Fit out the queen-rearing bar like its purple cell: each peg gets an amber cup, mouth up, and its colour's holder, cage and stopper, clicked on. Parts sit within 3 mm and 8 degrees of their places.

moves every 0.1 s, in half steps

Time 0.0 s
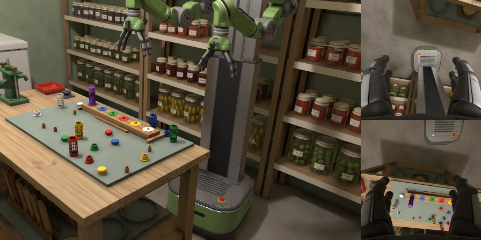C522 R457574630500600500586500450126t518426647i518574647m482574647r482426647e508539681 L549583590500600500414500550126t518574647i518426647m482426647r482574647e602542640

R502498502 L502498502
R507498495498500502500t500506500i500494500m500494500r500506500 L507498491500496500500
R514500486496500501500t500512500i500489500m500489500r500511500e502504500 L518500472500488500500e491508491
R524500473493500503500t500511500i500489500m500489500r500511500e504500501 L529500454500482500500e488512484
R531500464493500505500t500509499i500490499m500490499r500510499 L536500445500476500500
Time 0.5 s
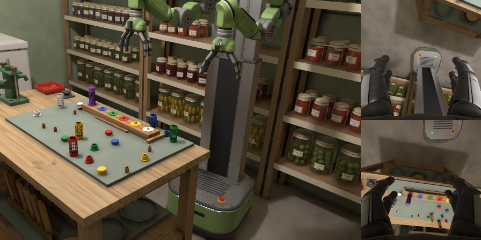C522 R460574626499600497586500450108t518438647i518562647m482562647r482438647e509540681 L553583583500600500409500542126t518574647i518426647m482426647r482574647e601544638

R537500455491500505500t500506500i500489500m500489500r500511500 L545498440500474500500
R540500449491500505500t500505500i500489500m500489500r500511500 L554498437498472500500
R542500449491500505500t500505500i500488500m500488500r500512500 L564498436498470500500
R542500449491500505500t500507500i500489500m500489500r500511500e506512489 L572498438498468500500
R542502449492500503500t500508500i500489500m500489500r500511500e506510489 L582500439498466500500e500498486
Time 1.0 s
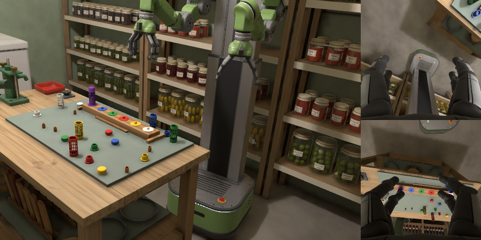C522 R470575612494599490586500450081t518448647i518545647m482545647r482455647e511544679 L568582566499600500401499516126t518574647i518426647m482426647r482574647e599543633

R542502449491500505500t500508500i500488500m500488500r500512500e501504492 L589498442498464500500e505496477
R542502449491500505500t500509500i500488500m500488500r500512500 L598500450500464498500
R542500449491500505500t500509500i500488500m500488500r500512500 L603498456500464498500
R540500449489500505500t500509500i500488500m500488500r500512500 L608500465498464498500
R540500449489500505500t500511500i500493500m500493500r500507500 L611498474498464498500
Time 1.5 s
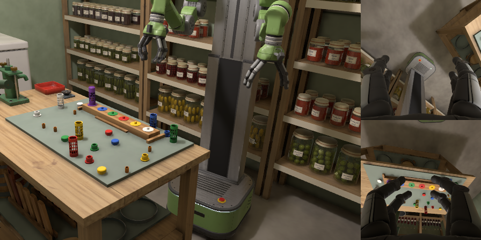C522 R480576598489598483586501449049t518462647i518527647m482527647r482473647e512547675 L594583553499600500401500483126t518574647i518426647m482426647r482574647e602543627

R540502449492500503500t500512500i500494500m500494500r500506500 L611498486498464498500
R542502449492498503500t500512500i500496500m500496500r500504500 L608498493498466498500
R542502449491500505500t500502499i500495499m500495499r500505499 L603498501500468498500
R539500451489500505500t500504498i500490497m500490497r500510497 L598498508500470500500
R537500451489500505500t500501500i500499500m500499500r500501500 L593498515500470500500
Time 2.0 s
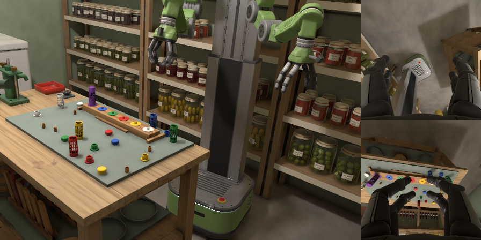C522 R491576584485596476586500449028t518474646i518518645m482518645r482482645e513550668 L622583552499600500411499455126t518574647i518426647m482426647r482574647e607542625

R537500455491500505500t500505499i500497499m500497499r500503499 L584498518498472498500
R532500462492500503500t500507499i500494498m500494498r500506498 L574498521500476498500
R522500471492500503500t500502501i500504501m500504501r500496501 L561498523500480498500
R514500484 L542498518500486498500
hold
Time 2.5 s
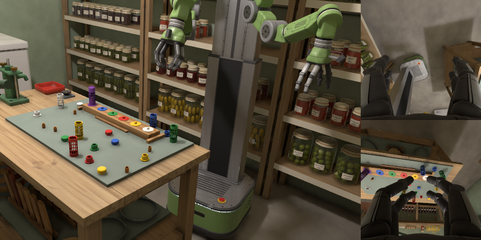C522 R497576575483594471586500449027t518478647i518521646m482521646r482479646e516551663 L638583556499600500421499439126t518574647i518426647m482426647r482574647e611542625

L503498505
Ri500501500m500501500r500499500
hold
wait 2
R499498506 L497498504
hold
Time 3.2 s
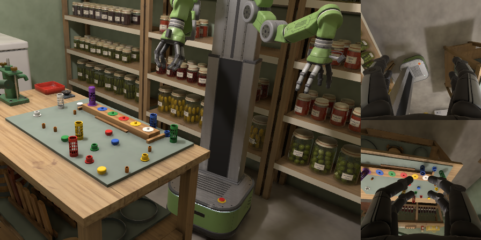C522 R497576576483594471586500449029t518477647i518523647m482523647r482477647e516551663 L638583556500600500420500439126t518574647i518426647m482426647r482574647e611542625

R497498504
hold
hold
hold
B506504497
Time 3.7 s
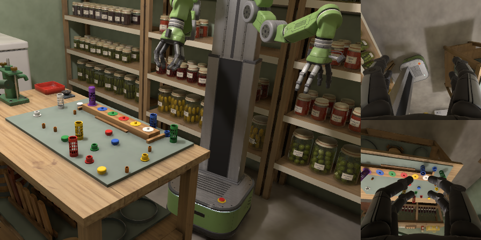C522 R497576576483594471586500449029t518477647i518523647m482523647r482477647e516551663 L638583556500600500420500439126t518574647i518426647m482426647r482574647e611542625

B515509493
B526516489
L499504492 B535521485
B543526481
B549530478
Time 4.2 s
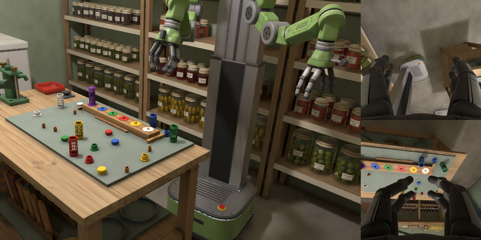C522 R491576561481594471583500445029t518477647i518523647m482523647r482477647e515551649 L631582534500600500417500444126t518574647i518426647m482426647r482574647e608542607

B554533476
B557534475
B558534475
B556533475
B553532476
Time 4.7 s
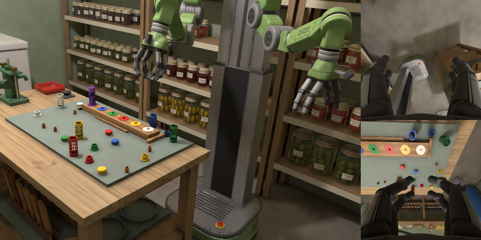C522 R480576533479594474578500438029t518477647i518523647m482523647r482477647e511551620 L617583494500600500413500451126t518574647i518426647m482426647r482574647e601542570

B548529478
B541525482
B533520485
B524515489
B514509494
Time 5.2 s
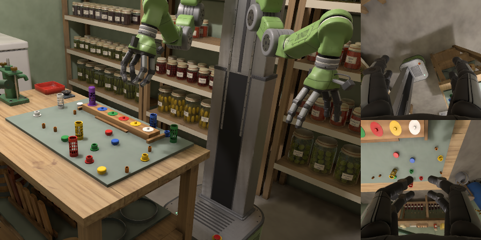C522 R472577517477594475574500433029t518477647i518523647m482523647r482477647e508551601 L606583470500600501410500456126t518574647i518426647m482426647r482574647e594542545

hold
hold
hold
hold
hold
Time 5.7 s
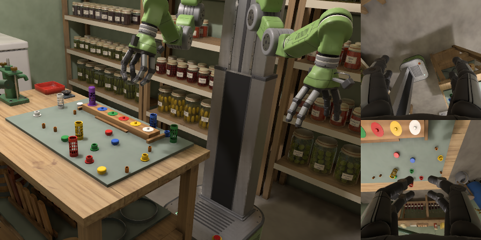C522 R472576518477594474574500433029t518477647i518523647m482523647r482477647e508551599 L606582472500600500410500456126t518574647i518426647m482426647r482574647e593542544

hold
hold
hold
hold
hold
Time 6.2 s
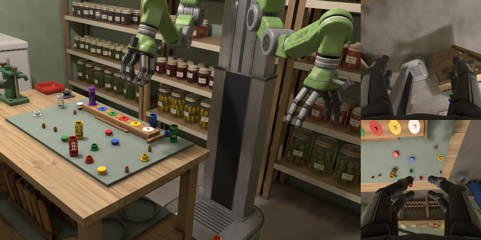C522 R472576517477594475574500433029t518477647i518523647m482523647r482477647e507551599 L606582470500600500410500456126t518574647i518426647m482426647r482574647e593542543

hold
R500506502e498508498 L500506502e500508498
R500522500e500522498 L500522500e500522498
R500540502e500538500 L500540502e500538500
R500550502e500546502 L500550502e500548500
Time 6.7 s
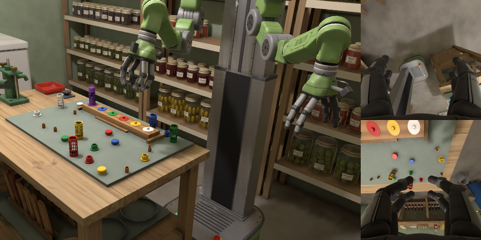C522 R472582517477594475574500433029t518477647i518523647m482523647r482477647e507556599 L606589470500600500410500456126t518574647i518426647m482426647r482574647e593546543

R499554504e500550502 L499554504e500554500
R499552504e500550500 L499550504e500552500
R499544504e500548498 L499542504e500546500
R500526502e499536496 L500526502e500534498
R502510502
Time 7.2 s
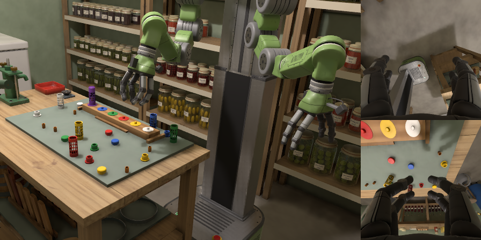C522 R472593517477594475574500433029t518477647i518523647m482523647r482477647e507568599 L606599470500600500410500457126t518574647i518426647m482426647r482574647e593559543

hold
hold
hold
hold
R504504488
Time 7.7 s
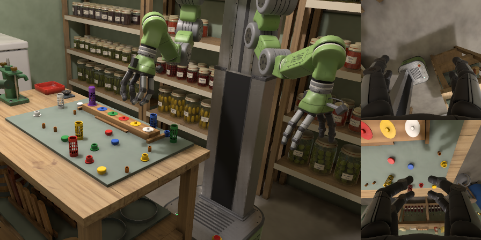C522 R472593517477594475574500433029t518477647i518523647m482523647r482477647e508568599 L606599470500600500410500456126t518574647i518426647m482426647r482574647e593559543

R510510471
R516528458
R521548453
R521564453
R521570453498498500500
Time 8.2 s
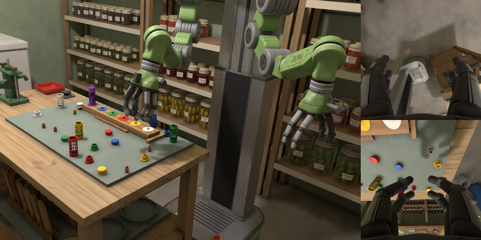C522 R476605505477594475574500433029t518477647i518523647m482523647r482477647e508570592 L606599470500600500410500456126t518574647i518426647m482426647r482574647e593559543

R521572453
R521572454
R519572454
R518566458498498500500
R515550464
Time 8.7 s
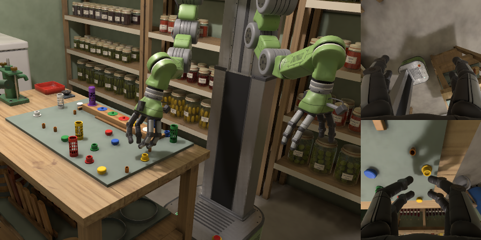C522 R481623493477594475575501434029t518477647i518523647m482523647r482477647e509572585 L606599470500600500410500456126t518574647i518426647m482426647r482574647e593559543

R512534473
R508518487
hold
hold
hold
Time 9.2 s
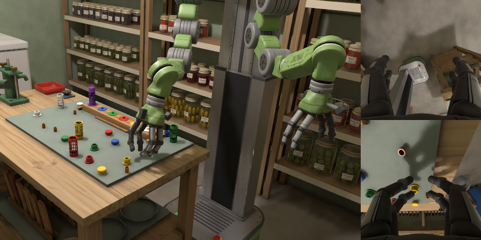C522 R482626490478594474575500434029t518477647i518523647m482523647r482477647e509571582 L606599471500600500410500456126t518574647i518426647m482426647r482574647e593559543

hold
hold
R487490494500508500500
R469482488500518500500
R449484476500524500500
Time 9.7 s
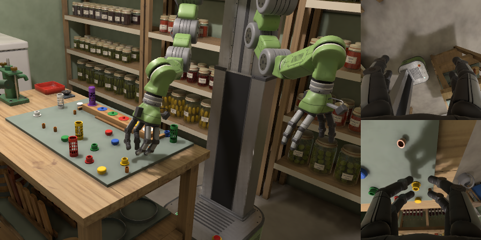C522 R478624488476594476570500428029t518477647i518523647m482523647r482477647e508570580 L606599470500600500410500456126t518574647i518426647m482426647r482574647e593559543

R438494471500528500500
R443504472500526500500
R460512482500522500500
R481508493
R494500499498504502500 L501498504
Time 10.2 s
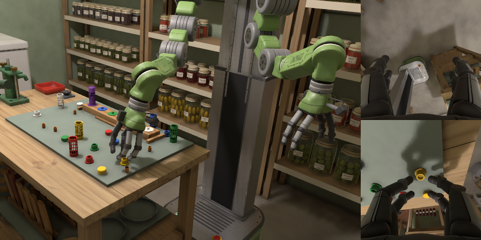C522 R467626482472594482556500417029t518477647i518523647m482523647r482477647e503563569 L606599470500600500410500456126t518574647i518426647m482426647r482574647e593559543

hold
R501498504
hold
R498498500500492500500
R496498497500486500500
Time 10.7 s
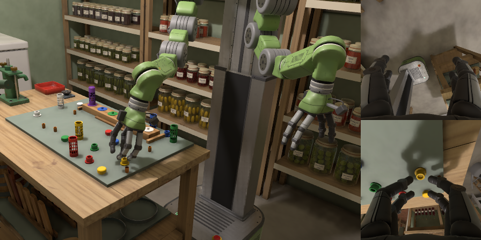C522 R467626482472594480559500419029t518477647i518523647m482523647r482477647e503563570 L606599470500600500410500456126t518574647i518426647m482426647r482574647e593559543

R496498499500482500500
R498500500500484500500
R498500502500490500500
hold
hold
hold
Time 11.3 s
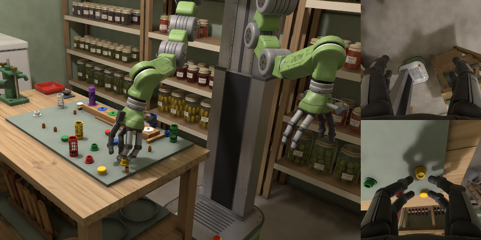C522 R467626481474594478566500425029t518477647i518523647m482523647r482477647e502563570 L606599470500600500410500456126t518574647i518426647m482426647r482574647e593559543

R500516502t500506500i500495500m500495500r500505500
R499530504
R499524504t500506500i500495500m500495500r500505500
Rt500505500i500495500m500495500r500505500
R500498502t500501500i500498500m500495500r500505500
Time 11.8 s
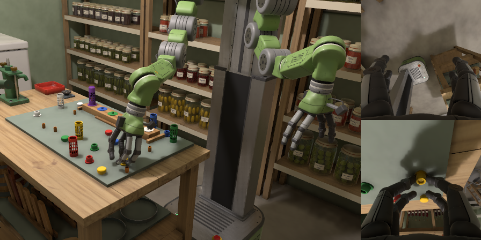C522 R467630481474594478566500425018t518484647i518518647m482517647r482483647e502564570 L606599470500600500410500456126t518574647i518426647m482426647r482574647e593559543

Rt500503499i500497499m500498499r500502499
Rt500506497i500492496m500494497r500506497
Rt500510496i500487495m500490496r500510496
R500490502i500487495m500491496r500509496
R499482506t500510496i500486495m500493497r500507497
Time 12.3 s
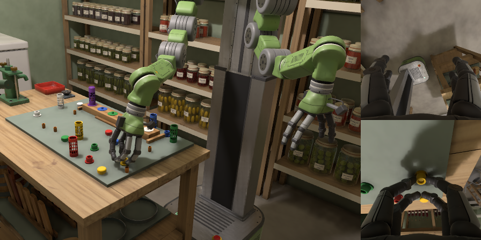C522 R467630481474594478566500425015t518485646i518517646m482507643r482493643e502564570 L606599470500600500410500456126t518574647i518426647m482426647r482574647e593559543

R500478528498498500500m500496499
R500480555500496500500m500497499r500503499
R500480581500494500500
R500476595500494500500
R499476605500494500500
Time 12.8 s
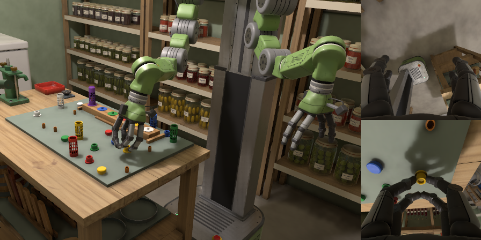C522 R467624496475594476569500427015t518486646i518517646m482506643r482493643e504572585 L606599470500600500410500456126t518574647i518426647m482426647r482574647e593559543

R501476607500494500500
R501478607502496500500
R501480607502496500500
R501482607502494500500
R498486609502494500500
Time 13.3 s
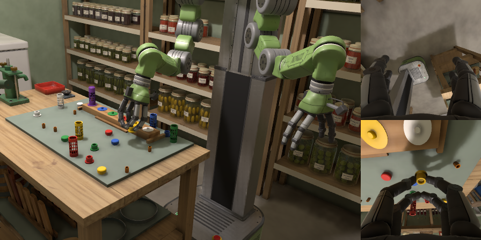C522 R468619523476594474572499431015t518486646i518517646m482506643r482493643e510579609 L606599470500600500410500456126t518574647i518426647m482426647r482574647e593559543

R499490605502496500500
R500496597502496500500
R501502579502496500500
R500504557502496500500
R500504530
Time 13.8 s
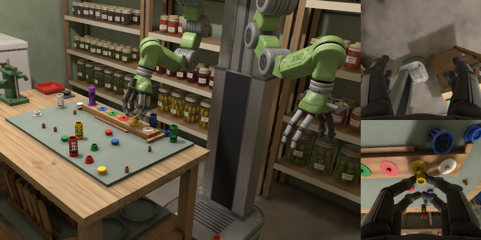C522 R468618545477594474575500434015t518486646i518517646m482506643r482493643e516580627 L606599471500600500410500456126t518574647i518426647m482426647r482574647e593559543

R500502512
hold
hold
hold
hold
R498504502
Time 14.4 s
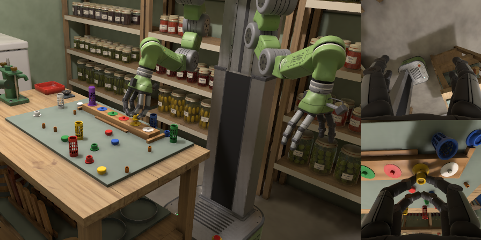C522 R468618546477594475575500434015t518486646i518517646m482506643r482493643e517580628 L606599470500600500410500456126t518574647i518426647m482426647r482574647e593559543

R496512501
R498514502
R500514502
hold
hold
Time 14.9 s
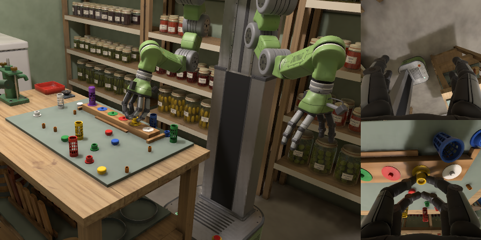C522 R467621546477594475575500434015t518486646i518517646m482506643r482493643e517581628 L606599470500600500410500456126t518574647i518426647m482426647r482574647e593559543

hold
R500502502
Rt500507498i500490497m500498499r500502499
Rt500502499i500496499m500499500r500501500
Rt500499500i500501500m500501500r500499500
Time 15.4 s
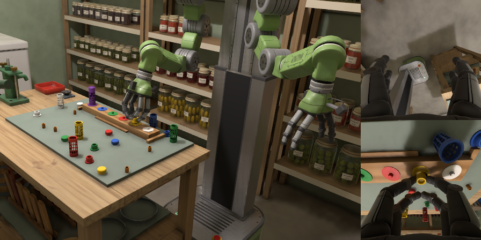C522 R467621546477594475575500434017t518485646i518518646m482507643r482493643e517581628 L606599471500600500410500456126t518574647i518426647m482426647r482574647e593559543

Rt500499500i500501500m500501500
Rt500498500i500501500m500502500r500498500
Rt500498500i500502500m500503500r500497500
Rt500495500i500505500m500508501r500492501
Rt500495500i500505500m500510502r500490502
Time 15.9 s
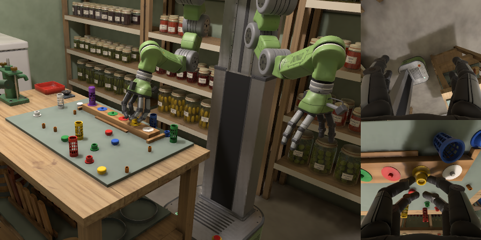C522 R467621546477594475575500434025t518481646i518522646m482512644r482487644e517581628 L606599470500600500410500456126t518574647i518426647m482426647r482574647e593559543

Ri500503500m500510503r500490503
Rt500498500i500499500m500507502r500493502
R500496502i500499500m500505501
R500486502r500498501
R502478500r500498501
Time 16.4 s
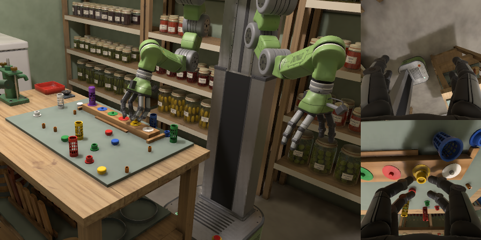C522 R467620546477594475575500434029t518478646i518523646m482522646r482478646e517581628 L606599470500600500410500456126t518574647i518426647m482426647r482574647e593559543

R509476495503500505500
R518480486509500509500
R523490481510500512500
R523500481510500512500
R516502488
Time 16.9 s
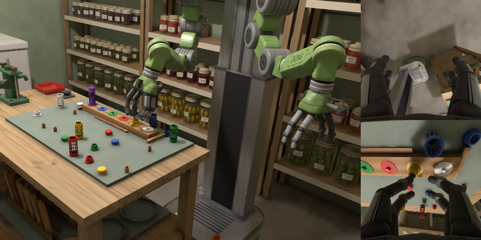C522 R472617542469593482575512434029t518478646i518523646m482522646r482478647e515579624 L606599470500600500410500456126t518574647i518426647m482426647r482574647e593559543

hold
hold
hold
R501508504
R502518502
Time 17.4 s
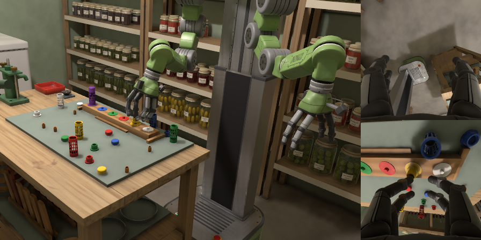C522 R472618542469593482575512434029t518478646i518523646m482522646r482478647e515580624 L606599471500600500410500456126t518574647i518426647m482426647r482574647e593559543

R503528505
R503536507
R503544508
R503552508
R503550507t500500502
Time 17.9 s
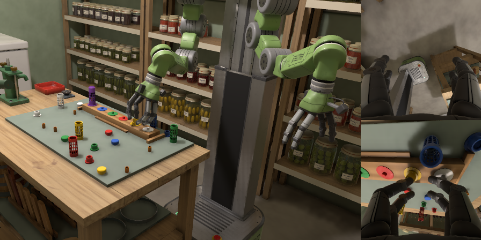C522 R473622543467593482574514434029t517478644i518523646m482522646r482478647e516581625 L607599471499600500410499456126t518574647i518426647m482426647r482574647e593559543

Rt501499503
Rt502499504
hold
R499540510t502499504
R497522506t503499504
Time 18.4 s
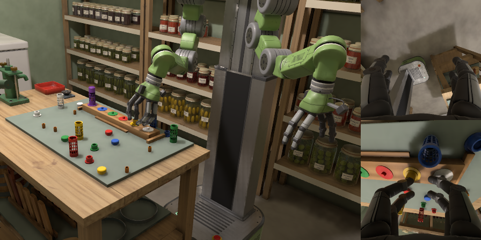C522 R473622542467593483574514435028t516479645i518523646m482522646r482478647e516581624 L607599471500600500410500456126t518574647i518426647m482426647r482574647e593559543

R496502501t503498504
R496482499497500495500
R492470497t503497502
R477468476494502497500
R460480456494504497500t500500498
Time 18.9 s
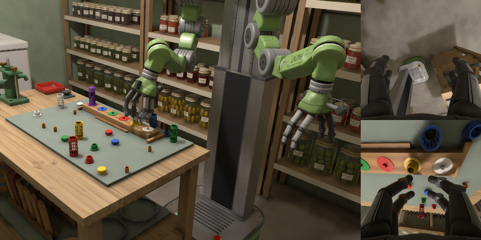C522 R469617538470593481574511434031t520476649i518523646m482522646r482478647e514580621 L606599471500600500410500456126t518574647i518426647m482426647r482574647e593559543

R444496439495506495500t498501498e469486433 Le500502500
R437506430495506495500t498501498
R434510426495508495500
R436516428494508497500
R437518430494506497500
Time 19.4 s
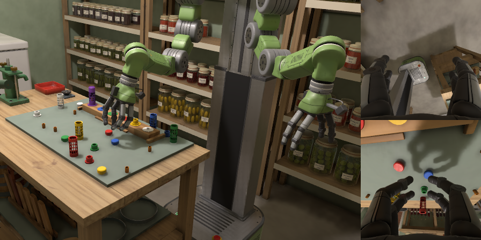C522 R453620520472594480570506429029t518477647i518523646m482522646r482478647e505576602 L606599470500600500410500456126t518574647i518426647m482426647r482574647e593559543

R439520433494506497500
R440520437494506497500
R446522440494506497500
R457518451494504497500
R469514465494504497500
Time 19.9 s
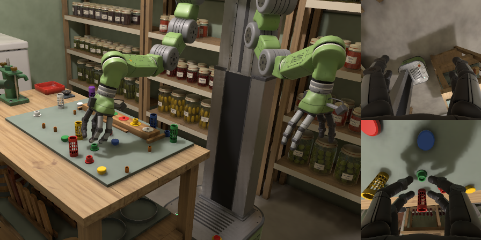C522 R439625504475594478567501426029t518477647i518523646m482522646r482478647e494570586 L606599470500600500410500456126t518574647i518426647m482426647r482574647e593559543

R484508484
hold
R499498504
hold
R500502502t500503500i500497500m500498501r500503500
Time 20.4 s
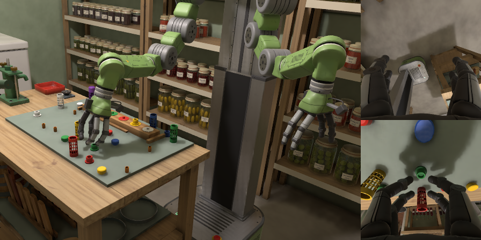C522 R438626503475594477566500425029t518477647i518523646m482522646r482478647e492569584 L606599471500600500410500456126t518574647i518426647m482426647r482574647e593559543

R500516502t500506500i500492500m500493501r500505500
R500528502i500495500m500496500r500505500
R502524502t500506500i500495500m500494500r500505500
Rt500505500i500495500m500495500r500505500
Rt500503498i500495498m500495498r500505498
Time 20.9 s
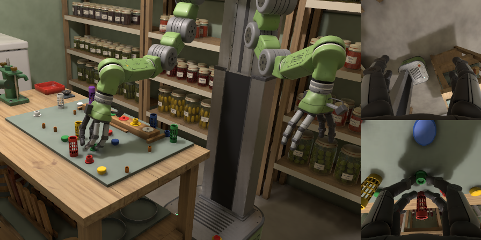C522 R438630503475594477566500425017t518484647i518517647m482515647r482485647e492570584 L606599470500600500410500456126t518574647i518426647m482426647r482574647e593559543

Rt500506497i500490496m500491496r500508496
Rt500508496i500486494m500489495r500510495
R500498502
R500490502t500510496i500487495r500505498
R499484506r500504499
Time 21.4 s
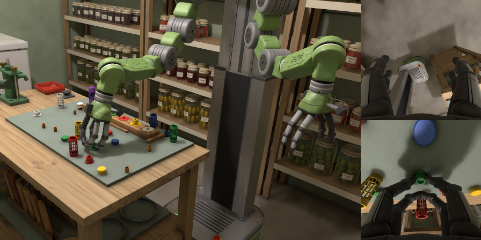C522 R438629503475594477566500425015t518485646i518516646m482506643r482493643e492570584 L606599470500600500410500456126t518574647i518426647m482426647r482574647e593559543

R500480528500498500500
R502480555500496500500
R504478581500496500500
R504476596500494500500
R503476606500494500500
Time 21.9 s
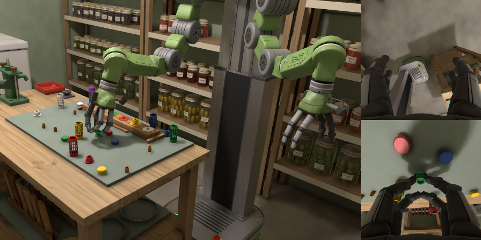C522 R439624520475594476569499428015t518485646i518516646m482506643r482493643e496575597 L606599471500600500410500456126t518574647i518426647m482426647r482574647e593559543

R505476608500494500500
R505478608502496500500
R505480608502496500500
R504484610502494500500
R504486610502494500500
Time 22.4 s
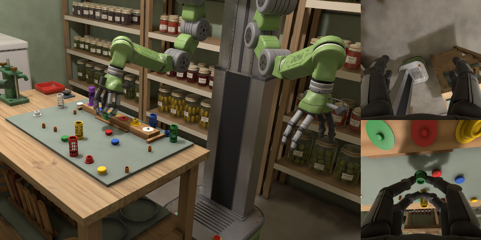C522 R440618548476594475573500431015t518485646i518516646m482506643r482493643e506579616 L606599471500600500410500456126t518574647i518426647m482426647r482574647e593559543

R505490606502494498500
R504496598
R503502579500496500500
R502506559
R501504533502498500500
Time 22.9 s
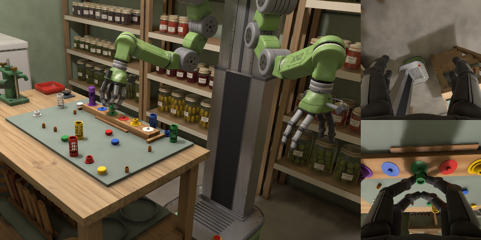C522 R441618568477594474575499434015t518485646i518516646m482506643r482493643e516580626 L606599471500600500410500456126t518574647i518426647m482426647r482574647e593559543

hold
hold
hold
hold
hold
R500506502
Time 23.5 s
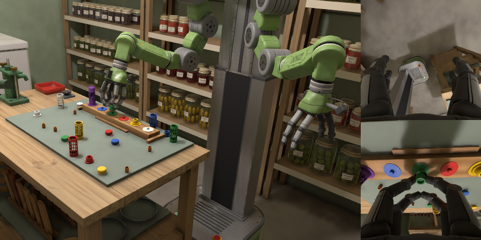C522 R441618569478594474575500434015t518485646i518516646m482506643r482493643e516579627 L606599471500600500410500456126t518574647i518426647m482426647r482574647e593559543

R500514502
R502516502
R500514502
R500508502
hold
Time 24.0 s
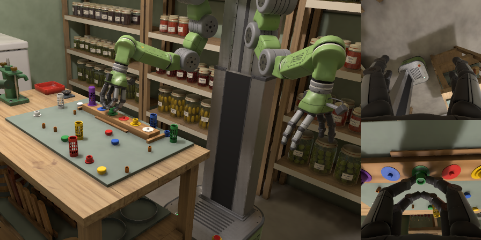C522 R441621569478594475575500434015t518485646i518516646m482506643r482493643e517580627 L606599471500600500410500456126t518574647i518426647m482426647r482574647e593559543

hold
hold
R498502500
hold
R498502500
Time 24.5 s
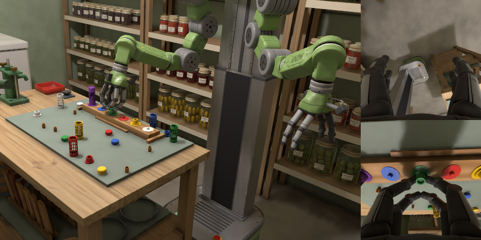C522 R441621569478594475575500434015t518485646i518516646m482506643r482493643e517580627 L606599471500600500410500456126t518574647i518426647m482426647r482574647e593559543

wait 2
Rt500504499i500493498m500498500r500502500
Rt499500500i500499500m500499500r500501500
Rt500499500i500501500m500501500r500499500
Rt500498500i500502500m500502500r500498500
Rt500498500i500502500m500502500r500497500
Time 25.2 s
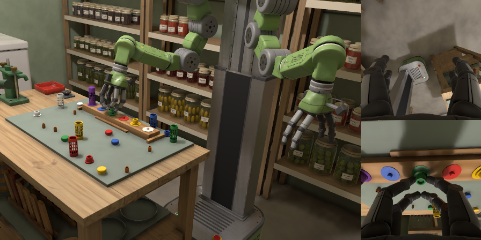C522 R441622569478594475575500434019t518482646i518518646m482508644r482492644e517580627 L606599471500600500410500456126t518574647i518426647m482426647r482574647e593559543

Rt500497500i500502500m500503500r500497500
Rt500495500i500505500m500510501r500491501
Rm500511502r500490502
Rt500498500i500502500m500510502r500491502
Rm500506502r500494502
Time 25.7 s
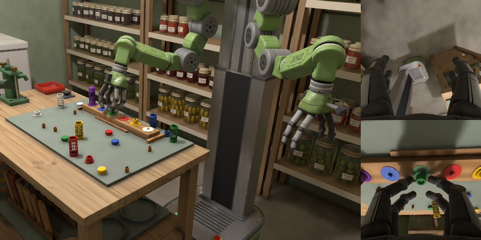C522 R441622568478594475575500434029t518478646i518522646m482519645r482481645e517580627 L606599471500600500410500456126t518574647i518426647m482426647r482574647e593559543

R500492500m500504501r500496501
R502482500
R506476499502500502500
R513476492505500507500
R520484485508500511500
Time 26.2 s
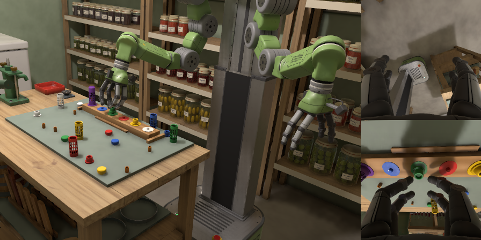C522 R442617567474594477575504434028t518478646i518522646m482522646r482478646e517579627 L606599471500600500410500456126t518574647i518426647m482426647r482574647e593559543

R525496481510500512500
R520502485509500509500
hold
hold
hold
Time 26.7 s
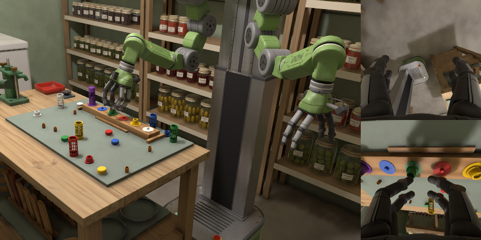C522 R445617564469593482575512434028t518478646i518522646m482522646r482478646e518579628 L606599470500600500410500456126t518574647i518426647m482426647r482574647e593559543

R502508500
R506518501
R508530503
R507536505
R509546507
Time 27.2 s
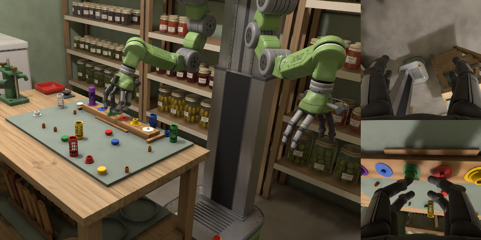C522 R446621564468593481575513435030t517476646i518522646m482522646r482478646e519580629 L606599471500600500410500456126t518574647i518426647m482426647r482574647e593559543

R511554508500500498500
R511554508
Rt502501502
Rt502502503
hold
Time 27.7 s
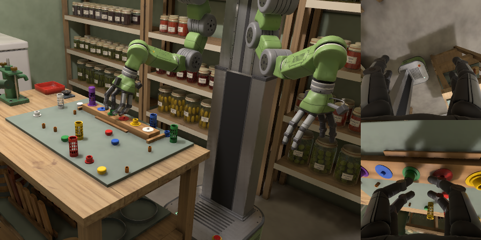C522 R446622565465592483574516435029t517477645i518522646m482522646r482478646e519581630 L607599471500600500410500456126t518574647i518426647m482426647r482574647e593559543

R494504499500500500500t503499503i500503500m500503500r500497500 L494500499
Rt503498503
Rt503498502
Rt501496502
Rt501495502
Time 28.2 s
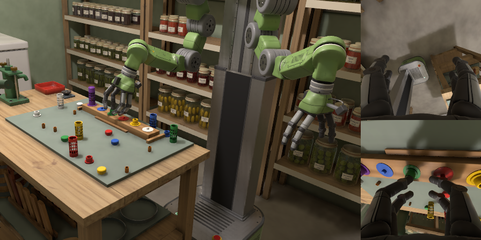C522 R446622564464592484574517435032t520477647i518525646m482525646r482475646e519581629 L606600471500600500410500456126t518574647i518426647m482426647r482574647e593560543

R500508502
Rt500495501
R499504504
R499504504498500498500 L498498502
R499500504498500498500t499500500i500498500m500498500r500502500
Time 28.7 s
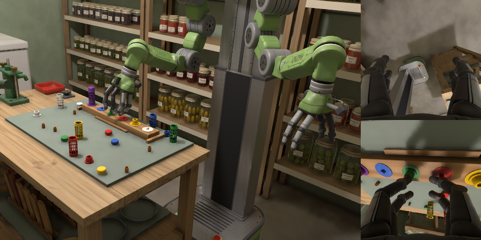C522 R446622564465592484574516435034t520475647i518525646m482525646r482475646e519581629 L606600470500600500410500456126t518574647i518426647m482426647r482574647e593559543

R497486506497500493500t499504499i500496499m500496499r500504499
R491472507493502491500t499509498i500491498m500492498r500509498
R460472508491512493500t499512496i500487496m500488496r500512496
R426484508492522497500t500498500i500502501m500501501r500499501
R400496508494526501500i500506502
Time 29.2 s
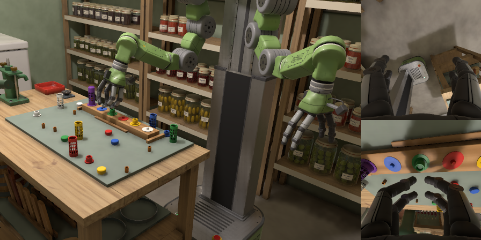C522 R435617565468593482568509427020t519482645i518518645m482518645r482482645e514580625 L606599471500600500410500456126t518574647i518426647m482426647r482574647e593559543

R390502508493528503500
R387506510493528503500t500498501r500497501
R387506510493528503500
R389508510493528505500
R391512511493528505500
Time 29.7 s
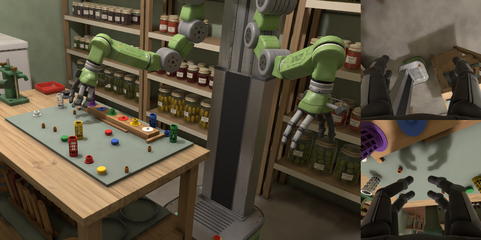C522 R406619568462591485547505412029t519478647i518522646m482522646r482478646e497579615 L606599471500600500410500456126t518574647i518426647m482426647r482574647e593559543

R389514510493528505500
R390514508493530505500
R392516507493528505500
R392516509495528507500
R398516509495528507500
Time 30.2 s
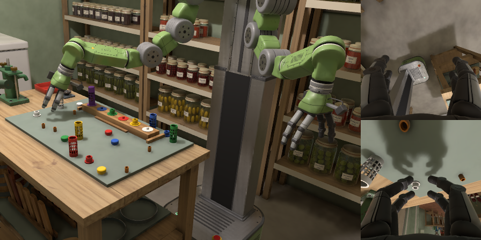C522 R377623570456589491523502403029t519478647i518522646m482522646r482478646e477573608 L606599471500600500410500456126t518574647i518426647m482426647r482574647e593559543

R406516507495528507500
R424514505495524507500
R447510504495520505500
R473504502497512504500
hold
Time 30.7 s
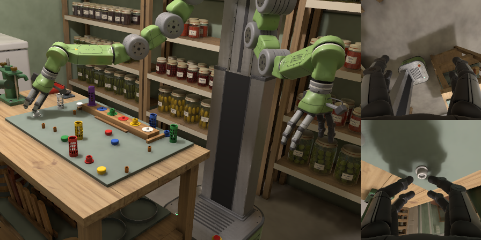C522 R361626571452587496507499400029t519478647i518522646m482522646r482478646e463565604 L606599471500600500410500456126t518574647i518426647m482426647r482574647e593559543

hold
hold
hold
hold
R502502500
R502502498
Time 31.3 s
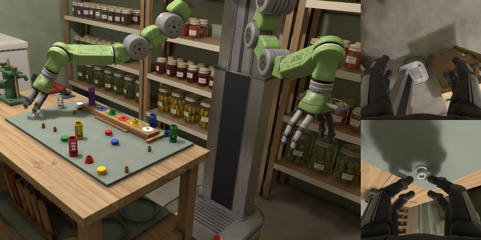C522 R362626571451587496507499400029t519478647i518522646m482522646r482478646e463565604 L606599471500600500410500456126t518574647i518426647m482426647r482574647e593559543

hold
hold
hold
R502510500t500505500i500495500m500496500r500505500
R502520498i500491500
Rt500505500i500496500m500496500r500505500
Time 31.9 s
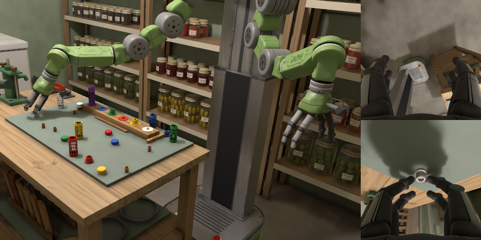C522 R362629571451587496507499400021t519481647i518519646m482520646r482481647e463565604 L606599471500600500410500456126t518574647i518426647m482426647r482574647e593559543

R502502500t500505500i500495500m500496500r500505500
Rt500501500i500501500m500496500r500505500
Rm500496500
R502500502t500504498i500494498m500497499r500503498
R502498502t500508497i500489496m500493497r500507497
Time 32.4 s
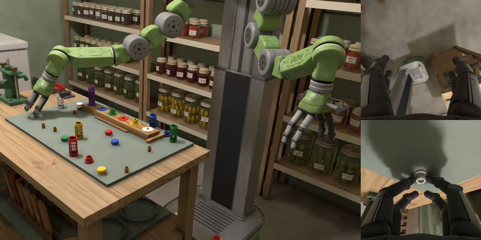C522 R362630571451587496507499400018t519483647i518518647m482514646r482487646e463565604 L606599471500600500410500456126t518574647i518426647m482426647r482574647e593559543

R500492502t500511496i500485494m500490495r500511495
R504484499i500486495r500509496
R527482494500494500500m500495498r500505498
R555484486500486500500
R580484479500482500500
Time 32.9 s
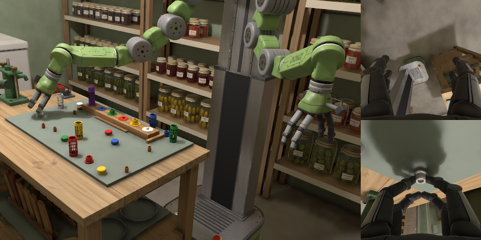C522 R367627569452587494511499401015t519485646i518516646m482507643r482494643e468568605 L606599471500600500410500456126t518574647i518426647m482426647r482574647e593559543

R593480475500482500500
R601478472500482500500
R603478470500482500500
R605480471500480500500
R603480470500480500500
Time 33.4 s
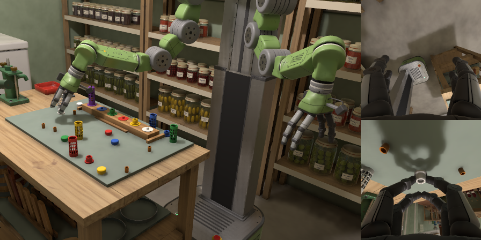C522 R393621561453587486528499404015t519485646i518516646m482507643r482494643e488578610 L606599471500600500410500456126t518574647i518426647m482426647r482574647e593559543

R603480470500482500500
R605482471500482500500
R605484471500480498500
R605482471500480498500
R605484471500482500500
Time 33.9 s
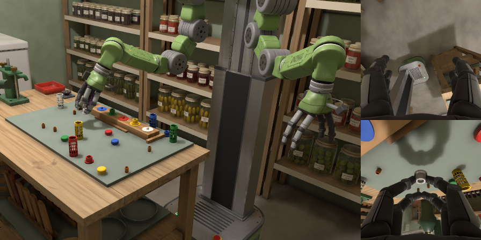C522 R420616553455587478544500410015t519485646i518516646m482507643r482494643e504581616 L606600471500600500410500456126t518574647i518426647m482426647r482574647e593559543

R605486471500482500500
R605488471500480500500
R605490471500480498500
R605494471500482498500
R608494469498482498500
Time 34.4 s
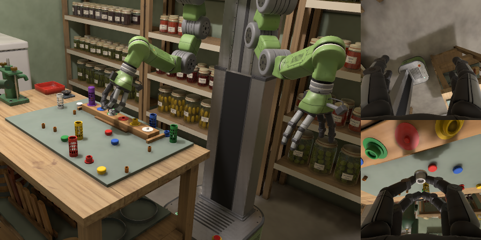C522 R447613545459587472558501418015t519485646i518516646m482507643r482494643e514582623 L606600471500600500410500456126t518574647i518426647m482426647r482574647e593559543

R607500471498480500500
R605504471500480500500
R601510472500480498500
R593514475498482498500
R574518480498484500500
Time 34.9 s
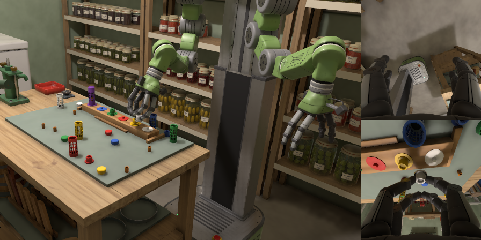C522 R474615537464587465570500429015t519485646i518516646m482507643r482494643e517582629 L606600470500600500410500456126t518574647i518426647m482426647r482574647e593559543

R552518487500486500500
R527512494500490498500
hold
hold
hold
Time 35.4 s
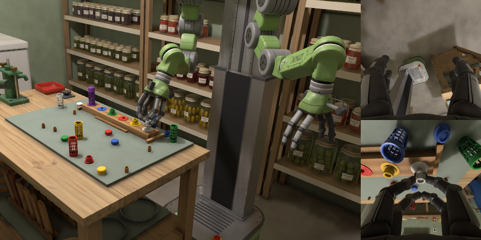C522 R481618534467587463575500434015t519485646i518516646m482507643r482494643e517583631 L606600470500600500410500456126t518574647i518426647m482426647r482574647e593559543

hold
hold
R499498504
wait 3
R497506504
R497512504
R497514504
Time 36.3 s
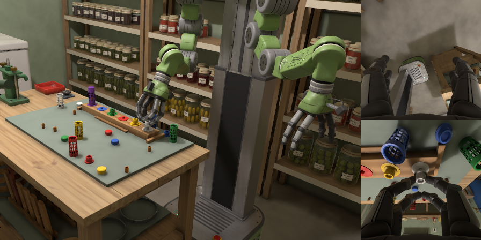C522 R481619535467587463575500434015t519485646i518516646m482507643r482494643e517583631 L606600470500600500410500456126t518574647i518426647m482426647r482574647e593559543

R499514504
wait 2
R500502502
hold
Rt500507497i500490497m500498499r500502499
Rt500502499i500496499m500499500r500501500
Rt500499500i500501500m500501500r500499500
R500500502t500499500i500501500m500501500r500499500
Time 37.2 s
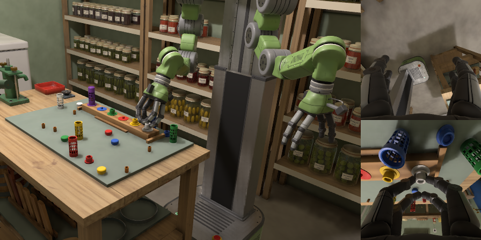C522 R481621535467587463575500434018t519483646i518517646m482508643r482493643e518583631 L606600471500600500410500456126t518574647i518426647m482426647r482574647e593559543

Rt500498500i500502500m500502500r500498500
Rt500498500i500502500m500503500r500497500
Rt500495500i500505500m500507501r500492501
Ri500505500m500509502r500489502
Ri500502500m500509502r500489502
Rm500507502r500492502
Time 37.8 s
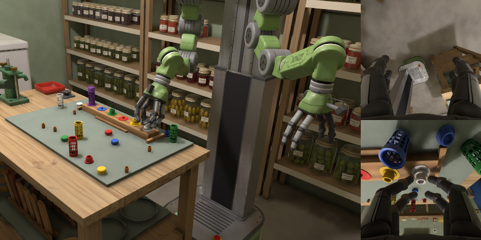C522 R480621535467587463575500434029t519478647i518523646m482517645r482483645e518583631 L606600471500600500410500456126t518574647i518426647m482426647r482574647e593559543

R500496502
R500488502m500503501r500497501
R502478500
R509476493510500501500
R516482486518500503500e491484450 Le500502500
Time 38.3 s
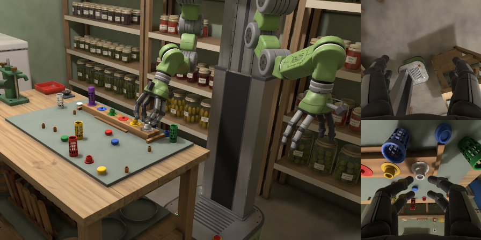C522 R481617534467588465575502434028t519478647i518522646m482522646r482478646e517583629 L606599471500600500410500456126t518574647i518426647m482426647r482574647e593559543

R521490481522502501500
R521500481522502501500
R514504488514500500500
hold
hold
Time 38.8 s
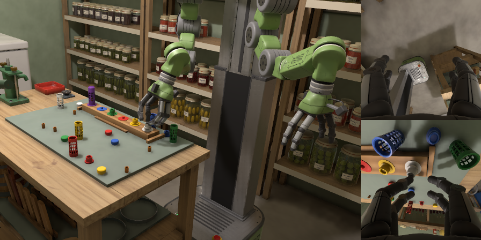C522 R485617530466591478575512435028t519478647i518522646m482522646r482478646e515580618 L606600470500600500410500456126t518574647i518426647m482426647r482574647e593560543

R499498504500500500500
hold
hold
R502508502
R502520502
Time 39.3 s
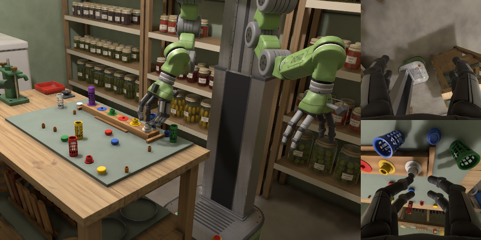C522 R485617530466591478575512435028t519478647i518522646m482522646r482478646e515580618 L606600470500600500410500456126t518574647i518426647m482426647r482574647e593560543

R503530505
R501536506
R501542510
R501550510t500499501
R501548510
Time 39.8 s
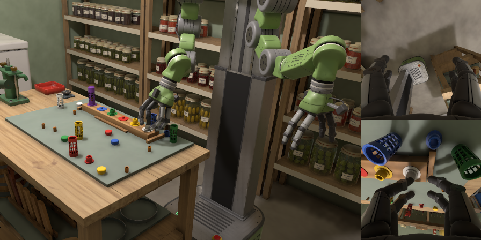C522 R485622531464591478575513435028t517478645i518522646m482522646r482478646e516581619 L607599471500600500410500456126t518574647i518426647m482426647r482574647e593560543

hold
Rt502499503
hold
R497540510t502499504
R497522506
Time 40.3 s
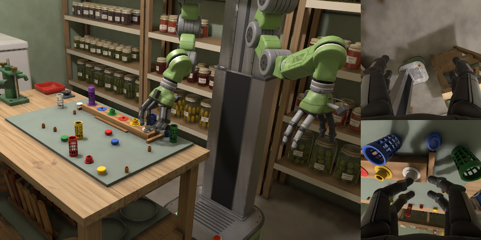C522 R486622531464591479574515435028t517478645i518522646m482522646r482478646e516581618 L607599471500600500410500456126t518574647i518426647m482426647r482574647e593560543

R496502501t503499504
R496482499
R492468497494502497500t503499502
R475468476490506503500t502499501
R454478455485512506500t500500498
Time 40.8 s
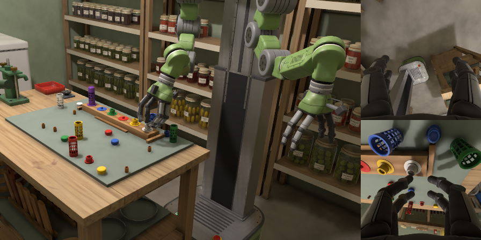C522 R483617528465591478574512433029t520477649i518522646m482522646r482478646e515580616 L606600470500600500410500456126t518574647i518426647m482426647r482574647e593560543

R438492439483514508500t498501498
R431500431485514508500
R430506427484514510500t499500499
R430510427484516510500
R431512429484516510500
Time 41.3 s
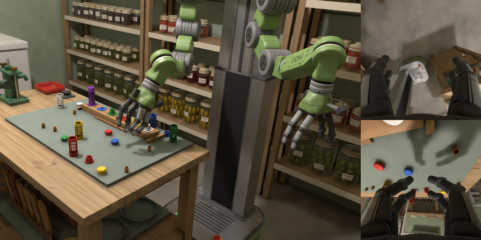C522 R465618510455585472563508423029t518477647i518522646m482522646r482478646e511579602 L606600470500600500410500456126t518574647i518426647m482426647r482574647e593560543

R431512429484514510500
R431516429484514512500
R431518429484516512500
R437518432484516512500
R442518437486514512500
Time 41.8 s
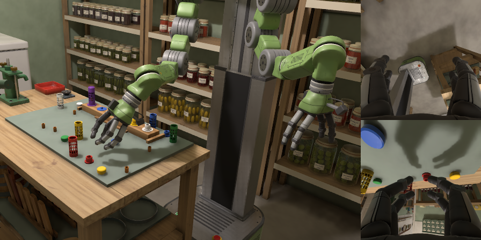C522 R447622491443576469551503414029t519477646i518522646m482522646r482478646e504574585 L606600470500600500410500456126t518574647i518426647m482426647r482574647e593560543

R453516451488512512500
R467510465489510508500
R484504484493506505500
hold
hold
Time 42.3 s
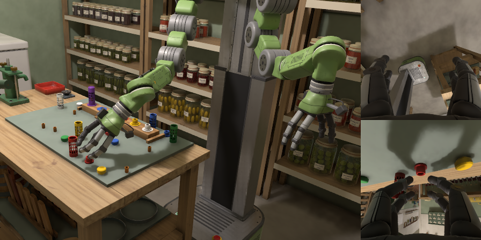C522 R439624483436570469544500410029t519477646i518522646m482522646r482478646e501569576 L606600470500600500410500456126t518574647i518426647m482426647r482574647e593560543

hold
R498516502t500502500i500498500m500498500r500502500
R498532500t500508500i500495500m500496500r500504500
R500526502t500505500r500504500
R500508502t500505500i500495500m500496500r500504500
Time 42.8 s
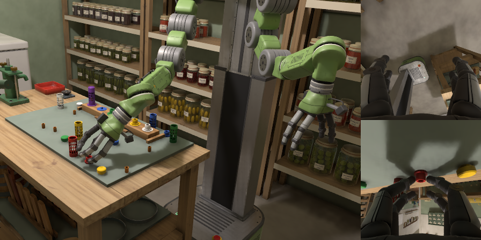C522 R439629483436570469544500410020t519483646i518519646m482519646r482481646e501569575 L606600470500600500410500456126t518574647i518426647m482426647r482574647e593560543

Rt500504500i500495500m500496500r500504500
Rt500499500i500501500m500496500r500504500
Rt500501499i500499499m500499500r500502500
Rt500505498i500493497m500496498r500504498
R500492502t500509497i500488496m500492497r500508497
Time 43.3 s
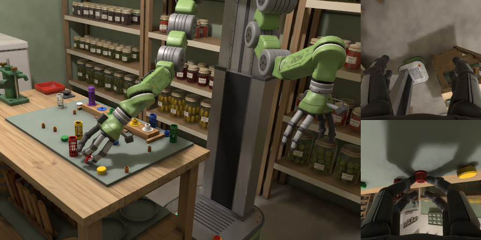C522 R439629483436570469544500410017t518484646i518517646m482515646r482485646e501569575 L606600470500600500410500456126t518574647i518426647m482426647r482574647e593560543

R501484506t500510497i500485495m500489496r500511496
R506480529r500508497
R510482556
R515482581t500510496
R517478595
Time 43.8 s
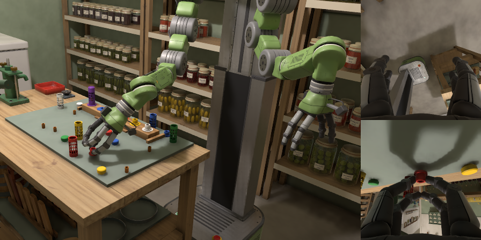C522 R441625492436570468544500410015t518485647i518516646m482507643r482493643e504576586 L606600470500600500410500456126t518574647i518426647m482426647r482574647e593560543

R519478606
R519478608
R519482608
R519482608
R519484608
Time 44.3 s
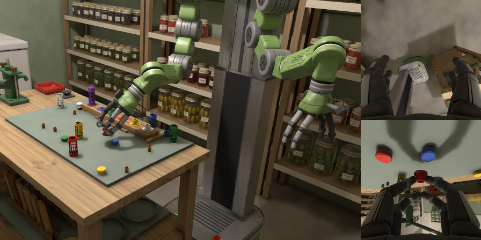C522 R447619519436570468545500410015t519485647i518516646m482507643r482493643e511584612 L606600470500600500410500456126t518574647i518426647m482426647r482574647e593560543

R518484610
R518488612
R518490610
R519496604
R516498597
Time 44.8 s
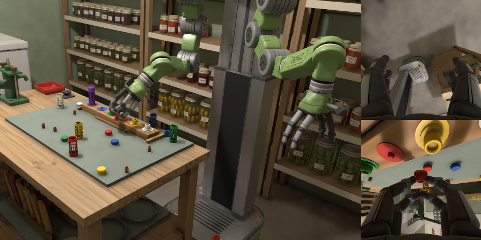C522 R452616547436570468544500410015t518485647i518516646m482507643r482493643e521584637 L606599471500600500410500456126t518574647i518426647m482426647r482574647e593560543

R513502579
R510506558
R506504531
hold
R500500502
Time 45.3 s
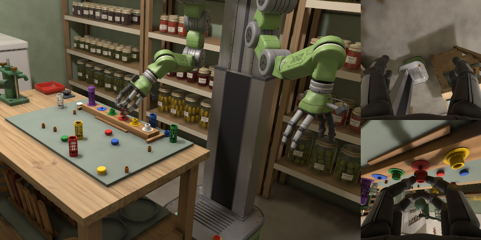C522 R454617559436570468544500410015t518485647i518516646m482507643r482493643e527581649 L606599471500600500410500456126t518574647i518426647m482426647r482574647e593560543

hold
hold
hold
R498504502
R498510502
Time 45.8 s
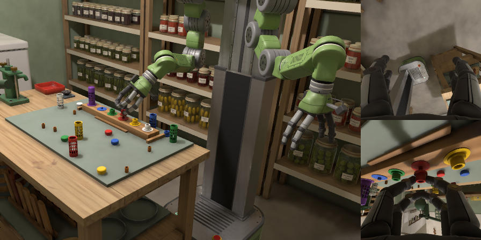C522 R454618559436570468544500410015t518485647i518516646m482507643r482493643e527581649 L606599471500600500410500456126t518574647i518426647m482426647r482574647e593560543

R498514502
R498514500
R500508500
hold
R500502502
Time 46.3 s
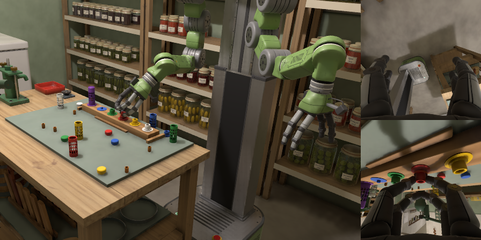C522 R454620559436570468544500410015t518485647i518516646m482507643r482493643e527582649 L606599471500600500410500456126t518574647i518426647m482426647r482574647e593560543

hold
Rt500508497i500491497m500498499r500502499
Rt500503499i500497499m500499500r500501500
Rt500499500i500501500m500501500r500499500
Rt500499500i500501500
Rt500498500i500501500m500502500r500498500
Rt500498500i500502500m500503500r500497500
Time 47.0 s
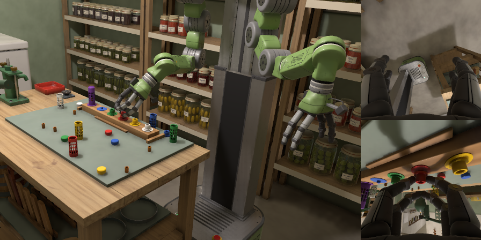C522 R454620559436570469544500410019t518482647i518518646m482508643r482492643e527582649 L606600471500600500410500456126t518574647i518426647m482426647r482574647e593560543

Rt500494500i500506500m500508501r500492501
Rt500496500m500510502r500490502
Ri500503500m500510503r500490503
Rm500507502r500493502
R500498502m500505501
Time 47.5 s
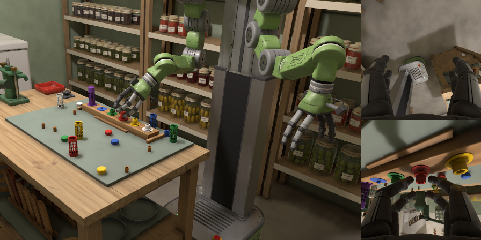C522 R454620559436570469544500410029t518478647i518523646m482520646r482480646e527582649 L606599471500600500410500456126t518574647i518426647m482426647r482574647e593560543

R500488502r500497501
R500478500
R498480498505502493500
R499488494514506484500
R498490486520510477500
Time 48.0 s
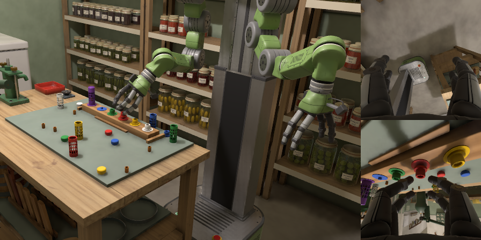C522 R454617559439574473542502409029t518478647i518523646m482522646r482478647e525582644 L606599471500600500410500456126t518574647i518426647m482426647r482574647e593560543

R501492480522512473500
R501496478522512471500
R501500480523514469500
R500502484520512473500
R499504490516510476500
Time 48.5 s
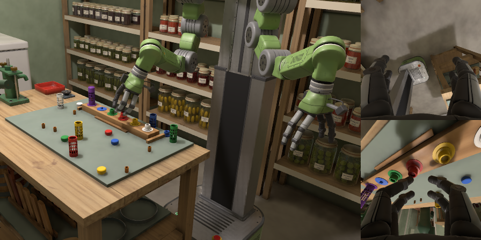C522 R454617554458591494534510406029t518478647i518523646m482522646r482478647e515581623 L606600470500600500410500456126t518574647i518426647m482426647r482574647e593560543

R501504496510506485500
hold
hold
hold
R502508502
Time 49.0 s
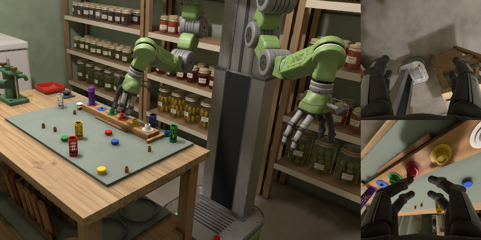C522 R455617553464593500532512406029t518478647i518523646m482522646r482478647e512580619 L606599471500600500410500456126t518574647i518426647m482426647r482574647e593560543

R502518502
R503528505
R503534507
R503544508t500499500
R501552508t500499501
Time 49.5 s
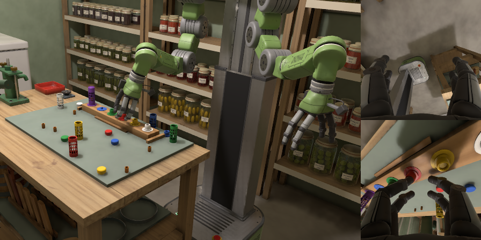C522 R455622554463593500532513406028t518479645i518523646m482522646r482478647e513581620 L607599471500600500410500456126t518574647i518426647m482426647r482574647e593560543

R501548508
hold
R501544510t502497504
hold
R501540510t502497505
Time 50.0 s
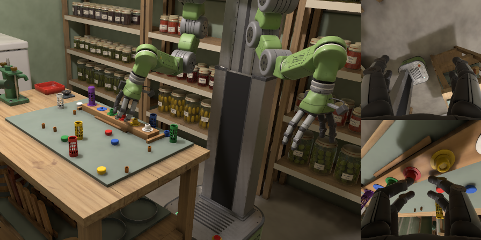C522 R455622553463593501532514406028t517479644i518523646m482522646r482478647e512581619 L607600471500600500410500456126t518574647i518426647m482426647r482574647e593560543

R499522506t503496505
R498502502
R496484501
R502466502494498499500t503496502
R520448499495488495500
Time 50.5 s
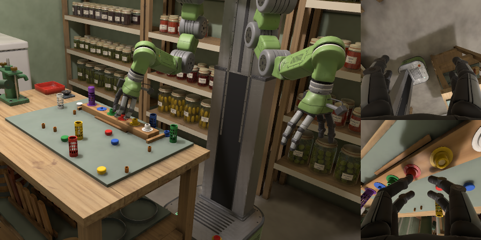C522 R455619553465593500533513406031t520476649i518523646m482522646r482478647e512580619 L606600470500600500410500456126t518574647i518426647m482426647r482574647e593560543

R543440494497478492500t499500499
R566446491500470488500t498502498
R579454487502468486500t498502498
R587470484504468486500
R594488481504468486500
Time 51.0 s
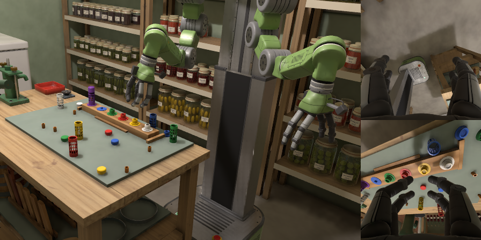C522 R472606550475596493556508417030t518477647i518523646m482522646r482478647e514576620 L606599471500600500410500456126t518574647i518426647m482426647r482574647e593560543

R593510483504468486500
R591528487504468486500
R584544490504470486500
R574558492506468487500
R559564496506468487500
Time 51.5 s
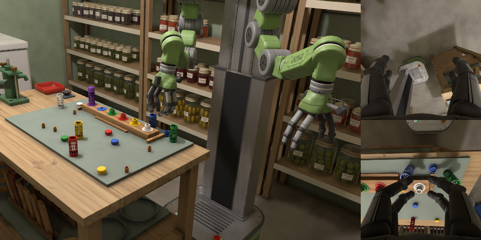C522 R495614545488599492577504437030t518477647i518523646m482522646r482478647e516577622 L606599471500600500410500456126t518574647i518426647m482426647r482574647e593560543

R547566499506468487500
R532556503506472489500
R520544505505478491500
R509524505503486494500
hold
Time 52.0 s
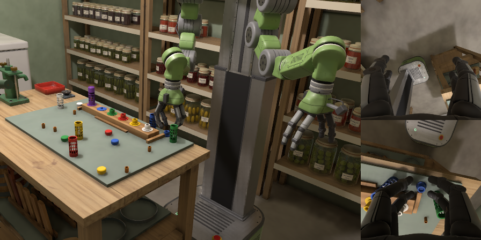C522 R503627545498600495590500455030t518477647i518523646m482522646r482478647e516580623 L606600470500600500410500456126t518574647i518426647m482426647r482574647e593560543

hold
hold
R502516502t500506500i500495501m500495501r500506500
R502530502i500490501m500491501
R501524504t500506500i500495500m500495500r500506500
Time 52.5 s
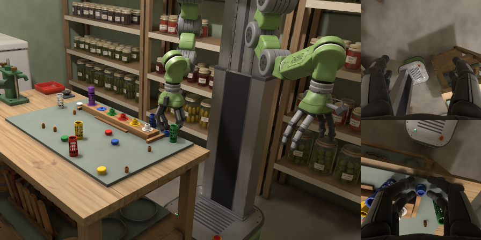C522 R503631546498600496590500456021t518482647i518519647m482519647r482481647e516581624 L606600470500600500410500456126t518574647i518426647m482426647r482574647e593560543

Rt500505500i500494500m500494500r500506500
R500500502t500504499i500495498m500495498r500505498
Rt500506497i500491496m500490496r500510496
Rt500501500i500499500m500496499r500504499
Rr500504500
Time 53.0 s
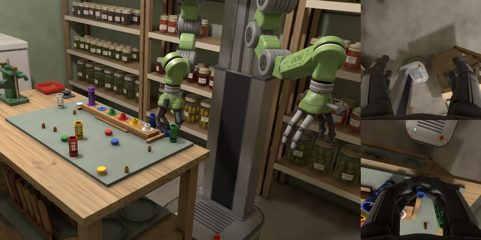C522 R503632546498600495590500456005t518489645i518510645m482516647r482484647e516581624 L606600471500600500410500456126t518574647i518426647m482426647r482574647e593560543

R500492502m500496500r500505500
R499482504500502500500m500495499r500506499
R497464504500508500500m500494499
R493446507500516500500m500493498r500507498
R478430515500522500500
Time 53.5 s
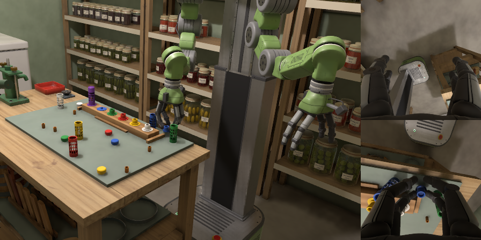C522 R502625546498600495587500451009t518487647i518513647m482516648r482484648e516580623 L606600470500600500410500456126t518574647i518426647m482426647r482574647e593560543

R462424523500522500500m500492498r500508498
R445432534500522500500m500491497r500508497
R431446543502522500500r500509497
R422460547502524500500m500490497
R416474549502522500500m500490496r500510496
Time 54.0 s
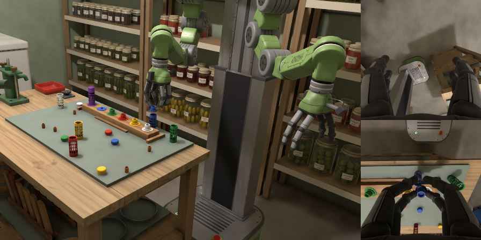C522 R488609555497600496575499434009t518487647i518513647m482516648r482484648e516573625 L606600471500600500410500456126t518574647i518426647m482426647r482574647e593560543

R414486550502522502500m500489496
R412494552502522502500
R412502552500522502500m500489495r500511496
R412508550500522502500m500488495r500511495
R412514550502524502500r500512495
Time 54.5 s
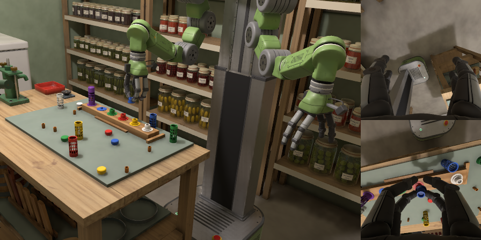C522 R465608567496600496561499420009t518487647i518513647m482516647r482484647e515573625 L606600471500600500410500456126t518574647i518426647m482426647r482574647e593560543

R412520550502524500500m500487495
R414524550502522500500r500513495
R416528549500522502500
R421532545500522502500m500486494r500514495
R427534542502522502500
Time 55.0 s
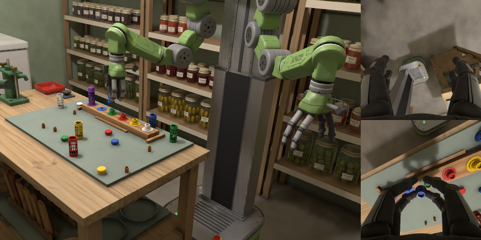C522 R443614580496600497543499410009t518487647i518513647m482515647r482484647e508575621 L606600471500600500410500456126t518574647i518426647m482426647r482574647e593560543

R443532532502520502500m500485494r500515494
R460526523500516502500
R480514513500510502500m500485494r500516494
Rm500484494
Rr500517494
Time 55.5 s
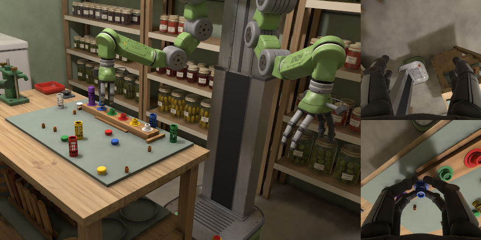C522 R434620585495600498532500405009t518487647i518513647m482515647r482484647e503577620 L606599471500600500410500456126t518574647i518426647m482426647r482574647e593560543

hold
Rm500483493r500518493
hold
R500504500m500482493
R498510500r500519492
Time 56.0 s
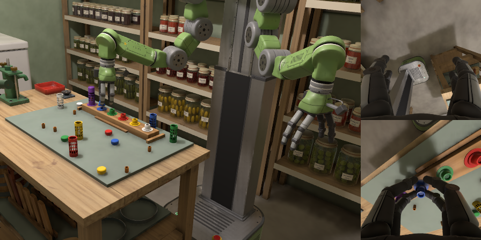C522 R434620585495600498532500405009t518487647i518513647m482515647r482485647e503577620 L606599471500600500410500456126t518574647i518426647m482426647r482574647e593560543

R496514499
R498516500m500481493
R500512500m500481492r500520491
Rm500480492
hold
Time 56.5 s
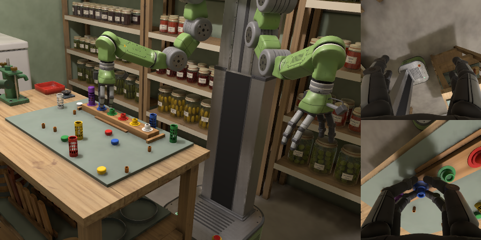C522 R434623584495600498532500405009t518487647i518513647m482515647r482485647e503578620 L606599471500600500410500456126t518574647i518426647m482426647r482574647e593560543

Rr500521491
hold
Rm500479491
R504502503
R505502505r500522491
Rm500478491r500522490
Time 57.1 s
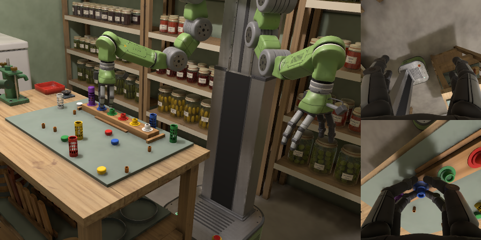C522 R434623584494600498532500405009t518487647i518513647m482515647r482485647e503578620 L606600471500600500410500456126t518574647i518426647m482426647r482574647e593560543

R504504503
Rm500477490r500523490
hold
Rt500498500i500503500m500479490r500521490
Rt500492500i500508500m500485492r500515492
Rt500491500i500509500m500488492r500512492
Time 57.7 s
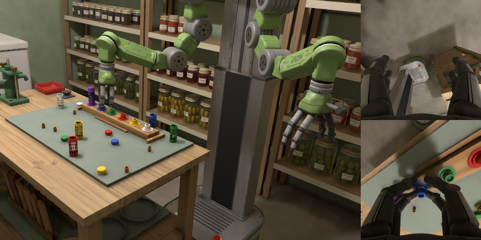C522 R434623584494600498532500405015t518484647i518515647m482515647r482485646e504579620 L606600471500600500410500456126t518574647i518426647m482426647r482574647e593560543

Ri500507500m500489493r500511493
Rm500490494r500509494
Rm500492495r500508495
R502498502m500493497r500507497
R502488502m500494498r500506498
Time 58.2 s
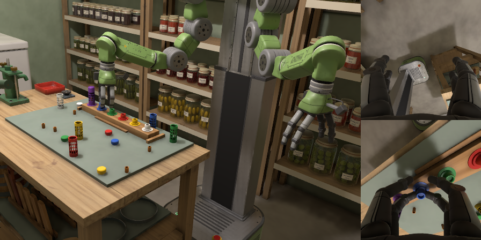C522 R434623584495600498532500405028t518478647i518522647m482516643r482484643e504579620 L606599471500600500410500456126t518574647i518426647m482426647r482574647e593560543

R500478500m500495499r500505499
R490474486503500508500m500496499r500504499
R480478473507500519500m500498500r500503500
R475486462508498525500m500499500r500502500
R477492460509498523500m500500501r500501501
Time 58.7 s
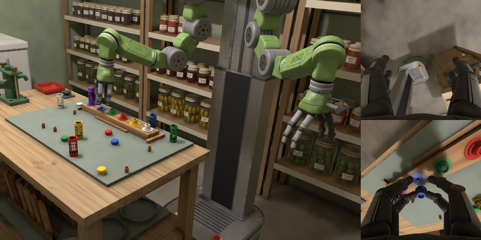C522 R430618580484599502532507406028t518478647i518522647m482517644r482483644e503578618 L606599471500600500410500456126t518574647i518426647m482426647r482574647e593560543

R486496474506498515500m500500501r500500501
Rm500501501r500499501
Rm500502501r500498501
R501498504498500502500m500503501r500497501
Rm500504501r500496501
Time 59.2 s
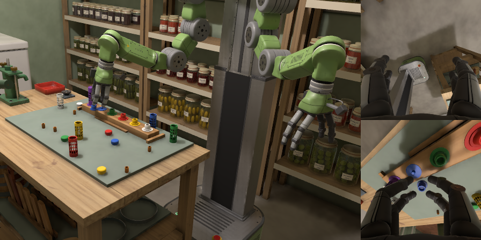C522 R428618576477597505532512406028t518478647i518522647m482519646r482481646e502579617 L606599471500600500410500456126t518574647i518426647m482426647r482574647e593560543

hold
Rr500497500
hold
hold
hold
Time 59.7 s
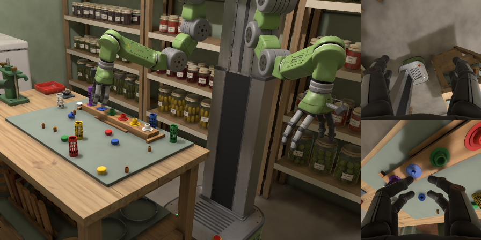C522 R428618576477597504532512406029t518478647i518522647m482522647r482477646e502579617 L606600470500600500410500456126t518574647i518426647m482426647r482574647e593560543

hold
hold
R494498497500510500500t500501500i500498500m500499500r500501500
R489494492498522502500m500498500
R480488487495532503500t500505498i500493498m500493498r500507498
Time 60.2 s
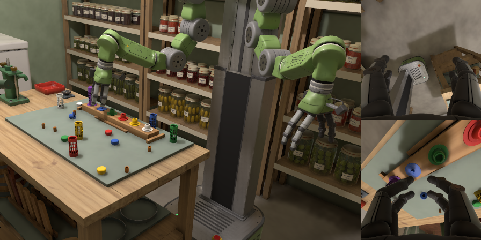C522 R427617575477597506525511404027t518478647i518521647m482521647r482478646e501578615 L606599471500600500410500456126t518574647i518426647m482426647r482574647e593560543

R472486486495536503500t500502500i500498500m500498500r500502500
R464486487495538503500t500502500i500498500m500498500r500502500
R461486490495538505500t500504499i500494498m500494498r500505498
R458488494495538505500t500501500i500499500m500499500r500501500
R458492500497538506500t500499501i500502501m500502501r500499501
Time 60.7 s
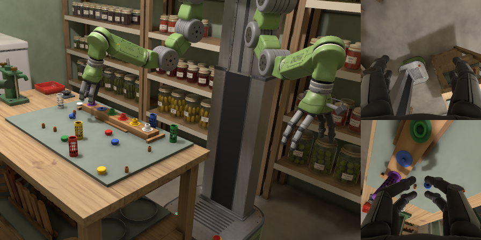C522 R418614572476597510491508401016t518483646i518515645m482515645r482484645e492576609 L606600471500600500410500456126t518574647i518426647m482426647r482574647e593560543

R457494506497536506500t500498501
R458498508497536506500
R460504512497538506500i500501500
R461510517497538506500
R465516521499538506500
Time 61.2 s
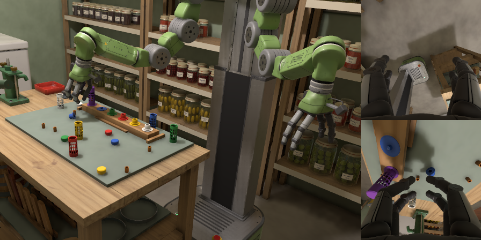C522 R406615575476596516458505410021t518481647i518519647m482518647r482481646e484574605 L606599471500600500410500456126t518574647i518426647m482426647r482574647e593560543

R470522524499538506500
R474526525499538506500
R480528525499536506500
R484530524499536506500
R489530523501536506500
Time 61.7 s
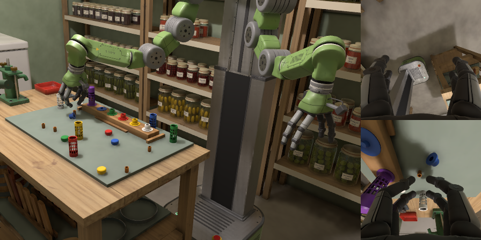C522 R400622581479595524429502429021t518481647i518519647m482518647r482481646e479573605 L606599471500600500410500456126t518574647i518426647m482426647r482574647e593560543

R493524519501534506500
R496516514501528506500
R501508508499516504500
hold
hold
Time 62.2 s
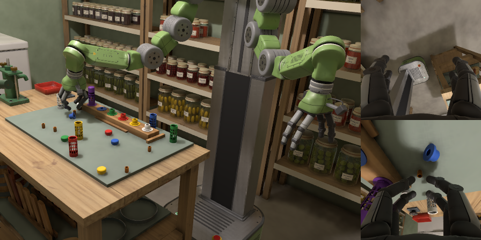C522 R399626584481594528417500445021t518481647i518519647m482518647r482481646e478574604 L606599471500600500410500456126t518574647i518426647m482426647r482574647e593560543

hold
hold
hold
R502500500
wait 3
R502512502t500505500i500495500m500495500r500505500
R504524503
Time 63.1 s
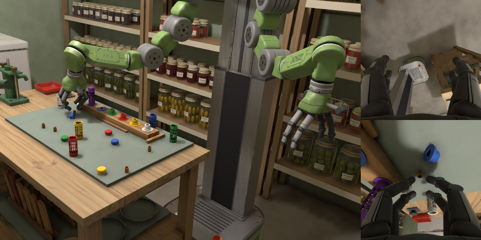C522 R399627584481594528417499445019t518483647i518518647m482518647r482482647e478574605 L606599471500600500410500456126t518574647i518426647m482426647r482574647e593560543

R504518503t500505500i500495500m500495500r500505500
R502506502t500502499i500497499m500497499r500503499
Rt500505498i500492497m500492497r500508497
Rt500501499i500498499m500498499r500502499
Rt500504499i500494498m500495498r500505498
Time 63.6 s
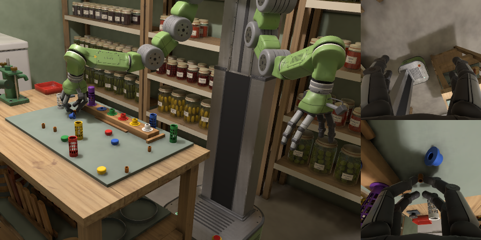C522 R399630584481594528417500445008t518488646i518512646m482509645r482490645e478574605 L606599471500600500410500456126t518574647i518426647m482426647r482574647e593560543

R502496502t500507497i500490496m500492497r500507497
R502490502t500509497i500488495m500490496r500509496
R502482498500498500500
R510466487500486500500i500489496
R520450475500472500500r500506498
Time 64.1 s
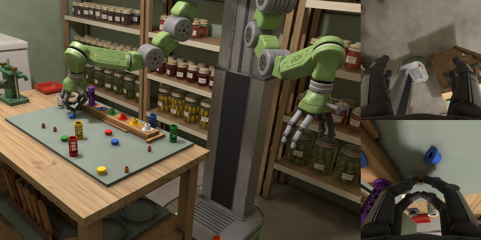C522 R400626583480594527419499441006t518489646i518511645m482505644r482493643e479574605 L606599471500600500410500456126t518574647i518426647m482426647r482574647e593560543

R536438461500464500500
R552436451500462500500
R571446446500462498500
R584458448502462498500
R594474451502462500500
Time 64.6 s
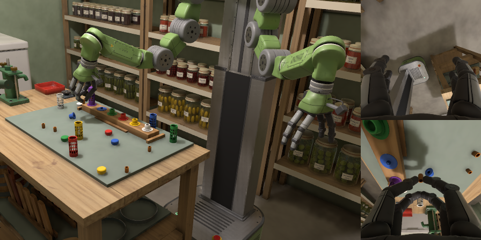C522 R414612570471594519443500418006t518489646i518511646m482506644r482493644e489575605 L606600471500600500410500456126t518574647i518426647m482426647r482574647e593560543

R599488456500462500500
R604504465500464498500
R605512473500464498500
R602518482500462498500
R594522491500462498500
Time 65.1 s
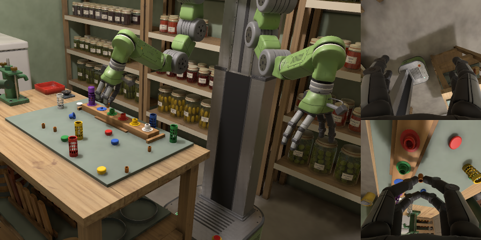C522 R440612560466594509474500403006t518489646i518511646m482506644r482493644e505580612 L606600471500600500410500456126t518574647i518426647m482426647r482574647e593560543

R577520501500466498500
R555516508500474500500
R529508506500484500500
R510504503
hold
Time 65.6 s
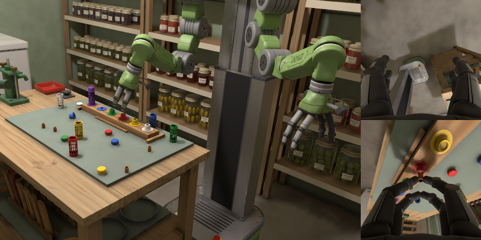C522 R453615560465594502494500400006t518489646i518511646m482506644r482493644e513582621 L606599471500600500410500456126t518574647i518426647m482426647r482574647e593560543

hold
hold
hold
R499504504t500504499i500494498m500497499r500503499
R499512504t500501500i500499500m500499500r500501500
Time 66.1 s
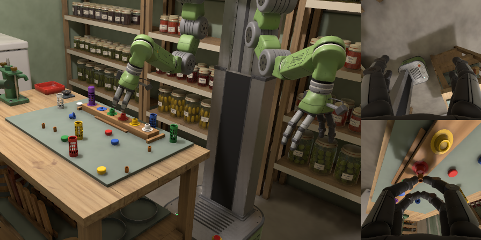C522 R452616560465594502494500400007t518488646i518512646m482506644r482493644e513582621 L606600471500600500410500456126t518574647i518426647m482426647r482574647e593560543

R499518504t500499500i500501500m500501500r500499500
R500518502t500499500i500502500m500502500r500498500
R502510502t500498500i500502500m500502500r500498500
Rt500497500i500503500m500503500r500497500
R502492502t500491500i500508500m500511501r500490501
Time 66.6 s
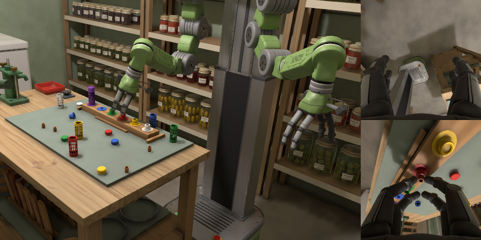C522 R453619561465594502493500400014t518485647i518515646m482509644r482490644e513583622 L606600470500600500410500456126t518574647i518426647m482426647r482574647e593560543

R495484503498500498500t500487500i500513500m500517502r500483502
R473484506499498494500t500489500m500516502r500485502
R446488508500494488500r500490501
R420490511500492484500
R401494514498492484500m500503500
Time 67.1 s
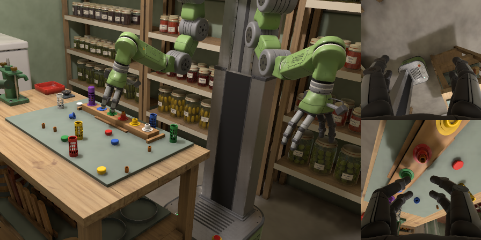C522 R440616562474597501498500400039t518472647i518527646m482526646r482473646e507581616 L606600471500600500410500456126t518574647i518426647m482426647r482574647e593560543

R391500517498494484500i500501500r500499500
R388506518500494484500
R388510518500492484500r500499500
R388516518500492484500
R395522515500492484500
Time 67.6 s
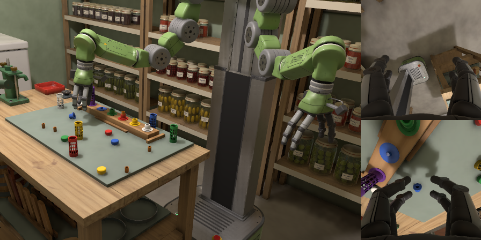C522 R411619566490600499504500400039t518472647i518528646m482528646r482472646e485574607 L606599471500600500410500456126t518574647i518426647m482426647r482574647e593560543

R405526515500492486500
R426526511502494488500
R446522508501494490500
R473512502
hold
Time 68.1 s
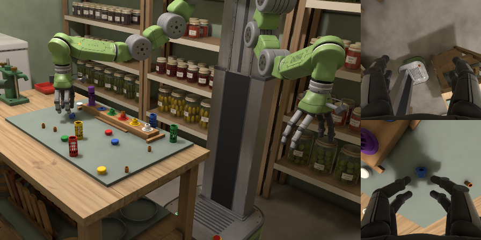C522 R396625568500600500509500400039t518472647i518528646m482528646r482472646e466564602 L606599471500600500410500456126t518574647i518426647m482426647r482574647e593560543

hold
R504498503500500500500
hold
hold
R502516500500504500500t500503500i500498500m500498500r500502500
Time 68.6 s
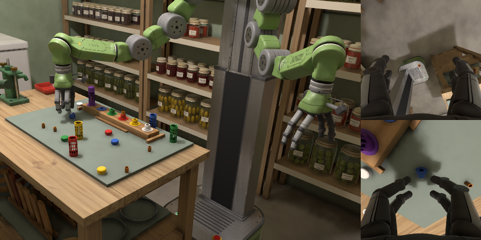C522 R397625568500600500509500400039t518472647i518528646m482528646r482472646e466565602 L606599471500600500410500456126t518574647i518426647m482426647r482574647e593560543

R502530498500506500500t500508500i500492500m500492500r500508500
R504534499t500512500i500488500m500488500r500511500
R502528500t500511500i500488500m500488500r500511500
R502520502t500503499i500496499m500497499r500503499
R502510502t500505498i500492497m500492497r500508497
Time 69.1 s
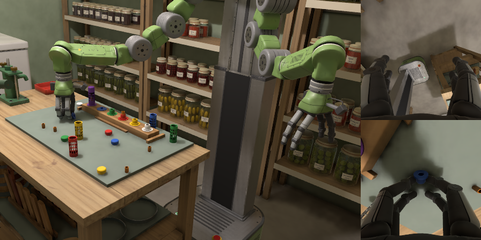C522 R397632568500600500506500400018t518484646i518517646m482516646r482483646e466566602 L606599471500600500410500456126t518574647i518426647m482426647r482574647e593560543

Rt500509496i500488495m500489495r500512495
hold
Ri500488496r500507498
Rm500498500r500502500
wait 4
R502494500
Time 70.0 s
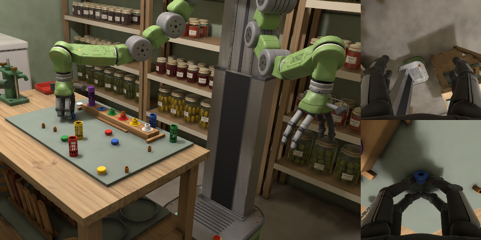C522 R397632568500600500506500400015t518485646i518516645m482507643r482493643e466566602 L606599471500600500410500456126t518574647i518426647m482426647r482574647e593560543

R502484500
R502472502
R502464502500500502500
R498470500499498510500
R494478497497496520500
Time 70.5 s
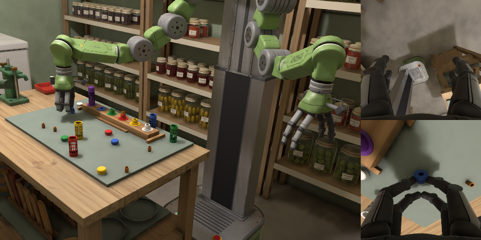C522 R396626568495600499507500400015t518485646i518516646m482507643r482493643e467566603 L606599471500600500410500456126t518574647i518426647m482426647r482574647e593560543

R491486495498494530500
R485486492497492536500
R481488491497490538500
R479490491495490536500
R479492491495492536500
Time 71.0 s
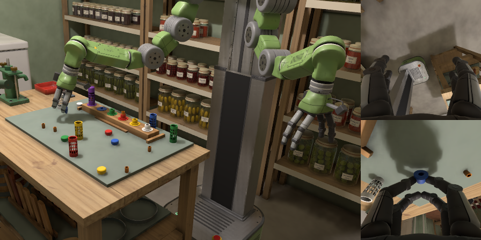C522 R391623565465594495515500401015t518485646i518516646m482507643r482493643e478574606 L606599471500600500410500456126t518574647i518426647m482426647r482574647e593560543

R479494491493492537500
R479496491493492537500
R479498491493492537500
R479500491491492537500
R481504491491490537500
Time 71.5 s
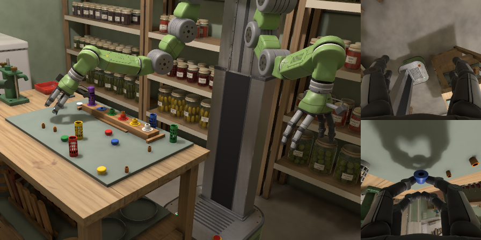C522 R384622562438577486522500402015t518485646i518516646m482507643r482493643e488580610 L606599471500600500410500456126t518574647i518426647m482426647r482574647e593560543

R481506493491490537500
R480506495491492537500
R480508495489492537500
R482510495489492537500
R488512498489492533500
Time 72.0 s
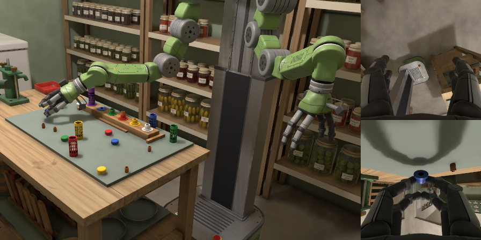C522 R378623560418552475530500404015t518485646i518516646m482507643r482493643e495585614 L606599471500600500410500456126t518574647i518426647m482426647r482574647e593560543

R494510499492492525500
R498506500496496516500
hold
R502500502
hold
hold
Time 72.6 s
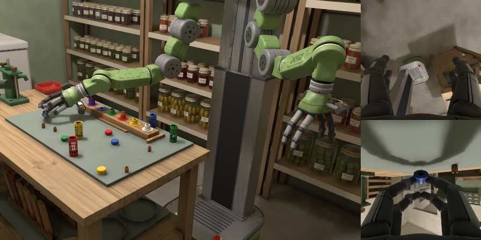C522 R378624560414543471532500405015t518485646i518516646m482507643r482493643e497586616 L606599471500600500410500456126t518574647i518426647m482426647r482574647e593560543

hold
R500506502
R500512502
R502512502
R502508500
hold
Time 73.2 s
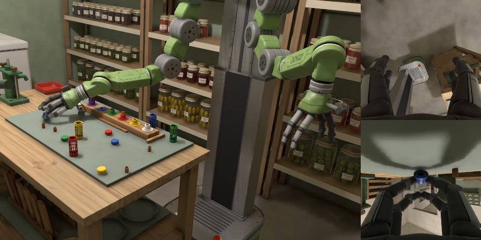C522 R378626560414543471532500405015t518485646i518516646m482507643r482493643e497586616 L606599471500600500410500456126t518574647i518426647m482426647r482574647e593560543

hold
hold
Rt500504499i500494499r500501500
Rt500501500i500499500m500499500r500501500
R500500502t500499500i500501500m500501500r500499500
Rt500498500i500501500m500502500r500498500
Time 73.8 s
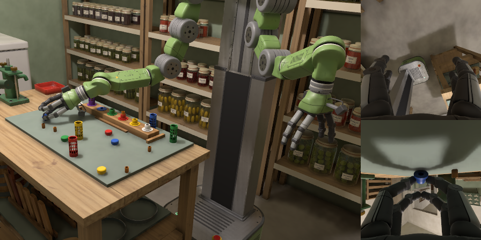C522 R378627559414543471532500405018t518484646i518518646m482507643r482493643e497586615 L606599471500600500410500456126t518574647i518426647m482426647r482574647e593560543

Rt500498499i500502499m500503500r500497500
Rt500497499i500503499m500503500r500497500
R502498502t500492500i500509500m500513502r500487502
Rt500489501i500511501m500517503r500483503
Ri500508501m500516503r500484503
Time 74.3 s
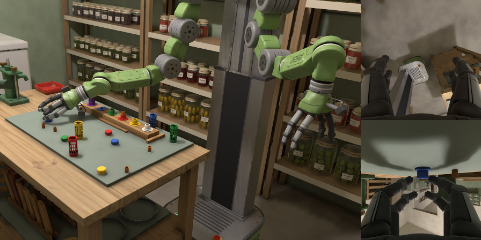C522 R378627560414543471532500405034t518475646i518525646m482519645r482481645e497586616 L606599471500600500410500456126t518574647i518426647m482426647r482574647e593560543

Rm500510502r500490502
Rm500505501r500495501
Rt500499500m500503500r500497500
R500492502
R502482502
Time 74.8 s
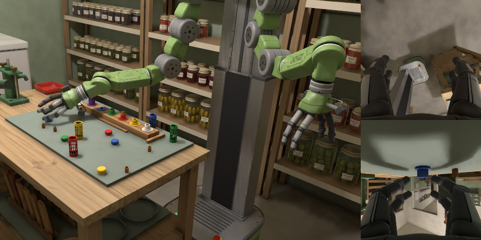C522 R377626560414543471532500405043t518470646i518529647m482530646r482471646e497586616 L606599471500600500410500456126t518574647i518426647m482426647r482574647e593560543

R502468502
R500452500
R500456500
R502476502
hold
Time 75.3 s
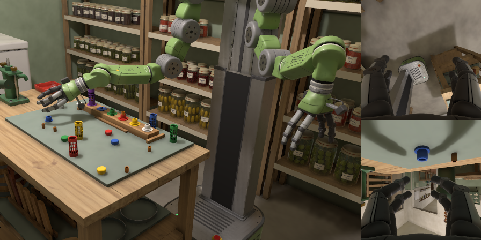C522 R378618560414543471532500405043t518470646i518529647m482530646r482470646e498586616 L606600471500600500410500456126t518574647i518426647m482426647r482574647e593560543

R500500502
hold
R502500500501502494500t500505500i500495500m500495500r500505500
R502500500504504486500
R502504500507506477500i500495500
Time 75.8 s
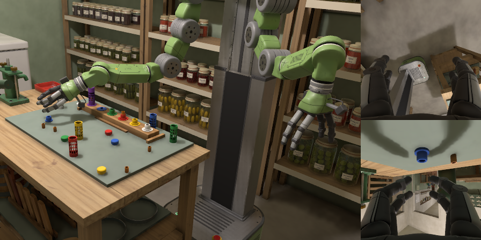C522 R378619560417549474530500405035t518475646i518525647m482526646r482474646e497585615 L606599471500600500410500456126t518574647i518426647m482426647r482574647e593560543

R502512498509508467500t500501500i500499500m500499500r500501500
R502516498509510463500t500504499i500495499m500495499r500505499
R502518498509512463500t500502500i500498500m500498500r500502500
R502518500509510465500i500497500m500497500r500503500
R502512500509508469500t500505499i500492498m500493498r500507498
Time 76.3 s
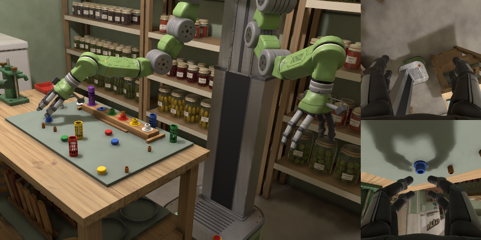C522 R379624559434574485522500402028t518477646i518521646m482522646r482478646e487580609 L606600471500600500410500456126t518574647i518426647m482426647r482574647e593560543

R502506502505506479500t500501500i500498500m500499500r500502500
R502502502t500499501i500503501m500502501r500498501
R502500502501502496500i500505501
Rm500502501
Rr500499500
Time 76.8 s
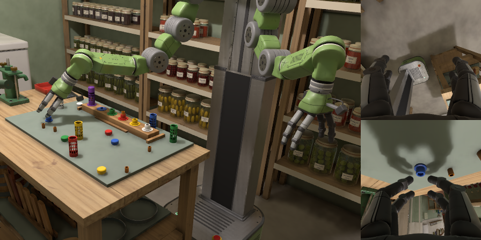C522 R379625559440579488519500402029t518477647i518522646m482523647r482477647e483578607 L606599471500600500410500456126t518574647i518426647m482426647r482574647e593560543

hold
R500508502t500506500i500495500m500495500r500505500
R500526502
R500530502t500506500m500495500r500505500
Rt500505500i500495500m500495500r500505500
Rt500501500i500495500m500495500r500505500
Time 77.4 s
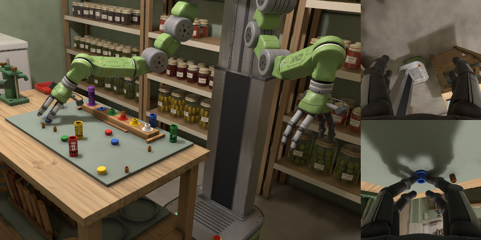C522 R379629559440579488519500402018t518484647i518518647m482517647r482483647e483578606 L606599471500600500410500456126t518574647i518426647m482426647r482574647e593560543

Rt500503498i500496498m500496498r500504498
Rt500507497i500491497m500492497r500507497
Rt500511496i500488495m500489495r500510495
R500496500t500510496m500492496
R502488500i500486495m500494498r500506498
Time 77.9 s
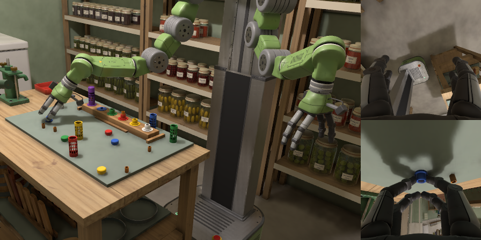C522 R379629559440579488519500402015t518486646i518517646m482506643r482493643e483578606 L606599471500600500410500456126t518574647i518426647m482426647r482574647e593560543

R516482500500502500500
R541480498500506500500t500509497m500497499
R567474500500510502500
R590472509500512500500
R600470522500514500500
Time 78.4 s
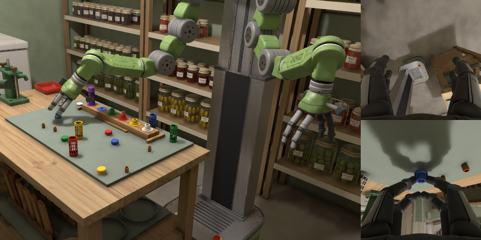C522 R391624559439579492513500401015t518486647i518517646m482506643r482493643e492582609 L606599471500600500410500456126t518574647i518426647m482426647r482574647e593560543

R602470535500514500500
R599474545500514500500
R595478554500514500500
R588484561500514500500
R581490568500512498500
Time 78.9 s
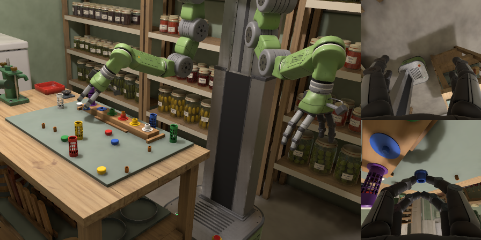C522 R417617571438579499501499400015t518486647i518517646m482506643r482493643e512585622 L606600471500600500410500456126t518574647i518426647m482426647r482574647e593560543

R563496566500512498500
R542502559500512500500
R523504540502508500500
R509504520
hold
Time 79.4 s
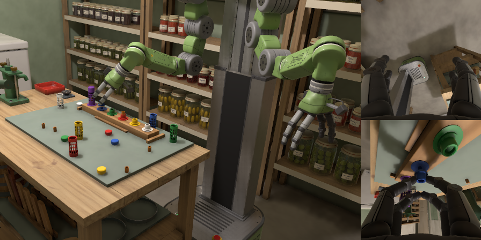C522 R427617583439579504494500400015t518486647i518517646m482506643r482493643e521585631 L606599471500600500410500456126t518574647i518426647m482426647r482574647e593560543

hold
hold
R499504504
R499510506
R499514506
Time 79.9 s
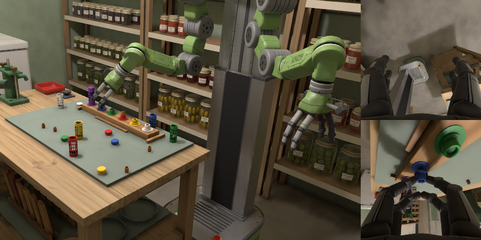C522 R427618584439579504494500400015t518486647i518517646m482506643r482493643e521585631 L606600471500600500410500456126t518574647i518426647m482426647r482574647e593560543

R500512502
R500508500
R502504502
hold
hold
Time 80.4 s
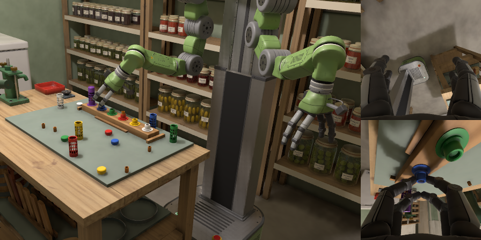C522 R427620584439579504494500400015t518486647i518517646m482506643r482493643e522586631 L606600471500600500410500456126t518574647i518426647m482426647r482574647e593560543

Rt500507497i500490496r500503499
Rt500502499i500496499m500499500r500501500
Rt500499500i500501500m500501500r500499500
Rt500499500i500501500m500502500r500499500
Rt500498500i500502500m500502500r500498500
Rt500498500i500502500m500503500r500497500
Rt500494500i500505500m500508501r500492501
Ri500505500m500510502r500490502
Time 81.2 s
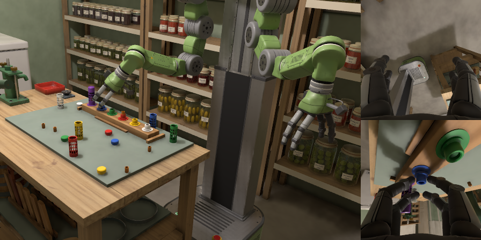C522 R427620584439579504494500400026t518480647i518522647m482513644r482487644e522586631 L606600471500600500410500456126t518574647i518426647m482426647r482574647e593560543

Ri500503500m500510502r500490502
Ri500499500m500507502r500493502
R500496502i500499500r500495501
R500488502m500503501r500497501
R500478500
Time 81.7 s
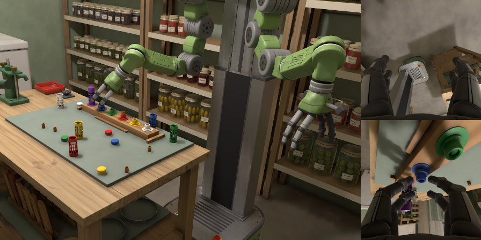C522 R427619584439579504494500400029t518478647i518523647m482522646r482478646e522585631 L606600471500600500410500456126t518574647i518426647m482426647r482574647e593560543

R499478496503500492500
R497486490507502483500
R495490481510502475500
R494494473510502471500
R494498475510502471500
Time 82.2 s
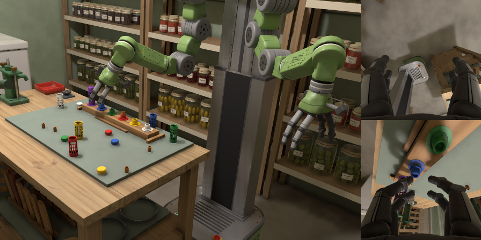C522 R426616579454588510493508401029t518477647i518523647m482522646r482478646e512584623 L606600471500600500410500456126t518574647i518426647m482426647r482574647e593560543

R496504483507502477500
R499504492504500486500
hold
hold
hold
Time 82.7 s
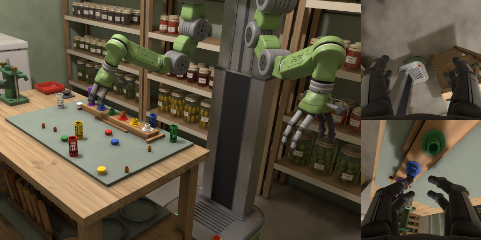C522 R426617577462591513494512401029t518477647i518523647m482522646r482478646e506582617 L606599471500600500410500456126t518574647i518426647m482426647r482574647e593560543

hold
R500500502
hold
R499502504
hold
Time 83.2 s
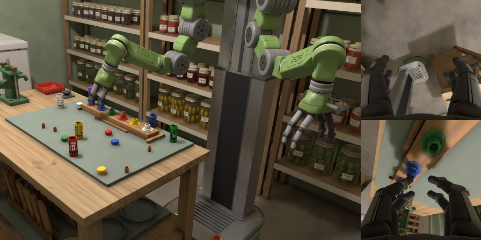C522 R426617578462591513494512401029t518477647i518523647m482522646r482478646e506582617 L606600471500600500410500456126t518574647i518426647m482426647r482574647e593560543

hold
R500498502
hold
R500502500
R500510498
R502522498
R504532503
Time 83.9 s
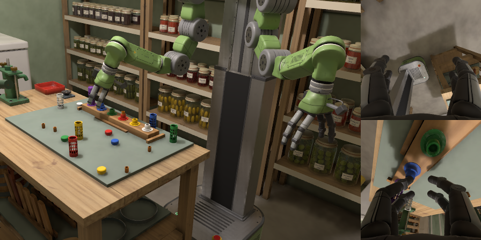C522 R425619577462591513494512401029t518478647i518523647m482522646r482478646e506583617 L606600471500600500410500456126t518574647i518426647m482426647r482574647e593560543

R507540507
R509550507t501501500
R509554507
R503546507
Rt502498503
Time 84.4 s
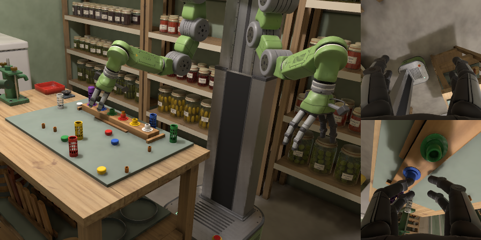C522 R426622577460591514494513401028t516479644i518523647m482522646r482478646e506583618 L607600471499600500410500456126t518574647i518426647m482426647r482574647e593560543

Rt502498504
Rt503498504
R501534506t502495503i500499500m500499500r500501500
R497512504t502499501i500494498m500494498r500506498
R496492501t502503500i500489497m500489497r500511497
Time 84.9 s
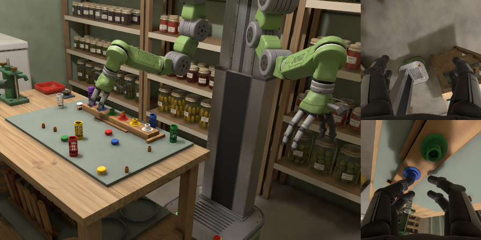C522 R426622577462591515494513401026t517479645i518521646m482521646r482479646e506583617 L607600471500600500410500456126t518574647i518426647m482426647r482574647e593560543

R496472501t502505499i500488496m500488496r500512496
R483464490495498503500
R460470468495494505500t500506499i500492498m500493498r500507498
R436486450493488507500t500505499m500495499r500505499
R422500440493486507500t500495502i500509504m500509504r500491504
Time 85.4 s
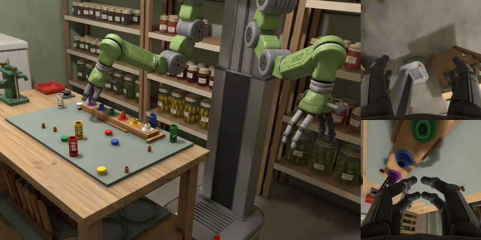C522 R418616571459591510498510401004t519486644i518507642m482507642r482493642e500581612 L606599471500600500410500456126t518574647i518426647m482426647r482574647e593560543

R416510435493486507500t500495503i500512505m500511505r500489505
R414514435493488507500
R416516437493486507500
R418518438491486507500m500502500r500498500
R422520438491486507500
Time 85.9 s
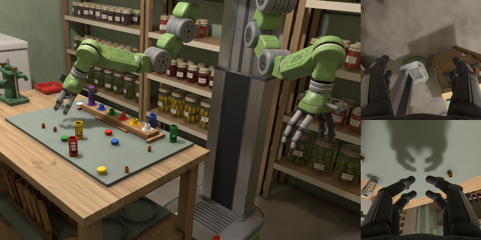C522 R396620554454589500509505401021t519481647i518518647m482518647r482482647e484576601 L606599471500600500410500456126t518574647i518426647m482426647r482574647e593560543

R423520442491486507500
R434520450491488505500
R451516463493490505500
R469510477495492503500
R487504492
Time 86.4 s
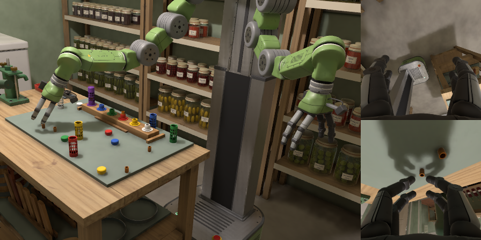C522 R380625542452587491519501402021t519481647i518519647m482519647r482481647e472568594 L606599470500600500410500456126t518574647i518426647m482426647r482574647e593560543

R498500500498498502500
hold
hold
R502514500t500505500i500494500m500495500r500505500
R504526501
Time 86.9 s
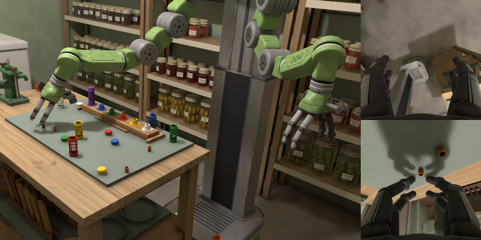C522 R380626541451587490519500402019t519482647i518518647m482518647r482482647e472568594 L606599471500600500410500456126t518574647i518426647m482426647r482574647e593560543

R504522501t500505500m500495500r500505500
Rt500502499i500496498m500497499r500503499
Rt500506498i500491497m500492497r500508497
Rt500501499i500497499m500498499r500502499
R502498502t500505498i500494498m500495498r500505498
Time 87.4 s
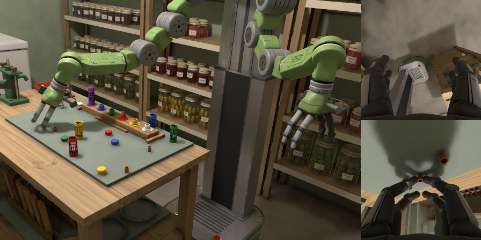C522 R380629541451587490519500402008t519487646i518511646m482510645r482490645e472568594 L606599471500600500410500456126t518574647i518426647m482426647r482574647e593560543

R502498502t500508497i500489496m500492497r500508497
R502492502t500509496i500487494m500490496r500510496
R503484505t500508497i500487495m500493497r500507497
R519480519500506500500
R537478536500512500500
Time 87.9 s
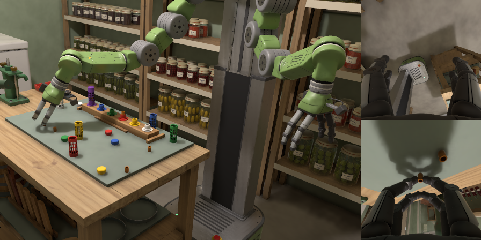C522 R382627543451587491518500402006t519488646i518511646m482506644r482494644e474569595 L606599470500600500410500456126t518574647i518426647m482426647r482574647e593560543

R555476550500516500500
R566472560500516500500
R573472567500516500500
R575472569500516500500
R575474569502518500500
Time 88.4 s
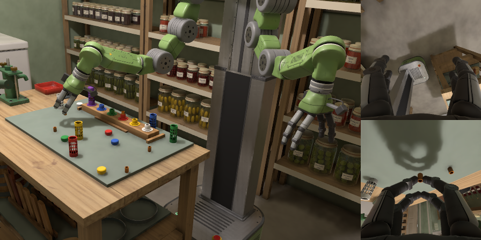C522 R398620558450586497504499400006t519488646i518510646m482506644r482494644e490579606 L606599471500600500410500456126t518574647i518426647m482426647r482574647e593560543

R575476569502518498500
R575478569500518498500
R575482571500518500500
R573488569502518500500
R568492564502516498500
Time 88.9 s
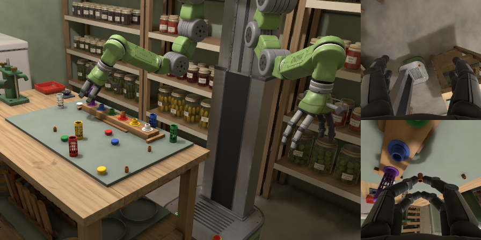C522 R418615576450586505489499401006t519488646i518510646m482506644r482494644e507584619 L606600471500600500410500456126t518574647i518426647m482426647r482574647e593560543

R555498552500514498500
R541504538500512500500
R521506521502508500500
hold
R500500502
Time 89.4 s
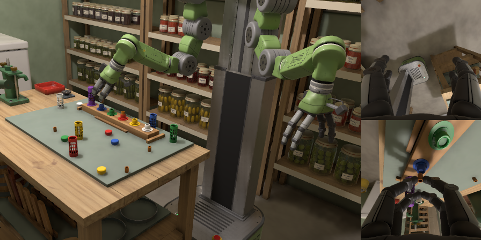C522 R427615584451586510481500402006t519488646i518510646m482506644r482494644e514584625 L606600471500600500410500456126t518574647i518426647m482426647r482574647e593560543

hold
hold
hold
R502498502
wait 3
R500504500t500504499i500494498m500497499r500503499
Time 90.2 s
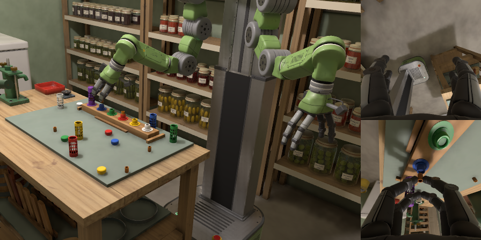C522 R427615584451587510481500402006t519488646i518510646m482506644r482494644e514584625 L606600471500600500410500456126t518574647i518426647m482426647r482574647e593560543

R500512500t500499500i500499500m500499500r500501500
R500518500i500501500m500501500r500499500
R500518500t500499500i500502500m500502500r500498500
R502512502t500498500i500502500m500502500r500498500
R502502502t500497500i500503500m500503500r500497500
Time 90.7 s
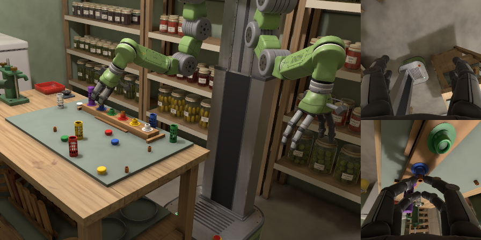C522 R427619583451587510481500402011t519486646i518513647m482508644r482492644e514585625 L606600471500600500410500456126t518574647i518426647m482426647r482574647e593560543

R502492502t500496500i500505500m500507501r500493501
R498482500i500505500m500508502r500492502
R492470489499494496500m500507502r500493502
R480462473499488494500i500502500
R464464452499486494500m500503501r500497501
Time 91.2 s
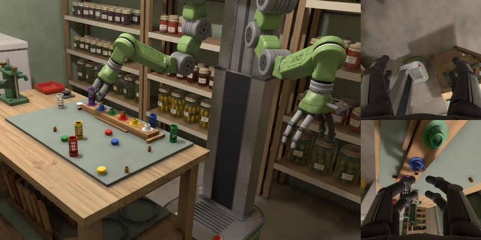C522 R425613580452588507485500401020t519482646i518518647m482517646r482483646e511584622 L606599471500600500410500456126t518574647i518426647m482426647r482574647e593560543

R451474434499484494500
R444490423499484494500
R443506421499484492500
R443520419499484492500
R443530421499482494500
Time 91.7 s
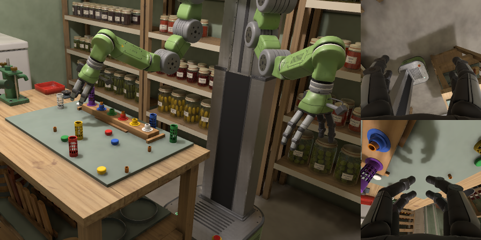C522 R410612561458591501498501400021t519482646i518518647m482518647r482482647e493579607 L606600470500600500410500456126t518574647i518426647m482426647r482574647e593560543

R445538421499482494500
R446540424497482493500
R450540426497482493500
R453538433499484494500
R463530446499486496500
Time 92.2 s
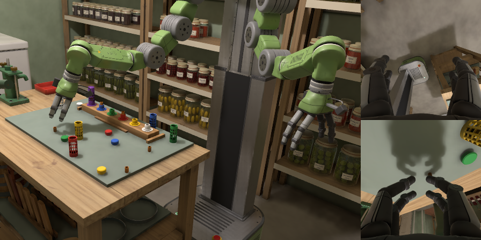C522 R396623541464593496514501401021t519482646i518518647m482518647r482482647e478570594 L606600471500600500410500456126t518574647i518426647m482426647r482574647e593560543

R473522462499488496500
R486512482498492498500
R497502495
hold
hold
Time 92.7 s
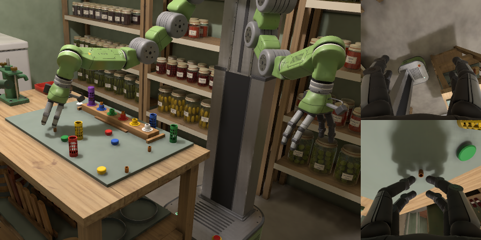C522 R393626535466594493520500402021t519482646i518518647m482518647r482482647e473565590 L606599471500600500410500456126t518574647i518426647m482426647r482574647e593560543

R502514500t500502500i500497500m500497500r500503500
R500528498t500505500i500495500m500495500r500505500
R500524500i500495500m500495500r500505500
Rt500501500i500499500m500499500r500501500
R502498502t500504499i500493498m500494498r500506498
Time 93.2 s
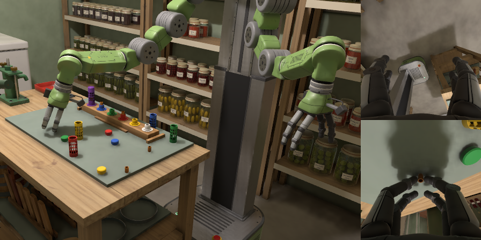C522 R393630535466594493519500402012t519486646i518514647m482514647r482486647e472565589 L606600470500600500410500456126t518574647i518426647m482426647r482574647e593560543

Rt500502500i500498500m500498500r500502500
Rt500502499i500496499m500496499r500504499
R502498502t500505498i500492497m500493497r500507497
R502492502t500508496i500487494m500489495r500511495
R503484505500498500500i500489495
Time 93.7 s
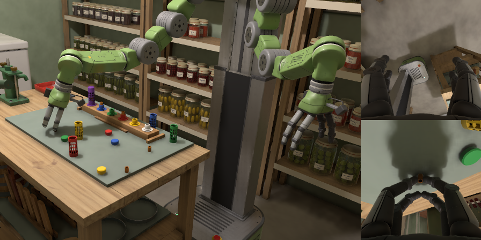C522 R393629535466594493519500402007t519488646i518511646m482507644r482493644e473566589 L606600471500600500410500456126t518574647i518426647m482426647r482574647e593560543

R518480515500490500500t500509497i500489496
R538480530500480500500t500508497
R557476543500474500500
R567472552500474500500i500488495m500493498
R573472557500474500500
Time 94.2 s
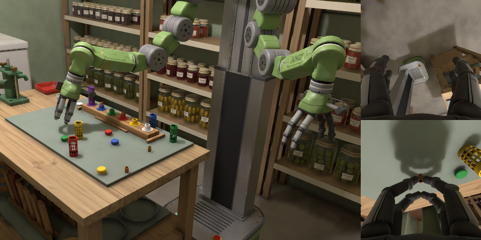C522 R403623542468594487536500407006t519489646i518511646m482506644r482494644e483574599 L606599471500600500410500456126t518574647i518426647m482426647r482574647e593560543

R575474557500472500500
R577474556502472500500
R577476558502472498500
R577478558502472498500
R576482560500474498500
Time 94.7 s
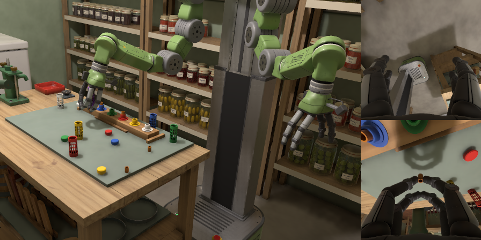C522 R423617556471594480558500418006t519489646i518511646m482506644r482494644e500581614 L606600471500600500410500456126t518574647i518426647m482426647r482574647e593560543

R577488558500474500500t500507497i500489495m500495497r500506498
R571492553500474500500r500505498
R557498543502476498500t500506498i500490496
R542504530502480498500t500507497i500489495r500506497
R522506517500488498500t500508497m500494497r500507497
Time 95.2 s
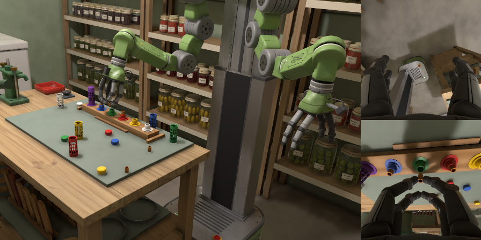C522 R440615568476594475574500432006t519488646i518511646m482506644r482494644e514583625 L606599471500600500410500456126t518574647i518426647m482426647r482574647e593560543

Ri500488495m500493497
Rr500507497
hold
Rt500507498i500491497m500495498r500505498
R502504502t500502499i500497499m500498499r500502499
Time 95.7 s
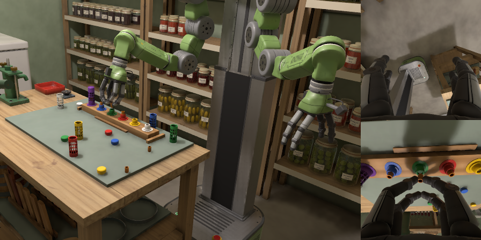C522 R441616569478594474575500434006t519488646i518511646m482506644r482494644e515583626 L606600470500600500410500456126t518574647i518426647m482426647r482574647e593560543

R501510504t500499500i500501500m500501500r500499500
R501516504t500498500m500501500r500499500
R500518502t500498500i500502500m500502500r500498500
R502512502t500498500i500502500m500502500r500498500
R502502502t500496500i500504500m500506501r500494501
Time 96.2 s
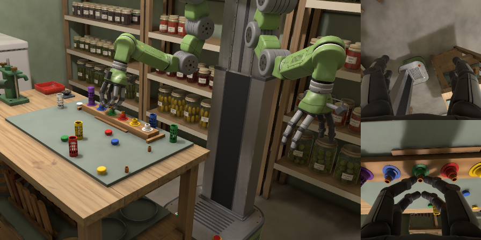C522 R441619569478594474575500434012t519485647i518513646m482508644r482491644e516583626 L606600471500600500410500456126t518574647i518426647m482426647r482574647e593560543

R502492502i500505500m500508501r500492501
R502482498m500508502r500493502
R512470486t500499500r500495501
R523464469m500503501r500497501
R538468445m500502501r500498501
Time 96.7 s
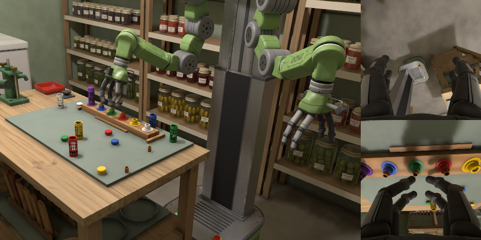C522 R443614565477594474575500434020t519482647i518518646m482517646r482483646e515583625 L606599471500600500410500456126t518574647i518426647m482426647r482574647e593560543

R553478425
R563490412
R566500408
R566506408
R566512408
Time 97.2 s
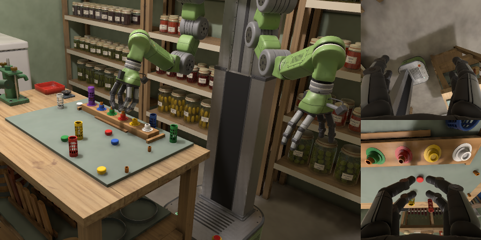C522 R458612543477594475575500434020t519482647i518518646m482518647r482482647e511582619 L606600470500600500410500456126t518574647i518426647m482426647r482574647e593560543

R566516408
R565520410498498500500
R563526412
R561530412
R559532416
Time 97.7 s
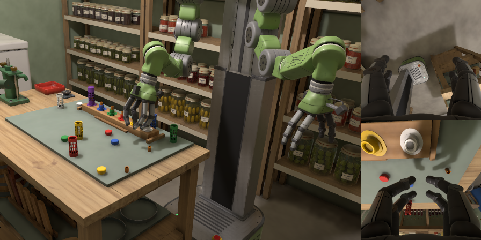C522 R475618519477594475575501434020t519482647i518518646m482518647r482482647e510581605 L606600470500600500410500456126t518574647i518426647m482426647r482574647e593560543

R553536425
R543534442
R528528460
R513516482
hold
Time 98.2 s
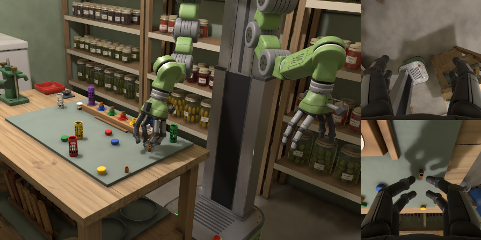C522 R485626504477594475575501434020t519482647i518518646m482518647r482482647e511580596 L606600470500600500410500456126t518574647i518426647m482426647r482574647e593560543

hold
R499498504
hold
hold
R502514500t500505500i500496500m500494500r500505500
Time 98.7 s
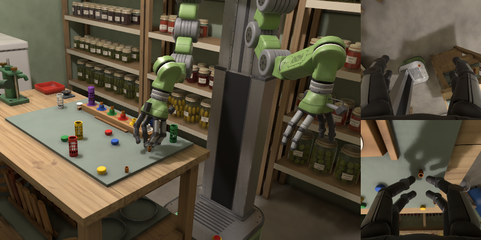C522 R485626504477594474575500434020t519482647i518518646m482518647r482482647e511580596 L606600470500600500410500456126t518574647i518426647m482426647r482574647e593560543

R502526502
R501520504t500505500r500506500
R500506502t500501500i500499500m500498499r500502499
Rt500504498i500494498m500493497r500507497
Rt500501500i500499500m500499500r500501500
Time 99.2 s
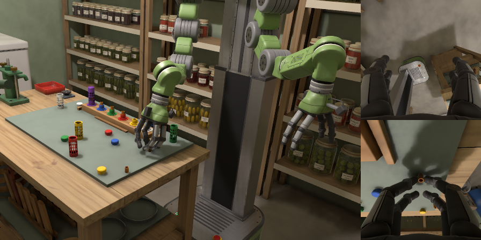C522 R485630504477594474575500434009t519488646i518513646m482510645r482490645e511581596 L606600470500600500410500456126t518574647i518426647m482426647r482574647e593560543

Rt500502500i500498500m500498500r500502500
R500496502t500505498i500494498m500495498r500505498
R499490504t500508496i500488495m500489495r500511495
R499482508t500507497i500489495m500491496r500509496
R496474526
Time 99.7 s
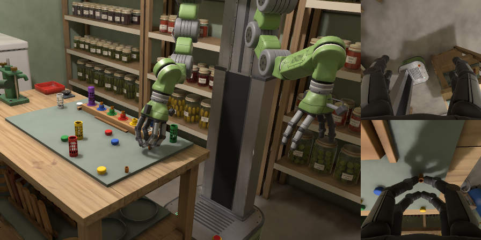C522 R485627505477594474575500434006t519489646i518512645m482506644r482494644e511580596 L606600470500600500410500456126t518574647i518426647m482426647r482574647e593560543

R493466549
R490458571t500508497i500489496m500493497r500507497
R486452585
R485456593
R485464591
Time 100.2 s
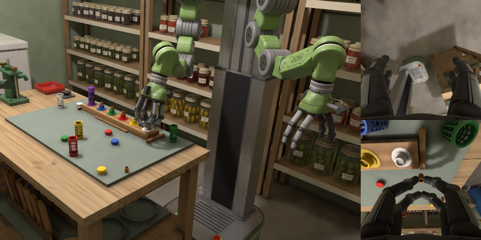C522 R482617525477594473575499434006t519490646i518512646m482506644r482494644e513583611 L606600471500600500410500456126t518574647i518426647m482426647r482574647e593560543

R487482577t500506498i500491497m500494498r500506498
R490496555t500505498i500492497m500495499r500504499
R495504532i500493497m500496499r500503499
Rt500503498i500495498m500499499r500501499
R499500504t500502499i500496499m500500499r500501500
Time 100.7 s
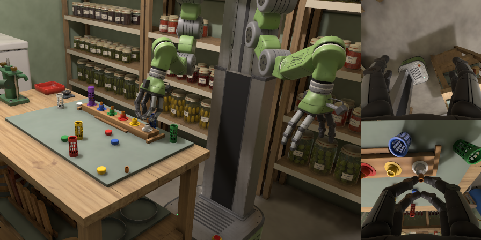C522 R480616534477594474575500434007t519489646i518513646m482506645r482493644e515583620 L606600470500600500410500456126t518574647i518426647m482426647r482574647e593560543

Ri500498499m500501500r500499500
Rt500504499i500495498m500498499r500502499
Rt500507497i500490496m500493497r500507497
R500502502t500503499i500495499m500497499r500503499
R498508502t500499500i500500501m500501500r500499500
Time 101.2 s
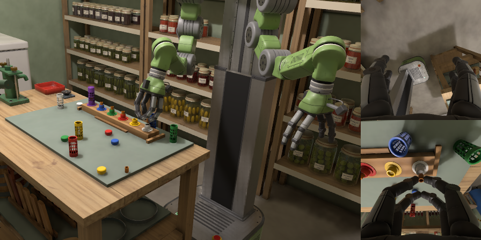C522 R480616534477594474575500434008t519489646i518513646m482506644r482493644e515583620 L606600471500600500410500456126t518574647i518426647m482426647r482574647e593560543

R497514504t500498500i500501500m500502500r500498500
R497518504t500498500i500502499m500503500r500497500
R499516504t500498500i500503499m500503500r500497500
Rt500497500i500503500m500503501r500497501
R502496502t500495500i500504500m500507501r500493501
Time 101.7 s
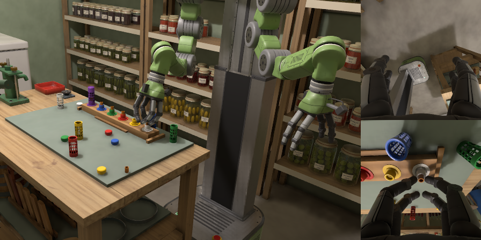C522 R480619535477594474575500434015t519485646i518516646m482510645r482489645e515584621 L606600470500600500410500456126t518574647i518426647m482426647r482574647e593560543

R500486502i500502500m500507501r500493501
R498484488i500502500m500506501r500494501
R495486465497498504500i500501501m500504501r500496501
R493490438495496505500
R490496418493494505500
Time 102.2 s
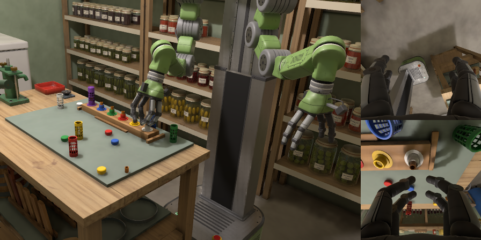C522 R479616525476593472576501436021t519482646i518519647m482518646r482482646e513583615 L606599471500600500410500456126t518574647i518426647m482426647r482574647e593560543

R488502403493494503500
R489506397493494503500
R489510395493494505500
R489512395493494505500
R487516397491494505500
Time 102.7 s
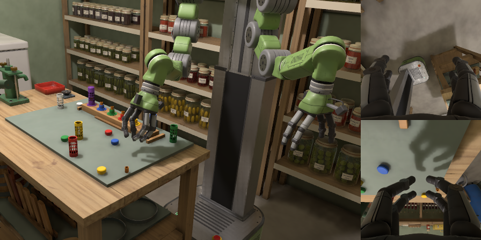C522 R475619497474591467580501439021t519482646i518519647m482518646r482482646e509579594 L606600470500600500410500456126t518574647i518426647m482426647r482574647e593560543

R487518397491494505500
R488520399492494503500
R488518403492494503500
R489516420492494503500
R492512440493494503500
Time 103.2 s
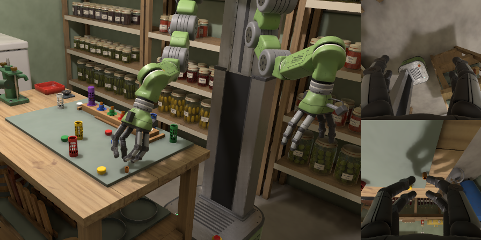C522 R472624472473588460583500443021t519482646i518519647m482518646r482482646e505569574 L606600470500600500410500456126t518574647i518426647m482426647r482574647e593560543

R495508463495496503500
R498502486
hold
R499498504498500500500
hold
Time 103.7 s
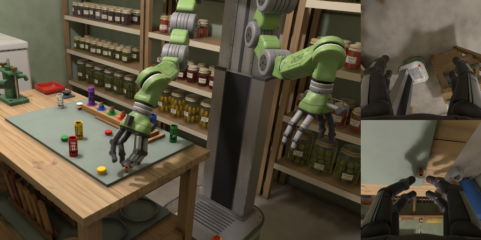C522 R471625469472587459583500444021t519482646i518519647m482518646r482482646e505566570 L606600471500600500410500456126t518574647i518426647m482426647r482574647e593560543

R500508502t500504500i500495500m500496500r500504500
R502522502
R502524502t500504500i500495500m500496500r500504500
R500514502t500499500i500499499m500499500r500501500
R500500502t500503499i500494498m500495498r500505498
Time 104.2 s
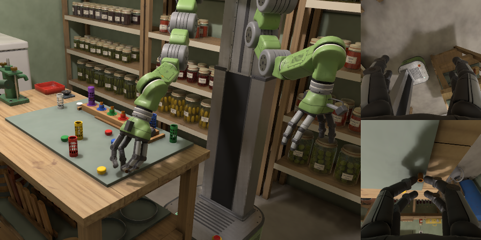C522 R471629468472587459583500444012t519485646i518514646m482514646r482486646e505566570 L606600470500600500410500456126t518574647i518426647m482426647r482574647e593560543

Rt500501500i500498500m500498500r500501500
Ri500498500m500498500r500502500
Rt500504498i500494497m500495498r500505498
R500494502t500507497i500489495m500490496r500511496
R500488502t500507497m500490496r500510496
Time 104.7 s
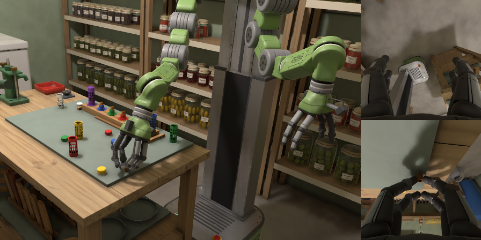C522 R471629469472587459583500444007t519487645i518510645m482506644r482493644e505566570 L606600470500600500410500456126t518574647i518426647m482426647r482574647e593560543

R499482518t500507497i500490496
R498480542500502500500m500494498r500506498
R496480570500504500500
R493478590500506500500t500507498
R493476602500506500500
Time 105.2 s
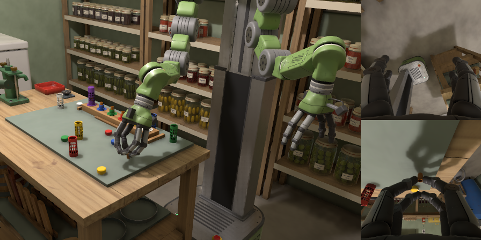C522 R471623484471587459582500442006t519488646i518510645m482506644r482494644e506574582 L606600470500600500410500456126t518574647i518426647m482426647r482574647e593560543

R493476606500506500500
R492476608t500508497i500489496m500493497
R492478608500504500500
R494478608500506500500
R494480610502506500500
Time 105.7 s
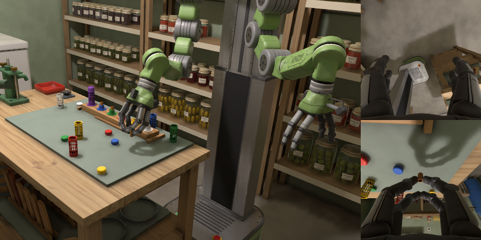C522 R469617511470586460579499439006t519488646i518510646m482506644r482494644e510583606 L606600470500600500410500456126t518574647i518426647m482426647r482574647e593560543

R492482610502506500500
R492486610502506500500
R492490608502506500500
R493494604
R495498588500504500500
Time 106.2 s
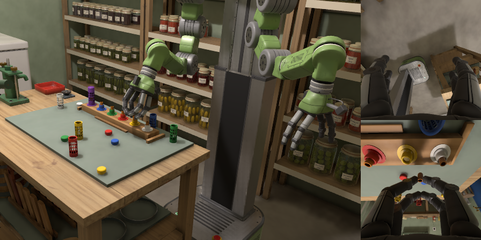C522 R468614539468587461577500436006t519488646i518510646m482506644r482494644e517585628 L606600471500600500410500456126t518574647i518426647m482426647r482574647e593560543

R496502568500506500500
R497504546
R499504522
hold
hold
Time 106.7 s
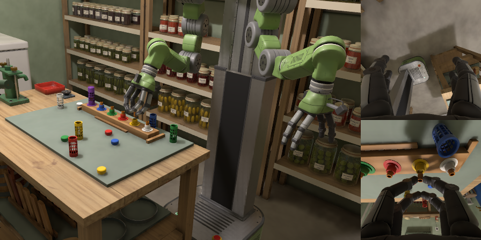C522 R467615546467587462575500434006t519488646i518510646m482506644r482494644e521584636 L606600471500600500410500456126t518574647i518426647m482426647r482574647e593560543

hold
hold
R500504500t500506498i500491497m500495498r500505498
R498510500t500502499i500497499m500498499r500502499
R498516502t500499500i500501500m500501500r500499500
R500518502t500499500i500501500m500501500r500499500
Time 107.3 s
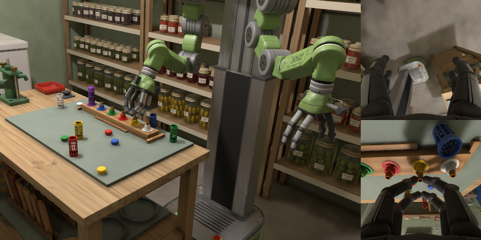C522 R467617546467587462575500434008t519487646i518511646m482507644r482493644e521585636 L606600471500600500410500456126t518574647i518426647m482426647r482574647e593560543

R500512502t500498500i500502500m500502500r500498500
R502502502t500498500i500502500m500502500r500498500
R500490502t500494500i500506500m500508501r500492501
R498484500t500489500i500512500m500515501r500485501
R484482482500502500500m500515502r500486502
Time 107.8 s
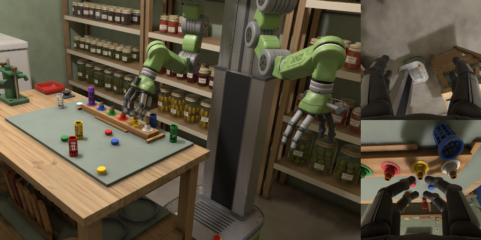C522 R467617546467587462575500434022t519480646i518518646m482515645r482485645e521585635 L606600471500600500410500456126t518574647i518426647m482426647r482574647e593560543

R468484459500504500500i500508500m500511501r500490501
R451486436500506500500m500506501r500494501
R440486423
R433484416500504500500
R432486413500506500500
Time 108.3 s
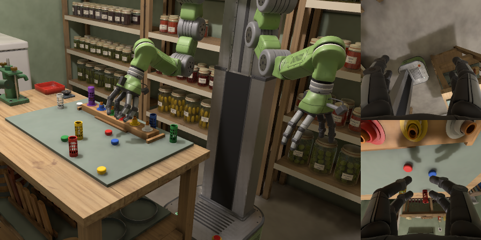C522 R454614529466587464573500431035t519474646i518526646m482526646r482474646e510584616 L606600470500600500410500456126t518574647i518426647m482426647r482574647e593560543

R432488413500506500500
R432490413498506502500
R432494413498506502500
R432496411
R434498414500504500500
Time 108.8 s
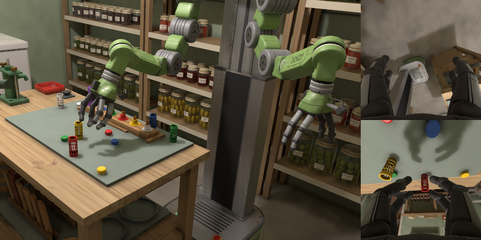C522 R436612506464587466569500428035t519474646i518526646m482526646r482474646e496576592 L606600471500600500410500456126t518574647i518426647m482426647r482574647e593560543

R438502422498506500500
R450506438498506502500
R466506459498504502500
R483504479
R497500495
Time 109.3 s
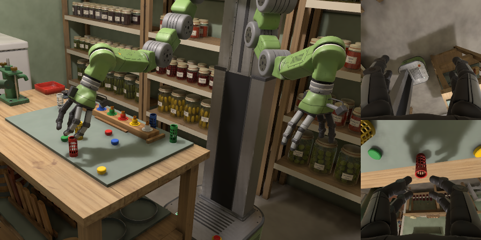C522 R424613491462587467566500425035t519474646i518526646m482526646r482474646e487565578 L606600470500600500410500456126t518574647i518426647m482426647r482574647e593560543

hold
hold
R500520500t500502500i500498500m500498500r500502500
R500538500t500507500i500493500m500495500r500505500
R500530500t500504500i500491500
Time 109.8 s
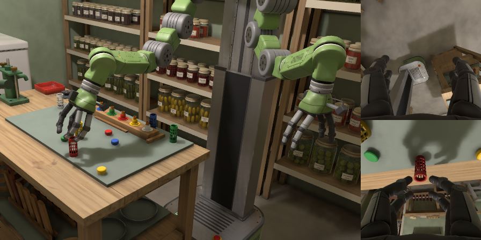C522 R424617491462587467566500425031t519477646i518524646m482524646r482476646e487566578 L606600471500600500410500456126t518574647i518426647m482426647r482574647e593560543

R500508502t500504500i500496500m500495500r500505500
Rt500504500i500496500m500496500r500505500
Rt500499500i500501500m500496500r500505500
Rt500501499i500495499m500497499r500503499
R500498502t500505498i500489496m500493497r500507497
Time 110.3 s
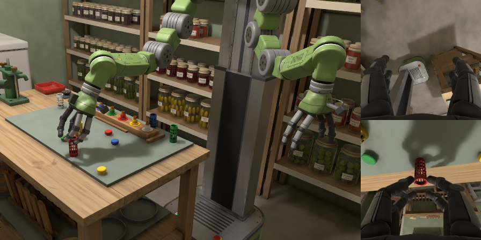C522 R424619491462586467566500425025t519479646i518520647m482518646r482483646e487566578 L606600471500600500410500456126t518574647i518426647m482426647r482574647e593560543

R500490502t500509497i500486495m500489496r500510496
R501484506t500509497i500488496m500491497
R510480526500498500500t500510497i500488496m500494498r500506498
R519480549
R530478571500496500500
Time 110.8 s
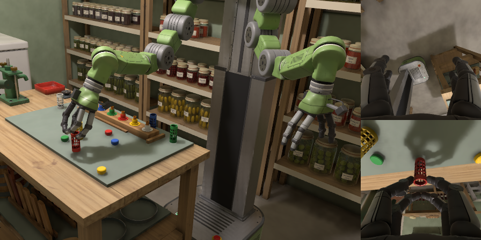C522 R426615495463586467567500426021t519481646i518518646m482507642r482493642e489569582 L606600470500600500410500456126t518574647i518426647m482426647r482574647e593560543

R536474584500496500500i500487496
R539472593500496500500
R539472595500496498500
R539472597502494498500
R541474595
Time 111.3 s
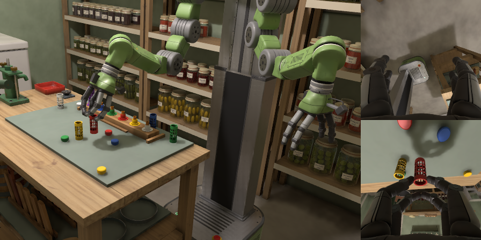C522 R436608518464586465570500429021t519481646i518518646m482507642r482493642e499579601 L606600471500600500410500456126t518574647i518426647m482426647r482574647e593560543

R541476595502496500500
R541476597500496500500
R541478597500494500500
R541482597
R539488593502496498500
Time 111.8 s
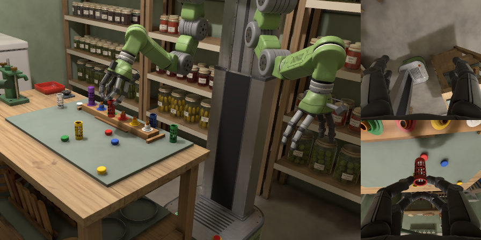C522 R447602542465586463573500432021t519481646i518518646m482507642r482493642e511583620 L606600471500600500410500456126t518574647i518426647m482426647r482574647e593560543

R536492586502496498500
R530498569502496498500
R523504552500496500500
R512504530
hold
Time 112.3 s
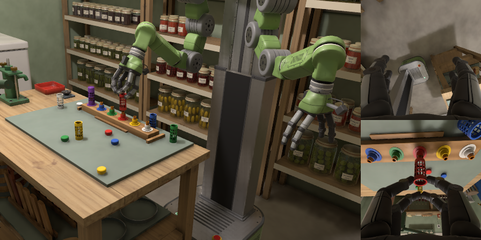C522 R454601558467586462575500434021t519481646i518518646m482507642r482493642e521582632 L606599471500600500410500456126t518574647i518426647m482426647r482574647e593560543

hold
hold
hold
R502516502t500507498i500490497
R502530502t500502499i500496499m500499500r500501500
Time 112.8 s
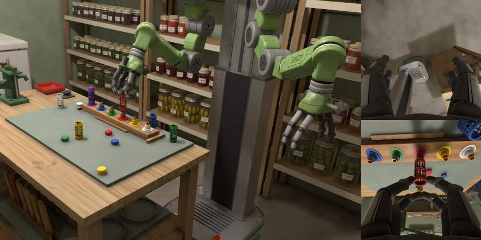C522 R454603558467587462575500434022t519481646i518518646m482507642r482493642e522583632 L606600470500600500410500456126t518574647i518426647m482426647r482574647e593560543

R502538502t500499500i500501500m500501500r500499500
R500536502500500500500t500499500i500501500m500502500r500498500
R500524502t500498500i500502500m500503500r500497500
R500506502t500498500i500502500m500503500r500497500
R502492502t500495500i500505500m500509502r500491502
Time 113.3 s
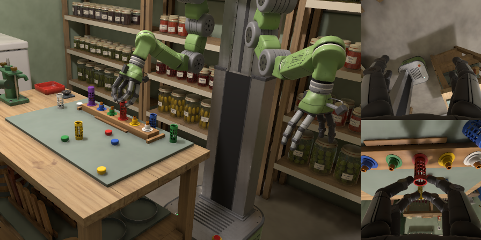C522 R454610557467587462575500434027t519478646i518521647m482510642r482490642e523584634 L606600471500600500410500456126t518574647i518426647m482426647r482574647e593560543

R498484500i500505500m500512503r500488503
R484484486502504498500i500504500m500512503r500488503
R466488467505510497500m500509502r500491502
R451494448505512495500r500494501
R440498437505512493500m500503501
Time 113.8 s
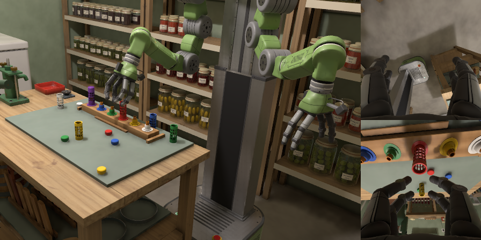C522 R448607551467588466571500430036t519474646i518526647m482524646r482476646e515583625 L606599471500600500410500456126t518574647i518426647m482426647r482574647e593560543

R433504432507512493500
R431508429507514495500
R431512429505514495500m500501500
R433514430503512494500
R437518434503512494500
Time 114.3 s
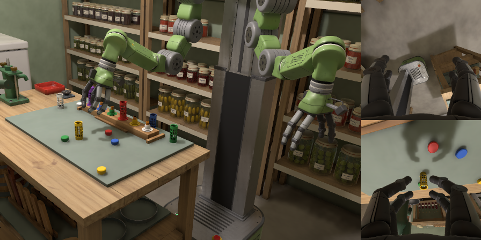C522 R430610533469592475563500422036t519474646i518526647m482526647r482474646e497578603 L606600470500600500410500456126t518574647i518426647m482426647r482574647e593560543

R440518439505512495500
R452516453503512496500
R466514467503510496500
R484508484
R495500495
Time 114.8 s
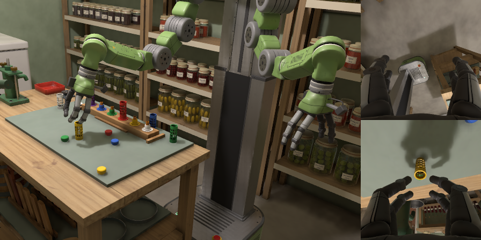C522 R419614521472594481555500417036t519474646i518526647m482526646r482474646e486571591 L606600470500600500410500456126t518574647i518426647m482426647r482574647e593560543

hold
hold
R501518504t500502500i500497500m500497500r500502501
R501536506t500508500i500495500m500495500r500507501
R501530506t500509500i500495500r500504500
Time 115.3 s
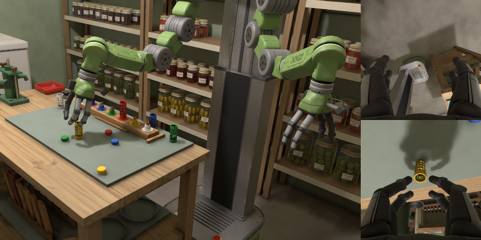C522 R419618522471594481556500417031t519477646i518524647m482524646r482476647e486572591 L606600471500600500410500456126t518574647i518426647m482426647r482574647e593560543

Rt500504500i500495500m500495500r500506500
Ri500494500m500495500r500505500
Rt500499500i500499500m500495500
Rt500505499i500495498m500497499r500504498
Rt500509497i500491496m500493497r500507496
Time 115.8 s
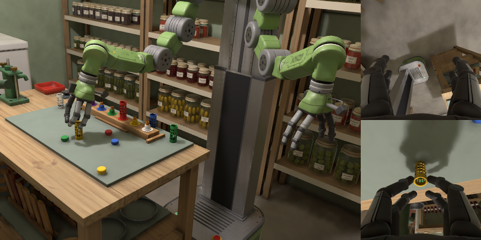C522 R419619522471594481556500417024t519480647i518520647m482517646r482484646e487572592 L606600471500600500410500456126t518574647i518426647m482426647r482574647e593560543

R500492502t500511496i500487495m500490495r500510495
R504482503m500492497r500508497
R522476513t500510497i500486496
R547474527m500498500
R567470538
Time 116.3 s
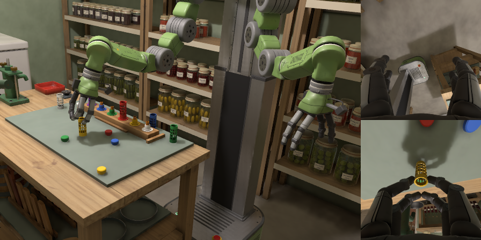C522 R423615524471594481556500417022t519482646i518520647m482508643r482493642e490574594 L606600470500600500410500456126t518574647i518426647m482426647r482574647e593560543

R581464544
R588462549
R590462549
R592464550
R592468550
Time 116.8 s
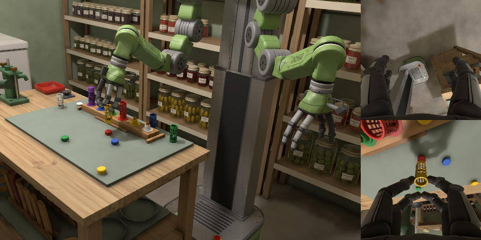C522 R446606536471594480556500417022t519482646i518520647m482508643r482493642e503579607 L606600471500600500410500456126t518574647i518426647m482426647r482574647e593560543

R590474549
R584482547
R567492538
R548502529e523498536
R526504516e513498520
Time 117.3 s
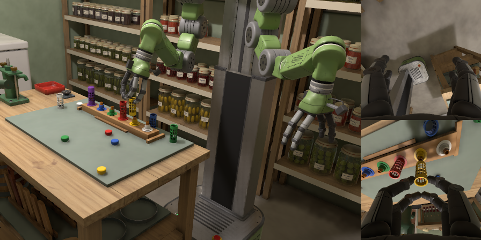C522 R465602546471594481556500417022t519482646i518520647m482508643r482493642e513580619 L606600471500600500410500456126t518574647i518426647m482426647r482574647e593560543

R509502507e505498507
Re500500500
hold
R502502502t500507498i500489497
R501514504t500502499i500496499
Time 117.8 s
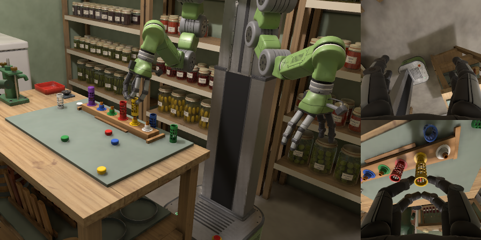C522 R466602547471594481556500417022t519482646i518520647m482508643r482493642e513580620 L606600470500600500410500456126t518574647i518426647m482426647r482574647e593560543

R501528504t500499500i500501500m500501500r500499500
R501536504t500499500i500501500m500502500r500498500
R502536502t500499500i500502500m500503500r500497500
R502524502t500498499i500502499m500503500r500497500
R500508502t500494500i500505500m500509502r500491502
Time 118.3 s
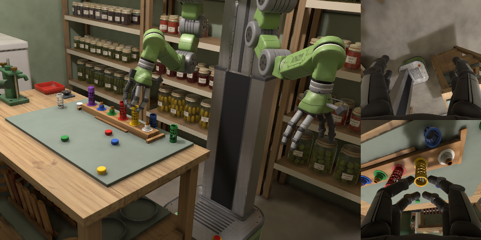C522 R467610547471594481556500417027t519480646i518522647m482510643r482490642e515582623 L606600470500600500410500456126t518574647i518426647m482426647r482574647e593560543

R500492502i500505500m500512503r500488503
R503484505i500503500m500512503r500488503
R525480510495500505500m500508502r500491502
R548482517492500511500m500505501r500494502
R572500522490500515500
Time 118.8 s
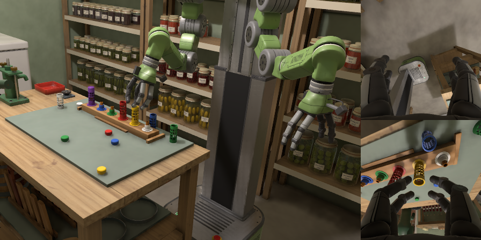C522 R471607548468592479556500417036t519474647i518526647m482524646r482476646e517582627 L606600470500600500410500456126t518574647i518426647m482426647r482574647e593559543

R579518524490500515500
R562534519490500513500m500501500r500499500
R534536513493500509500
R513524506m500501500
R504510503
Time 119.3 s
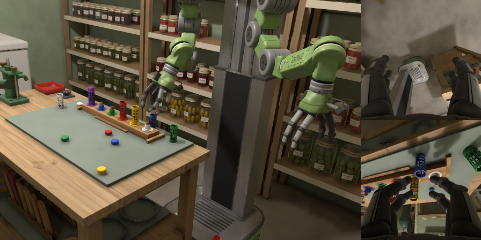C522 R484613552458587473555500417036t519474647i518526647m482526646r482474647e518583641 L606599471500600500410500456126t518574647i518426647m482426647r482574647e593559543

R502502500498500500500
hold
hold
R499516504t500503500i500497500m500498500r500503500
R499532504t500505500i500495500m500492500r500505500
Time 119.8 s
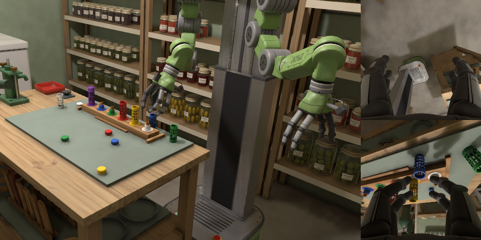C522 R484615552458587472555500417035t519475647i518526647m482526646r482475647e518583642 L606600471500600500410500456126t518574647i518426647m482426647r482574647e593559543

R499526504t500505500i500495500m500494500r500505500
Rt500505500i500495500r500505500
Rt500505500i500495500m500496500r500505500
Rt500501500i500498500m500499500r500501500
Rt500504498i500493497m500495498r500505498
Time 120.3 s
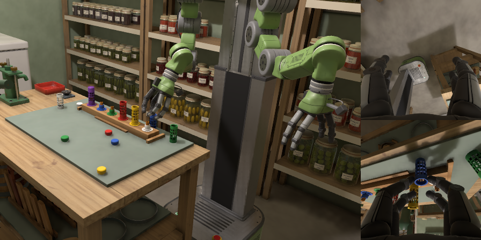C522 R484618552458587472555500417024t519481647i518521647m482518646r482482647e518584643 L606600471500600500410500456126t518574647i518426647m482426647r482574647e593559543

R500498502t500507497i500488496m500491497r500509497
R500492502t500509496i500487495m500489496r500511496
R497484504
R485476522t500510497i500486495m500494498r500505498
R469472544
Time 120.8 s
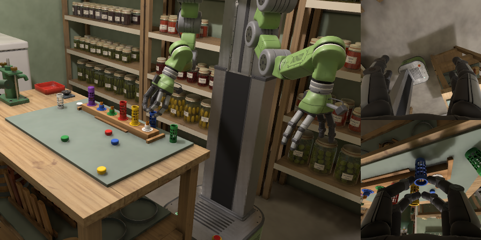C522 R483615553459587472555500417022t519482646i518519646m482507642r482492642e519583644 L606600470500600500410500456126t518574647i518426647m482426647r482574647e593559543

R451468562m500498500
R434464567
R422464566
R414466562
R407470555502500502500
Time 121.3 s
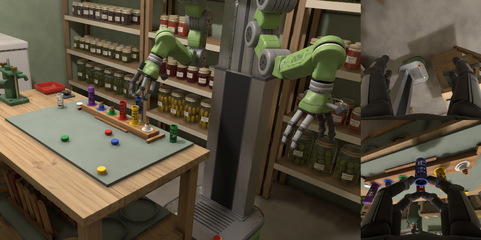C522 R466607569459587471556499417022t519482646i518519646m482507643r482492642e530580648 L606599471500600500410500456126t518574647i518426647m482426647r482574647e593559543

R402472550
R398476546
R397480540
R396486532
R402492522
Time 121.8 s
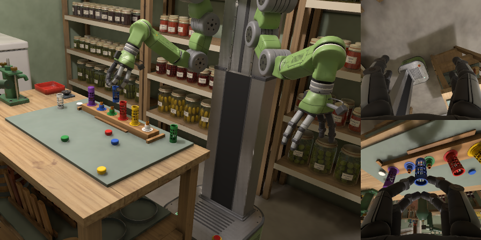C522 R440601580459587472556500417022t519482646i518519646m482507643r482492642e525582632 L606600471500600500410500456126t518574647i518426647m482426647r482574647e593560543

R422498511
R443500502
R470502500
hold
hold
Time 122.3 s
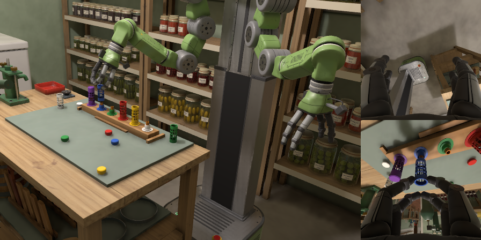C522 R427601582459587472556500417022t519482646i518519646m482507643r482492642e515582626 L606600471500600500410500456126t518574647i518426647m482426647r482574647e593559543

hold
R502514500t500507498i500490497m500499500r500501500
R502532500t500502499i500496499m500499500
R502540500t500499500i500501500m500501500r500499500
R502536500t500499500i500501500
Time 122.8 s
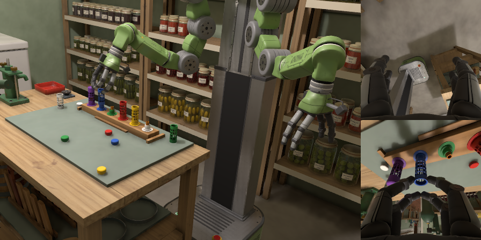C522 R427607581458587472556500417024t519480647i518520646m482507643r482492643e518583627 L606600471500600500410500456126t518574647i518426647m482426647r482574647e593559543

R502522502t500499500i500502500m500503500r500498500
Rt500498500i500502500m500503500r500497500
R502494502t500494500i500505500m500509501r500491501
R500482502500502498500i500506500m500513503r500487503
R485468506503506496500i500503500m500513503r500488503
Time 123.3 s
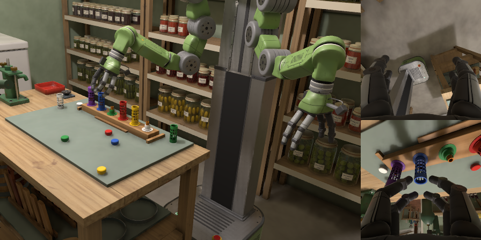C522 R427608581459587473555500417034t519475647i518526647m482515644r482484644e518584627 L606600471500600500410500456126t518574647i518426647m482426647r482574647e593559543

R464458511503512494500m500510502r500491502
R437462517503518494500m500506501r500495501
R416472522503520492500r500497501
R401492528505520493500
R397512530505520493500
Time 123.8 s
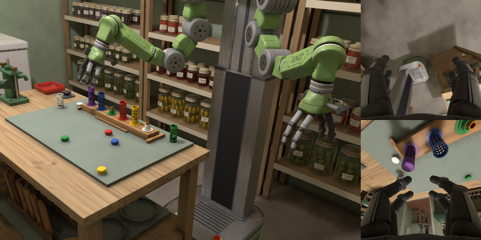C522 R410601586460590481542500409037t519474647i518527647m482525646r482475646e499580621 L606600471500600500410500456126t518574647i518426647m482426647r482574647e593559543

R399530530503520492500r500499500
R403538528503520494500
R409542527503520494500
R416542524503518494500
R432534521501516494500
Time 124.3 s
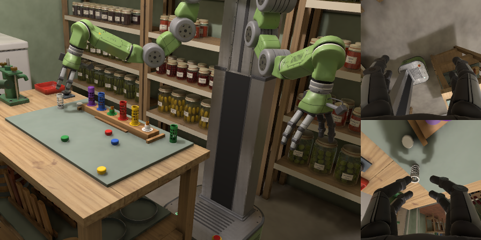C522 R385611593465593490526500403037t519474647i518527647m482525646r482474647e478574617 L606599471500600500410500456126t518574647i518426647m482426647r482574647e593559543

R451524515501514496500
R475512508
hold
hold
hold
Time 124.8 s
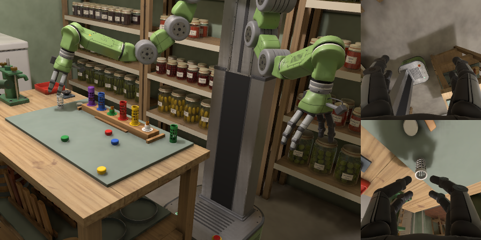C522 R378614596466594493520500402037t519474647i518527647m482525646r482474647e472572617 L606599471500600500410500456126t518574647i518426647m482426647r482574647e593559543

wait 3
R502500500
hold
hold
R502498500
hold
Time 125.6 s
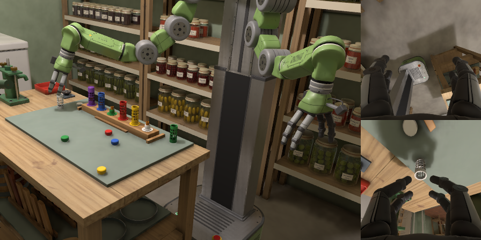C522 R378614595466594493520500402037t519474647i518527647m482525646r482474647e473572617 L606599471500600500410500456126t518574647i518426647m482426647r482574647e593559543

R500508500t500505500i500494500m500496500r500505500
R500526500i500490500
R502530500500502500500t500505500i500495500m500496500r500505500
R502516500t500505500i500495500m500496500r500505500
R502504502500500500500t500501500i500499500m500496500r500505500
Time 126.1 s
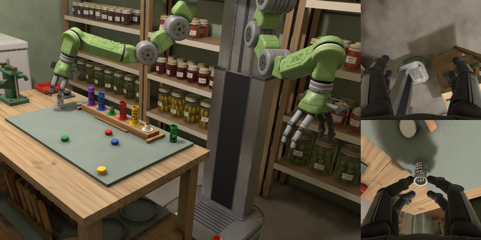C522 R378619595466594493519500402024t519480647i518520647m482520646r482480647e473573617 L606599471500600500410500456126t518574647i518426647m482426647r482574647e593559543

Rm500496501
Rt500503499i500496499m500499500r500502499
Rt500508498i500491497m500495498r500506498
R502494500t500511497i500486495m500490496r500510496
R502486500t500510496i500485494m500490496r500510496
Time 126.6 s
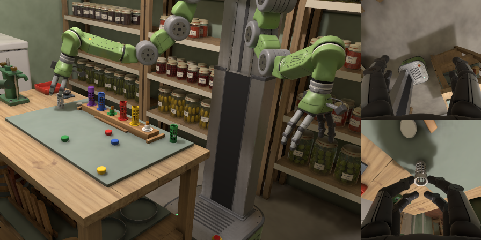C522 R378619595466594493519500402022t519482647i518519647m482512644r482489644e473573617 L606599471500600500410500456126t518574647i518426647m482426647r482574647e593559543

R513482494500498500500t500510496i500484494m500492497r500508497
R533484479500494500500i500484495m500496499r500504499
R556486462500492500500
R570482449500492500500i500485495m500499500r500501500
R579480441500492500500
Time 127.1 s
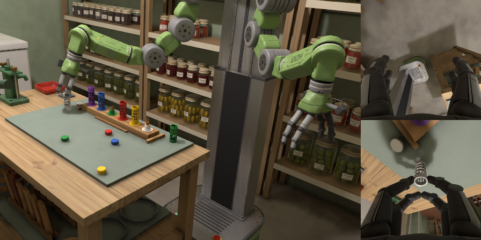C522 R390614586466594491525500403021t519482646i518519647m482508643r482493643e480575615 L606599471500600500410500456126t518574647i518426647m482426647r482574647e593559543

R582480435500490500500
R582480433500490500500
R580480433500490500500
R580482435498490498500
R582482435498490498500
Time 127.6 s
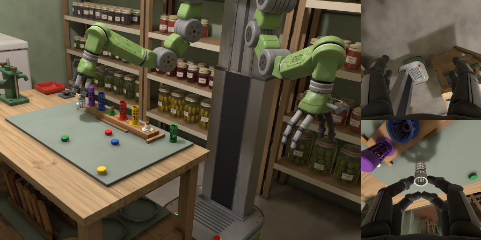C522 R411609569467594488533500406021t519482646i518519647m482508643r482493643e492578613 L606600471500600500410500456126t518574647i518426647m482426647r482574647e593559543

R584482435500490498500
R584482435500490498500
R584482437498490500500
R586484440498492500500
R587484442500492500500
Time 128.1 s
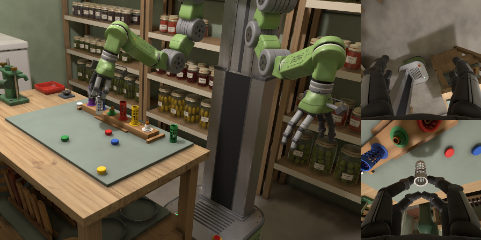C522 R433605551468594486540500409021t519482646i518519647m482508643r482493643e501579611 L606600471500600500410500456126t518574647i518426647m482426647r482574647e593559543

R589484444500490498500
R590486448500490498500
R592488453498490498500
R595490457498490498500
R597490461498490500500
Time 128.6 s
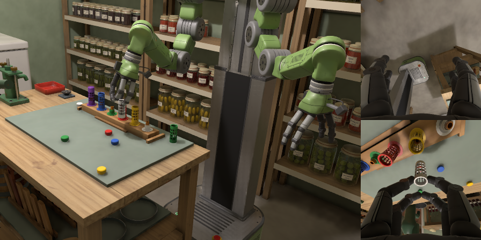C522 R457602538469594483548500413021t519482646i518519647m482508643r482493643e507579609 L606600470500600500410500456126t518574647i518426647m482426647r482574647e593559543

R597494472500490500500
R595498483500490498500
R584500494500492498500
R564504503500492498500
R541504508
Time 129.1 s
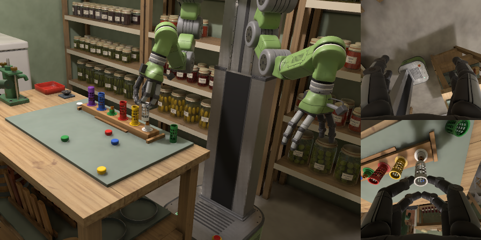C522 R479602534471594481555501417021t519482646i518519647m482508643r482493643e513579612 L606600470500600500410500456126t518574647i518426647m482426647r482574647e593559543

hold
hold
hold
R500498502
R502500502t500508498i500488496
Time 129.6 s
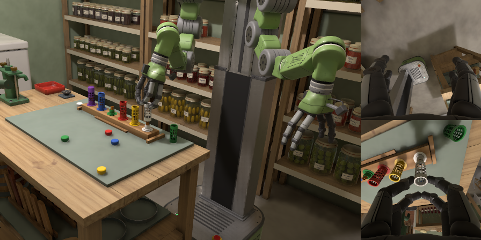C522 R479602535471594481555500417021t519482646i518519647m482508643r482493643e513579613 L606600470500600500410500456126t518574647i518426647m482426647r482574647e593559543

R501514504t500503499i500496499r500501500
R501530504t500499500i500501500m500501500r500499500
R501538504i500501500m500502500r500498500
R500536502t500498500i500502500m500503500r500498500
R500522502t500498499i500502499m500503500r500497500
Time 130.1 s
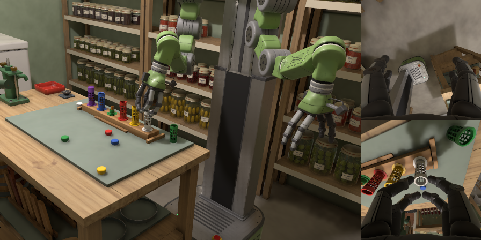C522 R480610535471594482555500417026t519479647i518521647m482510643r482492643e514582615 L606600470500600500410500456126t518574647i518426647m482426647r482574647e593559543

Rt500495499i500505499m500508501r500491501
R501492504t500495500i500505500m500512503r500486503
R502482502m500512503r500487503
R512468500498502500500m500509502r500490502
R527464494498506500500
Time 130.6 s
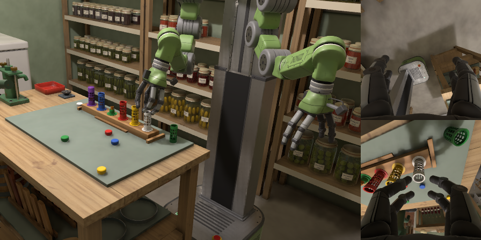C522 R481606535471594481554500416036t519474646i518526647m482524646r482476646e514581615 L606600471500600500410500456126t518574647i518426647m482426647r482574647e593559543

R554482488500510500500m500503501r500497501
R576510481500510500500
R584532478500510500500
R578542479500510500500m500501500
R561538483500508500500
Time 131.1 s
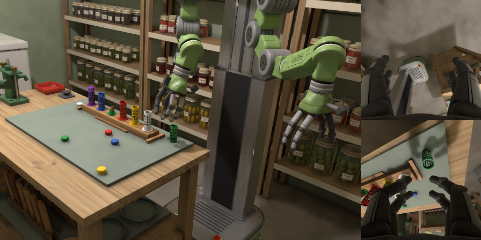C522 R500611529469594484546501411036t519474647i518526647m482526647r482474647e517581611 L606600470500600500410500456126t518574647i518426647m482426647r482574647e593560543

R544530490500506498500
R523518497498504498500
hold
hold
hold
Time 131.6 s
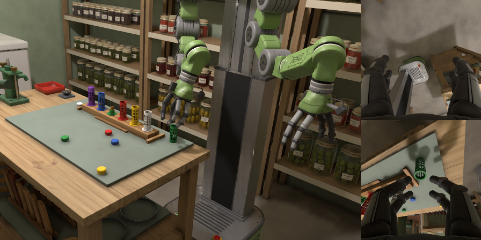C522 R504614528469594484544500410036t519474647i518526647m482526647r482474647e518582610 L606600471500600500410500456126t518574647i518426647m482426647r482574647e593559543

hold
hold
R499498504
hold
hold
R499498504
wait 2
R500518502t500505500i500495500m500495500r500505500
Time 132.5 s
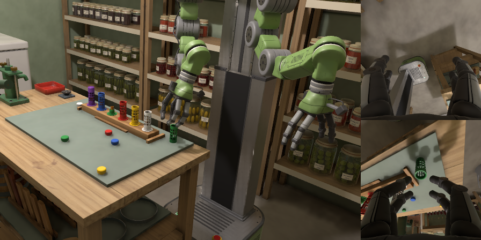C522 R504614528469594484544500410036t519474647i518526647m482526647r482474647e518582610 L606600470500600500410500456126t518574647i518426647m482426647r482574647e593559543

R498534502
R497528504t500505500i500495500m500495500r500505500
R500508502t500505500i500495500m500495500r500505500
Rt500505500i500495500m500495500r500505500
Rt500501499i500497499m500498499r500502499
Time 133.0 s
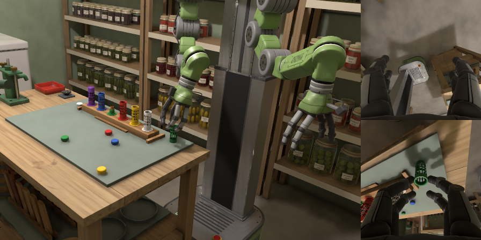C522 R504619528469594485544500410024t519481647i518521647m482519647r482482647e518583611 L606600470500600500410500456126t518574647i518426647m482426647r482574647e593559543

Rt500504498i500491497m500494498r500506498
R499498504t500508497i500486495m500490496r500510496
R499492504t500509497i500487495m500490496r500510496
R497482506t500511496i500487495m500492497r500508497
R486468514t500511497m500496499
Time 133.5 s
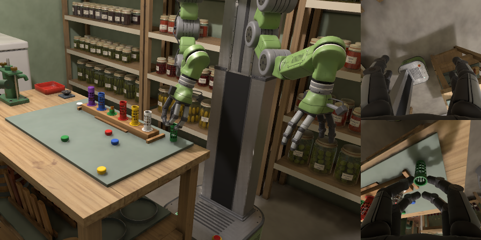C522 R504617528469594484544500410022t519481646i518519646m482508642r482492642e518583611 L606600470500600500410500456126t518574647i518426647m482426647r482574647e593559543

R470458528i500487496r500502500
R455452544
R445448557
R438450566
R435454571
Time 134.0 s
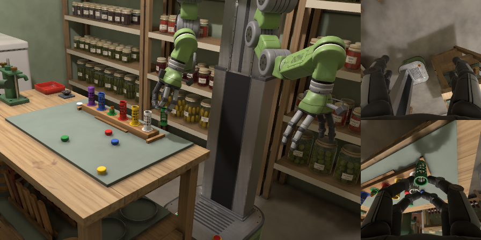C522 R492605539470594484544499410022t519482647i518519647m482507643r482493643e516581618 L606600471500600500410500456126t518574647i518426647m482426647r482574647e593559543

R433462575
R431468575
R427474574
R425478572
R419486569
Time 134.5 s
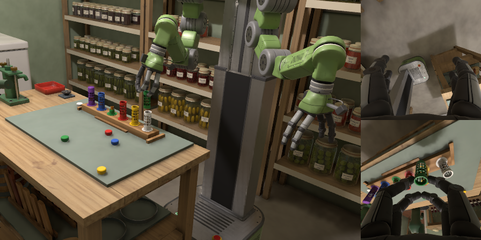C522 R474597558470594484544499410022t519482647i518519647m482507643r482493643e517579629 L606600471500600500410500456126t518574647i518426647m482426647r482574647e593559543

R416492565
R411500556
R406508547
R405516529
R411522513
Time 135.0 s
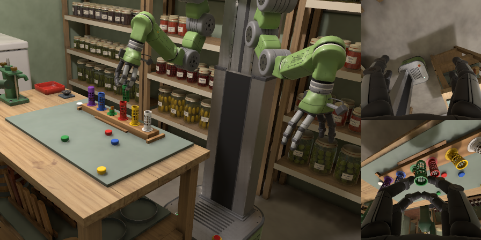C522 R451598571470594484544499410022t519482647i518519647m482507643r482493643e516580627 L606599471500600500410500456126t518574647i518426647m482426647r482574647e593559543

R429524500
R449520493
R475510494
hold
hold
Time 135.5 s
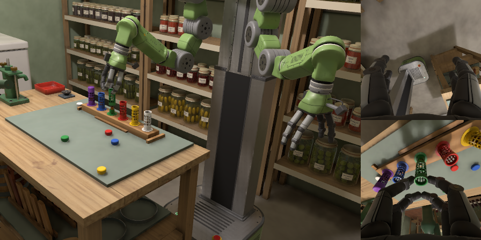C522 R439602570469594484544499410022t519482647i518519647m482507643r482493643e511581622 L606600470500600500410500456126t518574647i518426647m482426647r482574647e593559543

Re504486503
hold
hold
R498516500t500507498i500489497m500499500
R496532501t500502499i500496499r500501500
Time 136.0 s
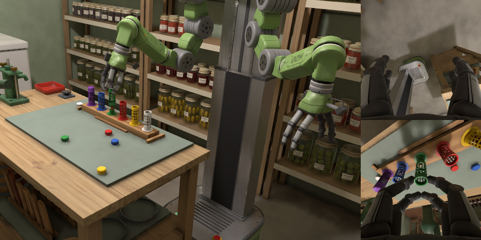C522 R439603570469594484544500410022t519481647i518520647m482508643r482493643e511580623 L606600471500600500410500456126t518574647i518426647m482426647r482574647e593559543

R498540502t500499500i500501500m500501500r500499500
R502536502t500499500i500501500r500498500
R502524502t500499500i500502500m500502500r500498500
R502506502t500498500i500502500m500503500r500497500
R500492502t500495499i500505499m500509501r500491501
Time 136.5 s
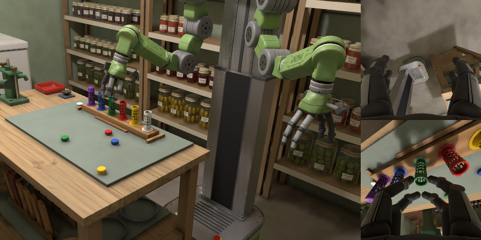C522 R439610570469594484544500410027t519479647i518522647m482509643r482491643e513582624 L606599471500600500410500456126t518574647i518426647m482426647r482574647e593559543

R498484498t500495500i500505500m500513503r500486503
R489486480500502502500i500503500m500513503r500487503
R475492460499504506500m500509502r500491502
R464504438497504506500m500505501r500495501
R458512425497504506500m500503501r500497501
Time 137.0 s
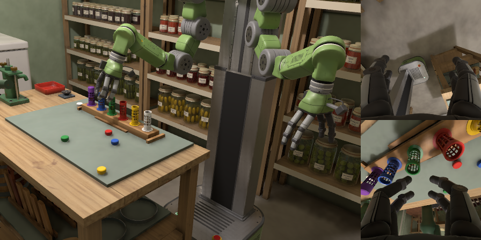C522 R434609562466593485542500409036t519474647i518526647m482524646r482476646e508582619 L606599471500600500410500456126t518574647i518426647m482426647r482574647e593560543

R453520416497506508500
R452526414495506507500
R451532416495506507500r500499500
R451534416495506507500
R453534416495504507500
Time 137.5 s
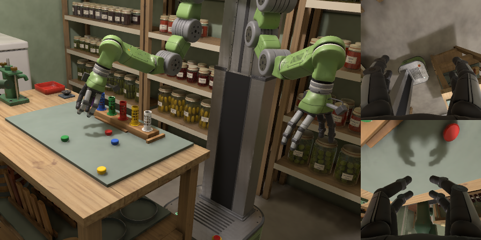C522 R421616540460591485537501407036t519474647i518526647m482526647r482474647e496580604 L606600471500600500410500456126t518574647i518426647m482426647r482574647e593560543

R453534418495504507500
R455534421495504507500
R458532425495506507500
R468526441497504508500
R478516458497504506500
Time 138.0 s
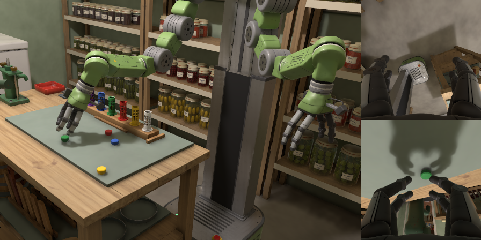C522 R410624520454588485533500406036t519474647i518526647m482526647r482474647e487573590 L606600470500600500410500456126t518574647i518426647m482426647r482574647e593560543

R489508480497502504500
hold
hold
hold
R500516502t500504500i500497500m500497500r500503500
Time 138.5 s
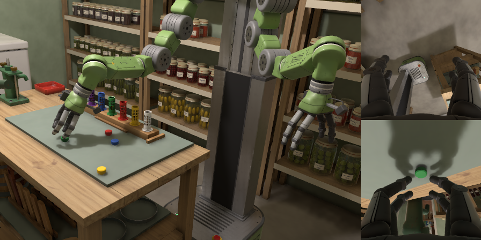C522 R408626517453587484532500405036t519474647i518526647m482526647r482474647e486571588 L606599471500600500410500456126t518574647i518426647m482426647r482574647e593559543

R500530500t500506500i500495500m500495500r500505500
R500524500t500506500i500495500m500495500r500505500
R500508502t500506500i500495500m500495500r500505500
Ri500495500m500495500r500505500
Rt500503499i500496499m500497499r500503499
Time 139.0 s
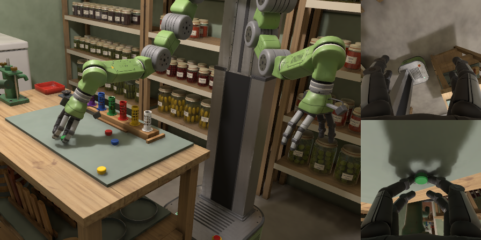C522 R408630517453587484532500405024t519481647i518521647m482519647r482480647e485572587 L606600470500600500410500456126t518574647i518426647m482426647r482574647e593559543

Rt500506497i500490496m500493497r500507497
R500498502t500509496i500486495m500489496r500511496
R500490500
R503482505t500510497i500486496m500493498r500507498
R515476524r500503499
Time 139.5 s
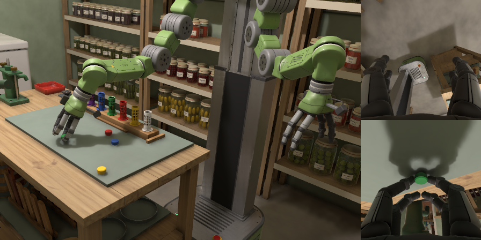C522 R408628517453587484532500405022t519482646i518520646m482508643r482492643e486572588 L606600470500600500410500456126t518574647i518426647m482426647r482574647e593559543

R525472548
R537462566
R543452577t500509497i500487496m500501500r500499500
R547448584t500508497i500489496m500502501r500498501
R546446585t500507498i500490497m500503501r500497501
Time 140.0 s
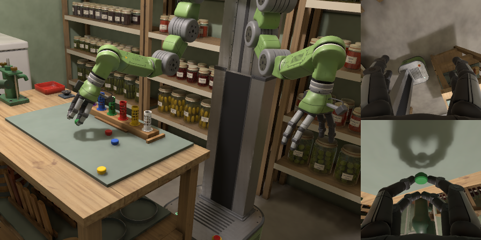C522 R418618533453587483532500405022t519482647i518520647m482508643r482492643e496579602 L606599471500600500410500456126t518574647i518426647m482426647r482574647e593559543

R548448586m500503501
R550448588
R550450590t500508497m500501500
R550456590
R550466588i500488496m500499500r500501500
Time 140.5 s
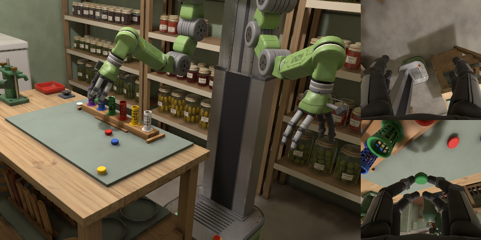C522 R431605555453586483532499405022t519482647i518520647m482510643r482489643e508583618 L606600471500600500410500456126t518574647i518426647m482426647r482574647e593559543

R547478584t500509496i500486495m500497499r500503499
R538492570m500496499r500504499
R527504550
R514508528t500510497i500486495
hold
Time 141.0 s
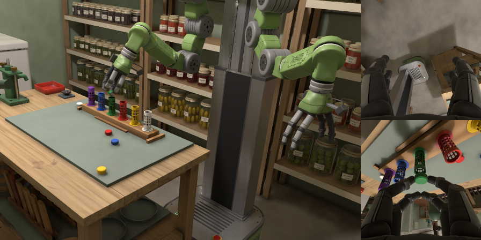C522 R440603570453587484532500405022t519482646i518520647m482507643r482492643e519583629 L606599471500600500410500456126t518574647i518426647m482426647r482574647e593559543

hold
Rt500509497i500487496m500501500r500499500
Rt500506498i500491497
R500504502t500502499i500497499
R497510504t500499500i500501500
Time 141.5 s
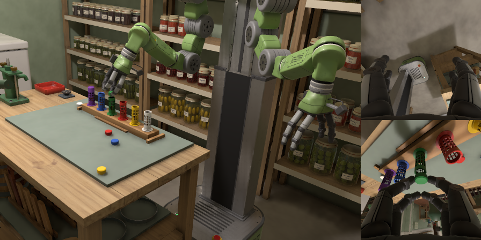C522 R440604570453587484532500405023t519482647i518520647m482508643r482492643e519583629 L606600471500600500410500456126t518574647i518426647m482426647r482574647e593559543

R497514504t500499500i500501500m500501500r500499500
R500516502t500498500i500502500m500502500r500498500
R500510502t500498500i500502500m500503500r500497500
R502502502t500495500i500505500m500509501r500492501
R502492502t500494500i500505500m500513503r500487503
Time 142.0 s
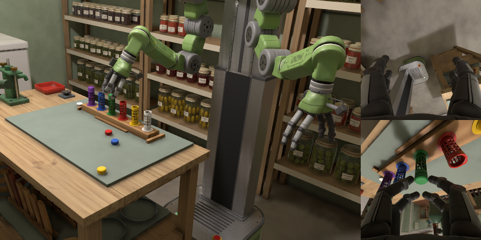C522 R439606571453587484532500405030t519478647i518524647m482512643r482488643e519584629 L606600471500600500410500456126t518574647i518426647m482426647r482574647e593559543

R502484500i500503500m500513503r500488503
R503478490507500495500m500509502r500491502
R505474479515500492500m500505501r500495501
R509482469518500488500m500503501r500497501
R509492467518502488500
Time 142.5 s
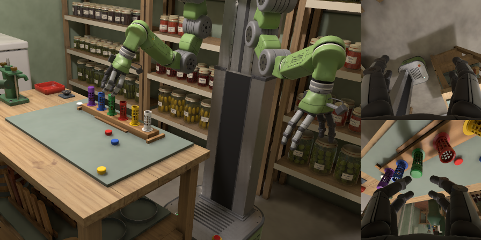C522 R441602567457590491532506406037t519473647i518527647m482525646r482475646e513581623 L606599471500600500410500456126t518574647i518426647m482426647r482574647e593560543

R505498479
Rr500499500
hold
R501498504
hold
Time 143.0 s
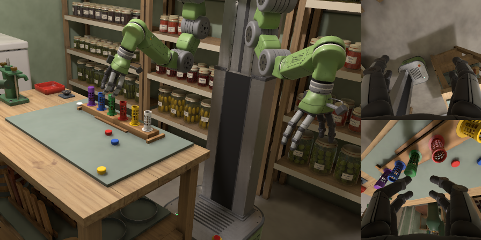C522 R441602564460592496532510406037t519473647i518527647m482526647r482474647e510580619 L606599471500600500410500456126t518574647i518426647m482426647r482574647e593559543

hold
R500510502
R502522502
R504528503
R505532505
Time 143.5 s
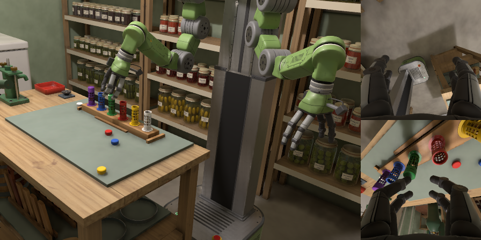C522 R441604564459591496531510406038t518473647i518527647m482526647r482474647e511581620 L606599470500600500410500456126t518574647i518426647m482426647r482574647e593559543

R505542507t500501500
R505552507t501502500
R503550505
Rt502503502
R490504499498500498500t502501503i500502500m500503500r500498500
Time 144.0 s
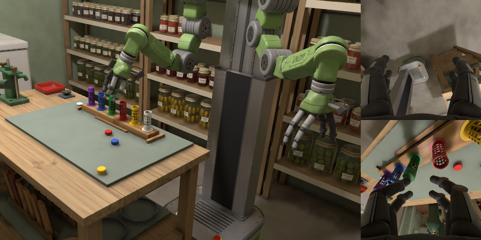C522 R442605564457590498531513406039t516472645i518527647m482526647r482474647e511581620 L607600471499600500410500456126t518574647i518426647m482426647r482574647e593560543

Rt503501503
Rr500498500 L494498499
Rt503499501
hold
R503508505t502499501
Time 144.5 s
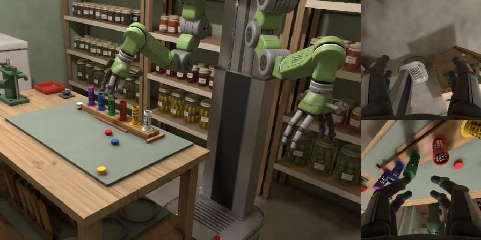C522 R441604564458591498531513406040t519472647i518529647m482529647r482472647e510581619 L606600471500600500410500456126t518574647i518426647m482426647r482574647e593560543

R501506504t501499501
R499504504498500500500
hold
R500502502t500499500
R502500502t500498500
R500498502t499501500i500498500m500498500r500502500
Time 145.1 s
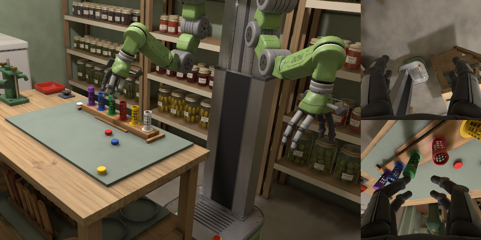C522 R441604564458591498531513406041t520472647i518529647m482529647r482471647e511581619 L606600471500600500410500456126t518574647i518426647m482426647r482574647e593560543

R501486504496498497500
R501476506493498493500t499502499m500498500
R495480521489500490500
R489494537490500488500
R489508537490500488500
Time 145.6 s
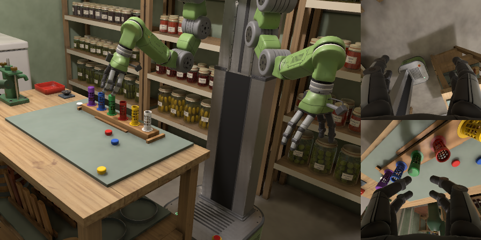C522 R440601567464593492533504406037t519474646i518527647m482527647r482473647e510580620 L606600471500600500410500456126t518574647i518426647m482426647r482574647e593560543

R492514527491500491500
R496512514
R499504506
hold
hold
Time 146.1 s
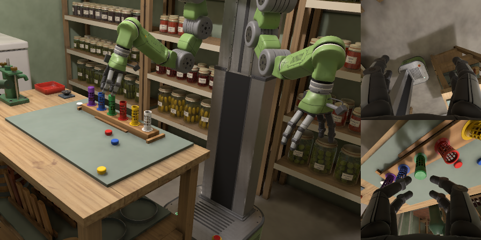C522 R439603570468594488533499405037t519474646i518527647m482526647r482473647e511581622 L606600471500600500410500456126t518574647i518426647m482426647r482574647e593560543

hold
R502516500t500502500i500497500m500497500r500503500
R502528500t500504500i500494500m500495500r500505500
R500522502t500504500m500495500r500505500
R500508502498500500500t500504500i500494500m500495500r500505500
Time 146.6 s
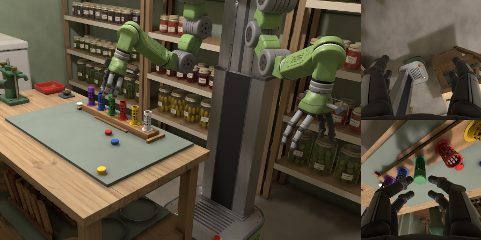C522 R439607570468594488533500405029t519477646i518522647m482523647r482477647e512582623 L606600471500600500410500456126t518574647i518426647m482426647r482574647e593560543

Rt500504500i500495500m500495500r500505500
Rt500502500m500496500r500504500
Rt500503499i500495498m500496498r500504498
Rt500506498i500491496m500492497r500508497
R502494502t500509497i500487495m500489496r500511496
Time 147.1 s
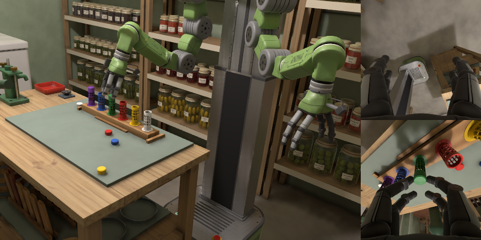C522 R439607570468594488533499405023t519479646i518518646m482515645r482485645e512582623 L606600471500600500410500456126t518574647i518426647m482426647r482574647e593560543

R502490502m500492497r500508497
Rt500510497i500486495m500494498r500506498
Rt500511497m500496499r500504499
hold
hold
R500498502t500507497i500489496m500499499r500501499
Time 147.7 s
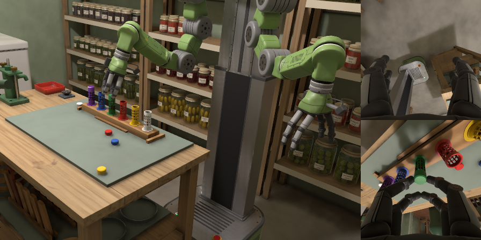C522 R439607570468594488533499405022t519480647i518518647m482507643r482493643e512582623 L606600471500600500410500456126t518574647i518426647m482426647r482574647e593560543

R500500502t500502499i500496499m500499500r500501500
Rt500499500i500501500m500501500r500499500
R502496502t500499500m500502500r500498500
R502490502t500498500i500502500m500502500r500498500
R502484500t500498500i500502500m500503500r500497500
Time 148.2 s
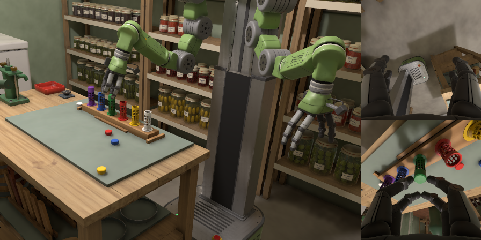C522 R439606570467594488533499405026t519478647i518520647m482508643r482491643e512582623 L606600471500600500410500456126t518574647i518426647m482426647r482574647e593560543

R502472488500506500500t500495500i500505500m500509501r500491501
R504466472500510500500i500506500m500513503r500487503
R505478448500512500500t500498500m500513503r500487503
R508500430500512498500m500509503
R509526423500512500500m500506501r500495501
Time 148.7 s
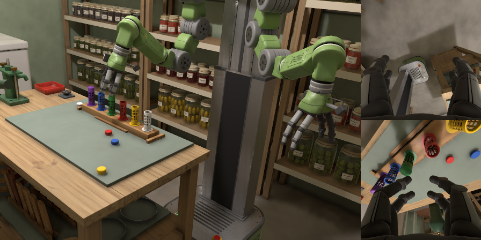C522 R440601560467594491525499403036t519474647i518526647m482523646r482477646e506579616 L606600471500600500410500456126t518574647i518426647m482426647r482574647e593560543

R509546423500514500500r500497501
R508560428500514500500
R507566434498512500500
R508568443498512500500r500499500
R507564451498512500500
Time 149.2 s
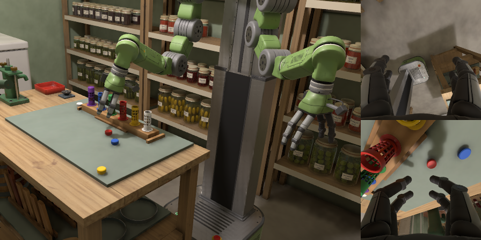C522 R442616541466594496513500401037t519474647i518526647m482526646r482474647e503581606 L606600470500600500410500456126t518574647i518426647m482426647r482574647e593560543

R505556462498510500500
R503542476498508500500
R501524490
hold
R500500502
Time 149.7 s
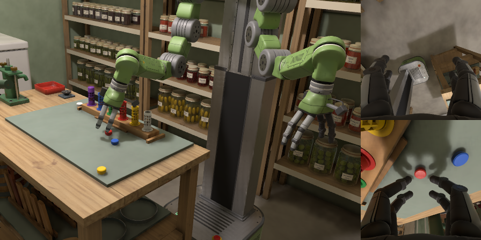C522 R443626535466594498507500400037t519474647i518526647m482526646r482474646e502581602 L606600470500600500410500456126t518574647i518426647m482426647r482574647e593560543

hold
R500502502t500504499i500496499m500498500r500503500
R499518504t500506499i500494499m500496500r500505500
R499534504i500495500
R500528502t500504500i500496500m500496500r500505500
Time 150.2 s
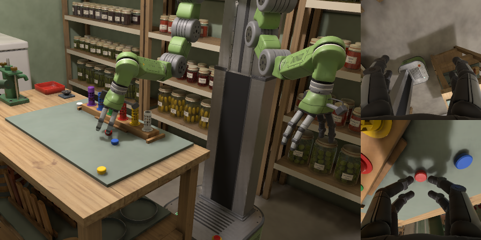C522 R443629535466594498507500400027t519479646i518522646m482523646r482478646e502582603 L606600470500600500410500456126t518574647i518426647m482426647r482574647e593560543

R500510502t500504500i500496500m500496500r500505500
Rt500501500i500496500m500496500
Ri500499500m500499500r500501500
Rt500503499i500494498m500496499r500504498
R500498502t500508497i500490496m500492497r500509496
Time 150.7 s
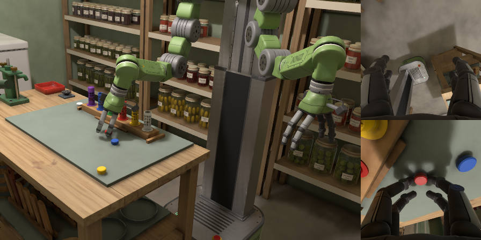C522 R443631535466594497507500400024t519480646i518520647m482519646r482483646e502582603 L606600471500600500410500456126t518574647i518426647m482426647r482574647e593560543

R500492502t500510497i500487495m500489496r500512496
R500480502r500508497
R503462508500492502500t500510497i500487496r500505499
R506444515500484500500
R509428523500478500500
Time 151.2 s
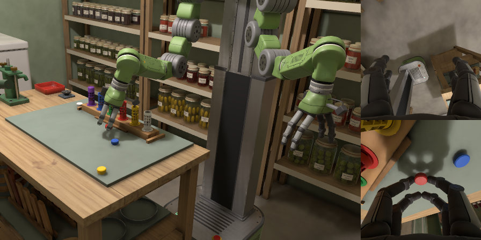C522 R443624537466594495512500401022t519482646i518520646m482509642r482494642e503582604 L606600470500600500410500456126t518574647i518426647m482426647r482574647e593560543

R514418532500476500500
R519418547500476500500
R524424560500478500500
R528444571502478500500
R530464573502478500500
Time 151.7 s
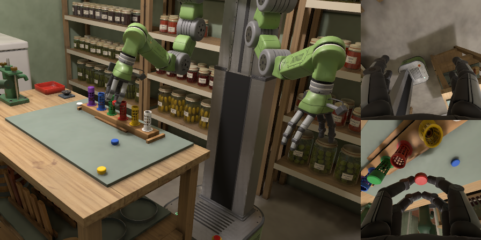C522 R448604549467594488533499406022t519482646i518520646m482509642r482494642e507581613 L606600471500600500410500456126t518574647i518426647m482426647r482574647e593560543

R525488562502480500500
R519504547502484500500
R510510528502490498500
hold
hold
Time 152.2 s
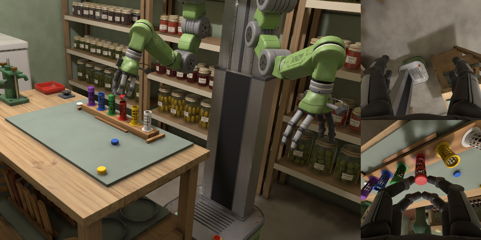C522 R453604559469594484544500410022t519482646i518520646m482509642r482494642e513581622 L606600471500600500410500456126t518574647i518426647m482426647r482574647e593560543

hold
R499504504t500507498i500489497
R499510504t500502499i500496499
R499514504t500499500i500501500m500501500r500499500
R500514502t500499500i500501500m500502500r500498500
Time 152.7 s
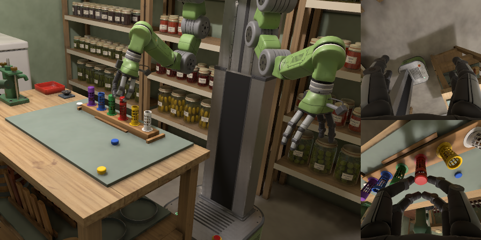C522 R453606559469594485544500410024t519481646i518520647m482509642r482494643e513582623 L606600471500600500410500456126t518574647i518426647m482426647r482574647e593560543

R500510502t500499500i500502500m500503500r500497500
Rt500498500i500502500
R502492502t500494500i500505500m500508502r500491502
R502484500i500505500m500511503r500486503
R505476491504500503500i500503500m500511503r500486503
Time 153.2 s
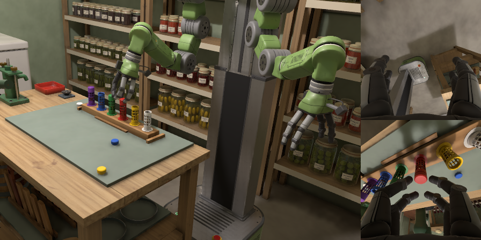C522 R453605558469594485544500410034t519475647i518525647m482517644r482485644e513582622 L606600471500600500410500456126t518574647i518426647m482426647r482574647e593560543

R511476481509500505500m500508502r500490502
R516482472511500508500m500505501
R516492470511500506500m500504501r500497501
R511496481508500503500
hold
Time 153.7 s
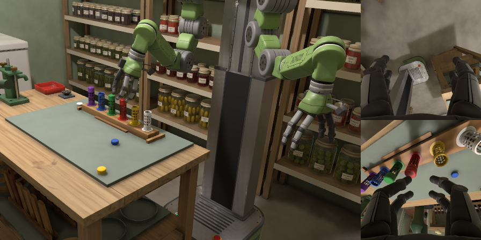C522 R455602552465593493544510411036t519474647i518526647m482526646r482475646e511579616 L606600470500600500410500456126t518574647i518426647m482426647r482574647e593560543

Rr500499500
hold
hold
hold
R500510500
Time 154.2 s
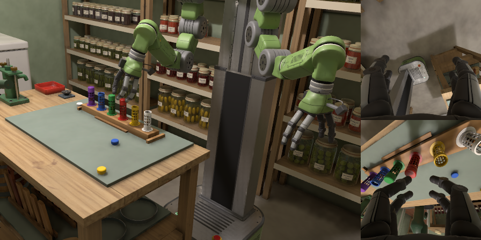C522 R456602552465593493544510411036t519474647i518526647m482526647r482474647e511579616 L606600471500600500410500456126t518574647i518426647m482426647r482574647e593560543

R500522500
R501528504
R503532507
R505544507
R503550507
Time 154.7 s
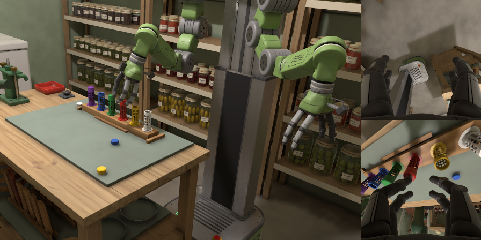C522 R456605553463593494544511411036t518474645i518526647m482526647r482474647e511581617 L607600471500600500410500456126t518574647i518426647m482426647r482574647e593559543

R501550506t501499503
R492502499500500498500t502497504i500502500m500502500r500498500
Rt502497504
Rt502497503
Rt501499501
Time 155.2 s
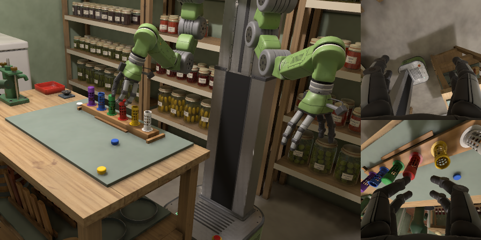C522 R455605552463593496544513411041t519471647i518528647m482528647r482472647e511580616 L606600470500600500410500456126t518574647i518426647m482426647r482574647e593560543

Rt501500500
R501506504
R499504504496500499500
R500502502
R500500502
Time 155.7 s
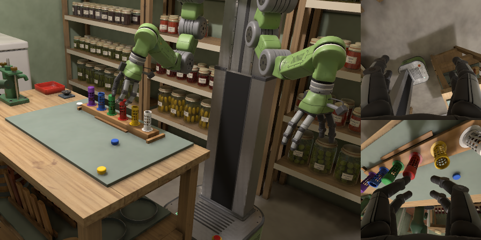C522 R455605552463593495544512411041t519471647i518528647m482528647r482472647e511580616 L606600471500600500410500456126t518574647i518426647m482426647r482574647e593560543

hold
R501494504t499503499i500497499m500498499r500502499
R501482504496500497500t499507498i500492498m500493498r500508498
R501474492494502497500t499510497i500487497m500488497r500512497
R497484463492508501500t500499501i500501501m500501501r500499501
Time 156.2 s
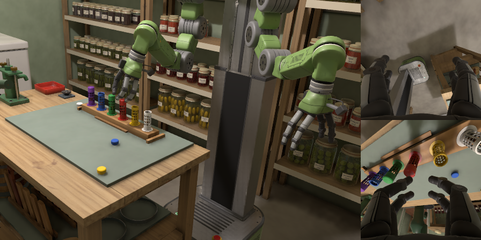C522 R455602551464593493544510411027t518478645i518521645m482522645r482479645e510580616 L606600471500600500410500456126t518574647i518426647m482426647r482574647e593560543

R495506435489512505500
R495534421489514506500m500506502r500494502
R496556417491514507500
R497568421491514507500i500501500
R498570427489514506500
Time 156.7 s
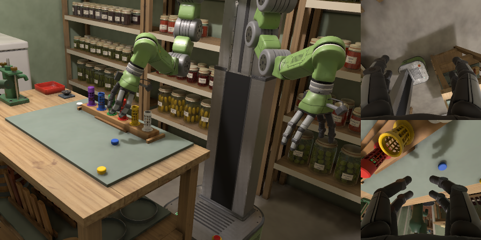C522 R453611532459591491532505405036t518474647i518526647m482526647r482474647e507581604 L606600470500600500410500456126t518574647i518426647m482426647r482574647e593560543

R498568431489514508500
R499558437489514508500
R499544451491512507500
R499528465493508505500
R500514484495504503500
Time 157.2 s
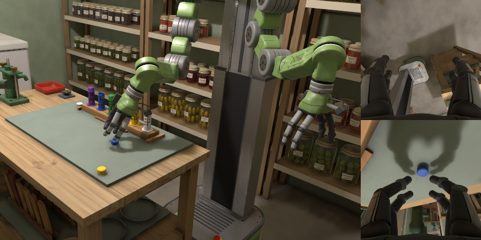C522 R453625517452587490520500402036t518474647i518526647m482526647r482474647e506581596 L606600470500600500410500456126t518574647i518426647m482426647r482574647e593560543

hold
R499500504498500500500
R499498504
R499506504t500506500i500495500m500495500r500505500
R499522506
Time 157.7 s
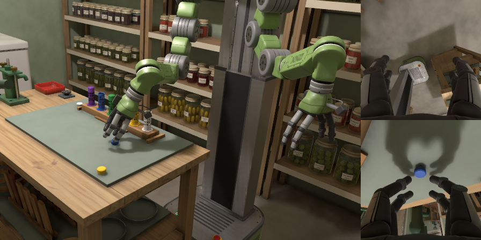C522 R453626516452587490520499402034t518475647i518525647m482525647r482475647e506581596 L606600471500600500410500456126t518574647i518426647m482426647r482574647e593560543

R499530506t500507499i500495500m500495500r500505500
R501520504t500505500i500495500m500495500r500505500
R500506502t500503499i500497499m500497499r500503499
Rt500505498i500492497m500493498r500507498
Rt500509496i500487495m500490496r500510496
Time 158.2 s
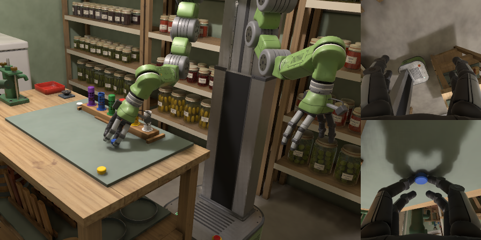C522 R453630516452587490519499402023t518481647i518521647m482518646r482483646e507581596 L606600471500600500410500456126t518574647i518426647m482426647r482574647e593560543

Ri500486495m500490496r500510496
R500496502t500510497i500486496m500492497r500508497
R500488502m500496499r500504499
R493480509
R476474525
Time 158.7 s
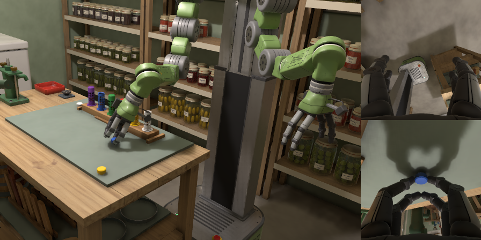C522 R452628517452587489520499402022t518482646i518520646m482507642r482493642e507581597 L606600470500600500410500456126t518574647i518426647m482426647r482574647e593560543

R459470543
R447462559
R443458573
R446456581
R451456588
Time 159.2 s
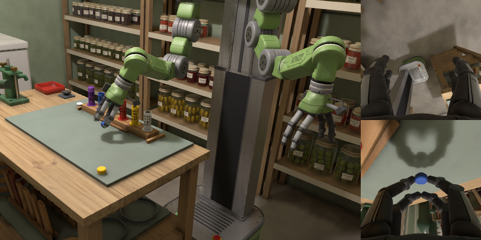C522 R439619532452587489520499402022t518482647i518520646m482507642r482493642e505583605 L606600471500600500410500456126t518574647i518426647m482426647r482574647e593560543

R455456590
R458458593
R462458594
R466462598
R471466601
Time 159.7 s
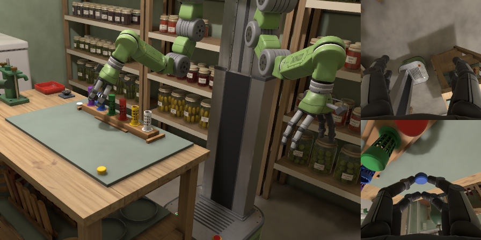C522 R429608556452587489520498402022t518482647i518520646m482507642r482493642e507584616 L606600471500600500410500456126t518574647i518426647m482426647r482574647e593560543

R477472602
R484478599
R491488590
R498496570
R503502549
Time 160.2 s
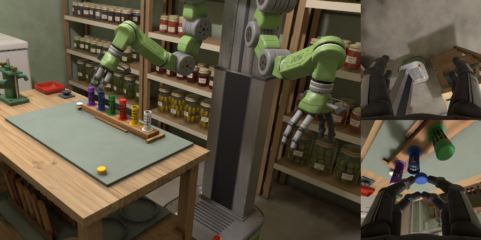C522 R426603580452587489520498402022t518482647i518520646m482507642r482493642e513584624 L606600471500600500410500456126t518574647i518426647m482426647r482574647e593560543

R503502525502500500500
hold
hold
hold
R502504500t500506498i500491497
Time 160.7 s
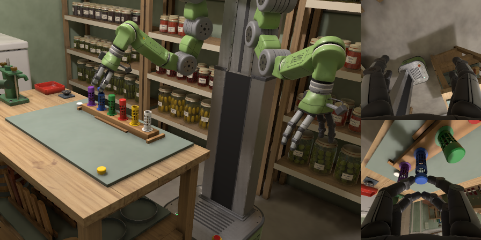C522 R426603583452587489520499402022t518482647i518520646m482507642r482493642e514584625 L606600471500600500410500456126t518574647i518426647m482426647r482574647e593560543

R502510500t500501500i500498500
R502514500t500499500i500501500m500501500r500499500
R500514500t500499500i500502500m500502500r500498500
Rt500498499m500503500r500497500
Rt500498499i500502499m500503500r500497500
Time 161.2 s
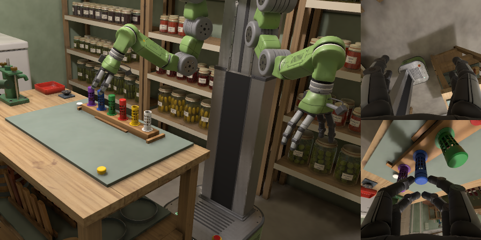C522 R426606582452587490520499402026t518480647i518522647m482509642r482491642e515585626 L606600471500600500410500456126t518574647i518426647m482426647r482574647e593560543

R501492504t500493500i500506500m500511502r500489502
R502484502502500500500t500495500i500505500m500513503r500487503
R501478490507500495500i500502500m500512503r500488503
R503476476514500490500t500499500m500508502r500492502
R505482468516502486500
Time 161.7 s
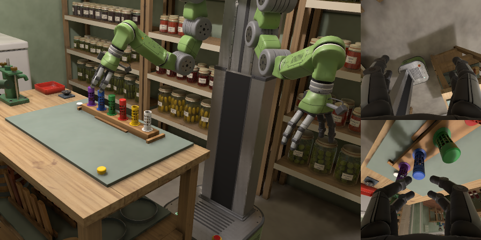C522 R426603580455589494520504402036t518474646i518526646m482523646r482477646e511583623 L606600471500600500410500456126t518574647i518426647m482426647r482574647e593560543

R505490464516502486500m500503501r500497501
R503496476
hold
hold
hold
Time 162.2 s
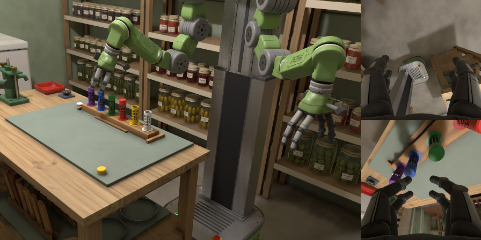C522 R427601575460592501520509402036t518474646i518526646m482526647r482474647e505581617 L606600470500600500410500456126t518574647i518426647m482426647r482574647e593560543

hold
R500510502
R500522502
R501530504
R505530505
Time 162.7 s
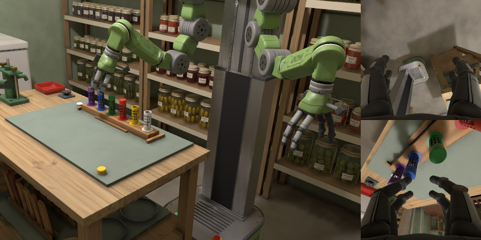C522 R427604575459591501519510402036t518474646i518526646m482526647r482474647e506582618 L606600470500600500410500456126t518574647i518426647m482426647r482574647e593559543

R507542505
R505552505
R503550505t502500502
Rt502500503
R490504499500500500500t502498503i500502500m500502500r500498500
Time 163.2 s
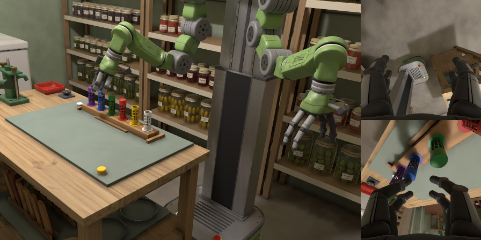C522 R428605576458591503519512403037t516474644i518526646m482526647r482474647e506582618 L607600471499600500410499456126t518574647i518426647m482426647r482574647e593560543

Rt502497504 L492498499
Rt503497503m500502500r500498500
R501508504494500499500t503498502
hold
R503510505t502500500
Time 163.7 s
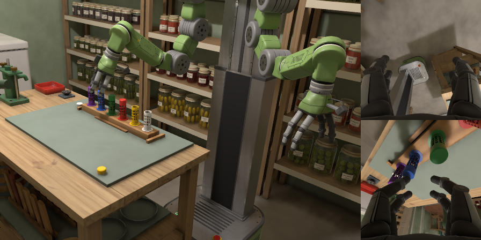C522 R427604575457590504519513403041t519471648i518528646m482528647r482472647e506582618 L606600470500600500410500456126t518574647i518426647m482426647r482574647e593560543

R501508504
R499506504t501500500
R497504504
R500502502t500500499
R502500502
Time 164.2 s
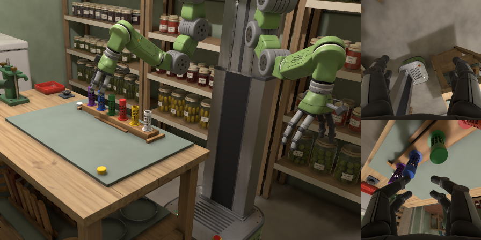C522 R427604575458591503519512403041t520471647i518528646m482528647r482472647e506582618 L606600470500600500410500456126t518574647i518426647m482426647r482574647e593560543

hold
R499498504498500500500t499502500i500499500m500498500r500502500
R501488504496500497500t499503499i500496499m500496499r500504499
R503476505495500495500t499507499i500491498m500491498r500510498
R510476514495488493500t499510497i500486496m500486496r500514496
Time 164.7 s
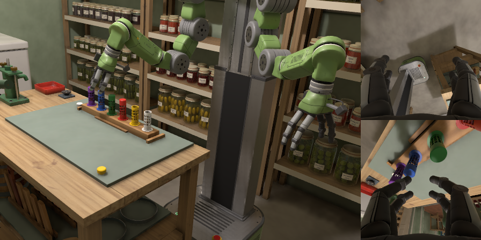C522 R427602576460591501520510402034t519475646i518524646m482524646r482476646e505581618 L606600471500600500410500456126t518574647i518426647m482426647r482574647e593560543

R514488528499472494500t500499501i500502501m500502501r500498501
R516496541501462494500r500493502
R515496547501462494500
R511498550501462492500
R507500551501462492500
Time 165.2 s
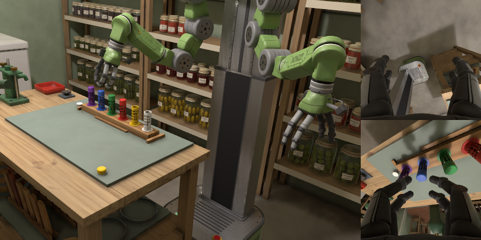C522 R431600585467594489548507413036t519474647i518526646m482525647r482475647e510581623 L606600471500600500410500456126t518574647i518426647m482426647r482574647e593560543

R501504551503462492500
R497506550503460494500
R491508549503460494500
R487510551505462495500
R481512546505462495500
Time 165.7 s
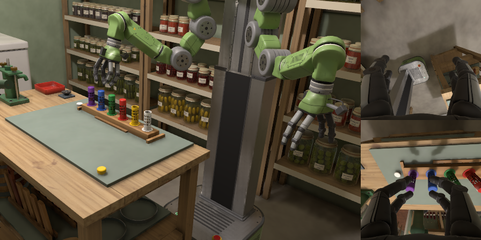C522 R430602597478596481576505435036t519474647i518526647m482526647r482474647e509578625 L606600471500600500410500456126t518574647i518426647m482426647r482574647e593560543

R476516543505460495500
R471518536507460495500
R467522532507462497500
R466524527507462497500
R464526525507460497500
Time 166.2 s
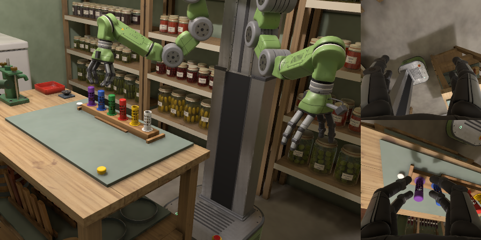C522 R422607606489597480594503466036t519474647i518526647m482526647r482474647e500575625 L606600471500600500410500456126t518574647i518426647m482426647r482574647e593560543

R463526521506460499500
R462528515506462499500
R462530511508462499500
R463532507508462499500
R463532503506462501500
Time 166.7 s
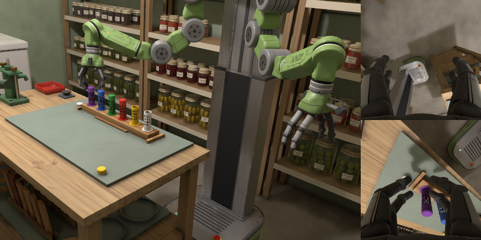C522 R412616610498599484600502501036t519474647i518526647m482526647r482474647e488572625 L606600471500600500410500456126t518574647i518426647m482426647r482574647e593560543

R463530503506460501500
R464530501508460501500
R464532497508462501500
R465532493508462503500
R467530491508462503500
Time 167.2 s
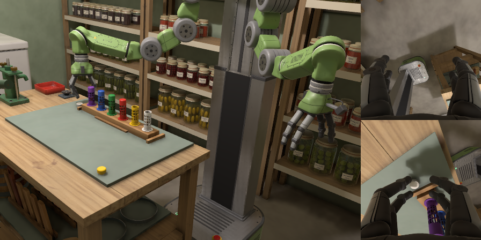C522 R402624609503600491593500537036t519474647i518526647m482526647r482474647e477569623 L606600471500600500410500456126t518574647i518426647m482426647r482574647e593560543

R473524492506466503500
R480516495503470505500
R488508498503482505500
R496502499502492502500
R502498500
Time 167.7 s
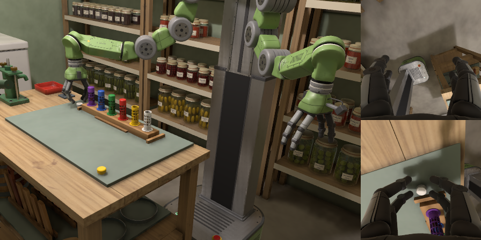C522 R397629608503600495583500556036t519474647i518526647m482526647r482474647e472568621 L606600471500600500410500456126t518574647i518426647m482426647r482574647e593560543

hold
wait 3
R504498501
hold
hold
hold
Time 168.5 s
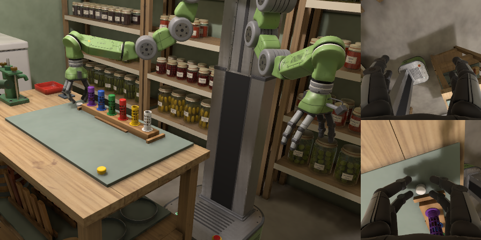C522 R398628608503600495583500556036t519474647i518526647m482526647r482474647e472568621 L606600471500600500410500456126t518574647i518426647m482426647r482574647e593560543

R502514500t500505500i500496500m500495500r500504500
R502528498t500506500i500495500r500505500
R502522498t500506500i500495500m500495500r500505500
Rt500505500i500495500m500495500r500505500
Ri500495500m500496500r500505500
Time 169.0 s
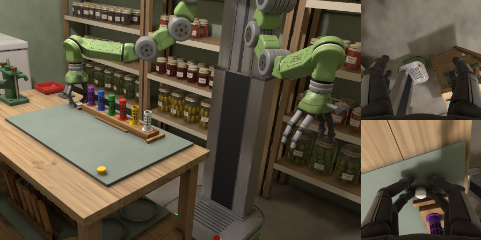C522 R398632608503600495583500556024t519481647i518521647m482521647r482479647e472569621 L606600471500600500410500456126t518574647i518426647m482426647r482574647e593560543

Rt500503499i500496499m500496499r500504499
Rt500505497i500493497m500491496r500509496
Rt499500500i500499500m500496499r500504499
R502492502t500499501
R502482502500502500500m500496500r500504500
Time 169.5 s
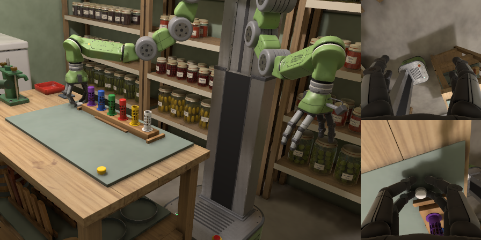C522 R398632608503600495583500556016t518484646i518516646m482520647r482480647e472569621 L606600471500600500410500456126t518574647i518426647m482426647r482574647e593560543

R502460502500510500500m500495500r500505500
R504440503500520500500r500506499
R506418503500524500500m500494499
R506404503500524500500m500493498r500506498
R510394499500526498500r500507498
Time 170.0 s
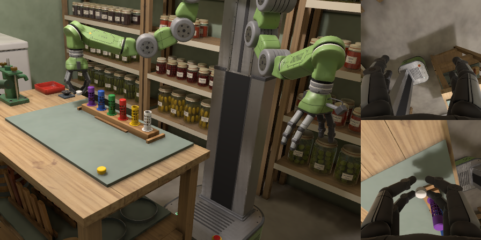C522 R398615608501600495591501542017t519484647i518517646m482520648r482481648e473565621 L606600471500600500410500456126t518574647i518426647m482426647r482574647e593560543

R519398493500526498500m500492497
R543426470500526498500r500508498
R570460449500526498500m500492497
R586484436500526498500m500492497r500509497
R591494432500524498500m500491497
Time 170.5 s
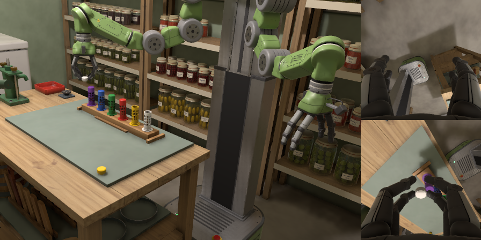C522 R411599599500600495598501519017t519484647i518517646m482519647r482480648e482562619 L606600471500600500410500456126t518574647i518426647m482426647r482574647e593560543

R593498433500524498500r500510497
R591500432500526498500r500510497
R591502432498526498500m500490497
R591502432498526498500r500511496
R590500434500526498500m500489496
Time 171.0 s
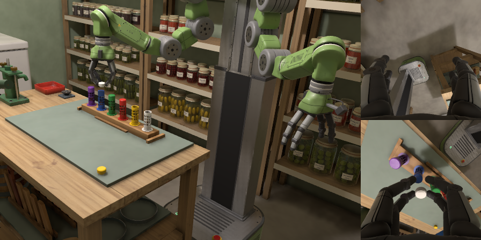C522 R434599581499600494600501496017t519484647i518517646m482519647r482481647e498567617 L606600471500600500410500456126t518574647i518426647m482426647r482574647e593560543

R591500432500526498500
R591502432498524498500r500512496
R591502432498524498500m500488496
R591506432498526498500
R591510432500526498500r500513495
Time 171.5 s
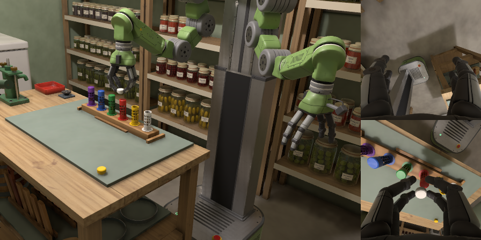C522 R457599563498600495596501473017t519483647i518517646m482519647r482481647e507568617 L606600471500600500410500456126t518574647i518426647m482426647r482574647e593560543

R591516432500526498500m500487496
R586518434498524498500
R584520435498526498500m500486495r500514495
R579518441498524498500
R565514453498522498500
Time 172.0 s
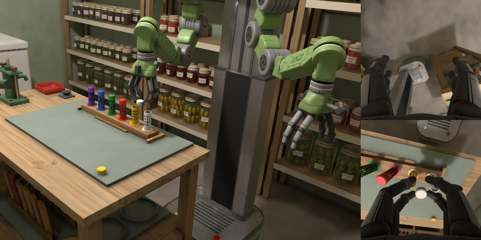C522 R479604546497600496588501452017t519483647i518517646m482519647r482481647e510572612 L606600470500600500410500456126t518574647i518426647m482426647r482574647e593560543

R547510466498518498500m500485495r500514495
R525506481
R509502495498504500500r500515495
Rm500484494
Rr500515494
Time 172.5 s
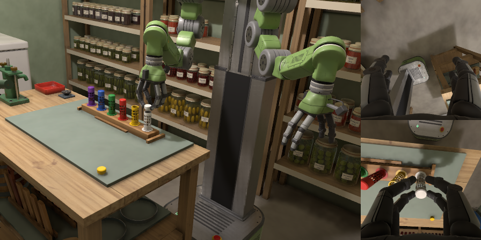C522 R485605541497600495583500444017t519484647i518517646m482519647r482481647e510574610 L606600470500600500410500456126t518574647i518426647m482426647r482574647e593560543

Rr500516494e504458513
Rm500483494e504458513
hold
R499500504
Rm500482493r500517494e504458513
Re504458513
hold
Rm500481493
R500502502t500494500i500506501m500487494r500512495
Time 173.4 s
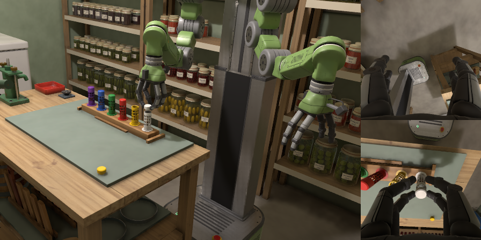C522 R485605541497600495583500444017t519483647i518517646m482519647r482481647e510574610 L606600470500600500410500456126t518574647i518426647m482426647r482574647e593560543

R498508500t500490500i500510500m500492494r500507495
R498514500m500494495r500506495
R498516500500500500500i500505500m500495496r500505496e500504500
R500512502m500496498r500504497e502500502
Rm500497499r500502499e502500502
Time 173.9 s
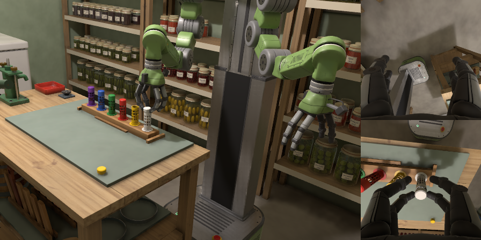C522 R484609540497600496583500444036t519474647i518526647m482519644r482480644e510576610 L606600470500600500410500456126t518574647i518426647m482426647r482574647e593559543

R499496504m500499500r500501500
R500486502m500500501r500501500
R501480492497500504500m500501501r500500501
R504474472494500513500m500502501r500499501
R504474456491500521500m500503501r500498501
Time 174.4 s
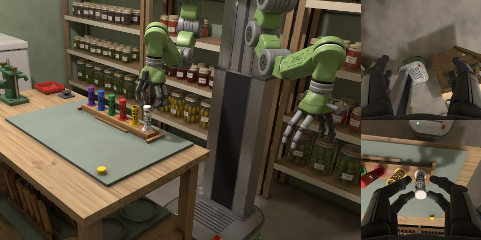C522 R485605538493600494583502444037t519474647i518526647m482521645r482479645e511575608 L606600471500600500410500456126t518574647i518426647m482426647r482574647e593559543

R507482451491498523500m500504501r500496501
R510488461491498517500m500504501r500496501
R505494482495500509500m500503501
Rr500498501
hold
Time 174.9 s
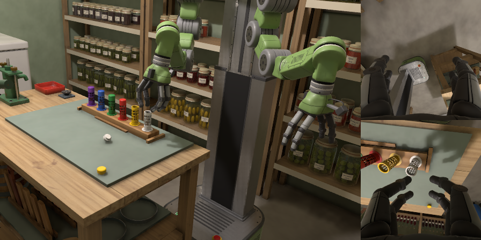C522 R485602529481597489582510444037t519474647i518526647m482525647r482475646e512576604 L606600470500600500410500456126t518574647i518426647m482426647r482574647e593559543

Rm500501500e501476508
hold
hold
hold
hold
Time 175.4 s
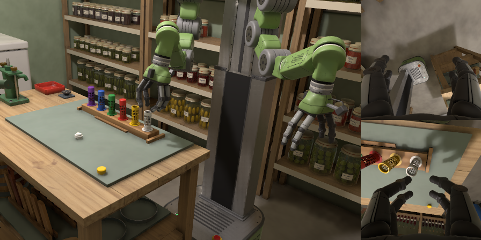C522 R485602530481597489582510444037t519474647i518526647m482526647r482474647e512576604 L606600470500600500410500456126t518574647i518426647m482426647r482574647e593559543

hold
hold
hold
hold
R494498501505490497500t500499500i500501500m500501500r500499500
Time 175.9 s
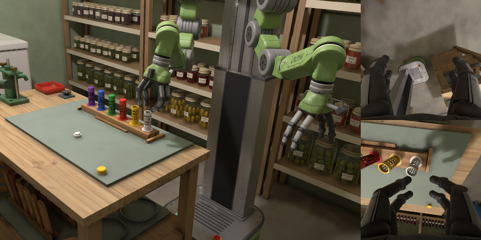C522 R485602530481597489582510444037t519474647i518526647m482526647r482474647e512576604 L606600470500600500410500456126t518574647i518426647m482426647r482574647e593559543

R486498502511482494500
R476498501516476490500
R468500499518472488500
R464504499518468490500
R460506500519468493500
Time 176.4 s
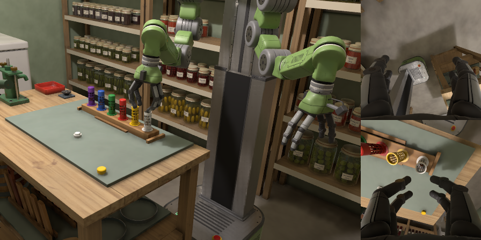C522 R479603529491600499593509465038t519473647i518527647m482527647r482473647e507569598 L606600470500600500410500456126t518574647i518426647m482426647r482574647e593559543

R460506500519470493500
R462508501521470495500
R462510501521468495500
R460510500521468497500
R460510500520468499500
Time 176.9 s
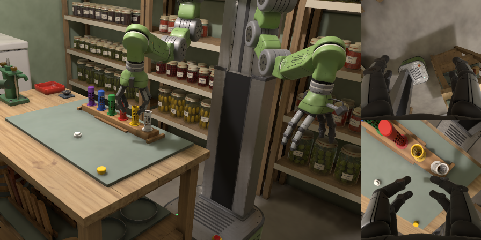C522 R469606529494599516600507494038t519473647i518527647m482527647r482473647e501561589 L606600470500600500410500456126t518574647i518426647m482426647r482574647e593559543

R461510502520468499500
R461512502520468501500
R461512502520470503500
R462512501520470505500
R462512501521468505500
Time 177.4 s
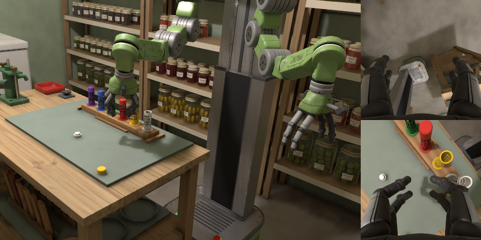C522 R458609530487594532597505524038t519473647i518527647m482527647r482473647e497555580 L606600470500600500410500456126t518574647i518426647m482426647r482574647e593559543

R462512501521468507500
R460512500519468507500
R459514502519468509500
R461514502519468511500
R462514501519468511500
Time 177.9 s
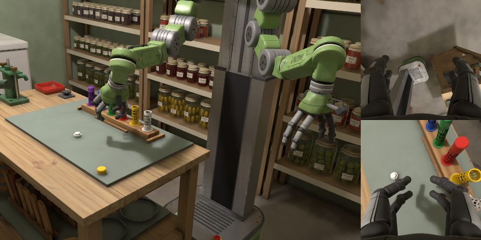C522 R447613530470585544586504551038t519473647i518527647m482527647r482473647e495553574 L606600470500600500410500456126t518574647i518426647m482426647r482574647e593559543

R462512501516468512500
R462512501516466512500
R461514502516466514500
R460514500514468516500
R462514501514468516500
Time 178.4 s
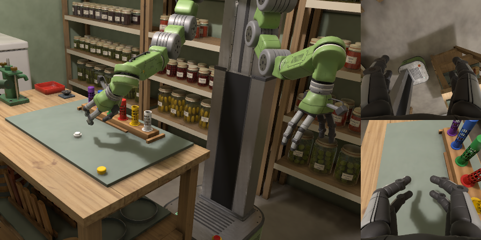C522 R436616529448573544567502575038t519473647i518527647m482527647r482473647e496556573 L606600470500600500410500456126t518574647i518426647m482426647r482574647e593559543

R462514501514466516500
R462514501514466518500
R462516501511468520500
R464514501509468520500
R465514501509466520500
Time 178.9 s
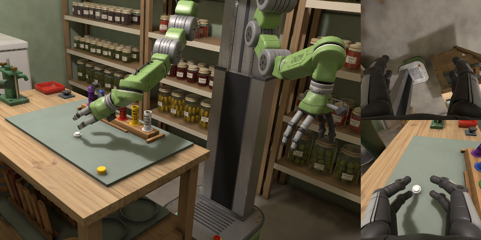C522 R425620528426558534542501591038t519473647i518527647m482527647r482473647e498563577 L606600470500600500410500456126t518574647i518426647m482426647r482574647e593559543

R467514501507466519500
R474512500505470519500
R482508501504476517500
R492502503503486510500
R497500504
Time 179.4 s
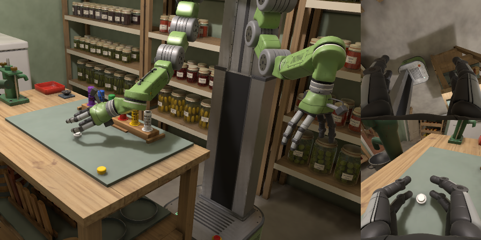C522 R419622527413546518520500598038t519473647i518527647m482527647r482473647e500569585 L606600470500600500410500456126t518574647i518426647m482426647r482574647e593559543

hold
hold
R499514504t500505500i500495500m500495500r500506500
R499530504
R500534502t500505500i500495500m500495500r500506500
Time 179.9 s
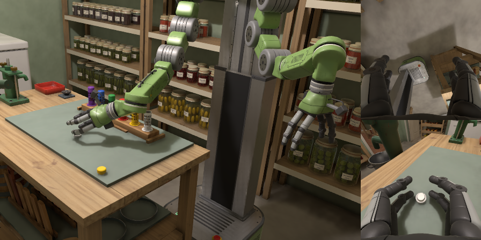C522 R419625527412545518519500598031t519476647i518524647m482524647r482477647e500569584 L606600470500600500410500456126t518574647i518426647m482426647r482574647e593559543

R500530502t500505500i500495500m500495500r500506500
R500520502t500505500i500495500m500495500
R499510504t500503499i500495499m500495499r500505499
Rt500505498i500492497m500491497r500509496
Rt500507497i500489495m500487495r500514494
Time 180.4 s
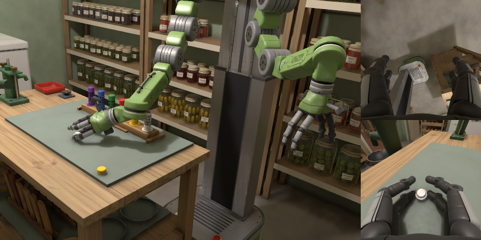C522 R419630527412545518520500598017t519483646i518516646m482520647r482481647e499569582 L606600470500600500410500456126t518574647i518426647m482426647r482574647e593559543

R500500502m500487495
Ri500495498
hold
R502498502
R501492504
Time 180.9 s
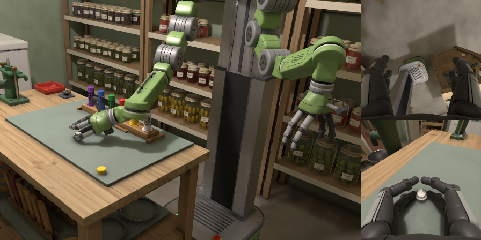C522 R419630527413545518520500598003t519489644i518508642m482520646r482482646e499569582 L606600470500600500410500456126t518574647i518426647m482426647r482574647e593559543

R499482504
R500470502
R500460502
R500442502
R499424504
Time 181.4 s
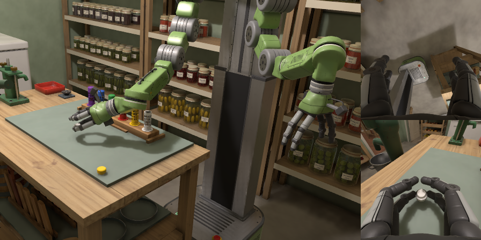C522 R419619527413545517519500598003t519489643i518508642m482520646r482482646e500569585 L606600470500600500410500456126t518574647i518426647m482426647r482574647e593559543

R500410502
R499408504
R500424502
R500444502
R500470502
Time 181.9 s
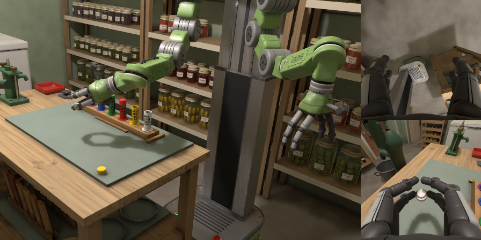C522 R419600527413546517519500598003t519489643i518508642m482520646r482482646e502567588 L606600470500600500410500456126t518574647i518426647m482426647r482574647e593559543

hold
hold
hold
Rt500491503i500501501
Rt500490504i500506503m500492498r500508498
Rt500492502
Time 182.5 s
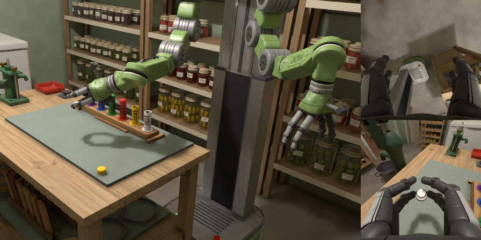C522 R419600527413545518520500598011t519482646i518509643m482520646r482482646e502566588 L606600470500600500410500456126t518574647i518426647m482426647r482574647e593559543

Rt500491502i500506502
Rt500491501i500506502
Rt500491501i500506502
Rt500491501i500506502m500494498r500506498
R499498504t500491501i500506502
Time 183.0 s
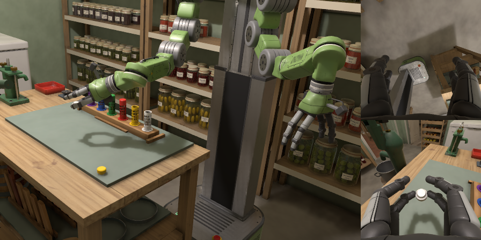C522 R419600527413545518520500598034t519469648i518518647m482520647r482481646e502566588 L606600470500600500410500456126t518574647i518426647m482426647r482574647e593559543

Rt500491500i500506501
Rt500491500i500506501
Rt500491500i500506501
Rt500491500i500506501
R502498502498500498500
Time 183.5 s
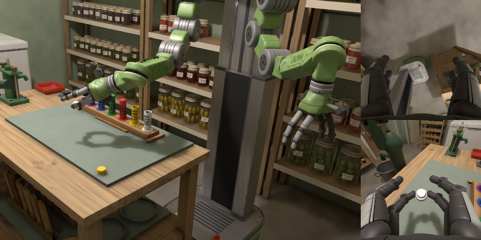C522 R419600527413545518520500598057t519454649i518527648m482520646r482481646e502567588 L606600470500600500410500456126t518574647i518426647m482426647r482574647e593559543

R508496499497496490500
R514494498497492481500
R525498497496490473500
R531502496495490467500
R537508493495488465500
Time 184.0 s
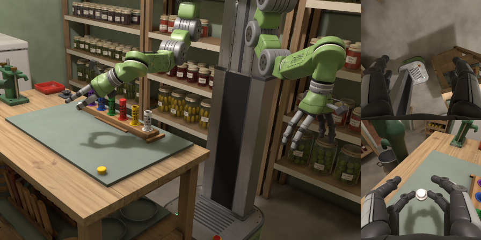C522 R424600526421561510513500599062t519451648i518529649m482520646r482481646e502565591 L606600470500600500410500456126t518574647i518426647m482426647r482574647e593559543

R540512492497488465500
R540516490497488465500
R540520490497488463500
R538522491499486464500
R538522491501486464500
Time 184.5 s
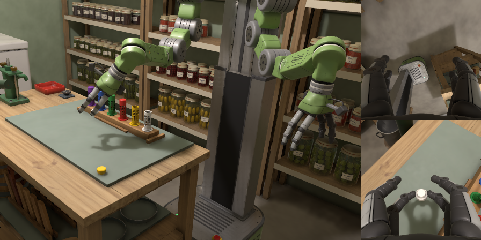C522 R435606523444583501501500600062t519451648i518529649m482520646r482481646e501563592 L606600470500600500410500456126t518574647i518426647m482426647r482574647e593559543

R538522491501488464500
R538524491501488464500
R536526491501488464500
R538526489501488464500
R538528489503488466500
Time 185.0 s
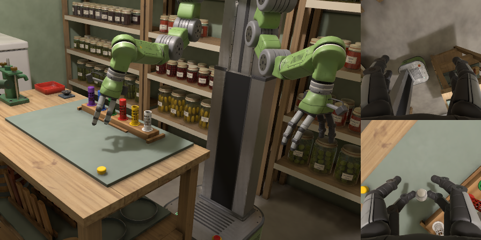C522 R446613519473596498490500599062t519451648i518529649m482520646r482481646e497560589 L606600470500600500410500456126t518574647i518426647m482426647r482574647e593559543

R538528489505488466500
R538528489505488464500
R538528489505488464500
R538528487505486464500
R538528487507486467500
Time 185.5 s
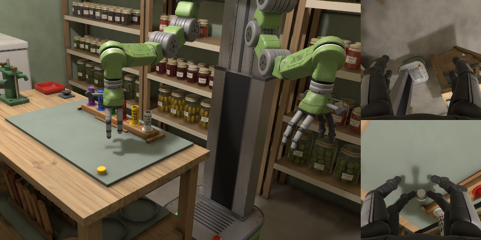C522 R457621515504600501478500598062t519451648i518529649m482520646r482481646e492556582 L606600470500600500410500456126t518574647i518426647m482426647r482574647e593559543

R540528490509488465500
R536526489509488467500
R529520492506490471500
R521512495505492477500
R512504500504496486500
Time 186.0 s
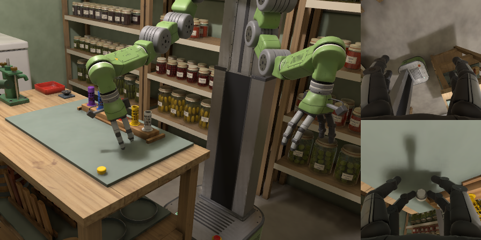C522 R466627513531595511469500595062t519451648i518529649m482520646r482481646e485550571 L606600470500600500410500456126t518574647i518426647m482426647r482574647e593559543

hold
hold
R499498504498500500500
hold
hold
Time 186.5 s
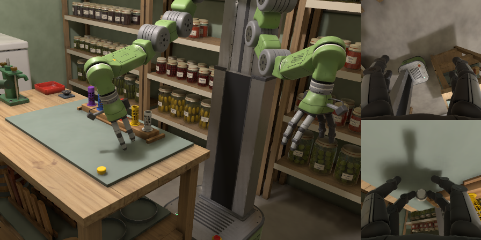C522 R467627513533594511468500595062t519451648i518529649m482520646r482481646e484549571 L606600471500600500410500456126t518574647i518426647m482426647r482574647e593559543

R500500502
hold
hold
hold
hold
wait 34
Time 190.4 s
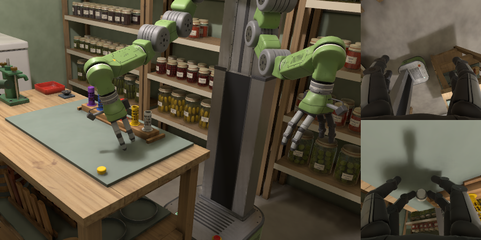C522 R467627512533594511468500595062t519451648i518529649m482520646r482481646e484549571 L606600470500600500410500456126t518574647i518426647m482426647r482574647e593559543

R500518502
R500536502
R501534504
R499520504
Rt500491499i500506501
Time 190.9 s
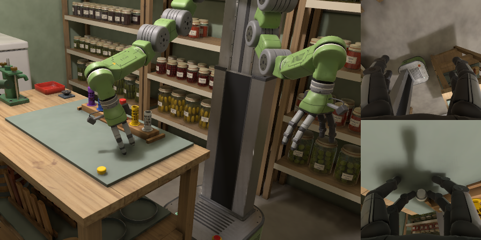C522 R466631512532594511469499595063t519451648i518530647m482520646r482481646e483549569 L607600471500600500410500456126t518574647i518426647m482426647r482574647e593559543

Ri500506501
Rt499491499
Rt500491498i500506501
Rt500491498i500506501m500503500r500497500
Rt500491498i500506501
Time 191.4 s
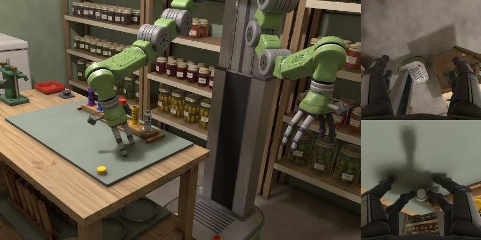C522 R467631512532594512469499595081t518435646i518532646m482522646r482480646e483549568 L606600471500600500410500456126t518574647i518426647m482426647r482574647e593559543

Rt500491497m500502499
Rt500491497i500506501m500503500r500497500
Rt500491497i500506501m500504500r500497500
Rt500494498i500506501m500505501r500496500
Rt500495498i500506501m500505500r500496500
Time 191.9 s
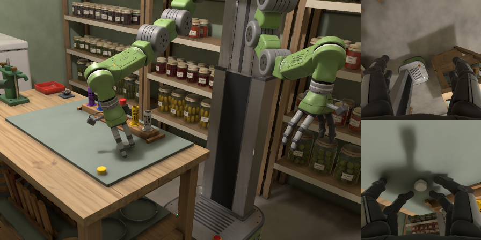C522 R466632512532594511468499595095t518423642i518534644m482527647r482475646e483549568 L606600470500600500410500456126t518574647i518426647m482426647r482574647e593559543

Rt500496499i500506501m500504500r500496500
Rt500497499i500506501r500496500
Rt500497499i500506501r500496500
Rt500497499i500506501
Rt500497499
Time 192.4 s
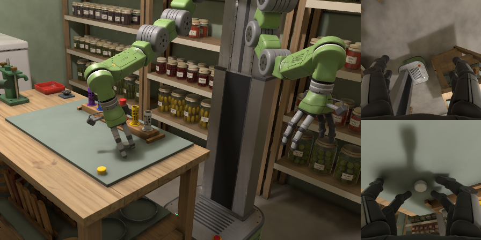C522 R466632512532594511468499595106t518417640i518538643m482530646r482470647e483550569 L606600470500600500410500456126t518574647i518426647m482426647r482574647e593559543

Rt500497499i500506500
R503508507t500519506i500497504r500501500
R503498507t500533507i500492504
R503484507t500533505i500490504
R503468507t500524501i500495501e504508513
R501454504t500516500i500495500e505506511
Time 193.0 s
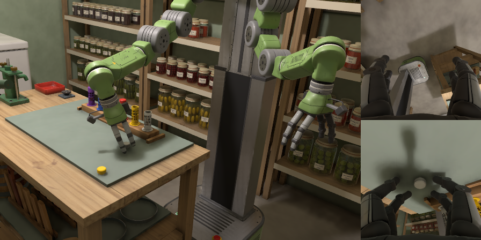C522 R466629512532594511468500595063t518452647i518532647m482530646r482471647e484550570 L606600470500600500410500456126t518574647i518426647m482426647r482574647e593559543

R501466504t500512500
Rt500512500i500498500
Rt500501500i500497500m500496500r500503500
Rt500504499i500491498m500491498r500509498
R500494502t500504500i500500501m500501500r500499500
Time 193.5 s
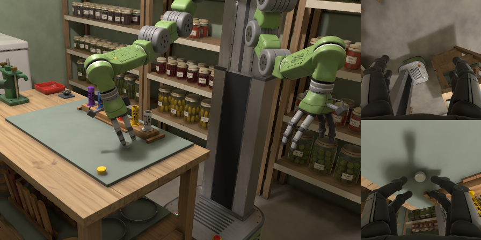C522 R467625512533594511468500595046t518465647i518527646m482526646r482474646e484551571 L606600470500600500410500456126t518574647i518426647m482426647r482574647e593559543

R498468502t500504500i500498500m500499500r500501500
R496442499t500503500i500504501m500505501r500495501
R498428502i500503500
R500428502
R499436504
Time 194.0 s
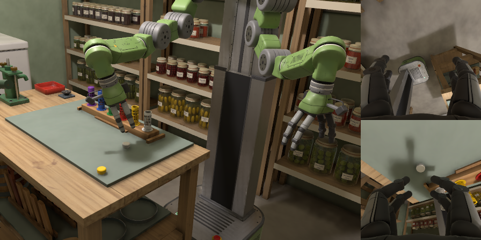C522 R466611512533594511468500595042t518470646i518529647m482529646r482471647e485546572 L606600470500600500410500456126t518574647i518426647m482426647r482574647e593559543

R500446502
R499462504
R500472502
R499486504
R502494502
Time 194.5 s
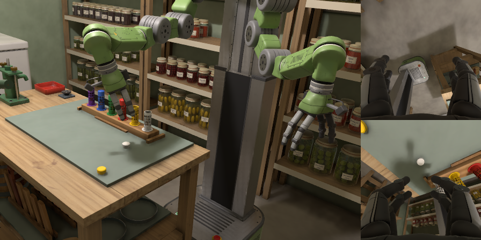C522 R466602512533594511468500595043t518470646i518529647m482529646r482471647e484541572 L606600470500600500410500456126t518574647i518426647m482426647r482574647e593559543

hold
hold
R499498504
hold
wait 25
R501504504500510502500i500499500m500499500r500501500
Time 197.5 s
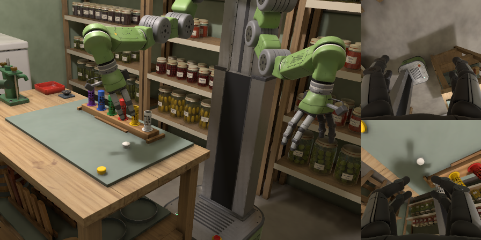C522 R466602512533594511468500595043t518470646i518529647m482529646r482471647e484541572 L606600470500600500410500456126t518574647i518426647m482426647r482574647e593559543

R503512507499520504500t500504500i500494499m500494499r500506499
R505524509499526506500t500502500i500498500m500498500r500502500
R507530509497530508500i500497500m500497500r500503500
R507536507497534508500t500505499i500493499m500493499r500508499
R509538505499534506500t500501500i500498500m500498500r500502500
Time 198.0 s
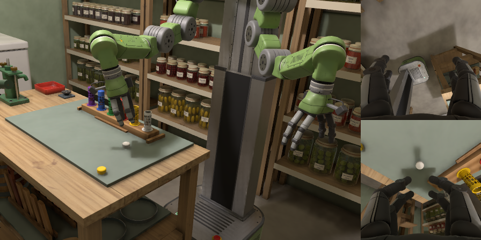C522 R467610513529596501495500600032t518475646i518523646m482523646r482478646e488551578 L606600471500600500410500456126t518574647i518426647m482426647r482574647e593559543

R510540503501534506500i500502500m500502500r500498500
R508542501501534508500i500504501m500504501
R508542499499534508500
R510542499499534508500
R508540497501534506500
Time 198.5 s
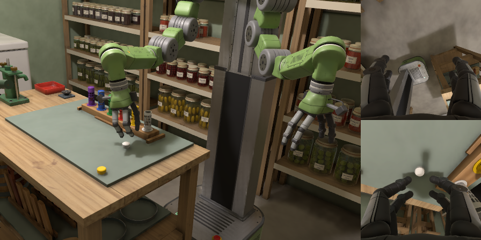C522 R470621512522597495525500597036t518474646i518526647m482526647r482474646e492561583 L606600470500600500410500456126t518574647i518426647m482426647r482574647e593559543

R509538495501532506500
R505528493501530506500
R505520495501524506500
R502510498501514504500
hold
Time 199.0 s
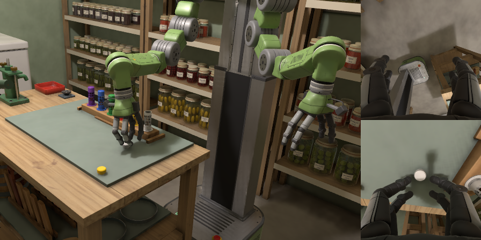C522 R470627510516598493544500590036t518474646i518526647m482526647r482474646e495565584 L606600470500600500410500456126t518574647i518426647m482426647r482574647e593559543

R500498502
hold
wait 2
R500514502t500505500i500495500m500495500r500504500
R500528502t500509500
R500524502t500504500i500495500m500495500r500504500
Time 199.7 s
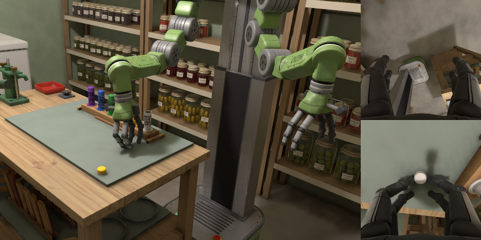C522 R470631510516598493544500590026t518480646i518522647m482522647r482477646e495566584 L606600470500600500410500456126t518574647i518426647m482426647r482574647e593559543

Rt500504500i500495500m500495500r500504500
Rt500499500i500499500m500495500r500504500
Rr500504500
Rt500503499i500494498m500496498r500503499
Rt500507498i500489497m500493497r500507498
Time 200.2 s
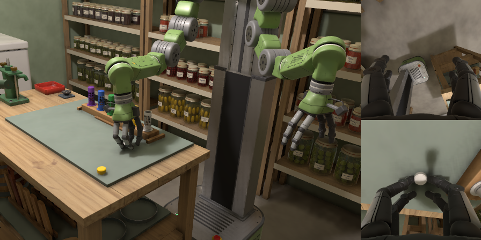C522 R470631510516598492544500590024t518480646i518520647m482516646r482483646e495566584 L606600470500600500410500456126t518574647i518426647m482426647r482574647e593559543

R500492502t500510497i500485495m500489496r500510496
R499480504500502500500
R505462511498516500500t500511497i500486495m500494498r500506498
R510444518498528500500
R518428531500536500500
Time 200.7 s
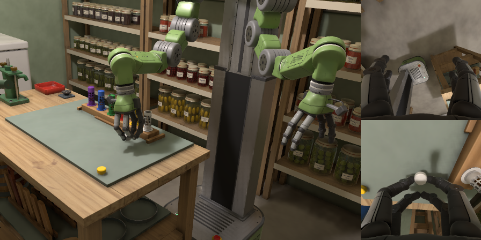C522 R472622512514598489556501583022t518481647i518519646m482506643r482492643e497566587 L606600470500600500410500456126t518574647i518426647m482426647r482574647e593559543

R523418540500538498500
R531418553500540498500
R536424560502540498500
R539438566502538498500
R539458568502538498500
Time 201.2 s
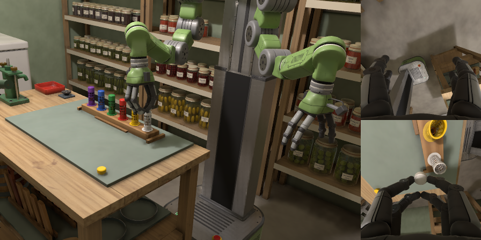C522 R480604526510598484581501558022t518481647i518519646m482506643r482492643e504567600 L606600470500600500410500456126t518574647i518426647m482426647r482574647e593559543

R534486559502534498500
R524506544502528498500
R513510524
R505506509500506500500
hold
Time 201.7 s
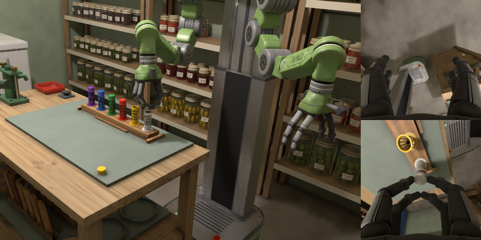C522 R484604534508598483590500544022t518481647i518519646m482506643r482492643e509570610 L606600470500600500410500456126t518574647i518426647m482426647r482574647e593559543

hold
R502504500502498498500
R502510498
R502516500500500500500
R502516502
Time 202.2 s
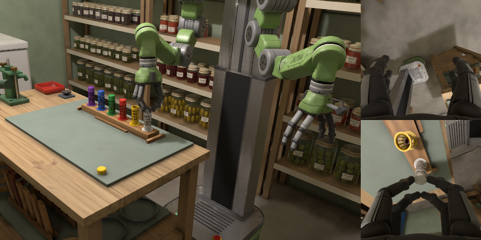C522 R485607533508598484590499544022t518481647i518519646m482506643r482492643e509571609 L606600470500600500410500456126t518574647i518426647m482426647r482574647e593559543

R500508502
R500502502
hold
hold
Rt500508497i500489497
Rt500503499i500496499m500499500r500501500
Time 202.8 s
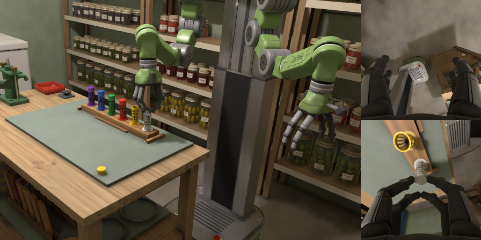C522 R485607533508598484590500544023t518481647i518520647m482506643r482492643e509572609 L606600470500600500410500456126t518574647i518426647m482426647r482574647e593559543

R500494502t500499500i500501500m500501500r500499500
R501486504498500500500t500498500i500501500m500502500r500498500
R507470507495500505500t500498500i500501500m500502500r500497500
R516462512493500509500t500498500i500502500m500503500r500497500
R527478520492500511500t500495500i500505500m500509501r500492501
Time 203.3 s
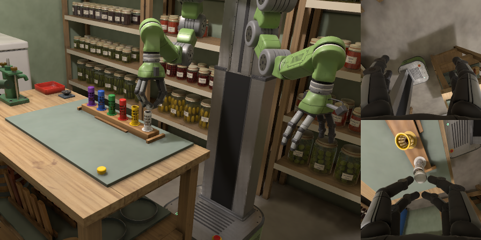C522 R487602534504598481590505544029t518478647i518522647m482509643r482489643e510571611 L606600470500600500410500456126t518574647i518426647m482426647r482574647e593559543

R533500523493500509500t500495500i500505500m500514503r500488503
R522506515495500505500t500497500i500503500m500513503r500488503
R509504507m500510503r500491503
Rr500495501
R500500502500500500500m500503501
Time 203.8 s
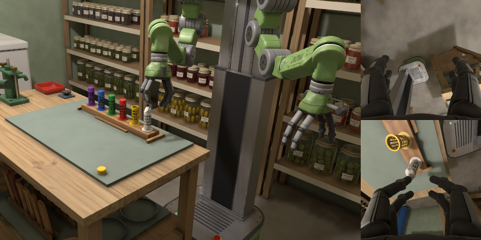C522 R491603537500598478589510544036t518474647i518526647m482525647r482475646e513573617 L606600470500600500410500456126t518574647i518426647m482426647r482574647e593559543

Rm500502500r500498500
hold
hold
R500494502
R500488502
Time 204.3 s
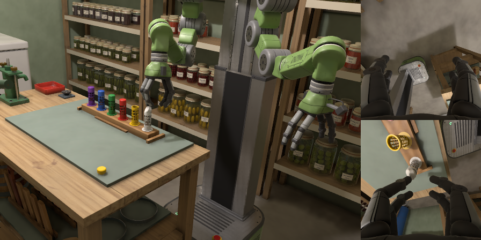C522 R491602537500598478589510544036t518474647i518526647m482526647r482474646e513573617 L606600470500600500410500456126t518574647i518426647m482426647r482574647e593559543

R500482502
R500480502
R498486502502508500500
R496492501504518501500
R496496499504528501500
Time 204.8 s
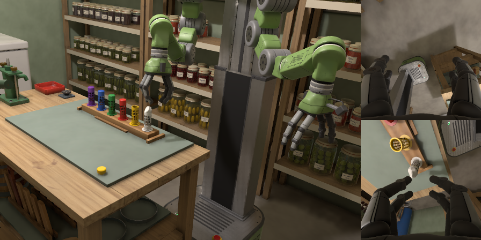C522 R490599536498598480593509536036t518474647i518526647m482526647r482474646e513571615 L606600470500600500410500456126t518574647i518426647m482426647r482574647e593559543

R494496497506534501500
R492496497506538499500
R490496497506538499500
R490496499506536499500
R490496499508536499500
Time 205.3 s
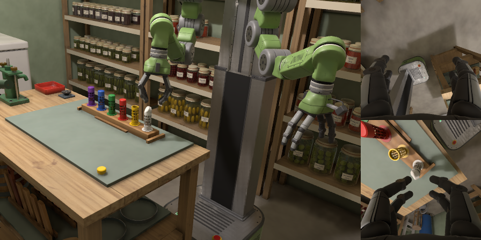C522 R487598535493599487600507504036t518474647i518526647m482526647r482474646e512569611 L606600470500600500410500456126t518574647i518426647m482426647r482574647e593559543

R490498501508538499500
R490498499507538497500
R490498499505536497500
R490498501505536497500
R488500500507536497500
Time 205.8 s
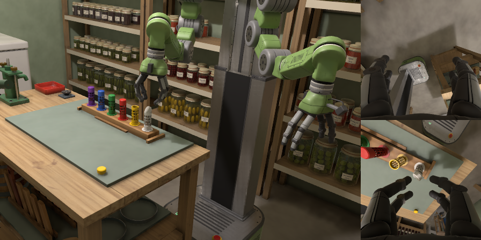C522 R485598535493600496596506471036t518474647i518526647m482526647r482474646e510567606 L606600470500600500410500456126t518574647i518426647m482426647r482574647e593559543

R488500500507536495500
R488498500505536495500
R488500502505536497500
R490500503505536497500
R490500503505536495500
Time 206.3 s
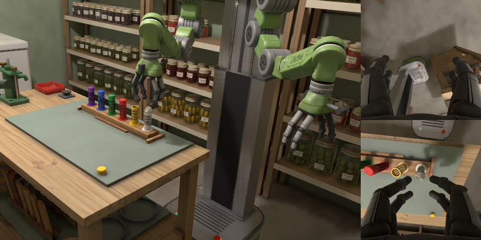C522 R482598535497600503581504442036t518474647i518526647m482526647r482474646e508563601 L606600470500600500410500456126t518574647i518426647m482426647r482574647e593559543

R489502505503536494500
R489502505503536494500
R489502505503536492500
R489502505503536492500
R491504505501536494500
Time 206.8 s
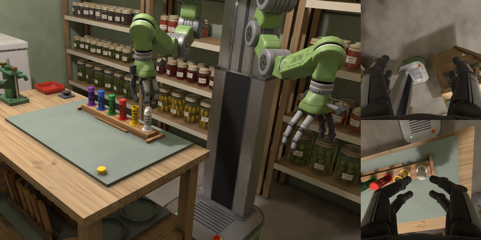C522 R479599535505600506558502418036t518474647i518526647m482526647r482474646e505560600 L606600470500600500410500456126t518574647i518426647m482426647r482574647e593559543

R491502505501536494500
R491502507501536492500
R493504507501536492500
R495504505501532494500
R495502505501526496500
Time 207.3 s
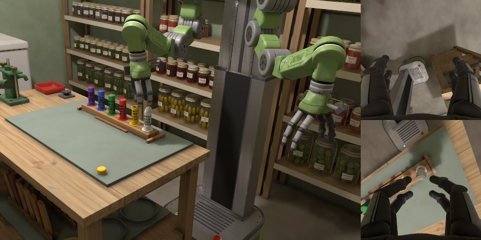C522 R478600536512599504530500405036t518474647i518526647m482526647r482474646e503559600 L606600470500600500410500456126t518574647i518426647m482426647r482574647e593559543

R497500506498514498500
R499500504
R502500502500500500500
hold
hold
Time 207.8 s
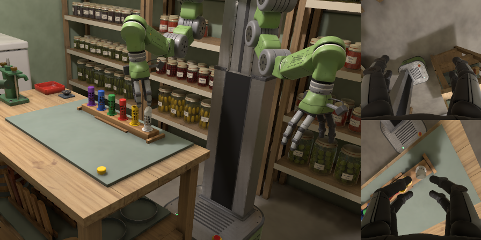C522 R478600536513599504526500403036t518474647i518526647m482526647r482474646e503560600 L606600470500600500410500456126t518574647i518426647m482426647r482574647e593559543

R504516501500484502500e504502501
R506532499498472502500e506506503
R506540499498476502500e506508503
R502532500
R502520502
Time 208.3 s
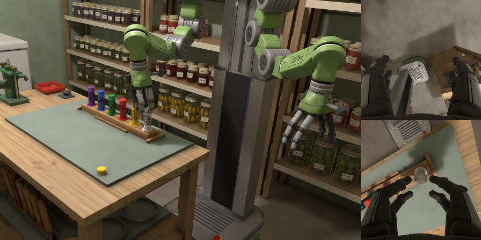C522 R479608535511599505540500408036t518474647i518526647m482526647r482474646e504561601 L606600470500600500410500456126t518574647i518426647m482426647r482574647e593559543

hold
hold
hold
Rt500506500i500494500m500495500r500504500
hold
Rt500506500i500494500m500495500r500504500
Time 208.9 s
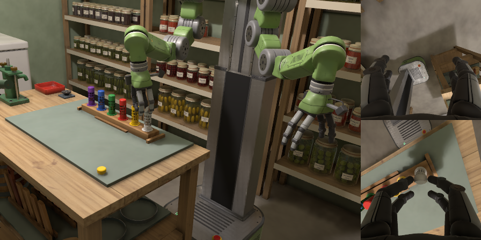C522 R479608535511599504540500408026t518479647i518521647m482522647r482477646e504562601 L606600470500600500410500456126t518574647i518426647m482426647r482574647e593559543

Rt500505500i500495500m500495500r500504500
Rm500495500r500504500
Rt500500499i500499499r500504500
Rt500504498i500494498m500497499r500502499
Rt500508497i500489496m500494497r500506497
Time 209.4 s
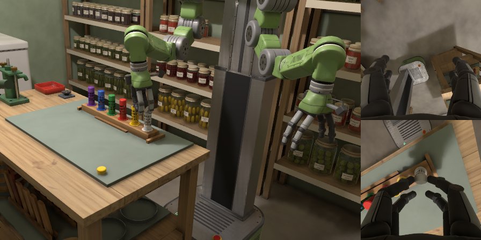C522 R479608535511599504540500408023t518481646i518520647m482517646r482482646e504562601 L606600470500600500410500456126t518574647i518426647m482426647r482574647e593559543

Rt500511497i500485495m500489496r500510496
Ri500484495r500509497
hold
Rm500498499
Rt500510496
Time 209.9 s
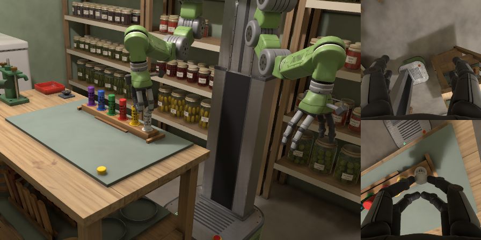C522 R479608535511599504540500408022t518481647i518519647m482507642r482491642e504562601 L606600470500600500410500456126t518574647i518426647m482426647r482574647e593559543

hold
R500496502
R500490502
R500484502e498482498 Le500502500
R499478504
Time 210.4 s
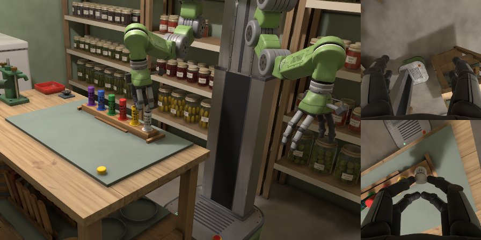C522 R479606535511599504540500408021t518482647i518519647m482507642r482491642e504561601 L606600470500600500410500456126t518574647i518426647m482426647r482574647e593559543

R501480504497500508500
R503488505491500519500
R503492505488500531500
R505494505485500534500
R507496505485500534500
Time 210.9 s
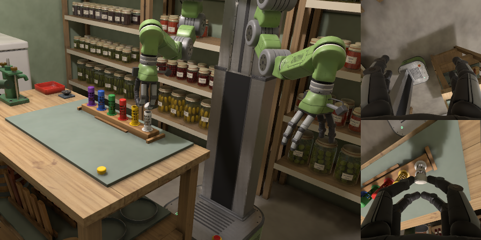C522 R479603536489599495540500408021t518482647i518519647m482507642r482491642e509564607 L606600470500600500410500456126t518574647i518426647m482426647r482574647e593559543

R505496507485500534500
R505496505485500534500
R505498505485500534500
R507498505485500532500
R507498507485500534500
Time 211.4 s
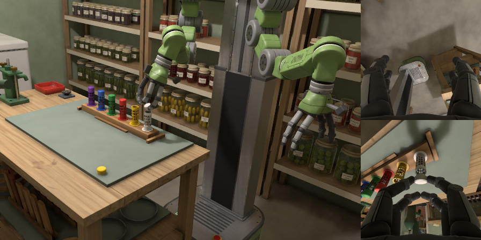C522 R480603536460590483540500408021t518482647i518519647m482507642r482491642e515570618 L606600470500600500410500456126t518574647i518426647m482426647r482574647e593560543

R507498507485500534500
R507498507485500534500
R505498505485500532500
R507500505485500534500
R505500505488500527500
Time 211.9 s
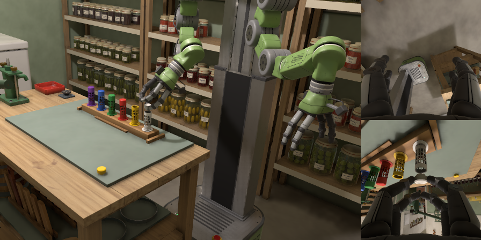C522 R481602537435571472540500408021t518482647i518519647m482507642r482491642e516575628 L606600470500600500410500456126t518574647i518426647m482426647r482574647e593559543

R503500505492500513500
hold
hold
R500506502503500496500
R500514500503500492500
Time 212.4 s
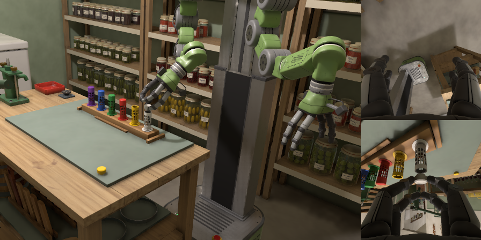C522 R481603537434570471540500408021t518482647i518519647m482507642r482491642e516575630 L606600470500600500410500456126t518574647i518426647m482426647r482574647e593560543

R502514500
R500512502
R500510502
R500508502
R500504502
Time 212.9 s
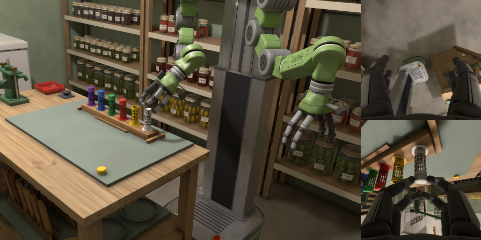C522 R481606536435571472539500408021t518482647i518519647m482507642r482491642e516576630 L606600470500600500410500456126t518574647i518426647m482426647r482574647e593560543

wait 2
Rt500505499i500492498
Rt501500500i500499500
Rt500499500i500501500m500501500r500499500
Rt500499500i500502500m500502500r500498500
Rt500498499m500503500r500497500
Rt500497499i500502499m500504500r500496500
Rt500494499i500506499m500512502r500489502
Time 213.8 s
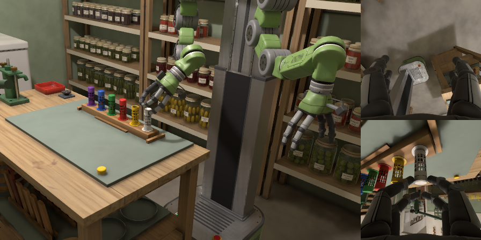C522 R481606536435571472540500408027t519478646i518522647m482510642r482489642e516576630 L606600470500600500410500456126t518574647i518426647m482426647r482574647e593560543

Rt500495500i500505499m500514503r500488503
Ri500503500m500512503r500489503
Rm500508502r500493502
R502492502
R501482504r500498501
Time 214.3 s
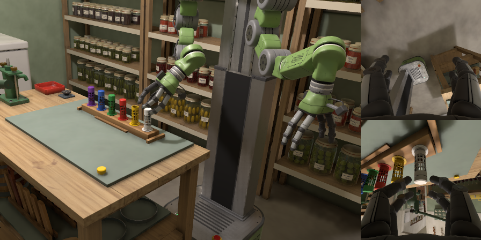C522 R481606536435571472540500408037t518474646i518526647m482525646r482475646e516576630 L606600470500600500410500456126t518574647i518426647m482426647r482574647e593560543

R500478500503500496500m500501501
R499482496510500489500m500501501
R499488490515500482500
R500488484517502478500
R501488480520502477500
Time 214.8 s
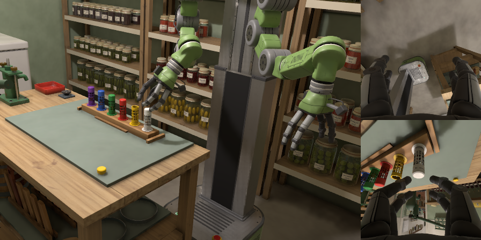C522 R481602534444580479539503408037t518473646i518526647m482526647r482474647e516573622 L606600471500600500410500456126t518574647i518426647m482426647r482574647e593560543

R503490476520502475500
R503496478518502474500
R502502484515502478500
R499504494510500485500
R500502500505500493500
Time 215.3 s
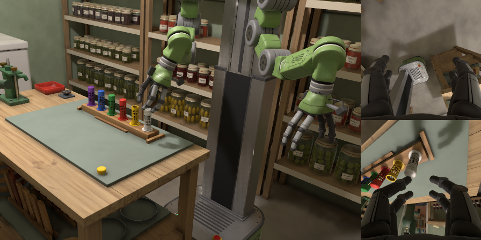C522 R482602530460591492539509409037t518473646i518526647m482526647r482474647e515568608 L606600470500600500410500456126t518574647i518426647m482426647r482574647e593560543

hold
hold
hold
R500508502
R498518502
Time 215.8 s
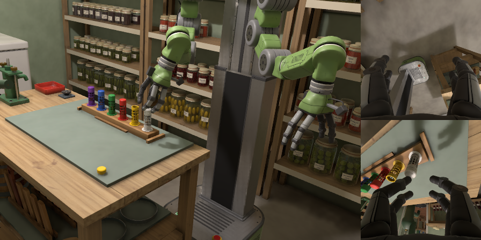C522 R482602530461592493540510409037t518473646i518526647m482526647r482474647e514568607 L606600470500600500410500456126t518574647i518426647m482426647r482574647e593560543

R499526504
R499530506
R501542510t500501501
R500550512
R498548512
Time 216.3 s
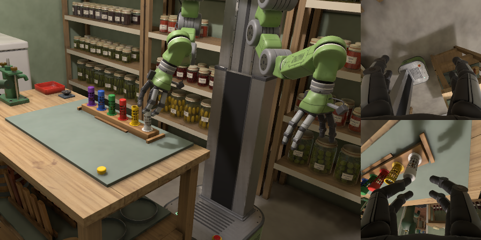C522 R483605530460591493539510409037t516474645i518526647m482526647r482474647e514569607 L607600471500600500410500456126t518574647i518426647m482426647r482574647e593559543

Rt502501503
Rt503500504
Rt504500504
R495544507
R493526503t505500504
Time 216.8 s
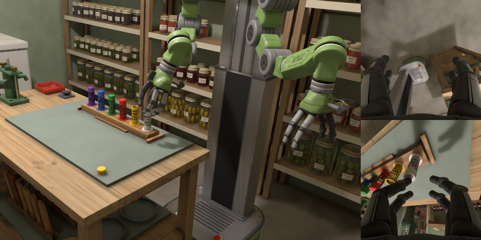C522 R483605530460591494539512409036t517474646i518526647m482526647r482474647e514569607 L607600471500600500410500456126t518574647i518426647m482426647r482574647e593560543

R494506499t504500503
R494488499t504500503
R493474495494500501500t503500501
R486474472491492505500t501500500
R477488446489484508500t498500498
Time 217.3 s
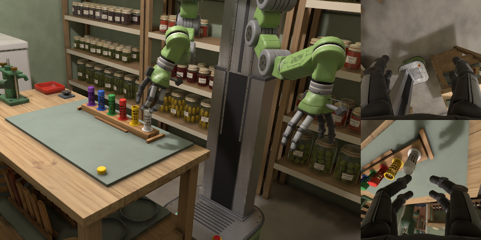C522 R481601527460591492541510410036t521474649i518526647m482526647r482474647e514568605 L606600470500600500410500456126t518574647i518426647m482426647r482574647e593560543

R468506429488478510500e492504471 Le500502500
R463520420486478512500
R461530418486478510500t499500499
R461534418486478510500
R463536420486476510500
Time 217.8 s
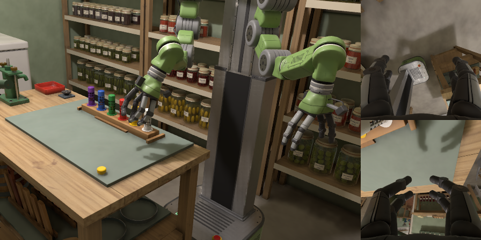C522 R471606505455586476557507418036t519474647i518526647m482526647r482474647e511569595 L606600470500600500410500456126t518574647i518426647m482426647r482574647e593560543

R465538422486476510500
R464538424484478510500
R464540424485478508500
R462542424485478508500
R462540424485478508500
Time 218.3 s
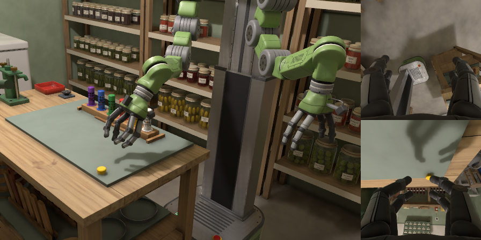C522 R462617484455578458571503430036t518474647i518526647m482526647r482474647e507570586 L606600470500600500410500456126t518574647i518426647m482426647r482574647e593560543

R464538428485478506500
R467534433485478506500
R473526448487480506500
R481516463489484505500
R488506482492490503500
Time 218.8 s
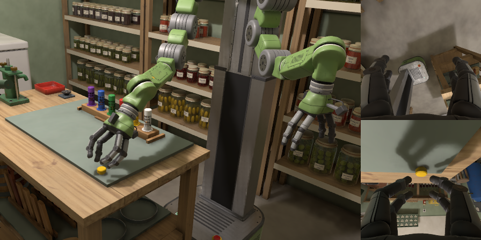C522 R454625467459571442582500443036t518474647i518526647m482526647r482474647e501566577 L606600470500600500410500456126t518574647i518426647m482426647r482574647e593560543

hold
R499500504
hold
R500502502t500503500i500497500m500497500r500503500
R502518502t500505500i500495500m500495500r500505500
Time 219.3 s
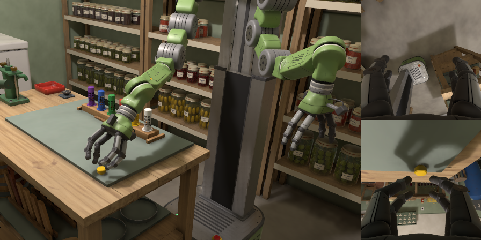C522 R453625466460569440583500444035t518474647i518526647m482526647r482475647e501566577 L606600470500600500410500456126t518574647i518426647m482426647r482574647e593560543

R502530502t500505500i500495500m500495500
R501524504t500505500i500495500m500495500r500505500
Rt500505500i500495500m500495500r500505500
Rt500502499i500497499m500497499r500502499
Rt500504498i500492497m500493497r500506497
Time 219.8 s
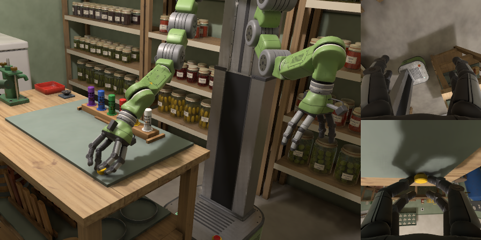C522 R454629466460569440583500444025t518480647i518521647m482518647r482482646e501566576 L606600470500600500410500456126t518574647i518426647m482426647r482574647e593560543

Rt500508497i500487495m500489496r500510496
R500498502m500490496
R500492502t500510497i500487496m500493498r500507498
R501484506500502500500r500504499
R504476527500512500500i500486496
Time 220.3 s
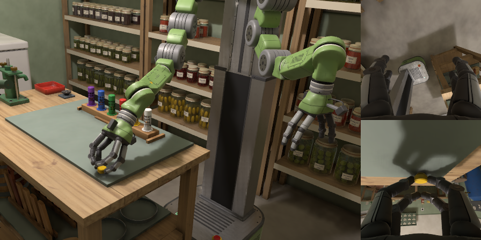C522 R454628467460570440583500444022t518481646i518520646m482507642r482492642e501567576 L606600470500600500410500456126t518574647i518426647m482426647r482574647e593560543

R507470550500524500500
R512466572500532500500
R514460585500534500500
R517460593500534500500
R515460595500534500500
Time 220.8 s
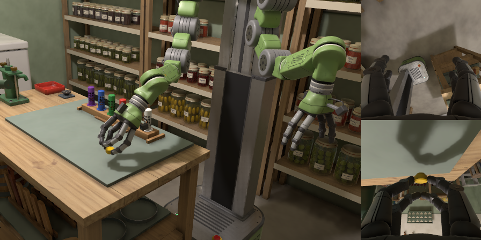C522 R457619485446570452566500425022t518481646i518520646m482507643r482492642e508574590 L606600471500600500410500456126t518574647i518426647m482426647r482574647e593560543

R514460597500536500500
R514460599500536500500
R516462599502536500500
R516464599502536500500
R516466599500536502500
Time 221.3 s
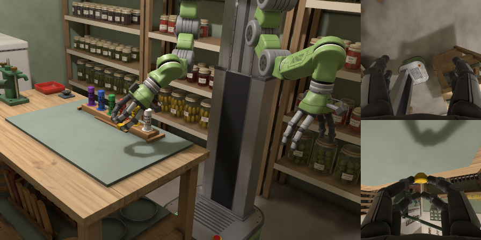C522 R461610510435570471541499409022t518481646i518520647m482507643r482492642e513577604 L606600470500600500410500456126t518574647i518426647m482426647r482574647e593560543

R516468599500536502500
R516472601502536500500
R516476601502536500500
R516482599502536500500
R515486593502534500500
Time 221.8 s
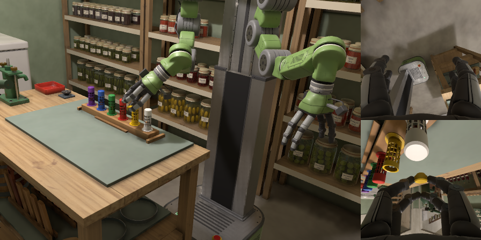C522 R465603537429570491511499401022t518481646i518520647m482507643r482492642e516577617 L606600470500600500410500456126t518574647i518426647m482426647r482574647e593560543

R513494577502530500500
R510500556500526500500
R504502531500516500500
hold
hold
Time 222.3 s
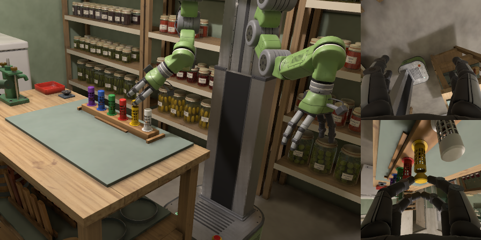C522 R467602549429570504494499400022t518481646i518520647m482507643r482492642e516576621 L606600470500600500410500456126t518574647i518426647m482426647r482574647e593560543

hold
R499506504500502500500
R499512504
R499514504
R501514504
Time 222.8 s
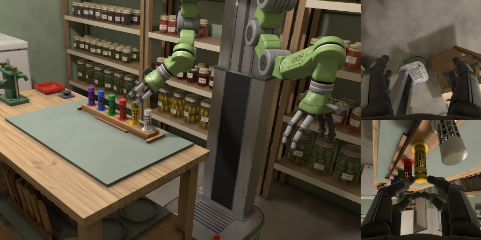C522 R467604549429570505493500400022t518481646i518520647m482507643r482492642e516577621 L606600470500600500410500456126t518574647i518426647m482426647r482574647e593560543

hold
hold
R500500502
hold
Rt500506498i500489497
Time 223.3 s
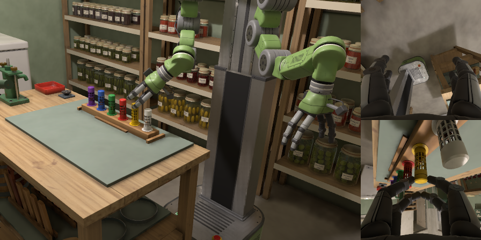C522 R467605549429570505493500400023t518481646i518520647m482507643r482492642e516577622 L606600470500600500410500456126t518574647i518426647m482426647r482574647e593560543

Rt500502499i500496499
Rt500499500i500501500m500501500r500499500
Rt500499500i500501500m500502500r500498500
Rt500498500i500502500m500503500r500497500
Rt500498500i500502500m500503500r500497500
Rt500495500i500505500m500509502r500491502
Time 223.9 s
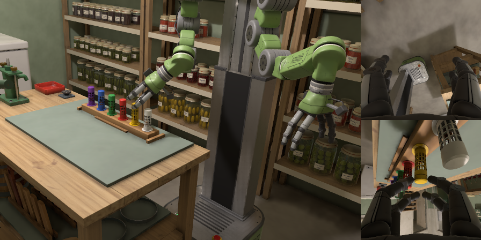C522 R467606549429570505493500400029t518478646i518523647m482510643r482489642e516577622 L606600470500600500410500456126t518574647i518426647m482426647r482574647e593560543

Rm500513503r500488503
Rm500513503r500488503
Rm500509502r500491502
Rm500505501
R499488504m500503501r500497501
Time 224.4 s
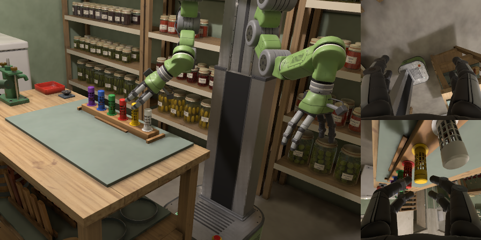C522 R467605549429570505493500400036t518474646i518527647m482525646r482475646e516577622 L606600470500600500410500456126t518574647i518426647m482426647r482574647e593560543

R500478502500500498500
R498478498501500492500
R495484493503500482500
R494488489506500475500
R492488483507500469500
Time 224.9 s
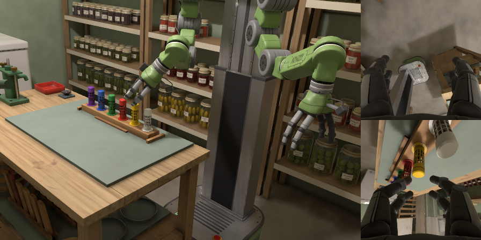C522 R466601547439579507494504400036t518474646i518527647m482526647r482474646e515575617 L606600470500600500410500456126t518574647i518426647m482426647r482574647e593560543

R491490478507502467500
R491494478505502468500
R492500483504502472500
R495504489503502476500
R499504496502502486500
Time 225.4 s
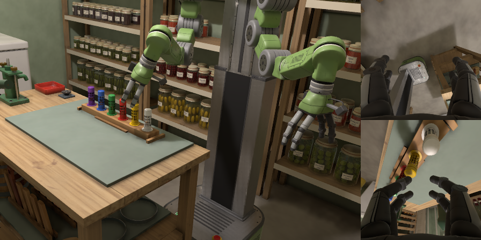C522 R465602542461591512493510401036t518474646i518527647m482526647r482474646e511569606 L606600470500600500410500456126t518574647i518426647m482426647r482574647e593560543

hold
hold
R499498504
R499500504
R499508504
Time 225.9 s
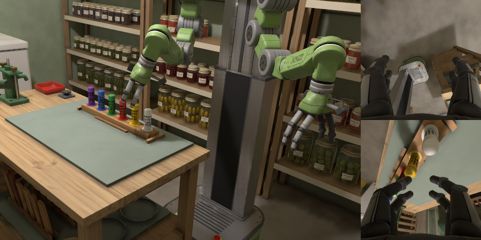C522 R465602542462592512493510401036t518474646i518527647m482526647r482474646e510569605 L606600470500600500410500456126t518574647i518426647m482426647r482574647e593560543

R501518504
R501526506
R501530508
R502542512500500498500
R500548512
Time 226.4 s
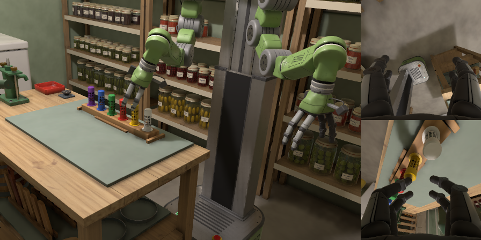C522 R466605543461592512493510401035t517475644i518527647m482526647r482474646e510570606 L607600471500600500410500456126t518574647i518426647m482426647r482574647e593560543

R499548510t502499503
R497546510t502498504
R492504497500500500500t502496505i500501500m500502500r500498500 L492500497
Rt502495505
Rt503495503
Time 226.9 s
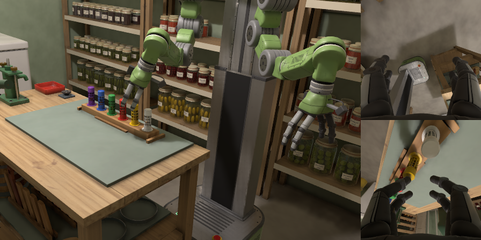C522 R465604542463592514494512401040t518471648i518527647m482527647r482473647e510569604 L606600470500600500410500456126t518574647i518426647m482426647r482574647e593560543

hold
Rt502499501
hold
R499508506
R499508506498500500500t501499500
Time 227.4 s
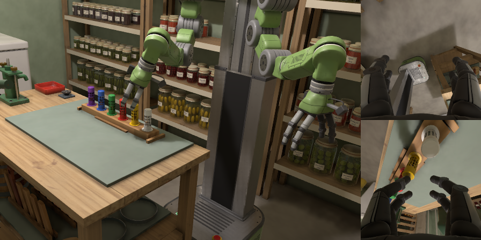C522 R465604542462592513494511401040t519471648i518527647m482528647r482472647e510570604 L606600471500600500410500456126t518574647i518426647m482426647r482574647e593560543

R499506504t501499500
R499504504t501500500
R501500504t501500500
R501500506
R501494506t499502499i500499500m500499500r500501500
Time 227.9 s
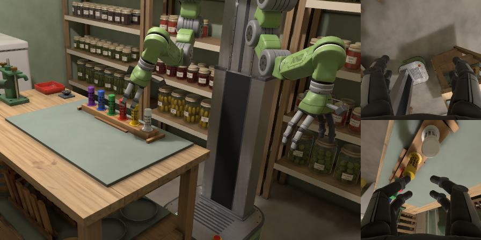C522 R465604542462592513494511401039t520472647i518527647m482528647r482472647e510570605 L606600470500600500410500456126t518574647i518426647m482426647r482574647e593560543

R501480504498500502500t499502499
R503458505495500507500
R505432505493498517500
R505412505490498525500
R505402505490500527500
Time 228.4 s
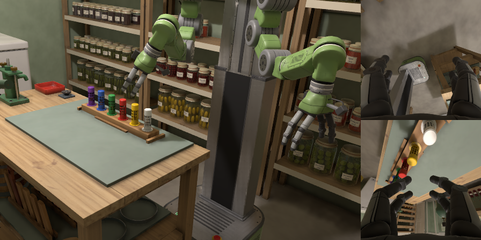C522 R466588542450587507494504400037t519474646i518527647m482527647r482473647e512566607 L606600470500600500410500456126t518574647i518426647m482426647r482574647e593560543

R505410507492500525500
R505428505495500523500
R501454504495500518500
R500478502
hold
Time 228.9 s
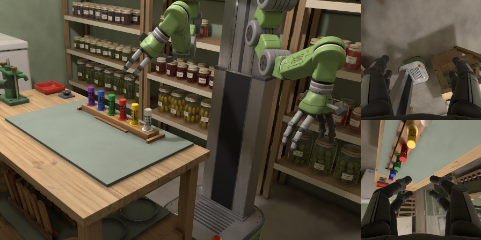C522 R466575543439579503494499400037t519474646i518527647m482527647r482473647e514563608 L606600470500600500410500456126t518574647i518426647m482426647r482574647e593560543

hold
hold
hold
hold
hold
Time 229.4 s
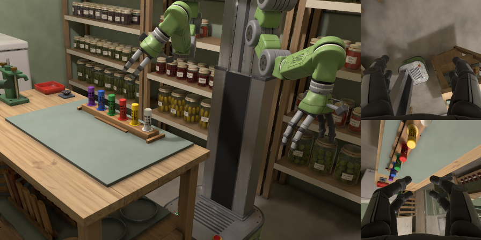C522 R466575543439579503494499400037t519474646i518527647m482527647r482473647e514562608 L606600470500600500410500456126t518574647i518426647m482426647r482574647e593560543

hold
hold
hold
hold
hold
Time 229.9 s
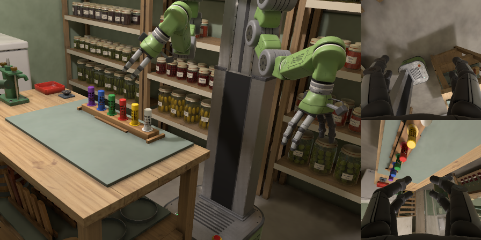C522 R466575543439579503494499400037t519474646i518527647m482527647r482473647e514562608 L606600470500600500410500456126t518574647i518426647m482426647r482574647e593560543

done
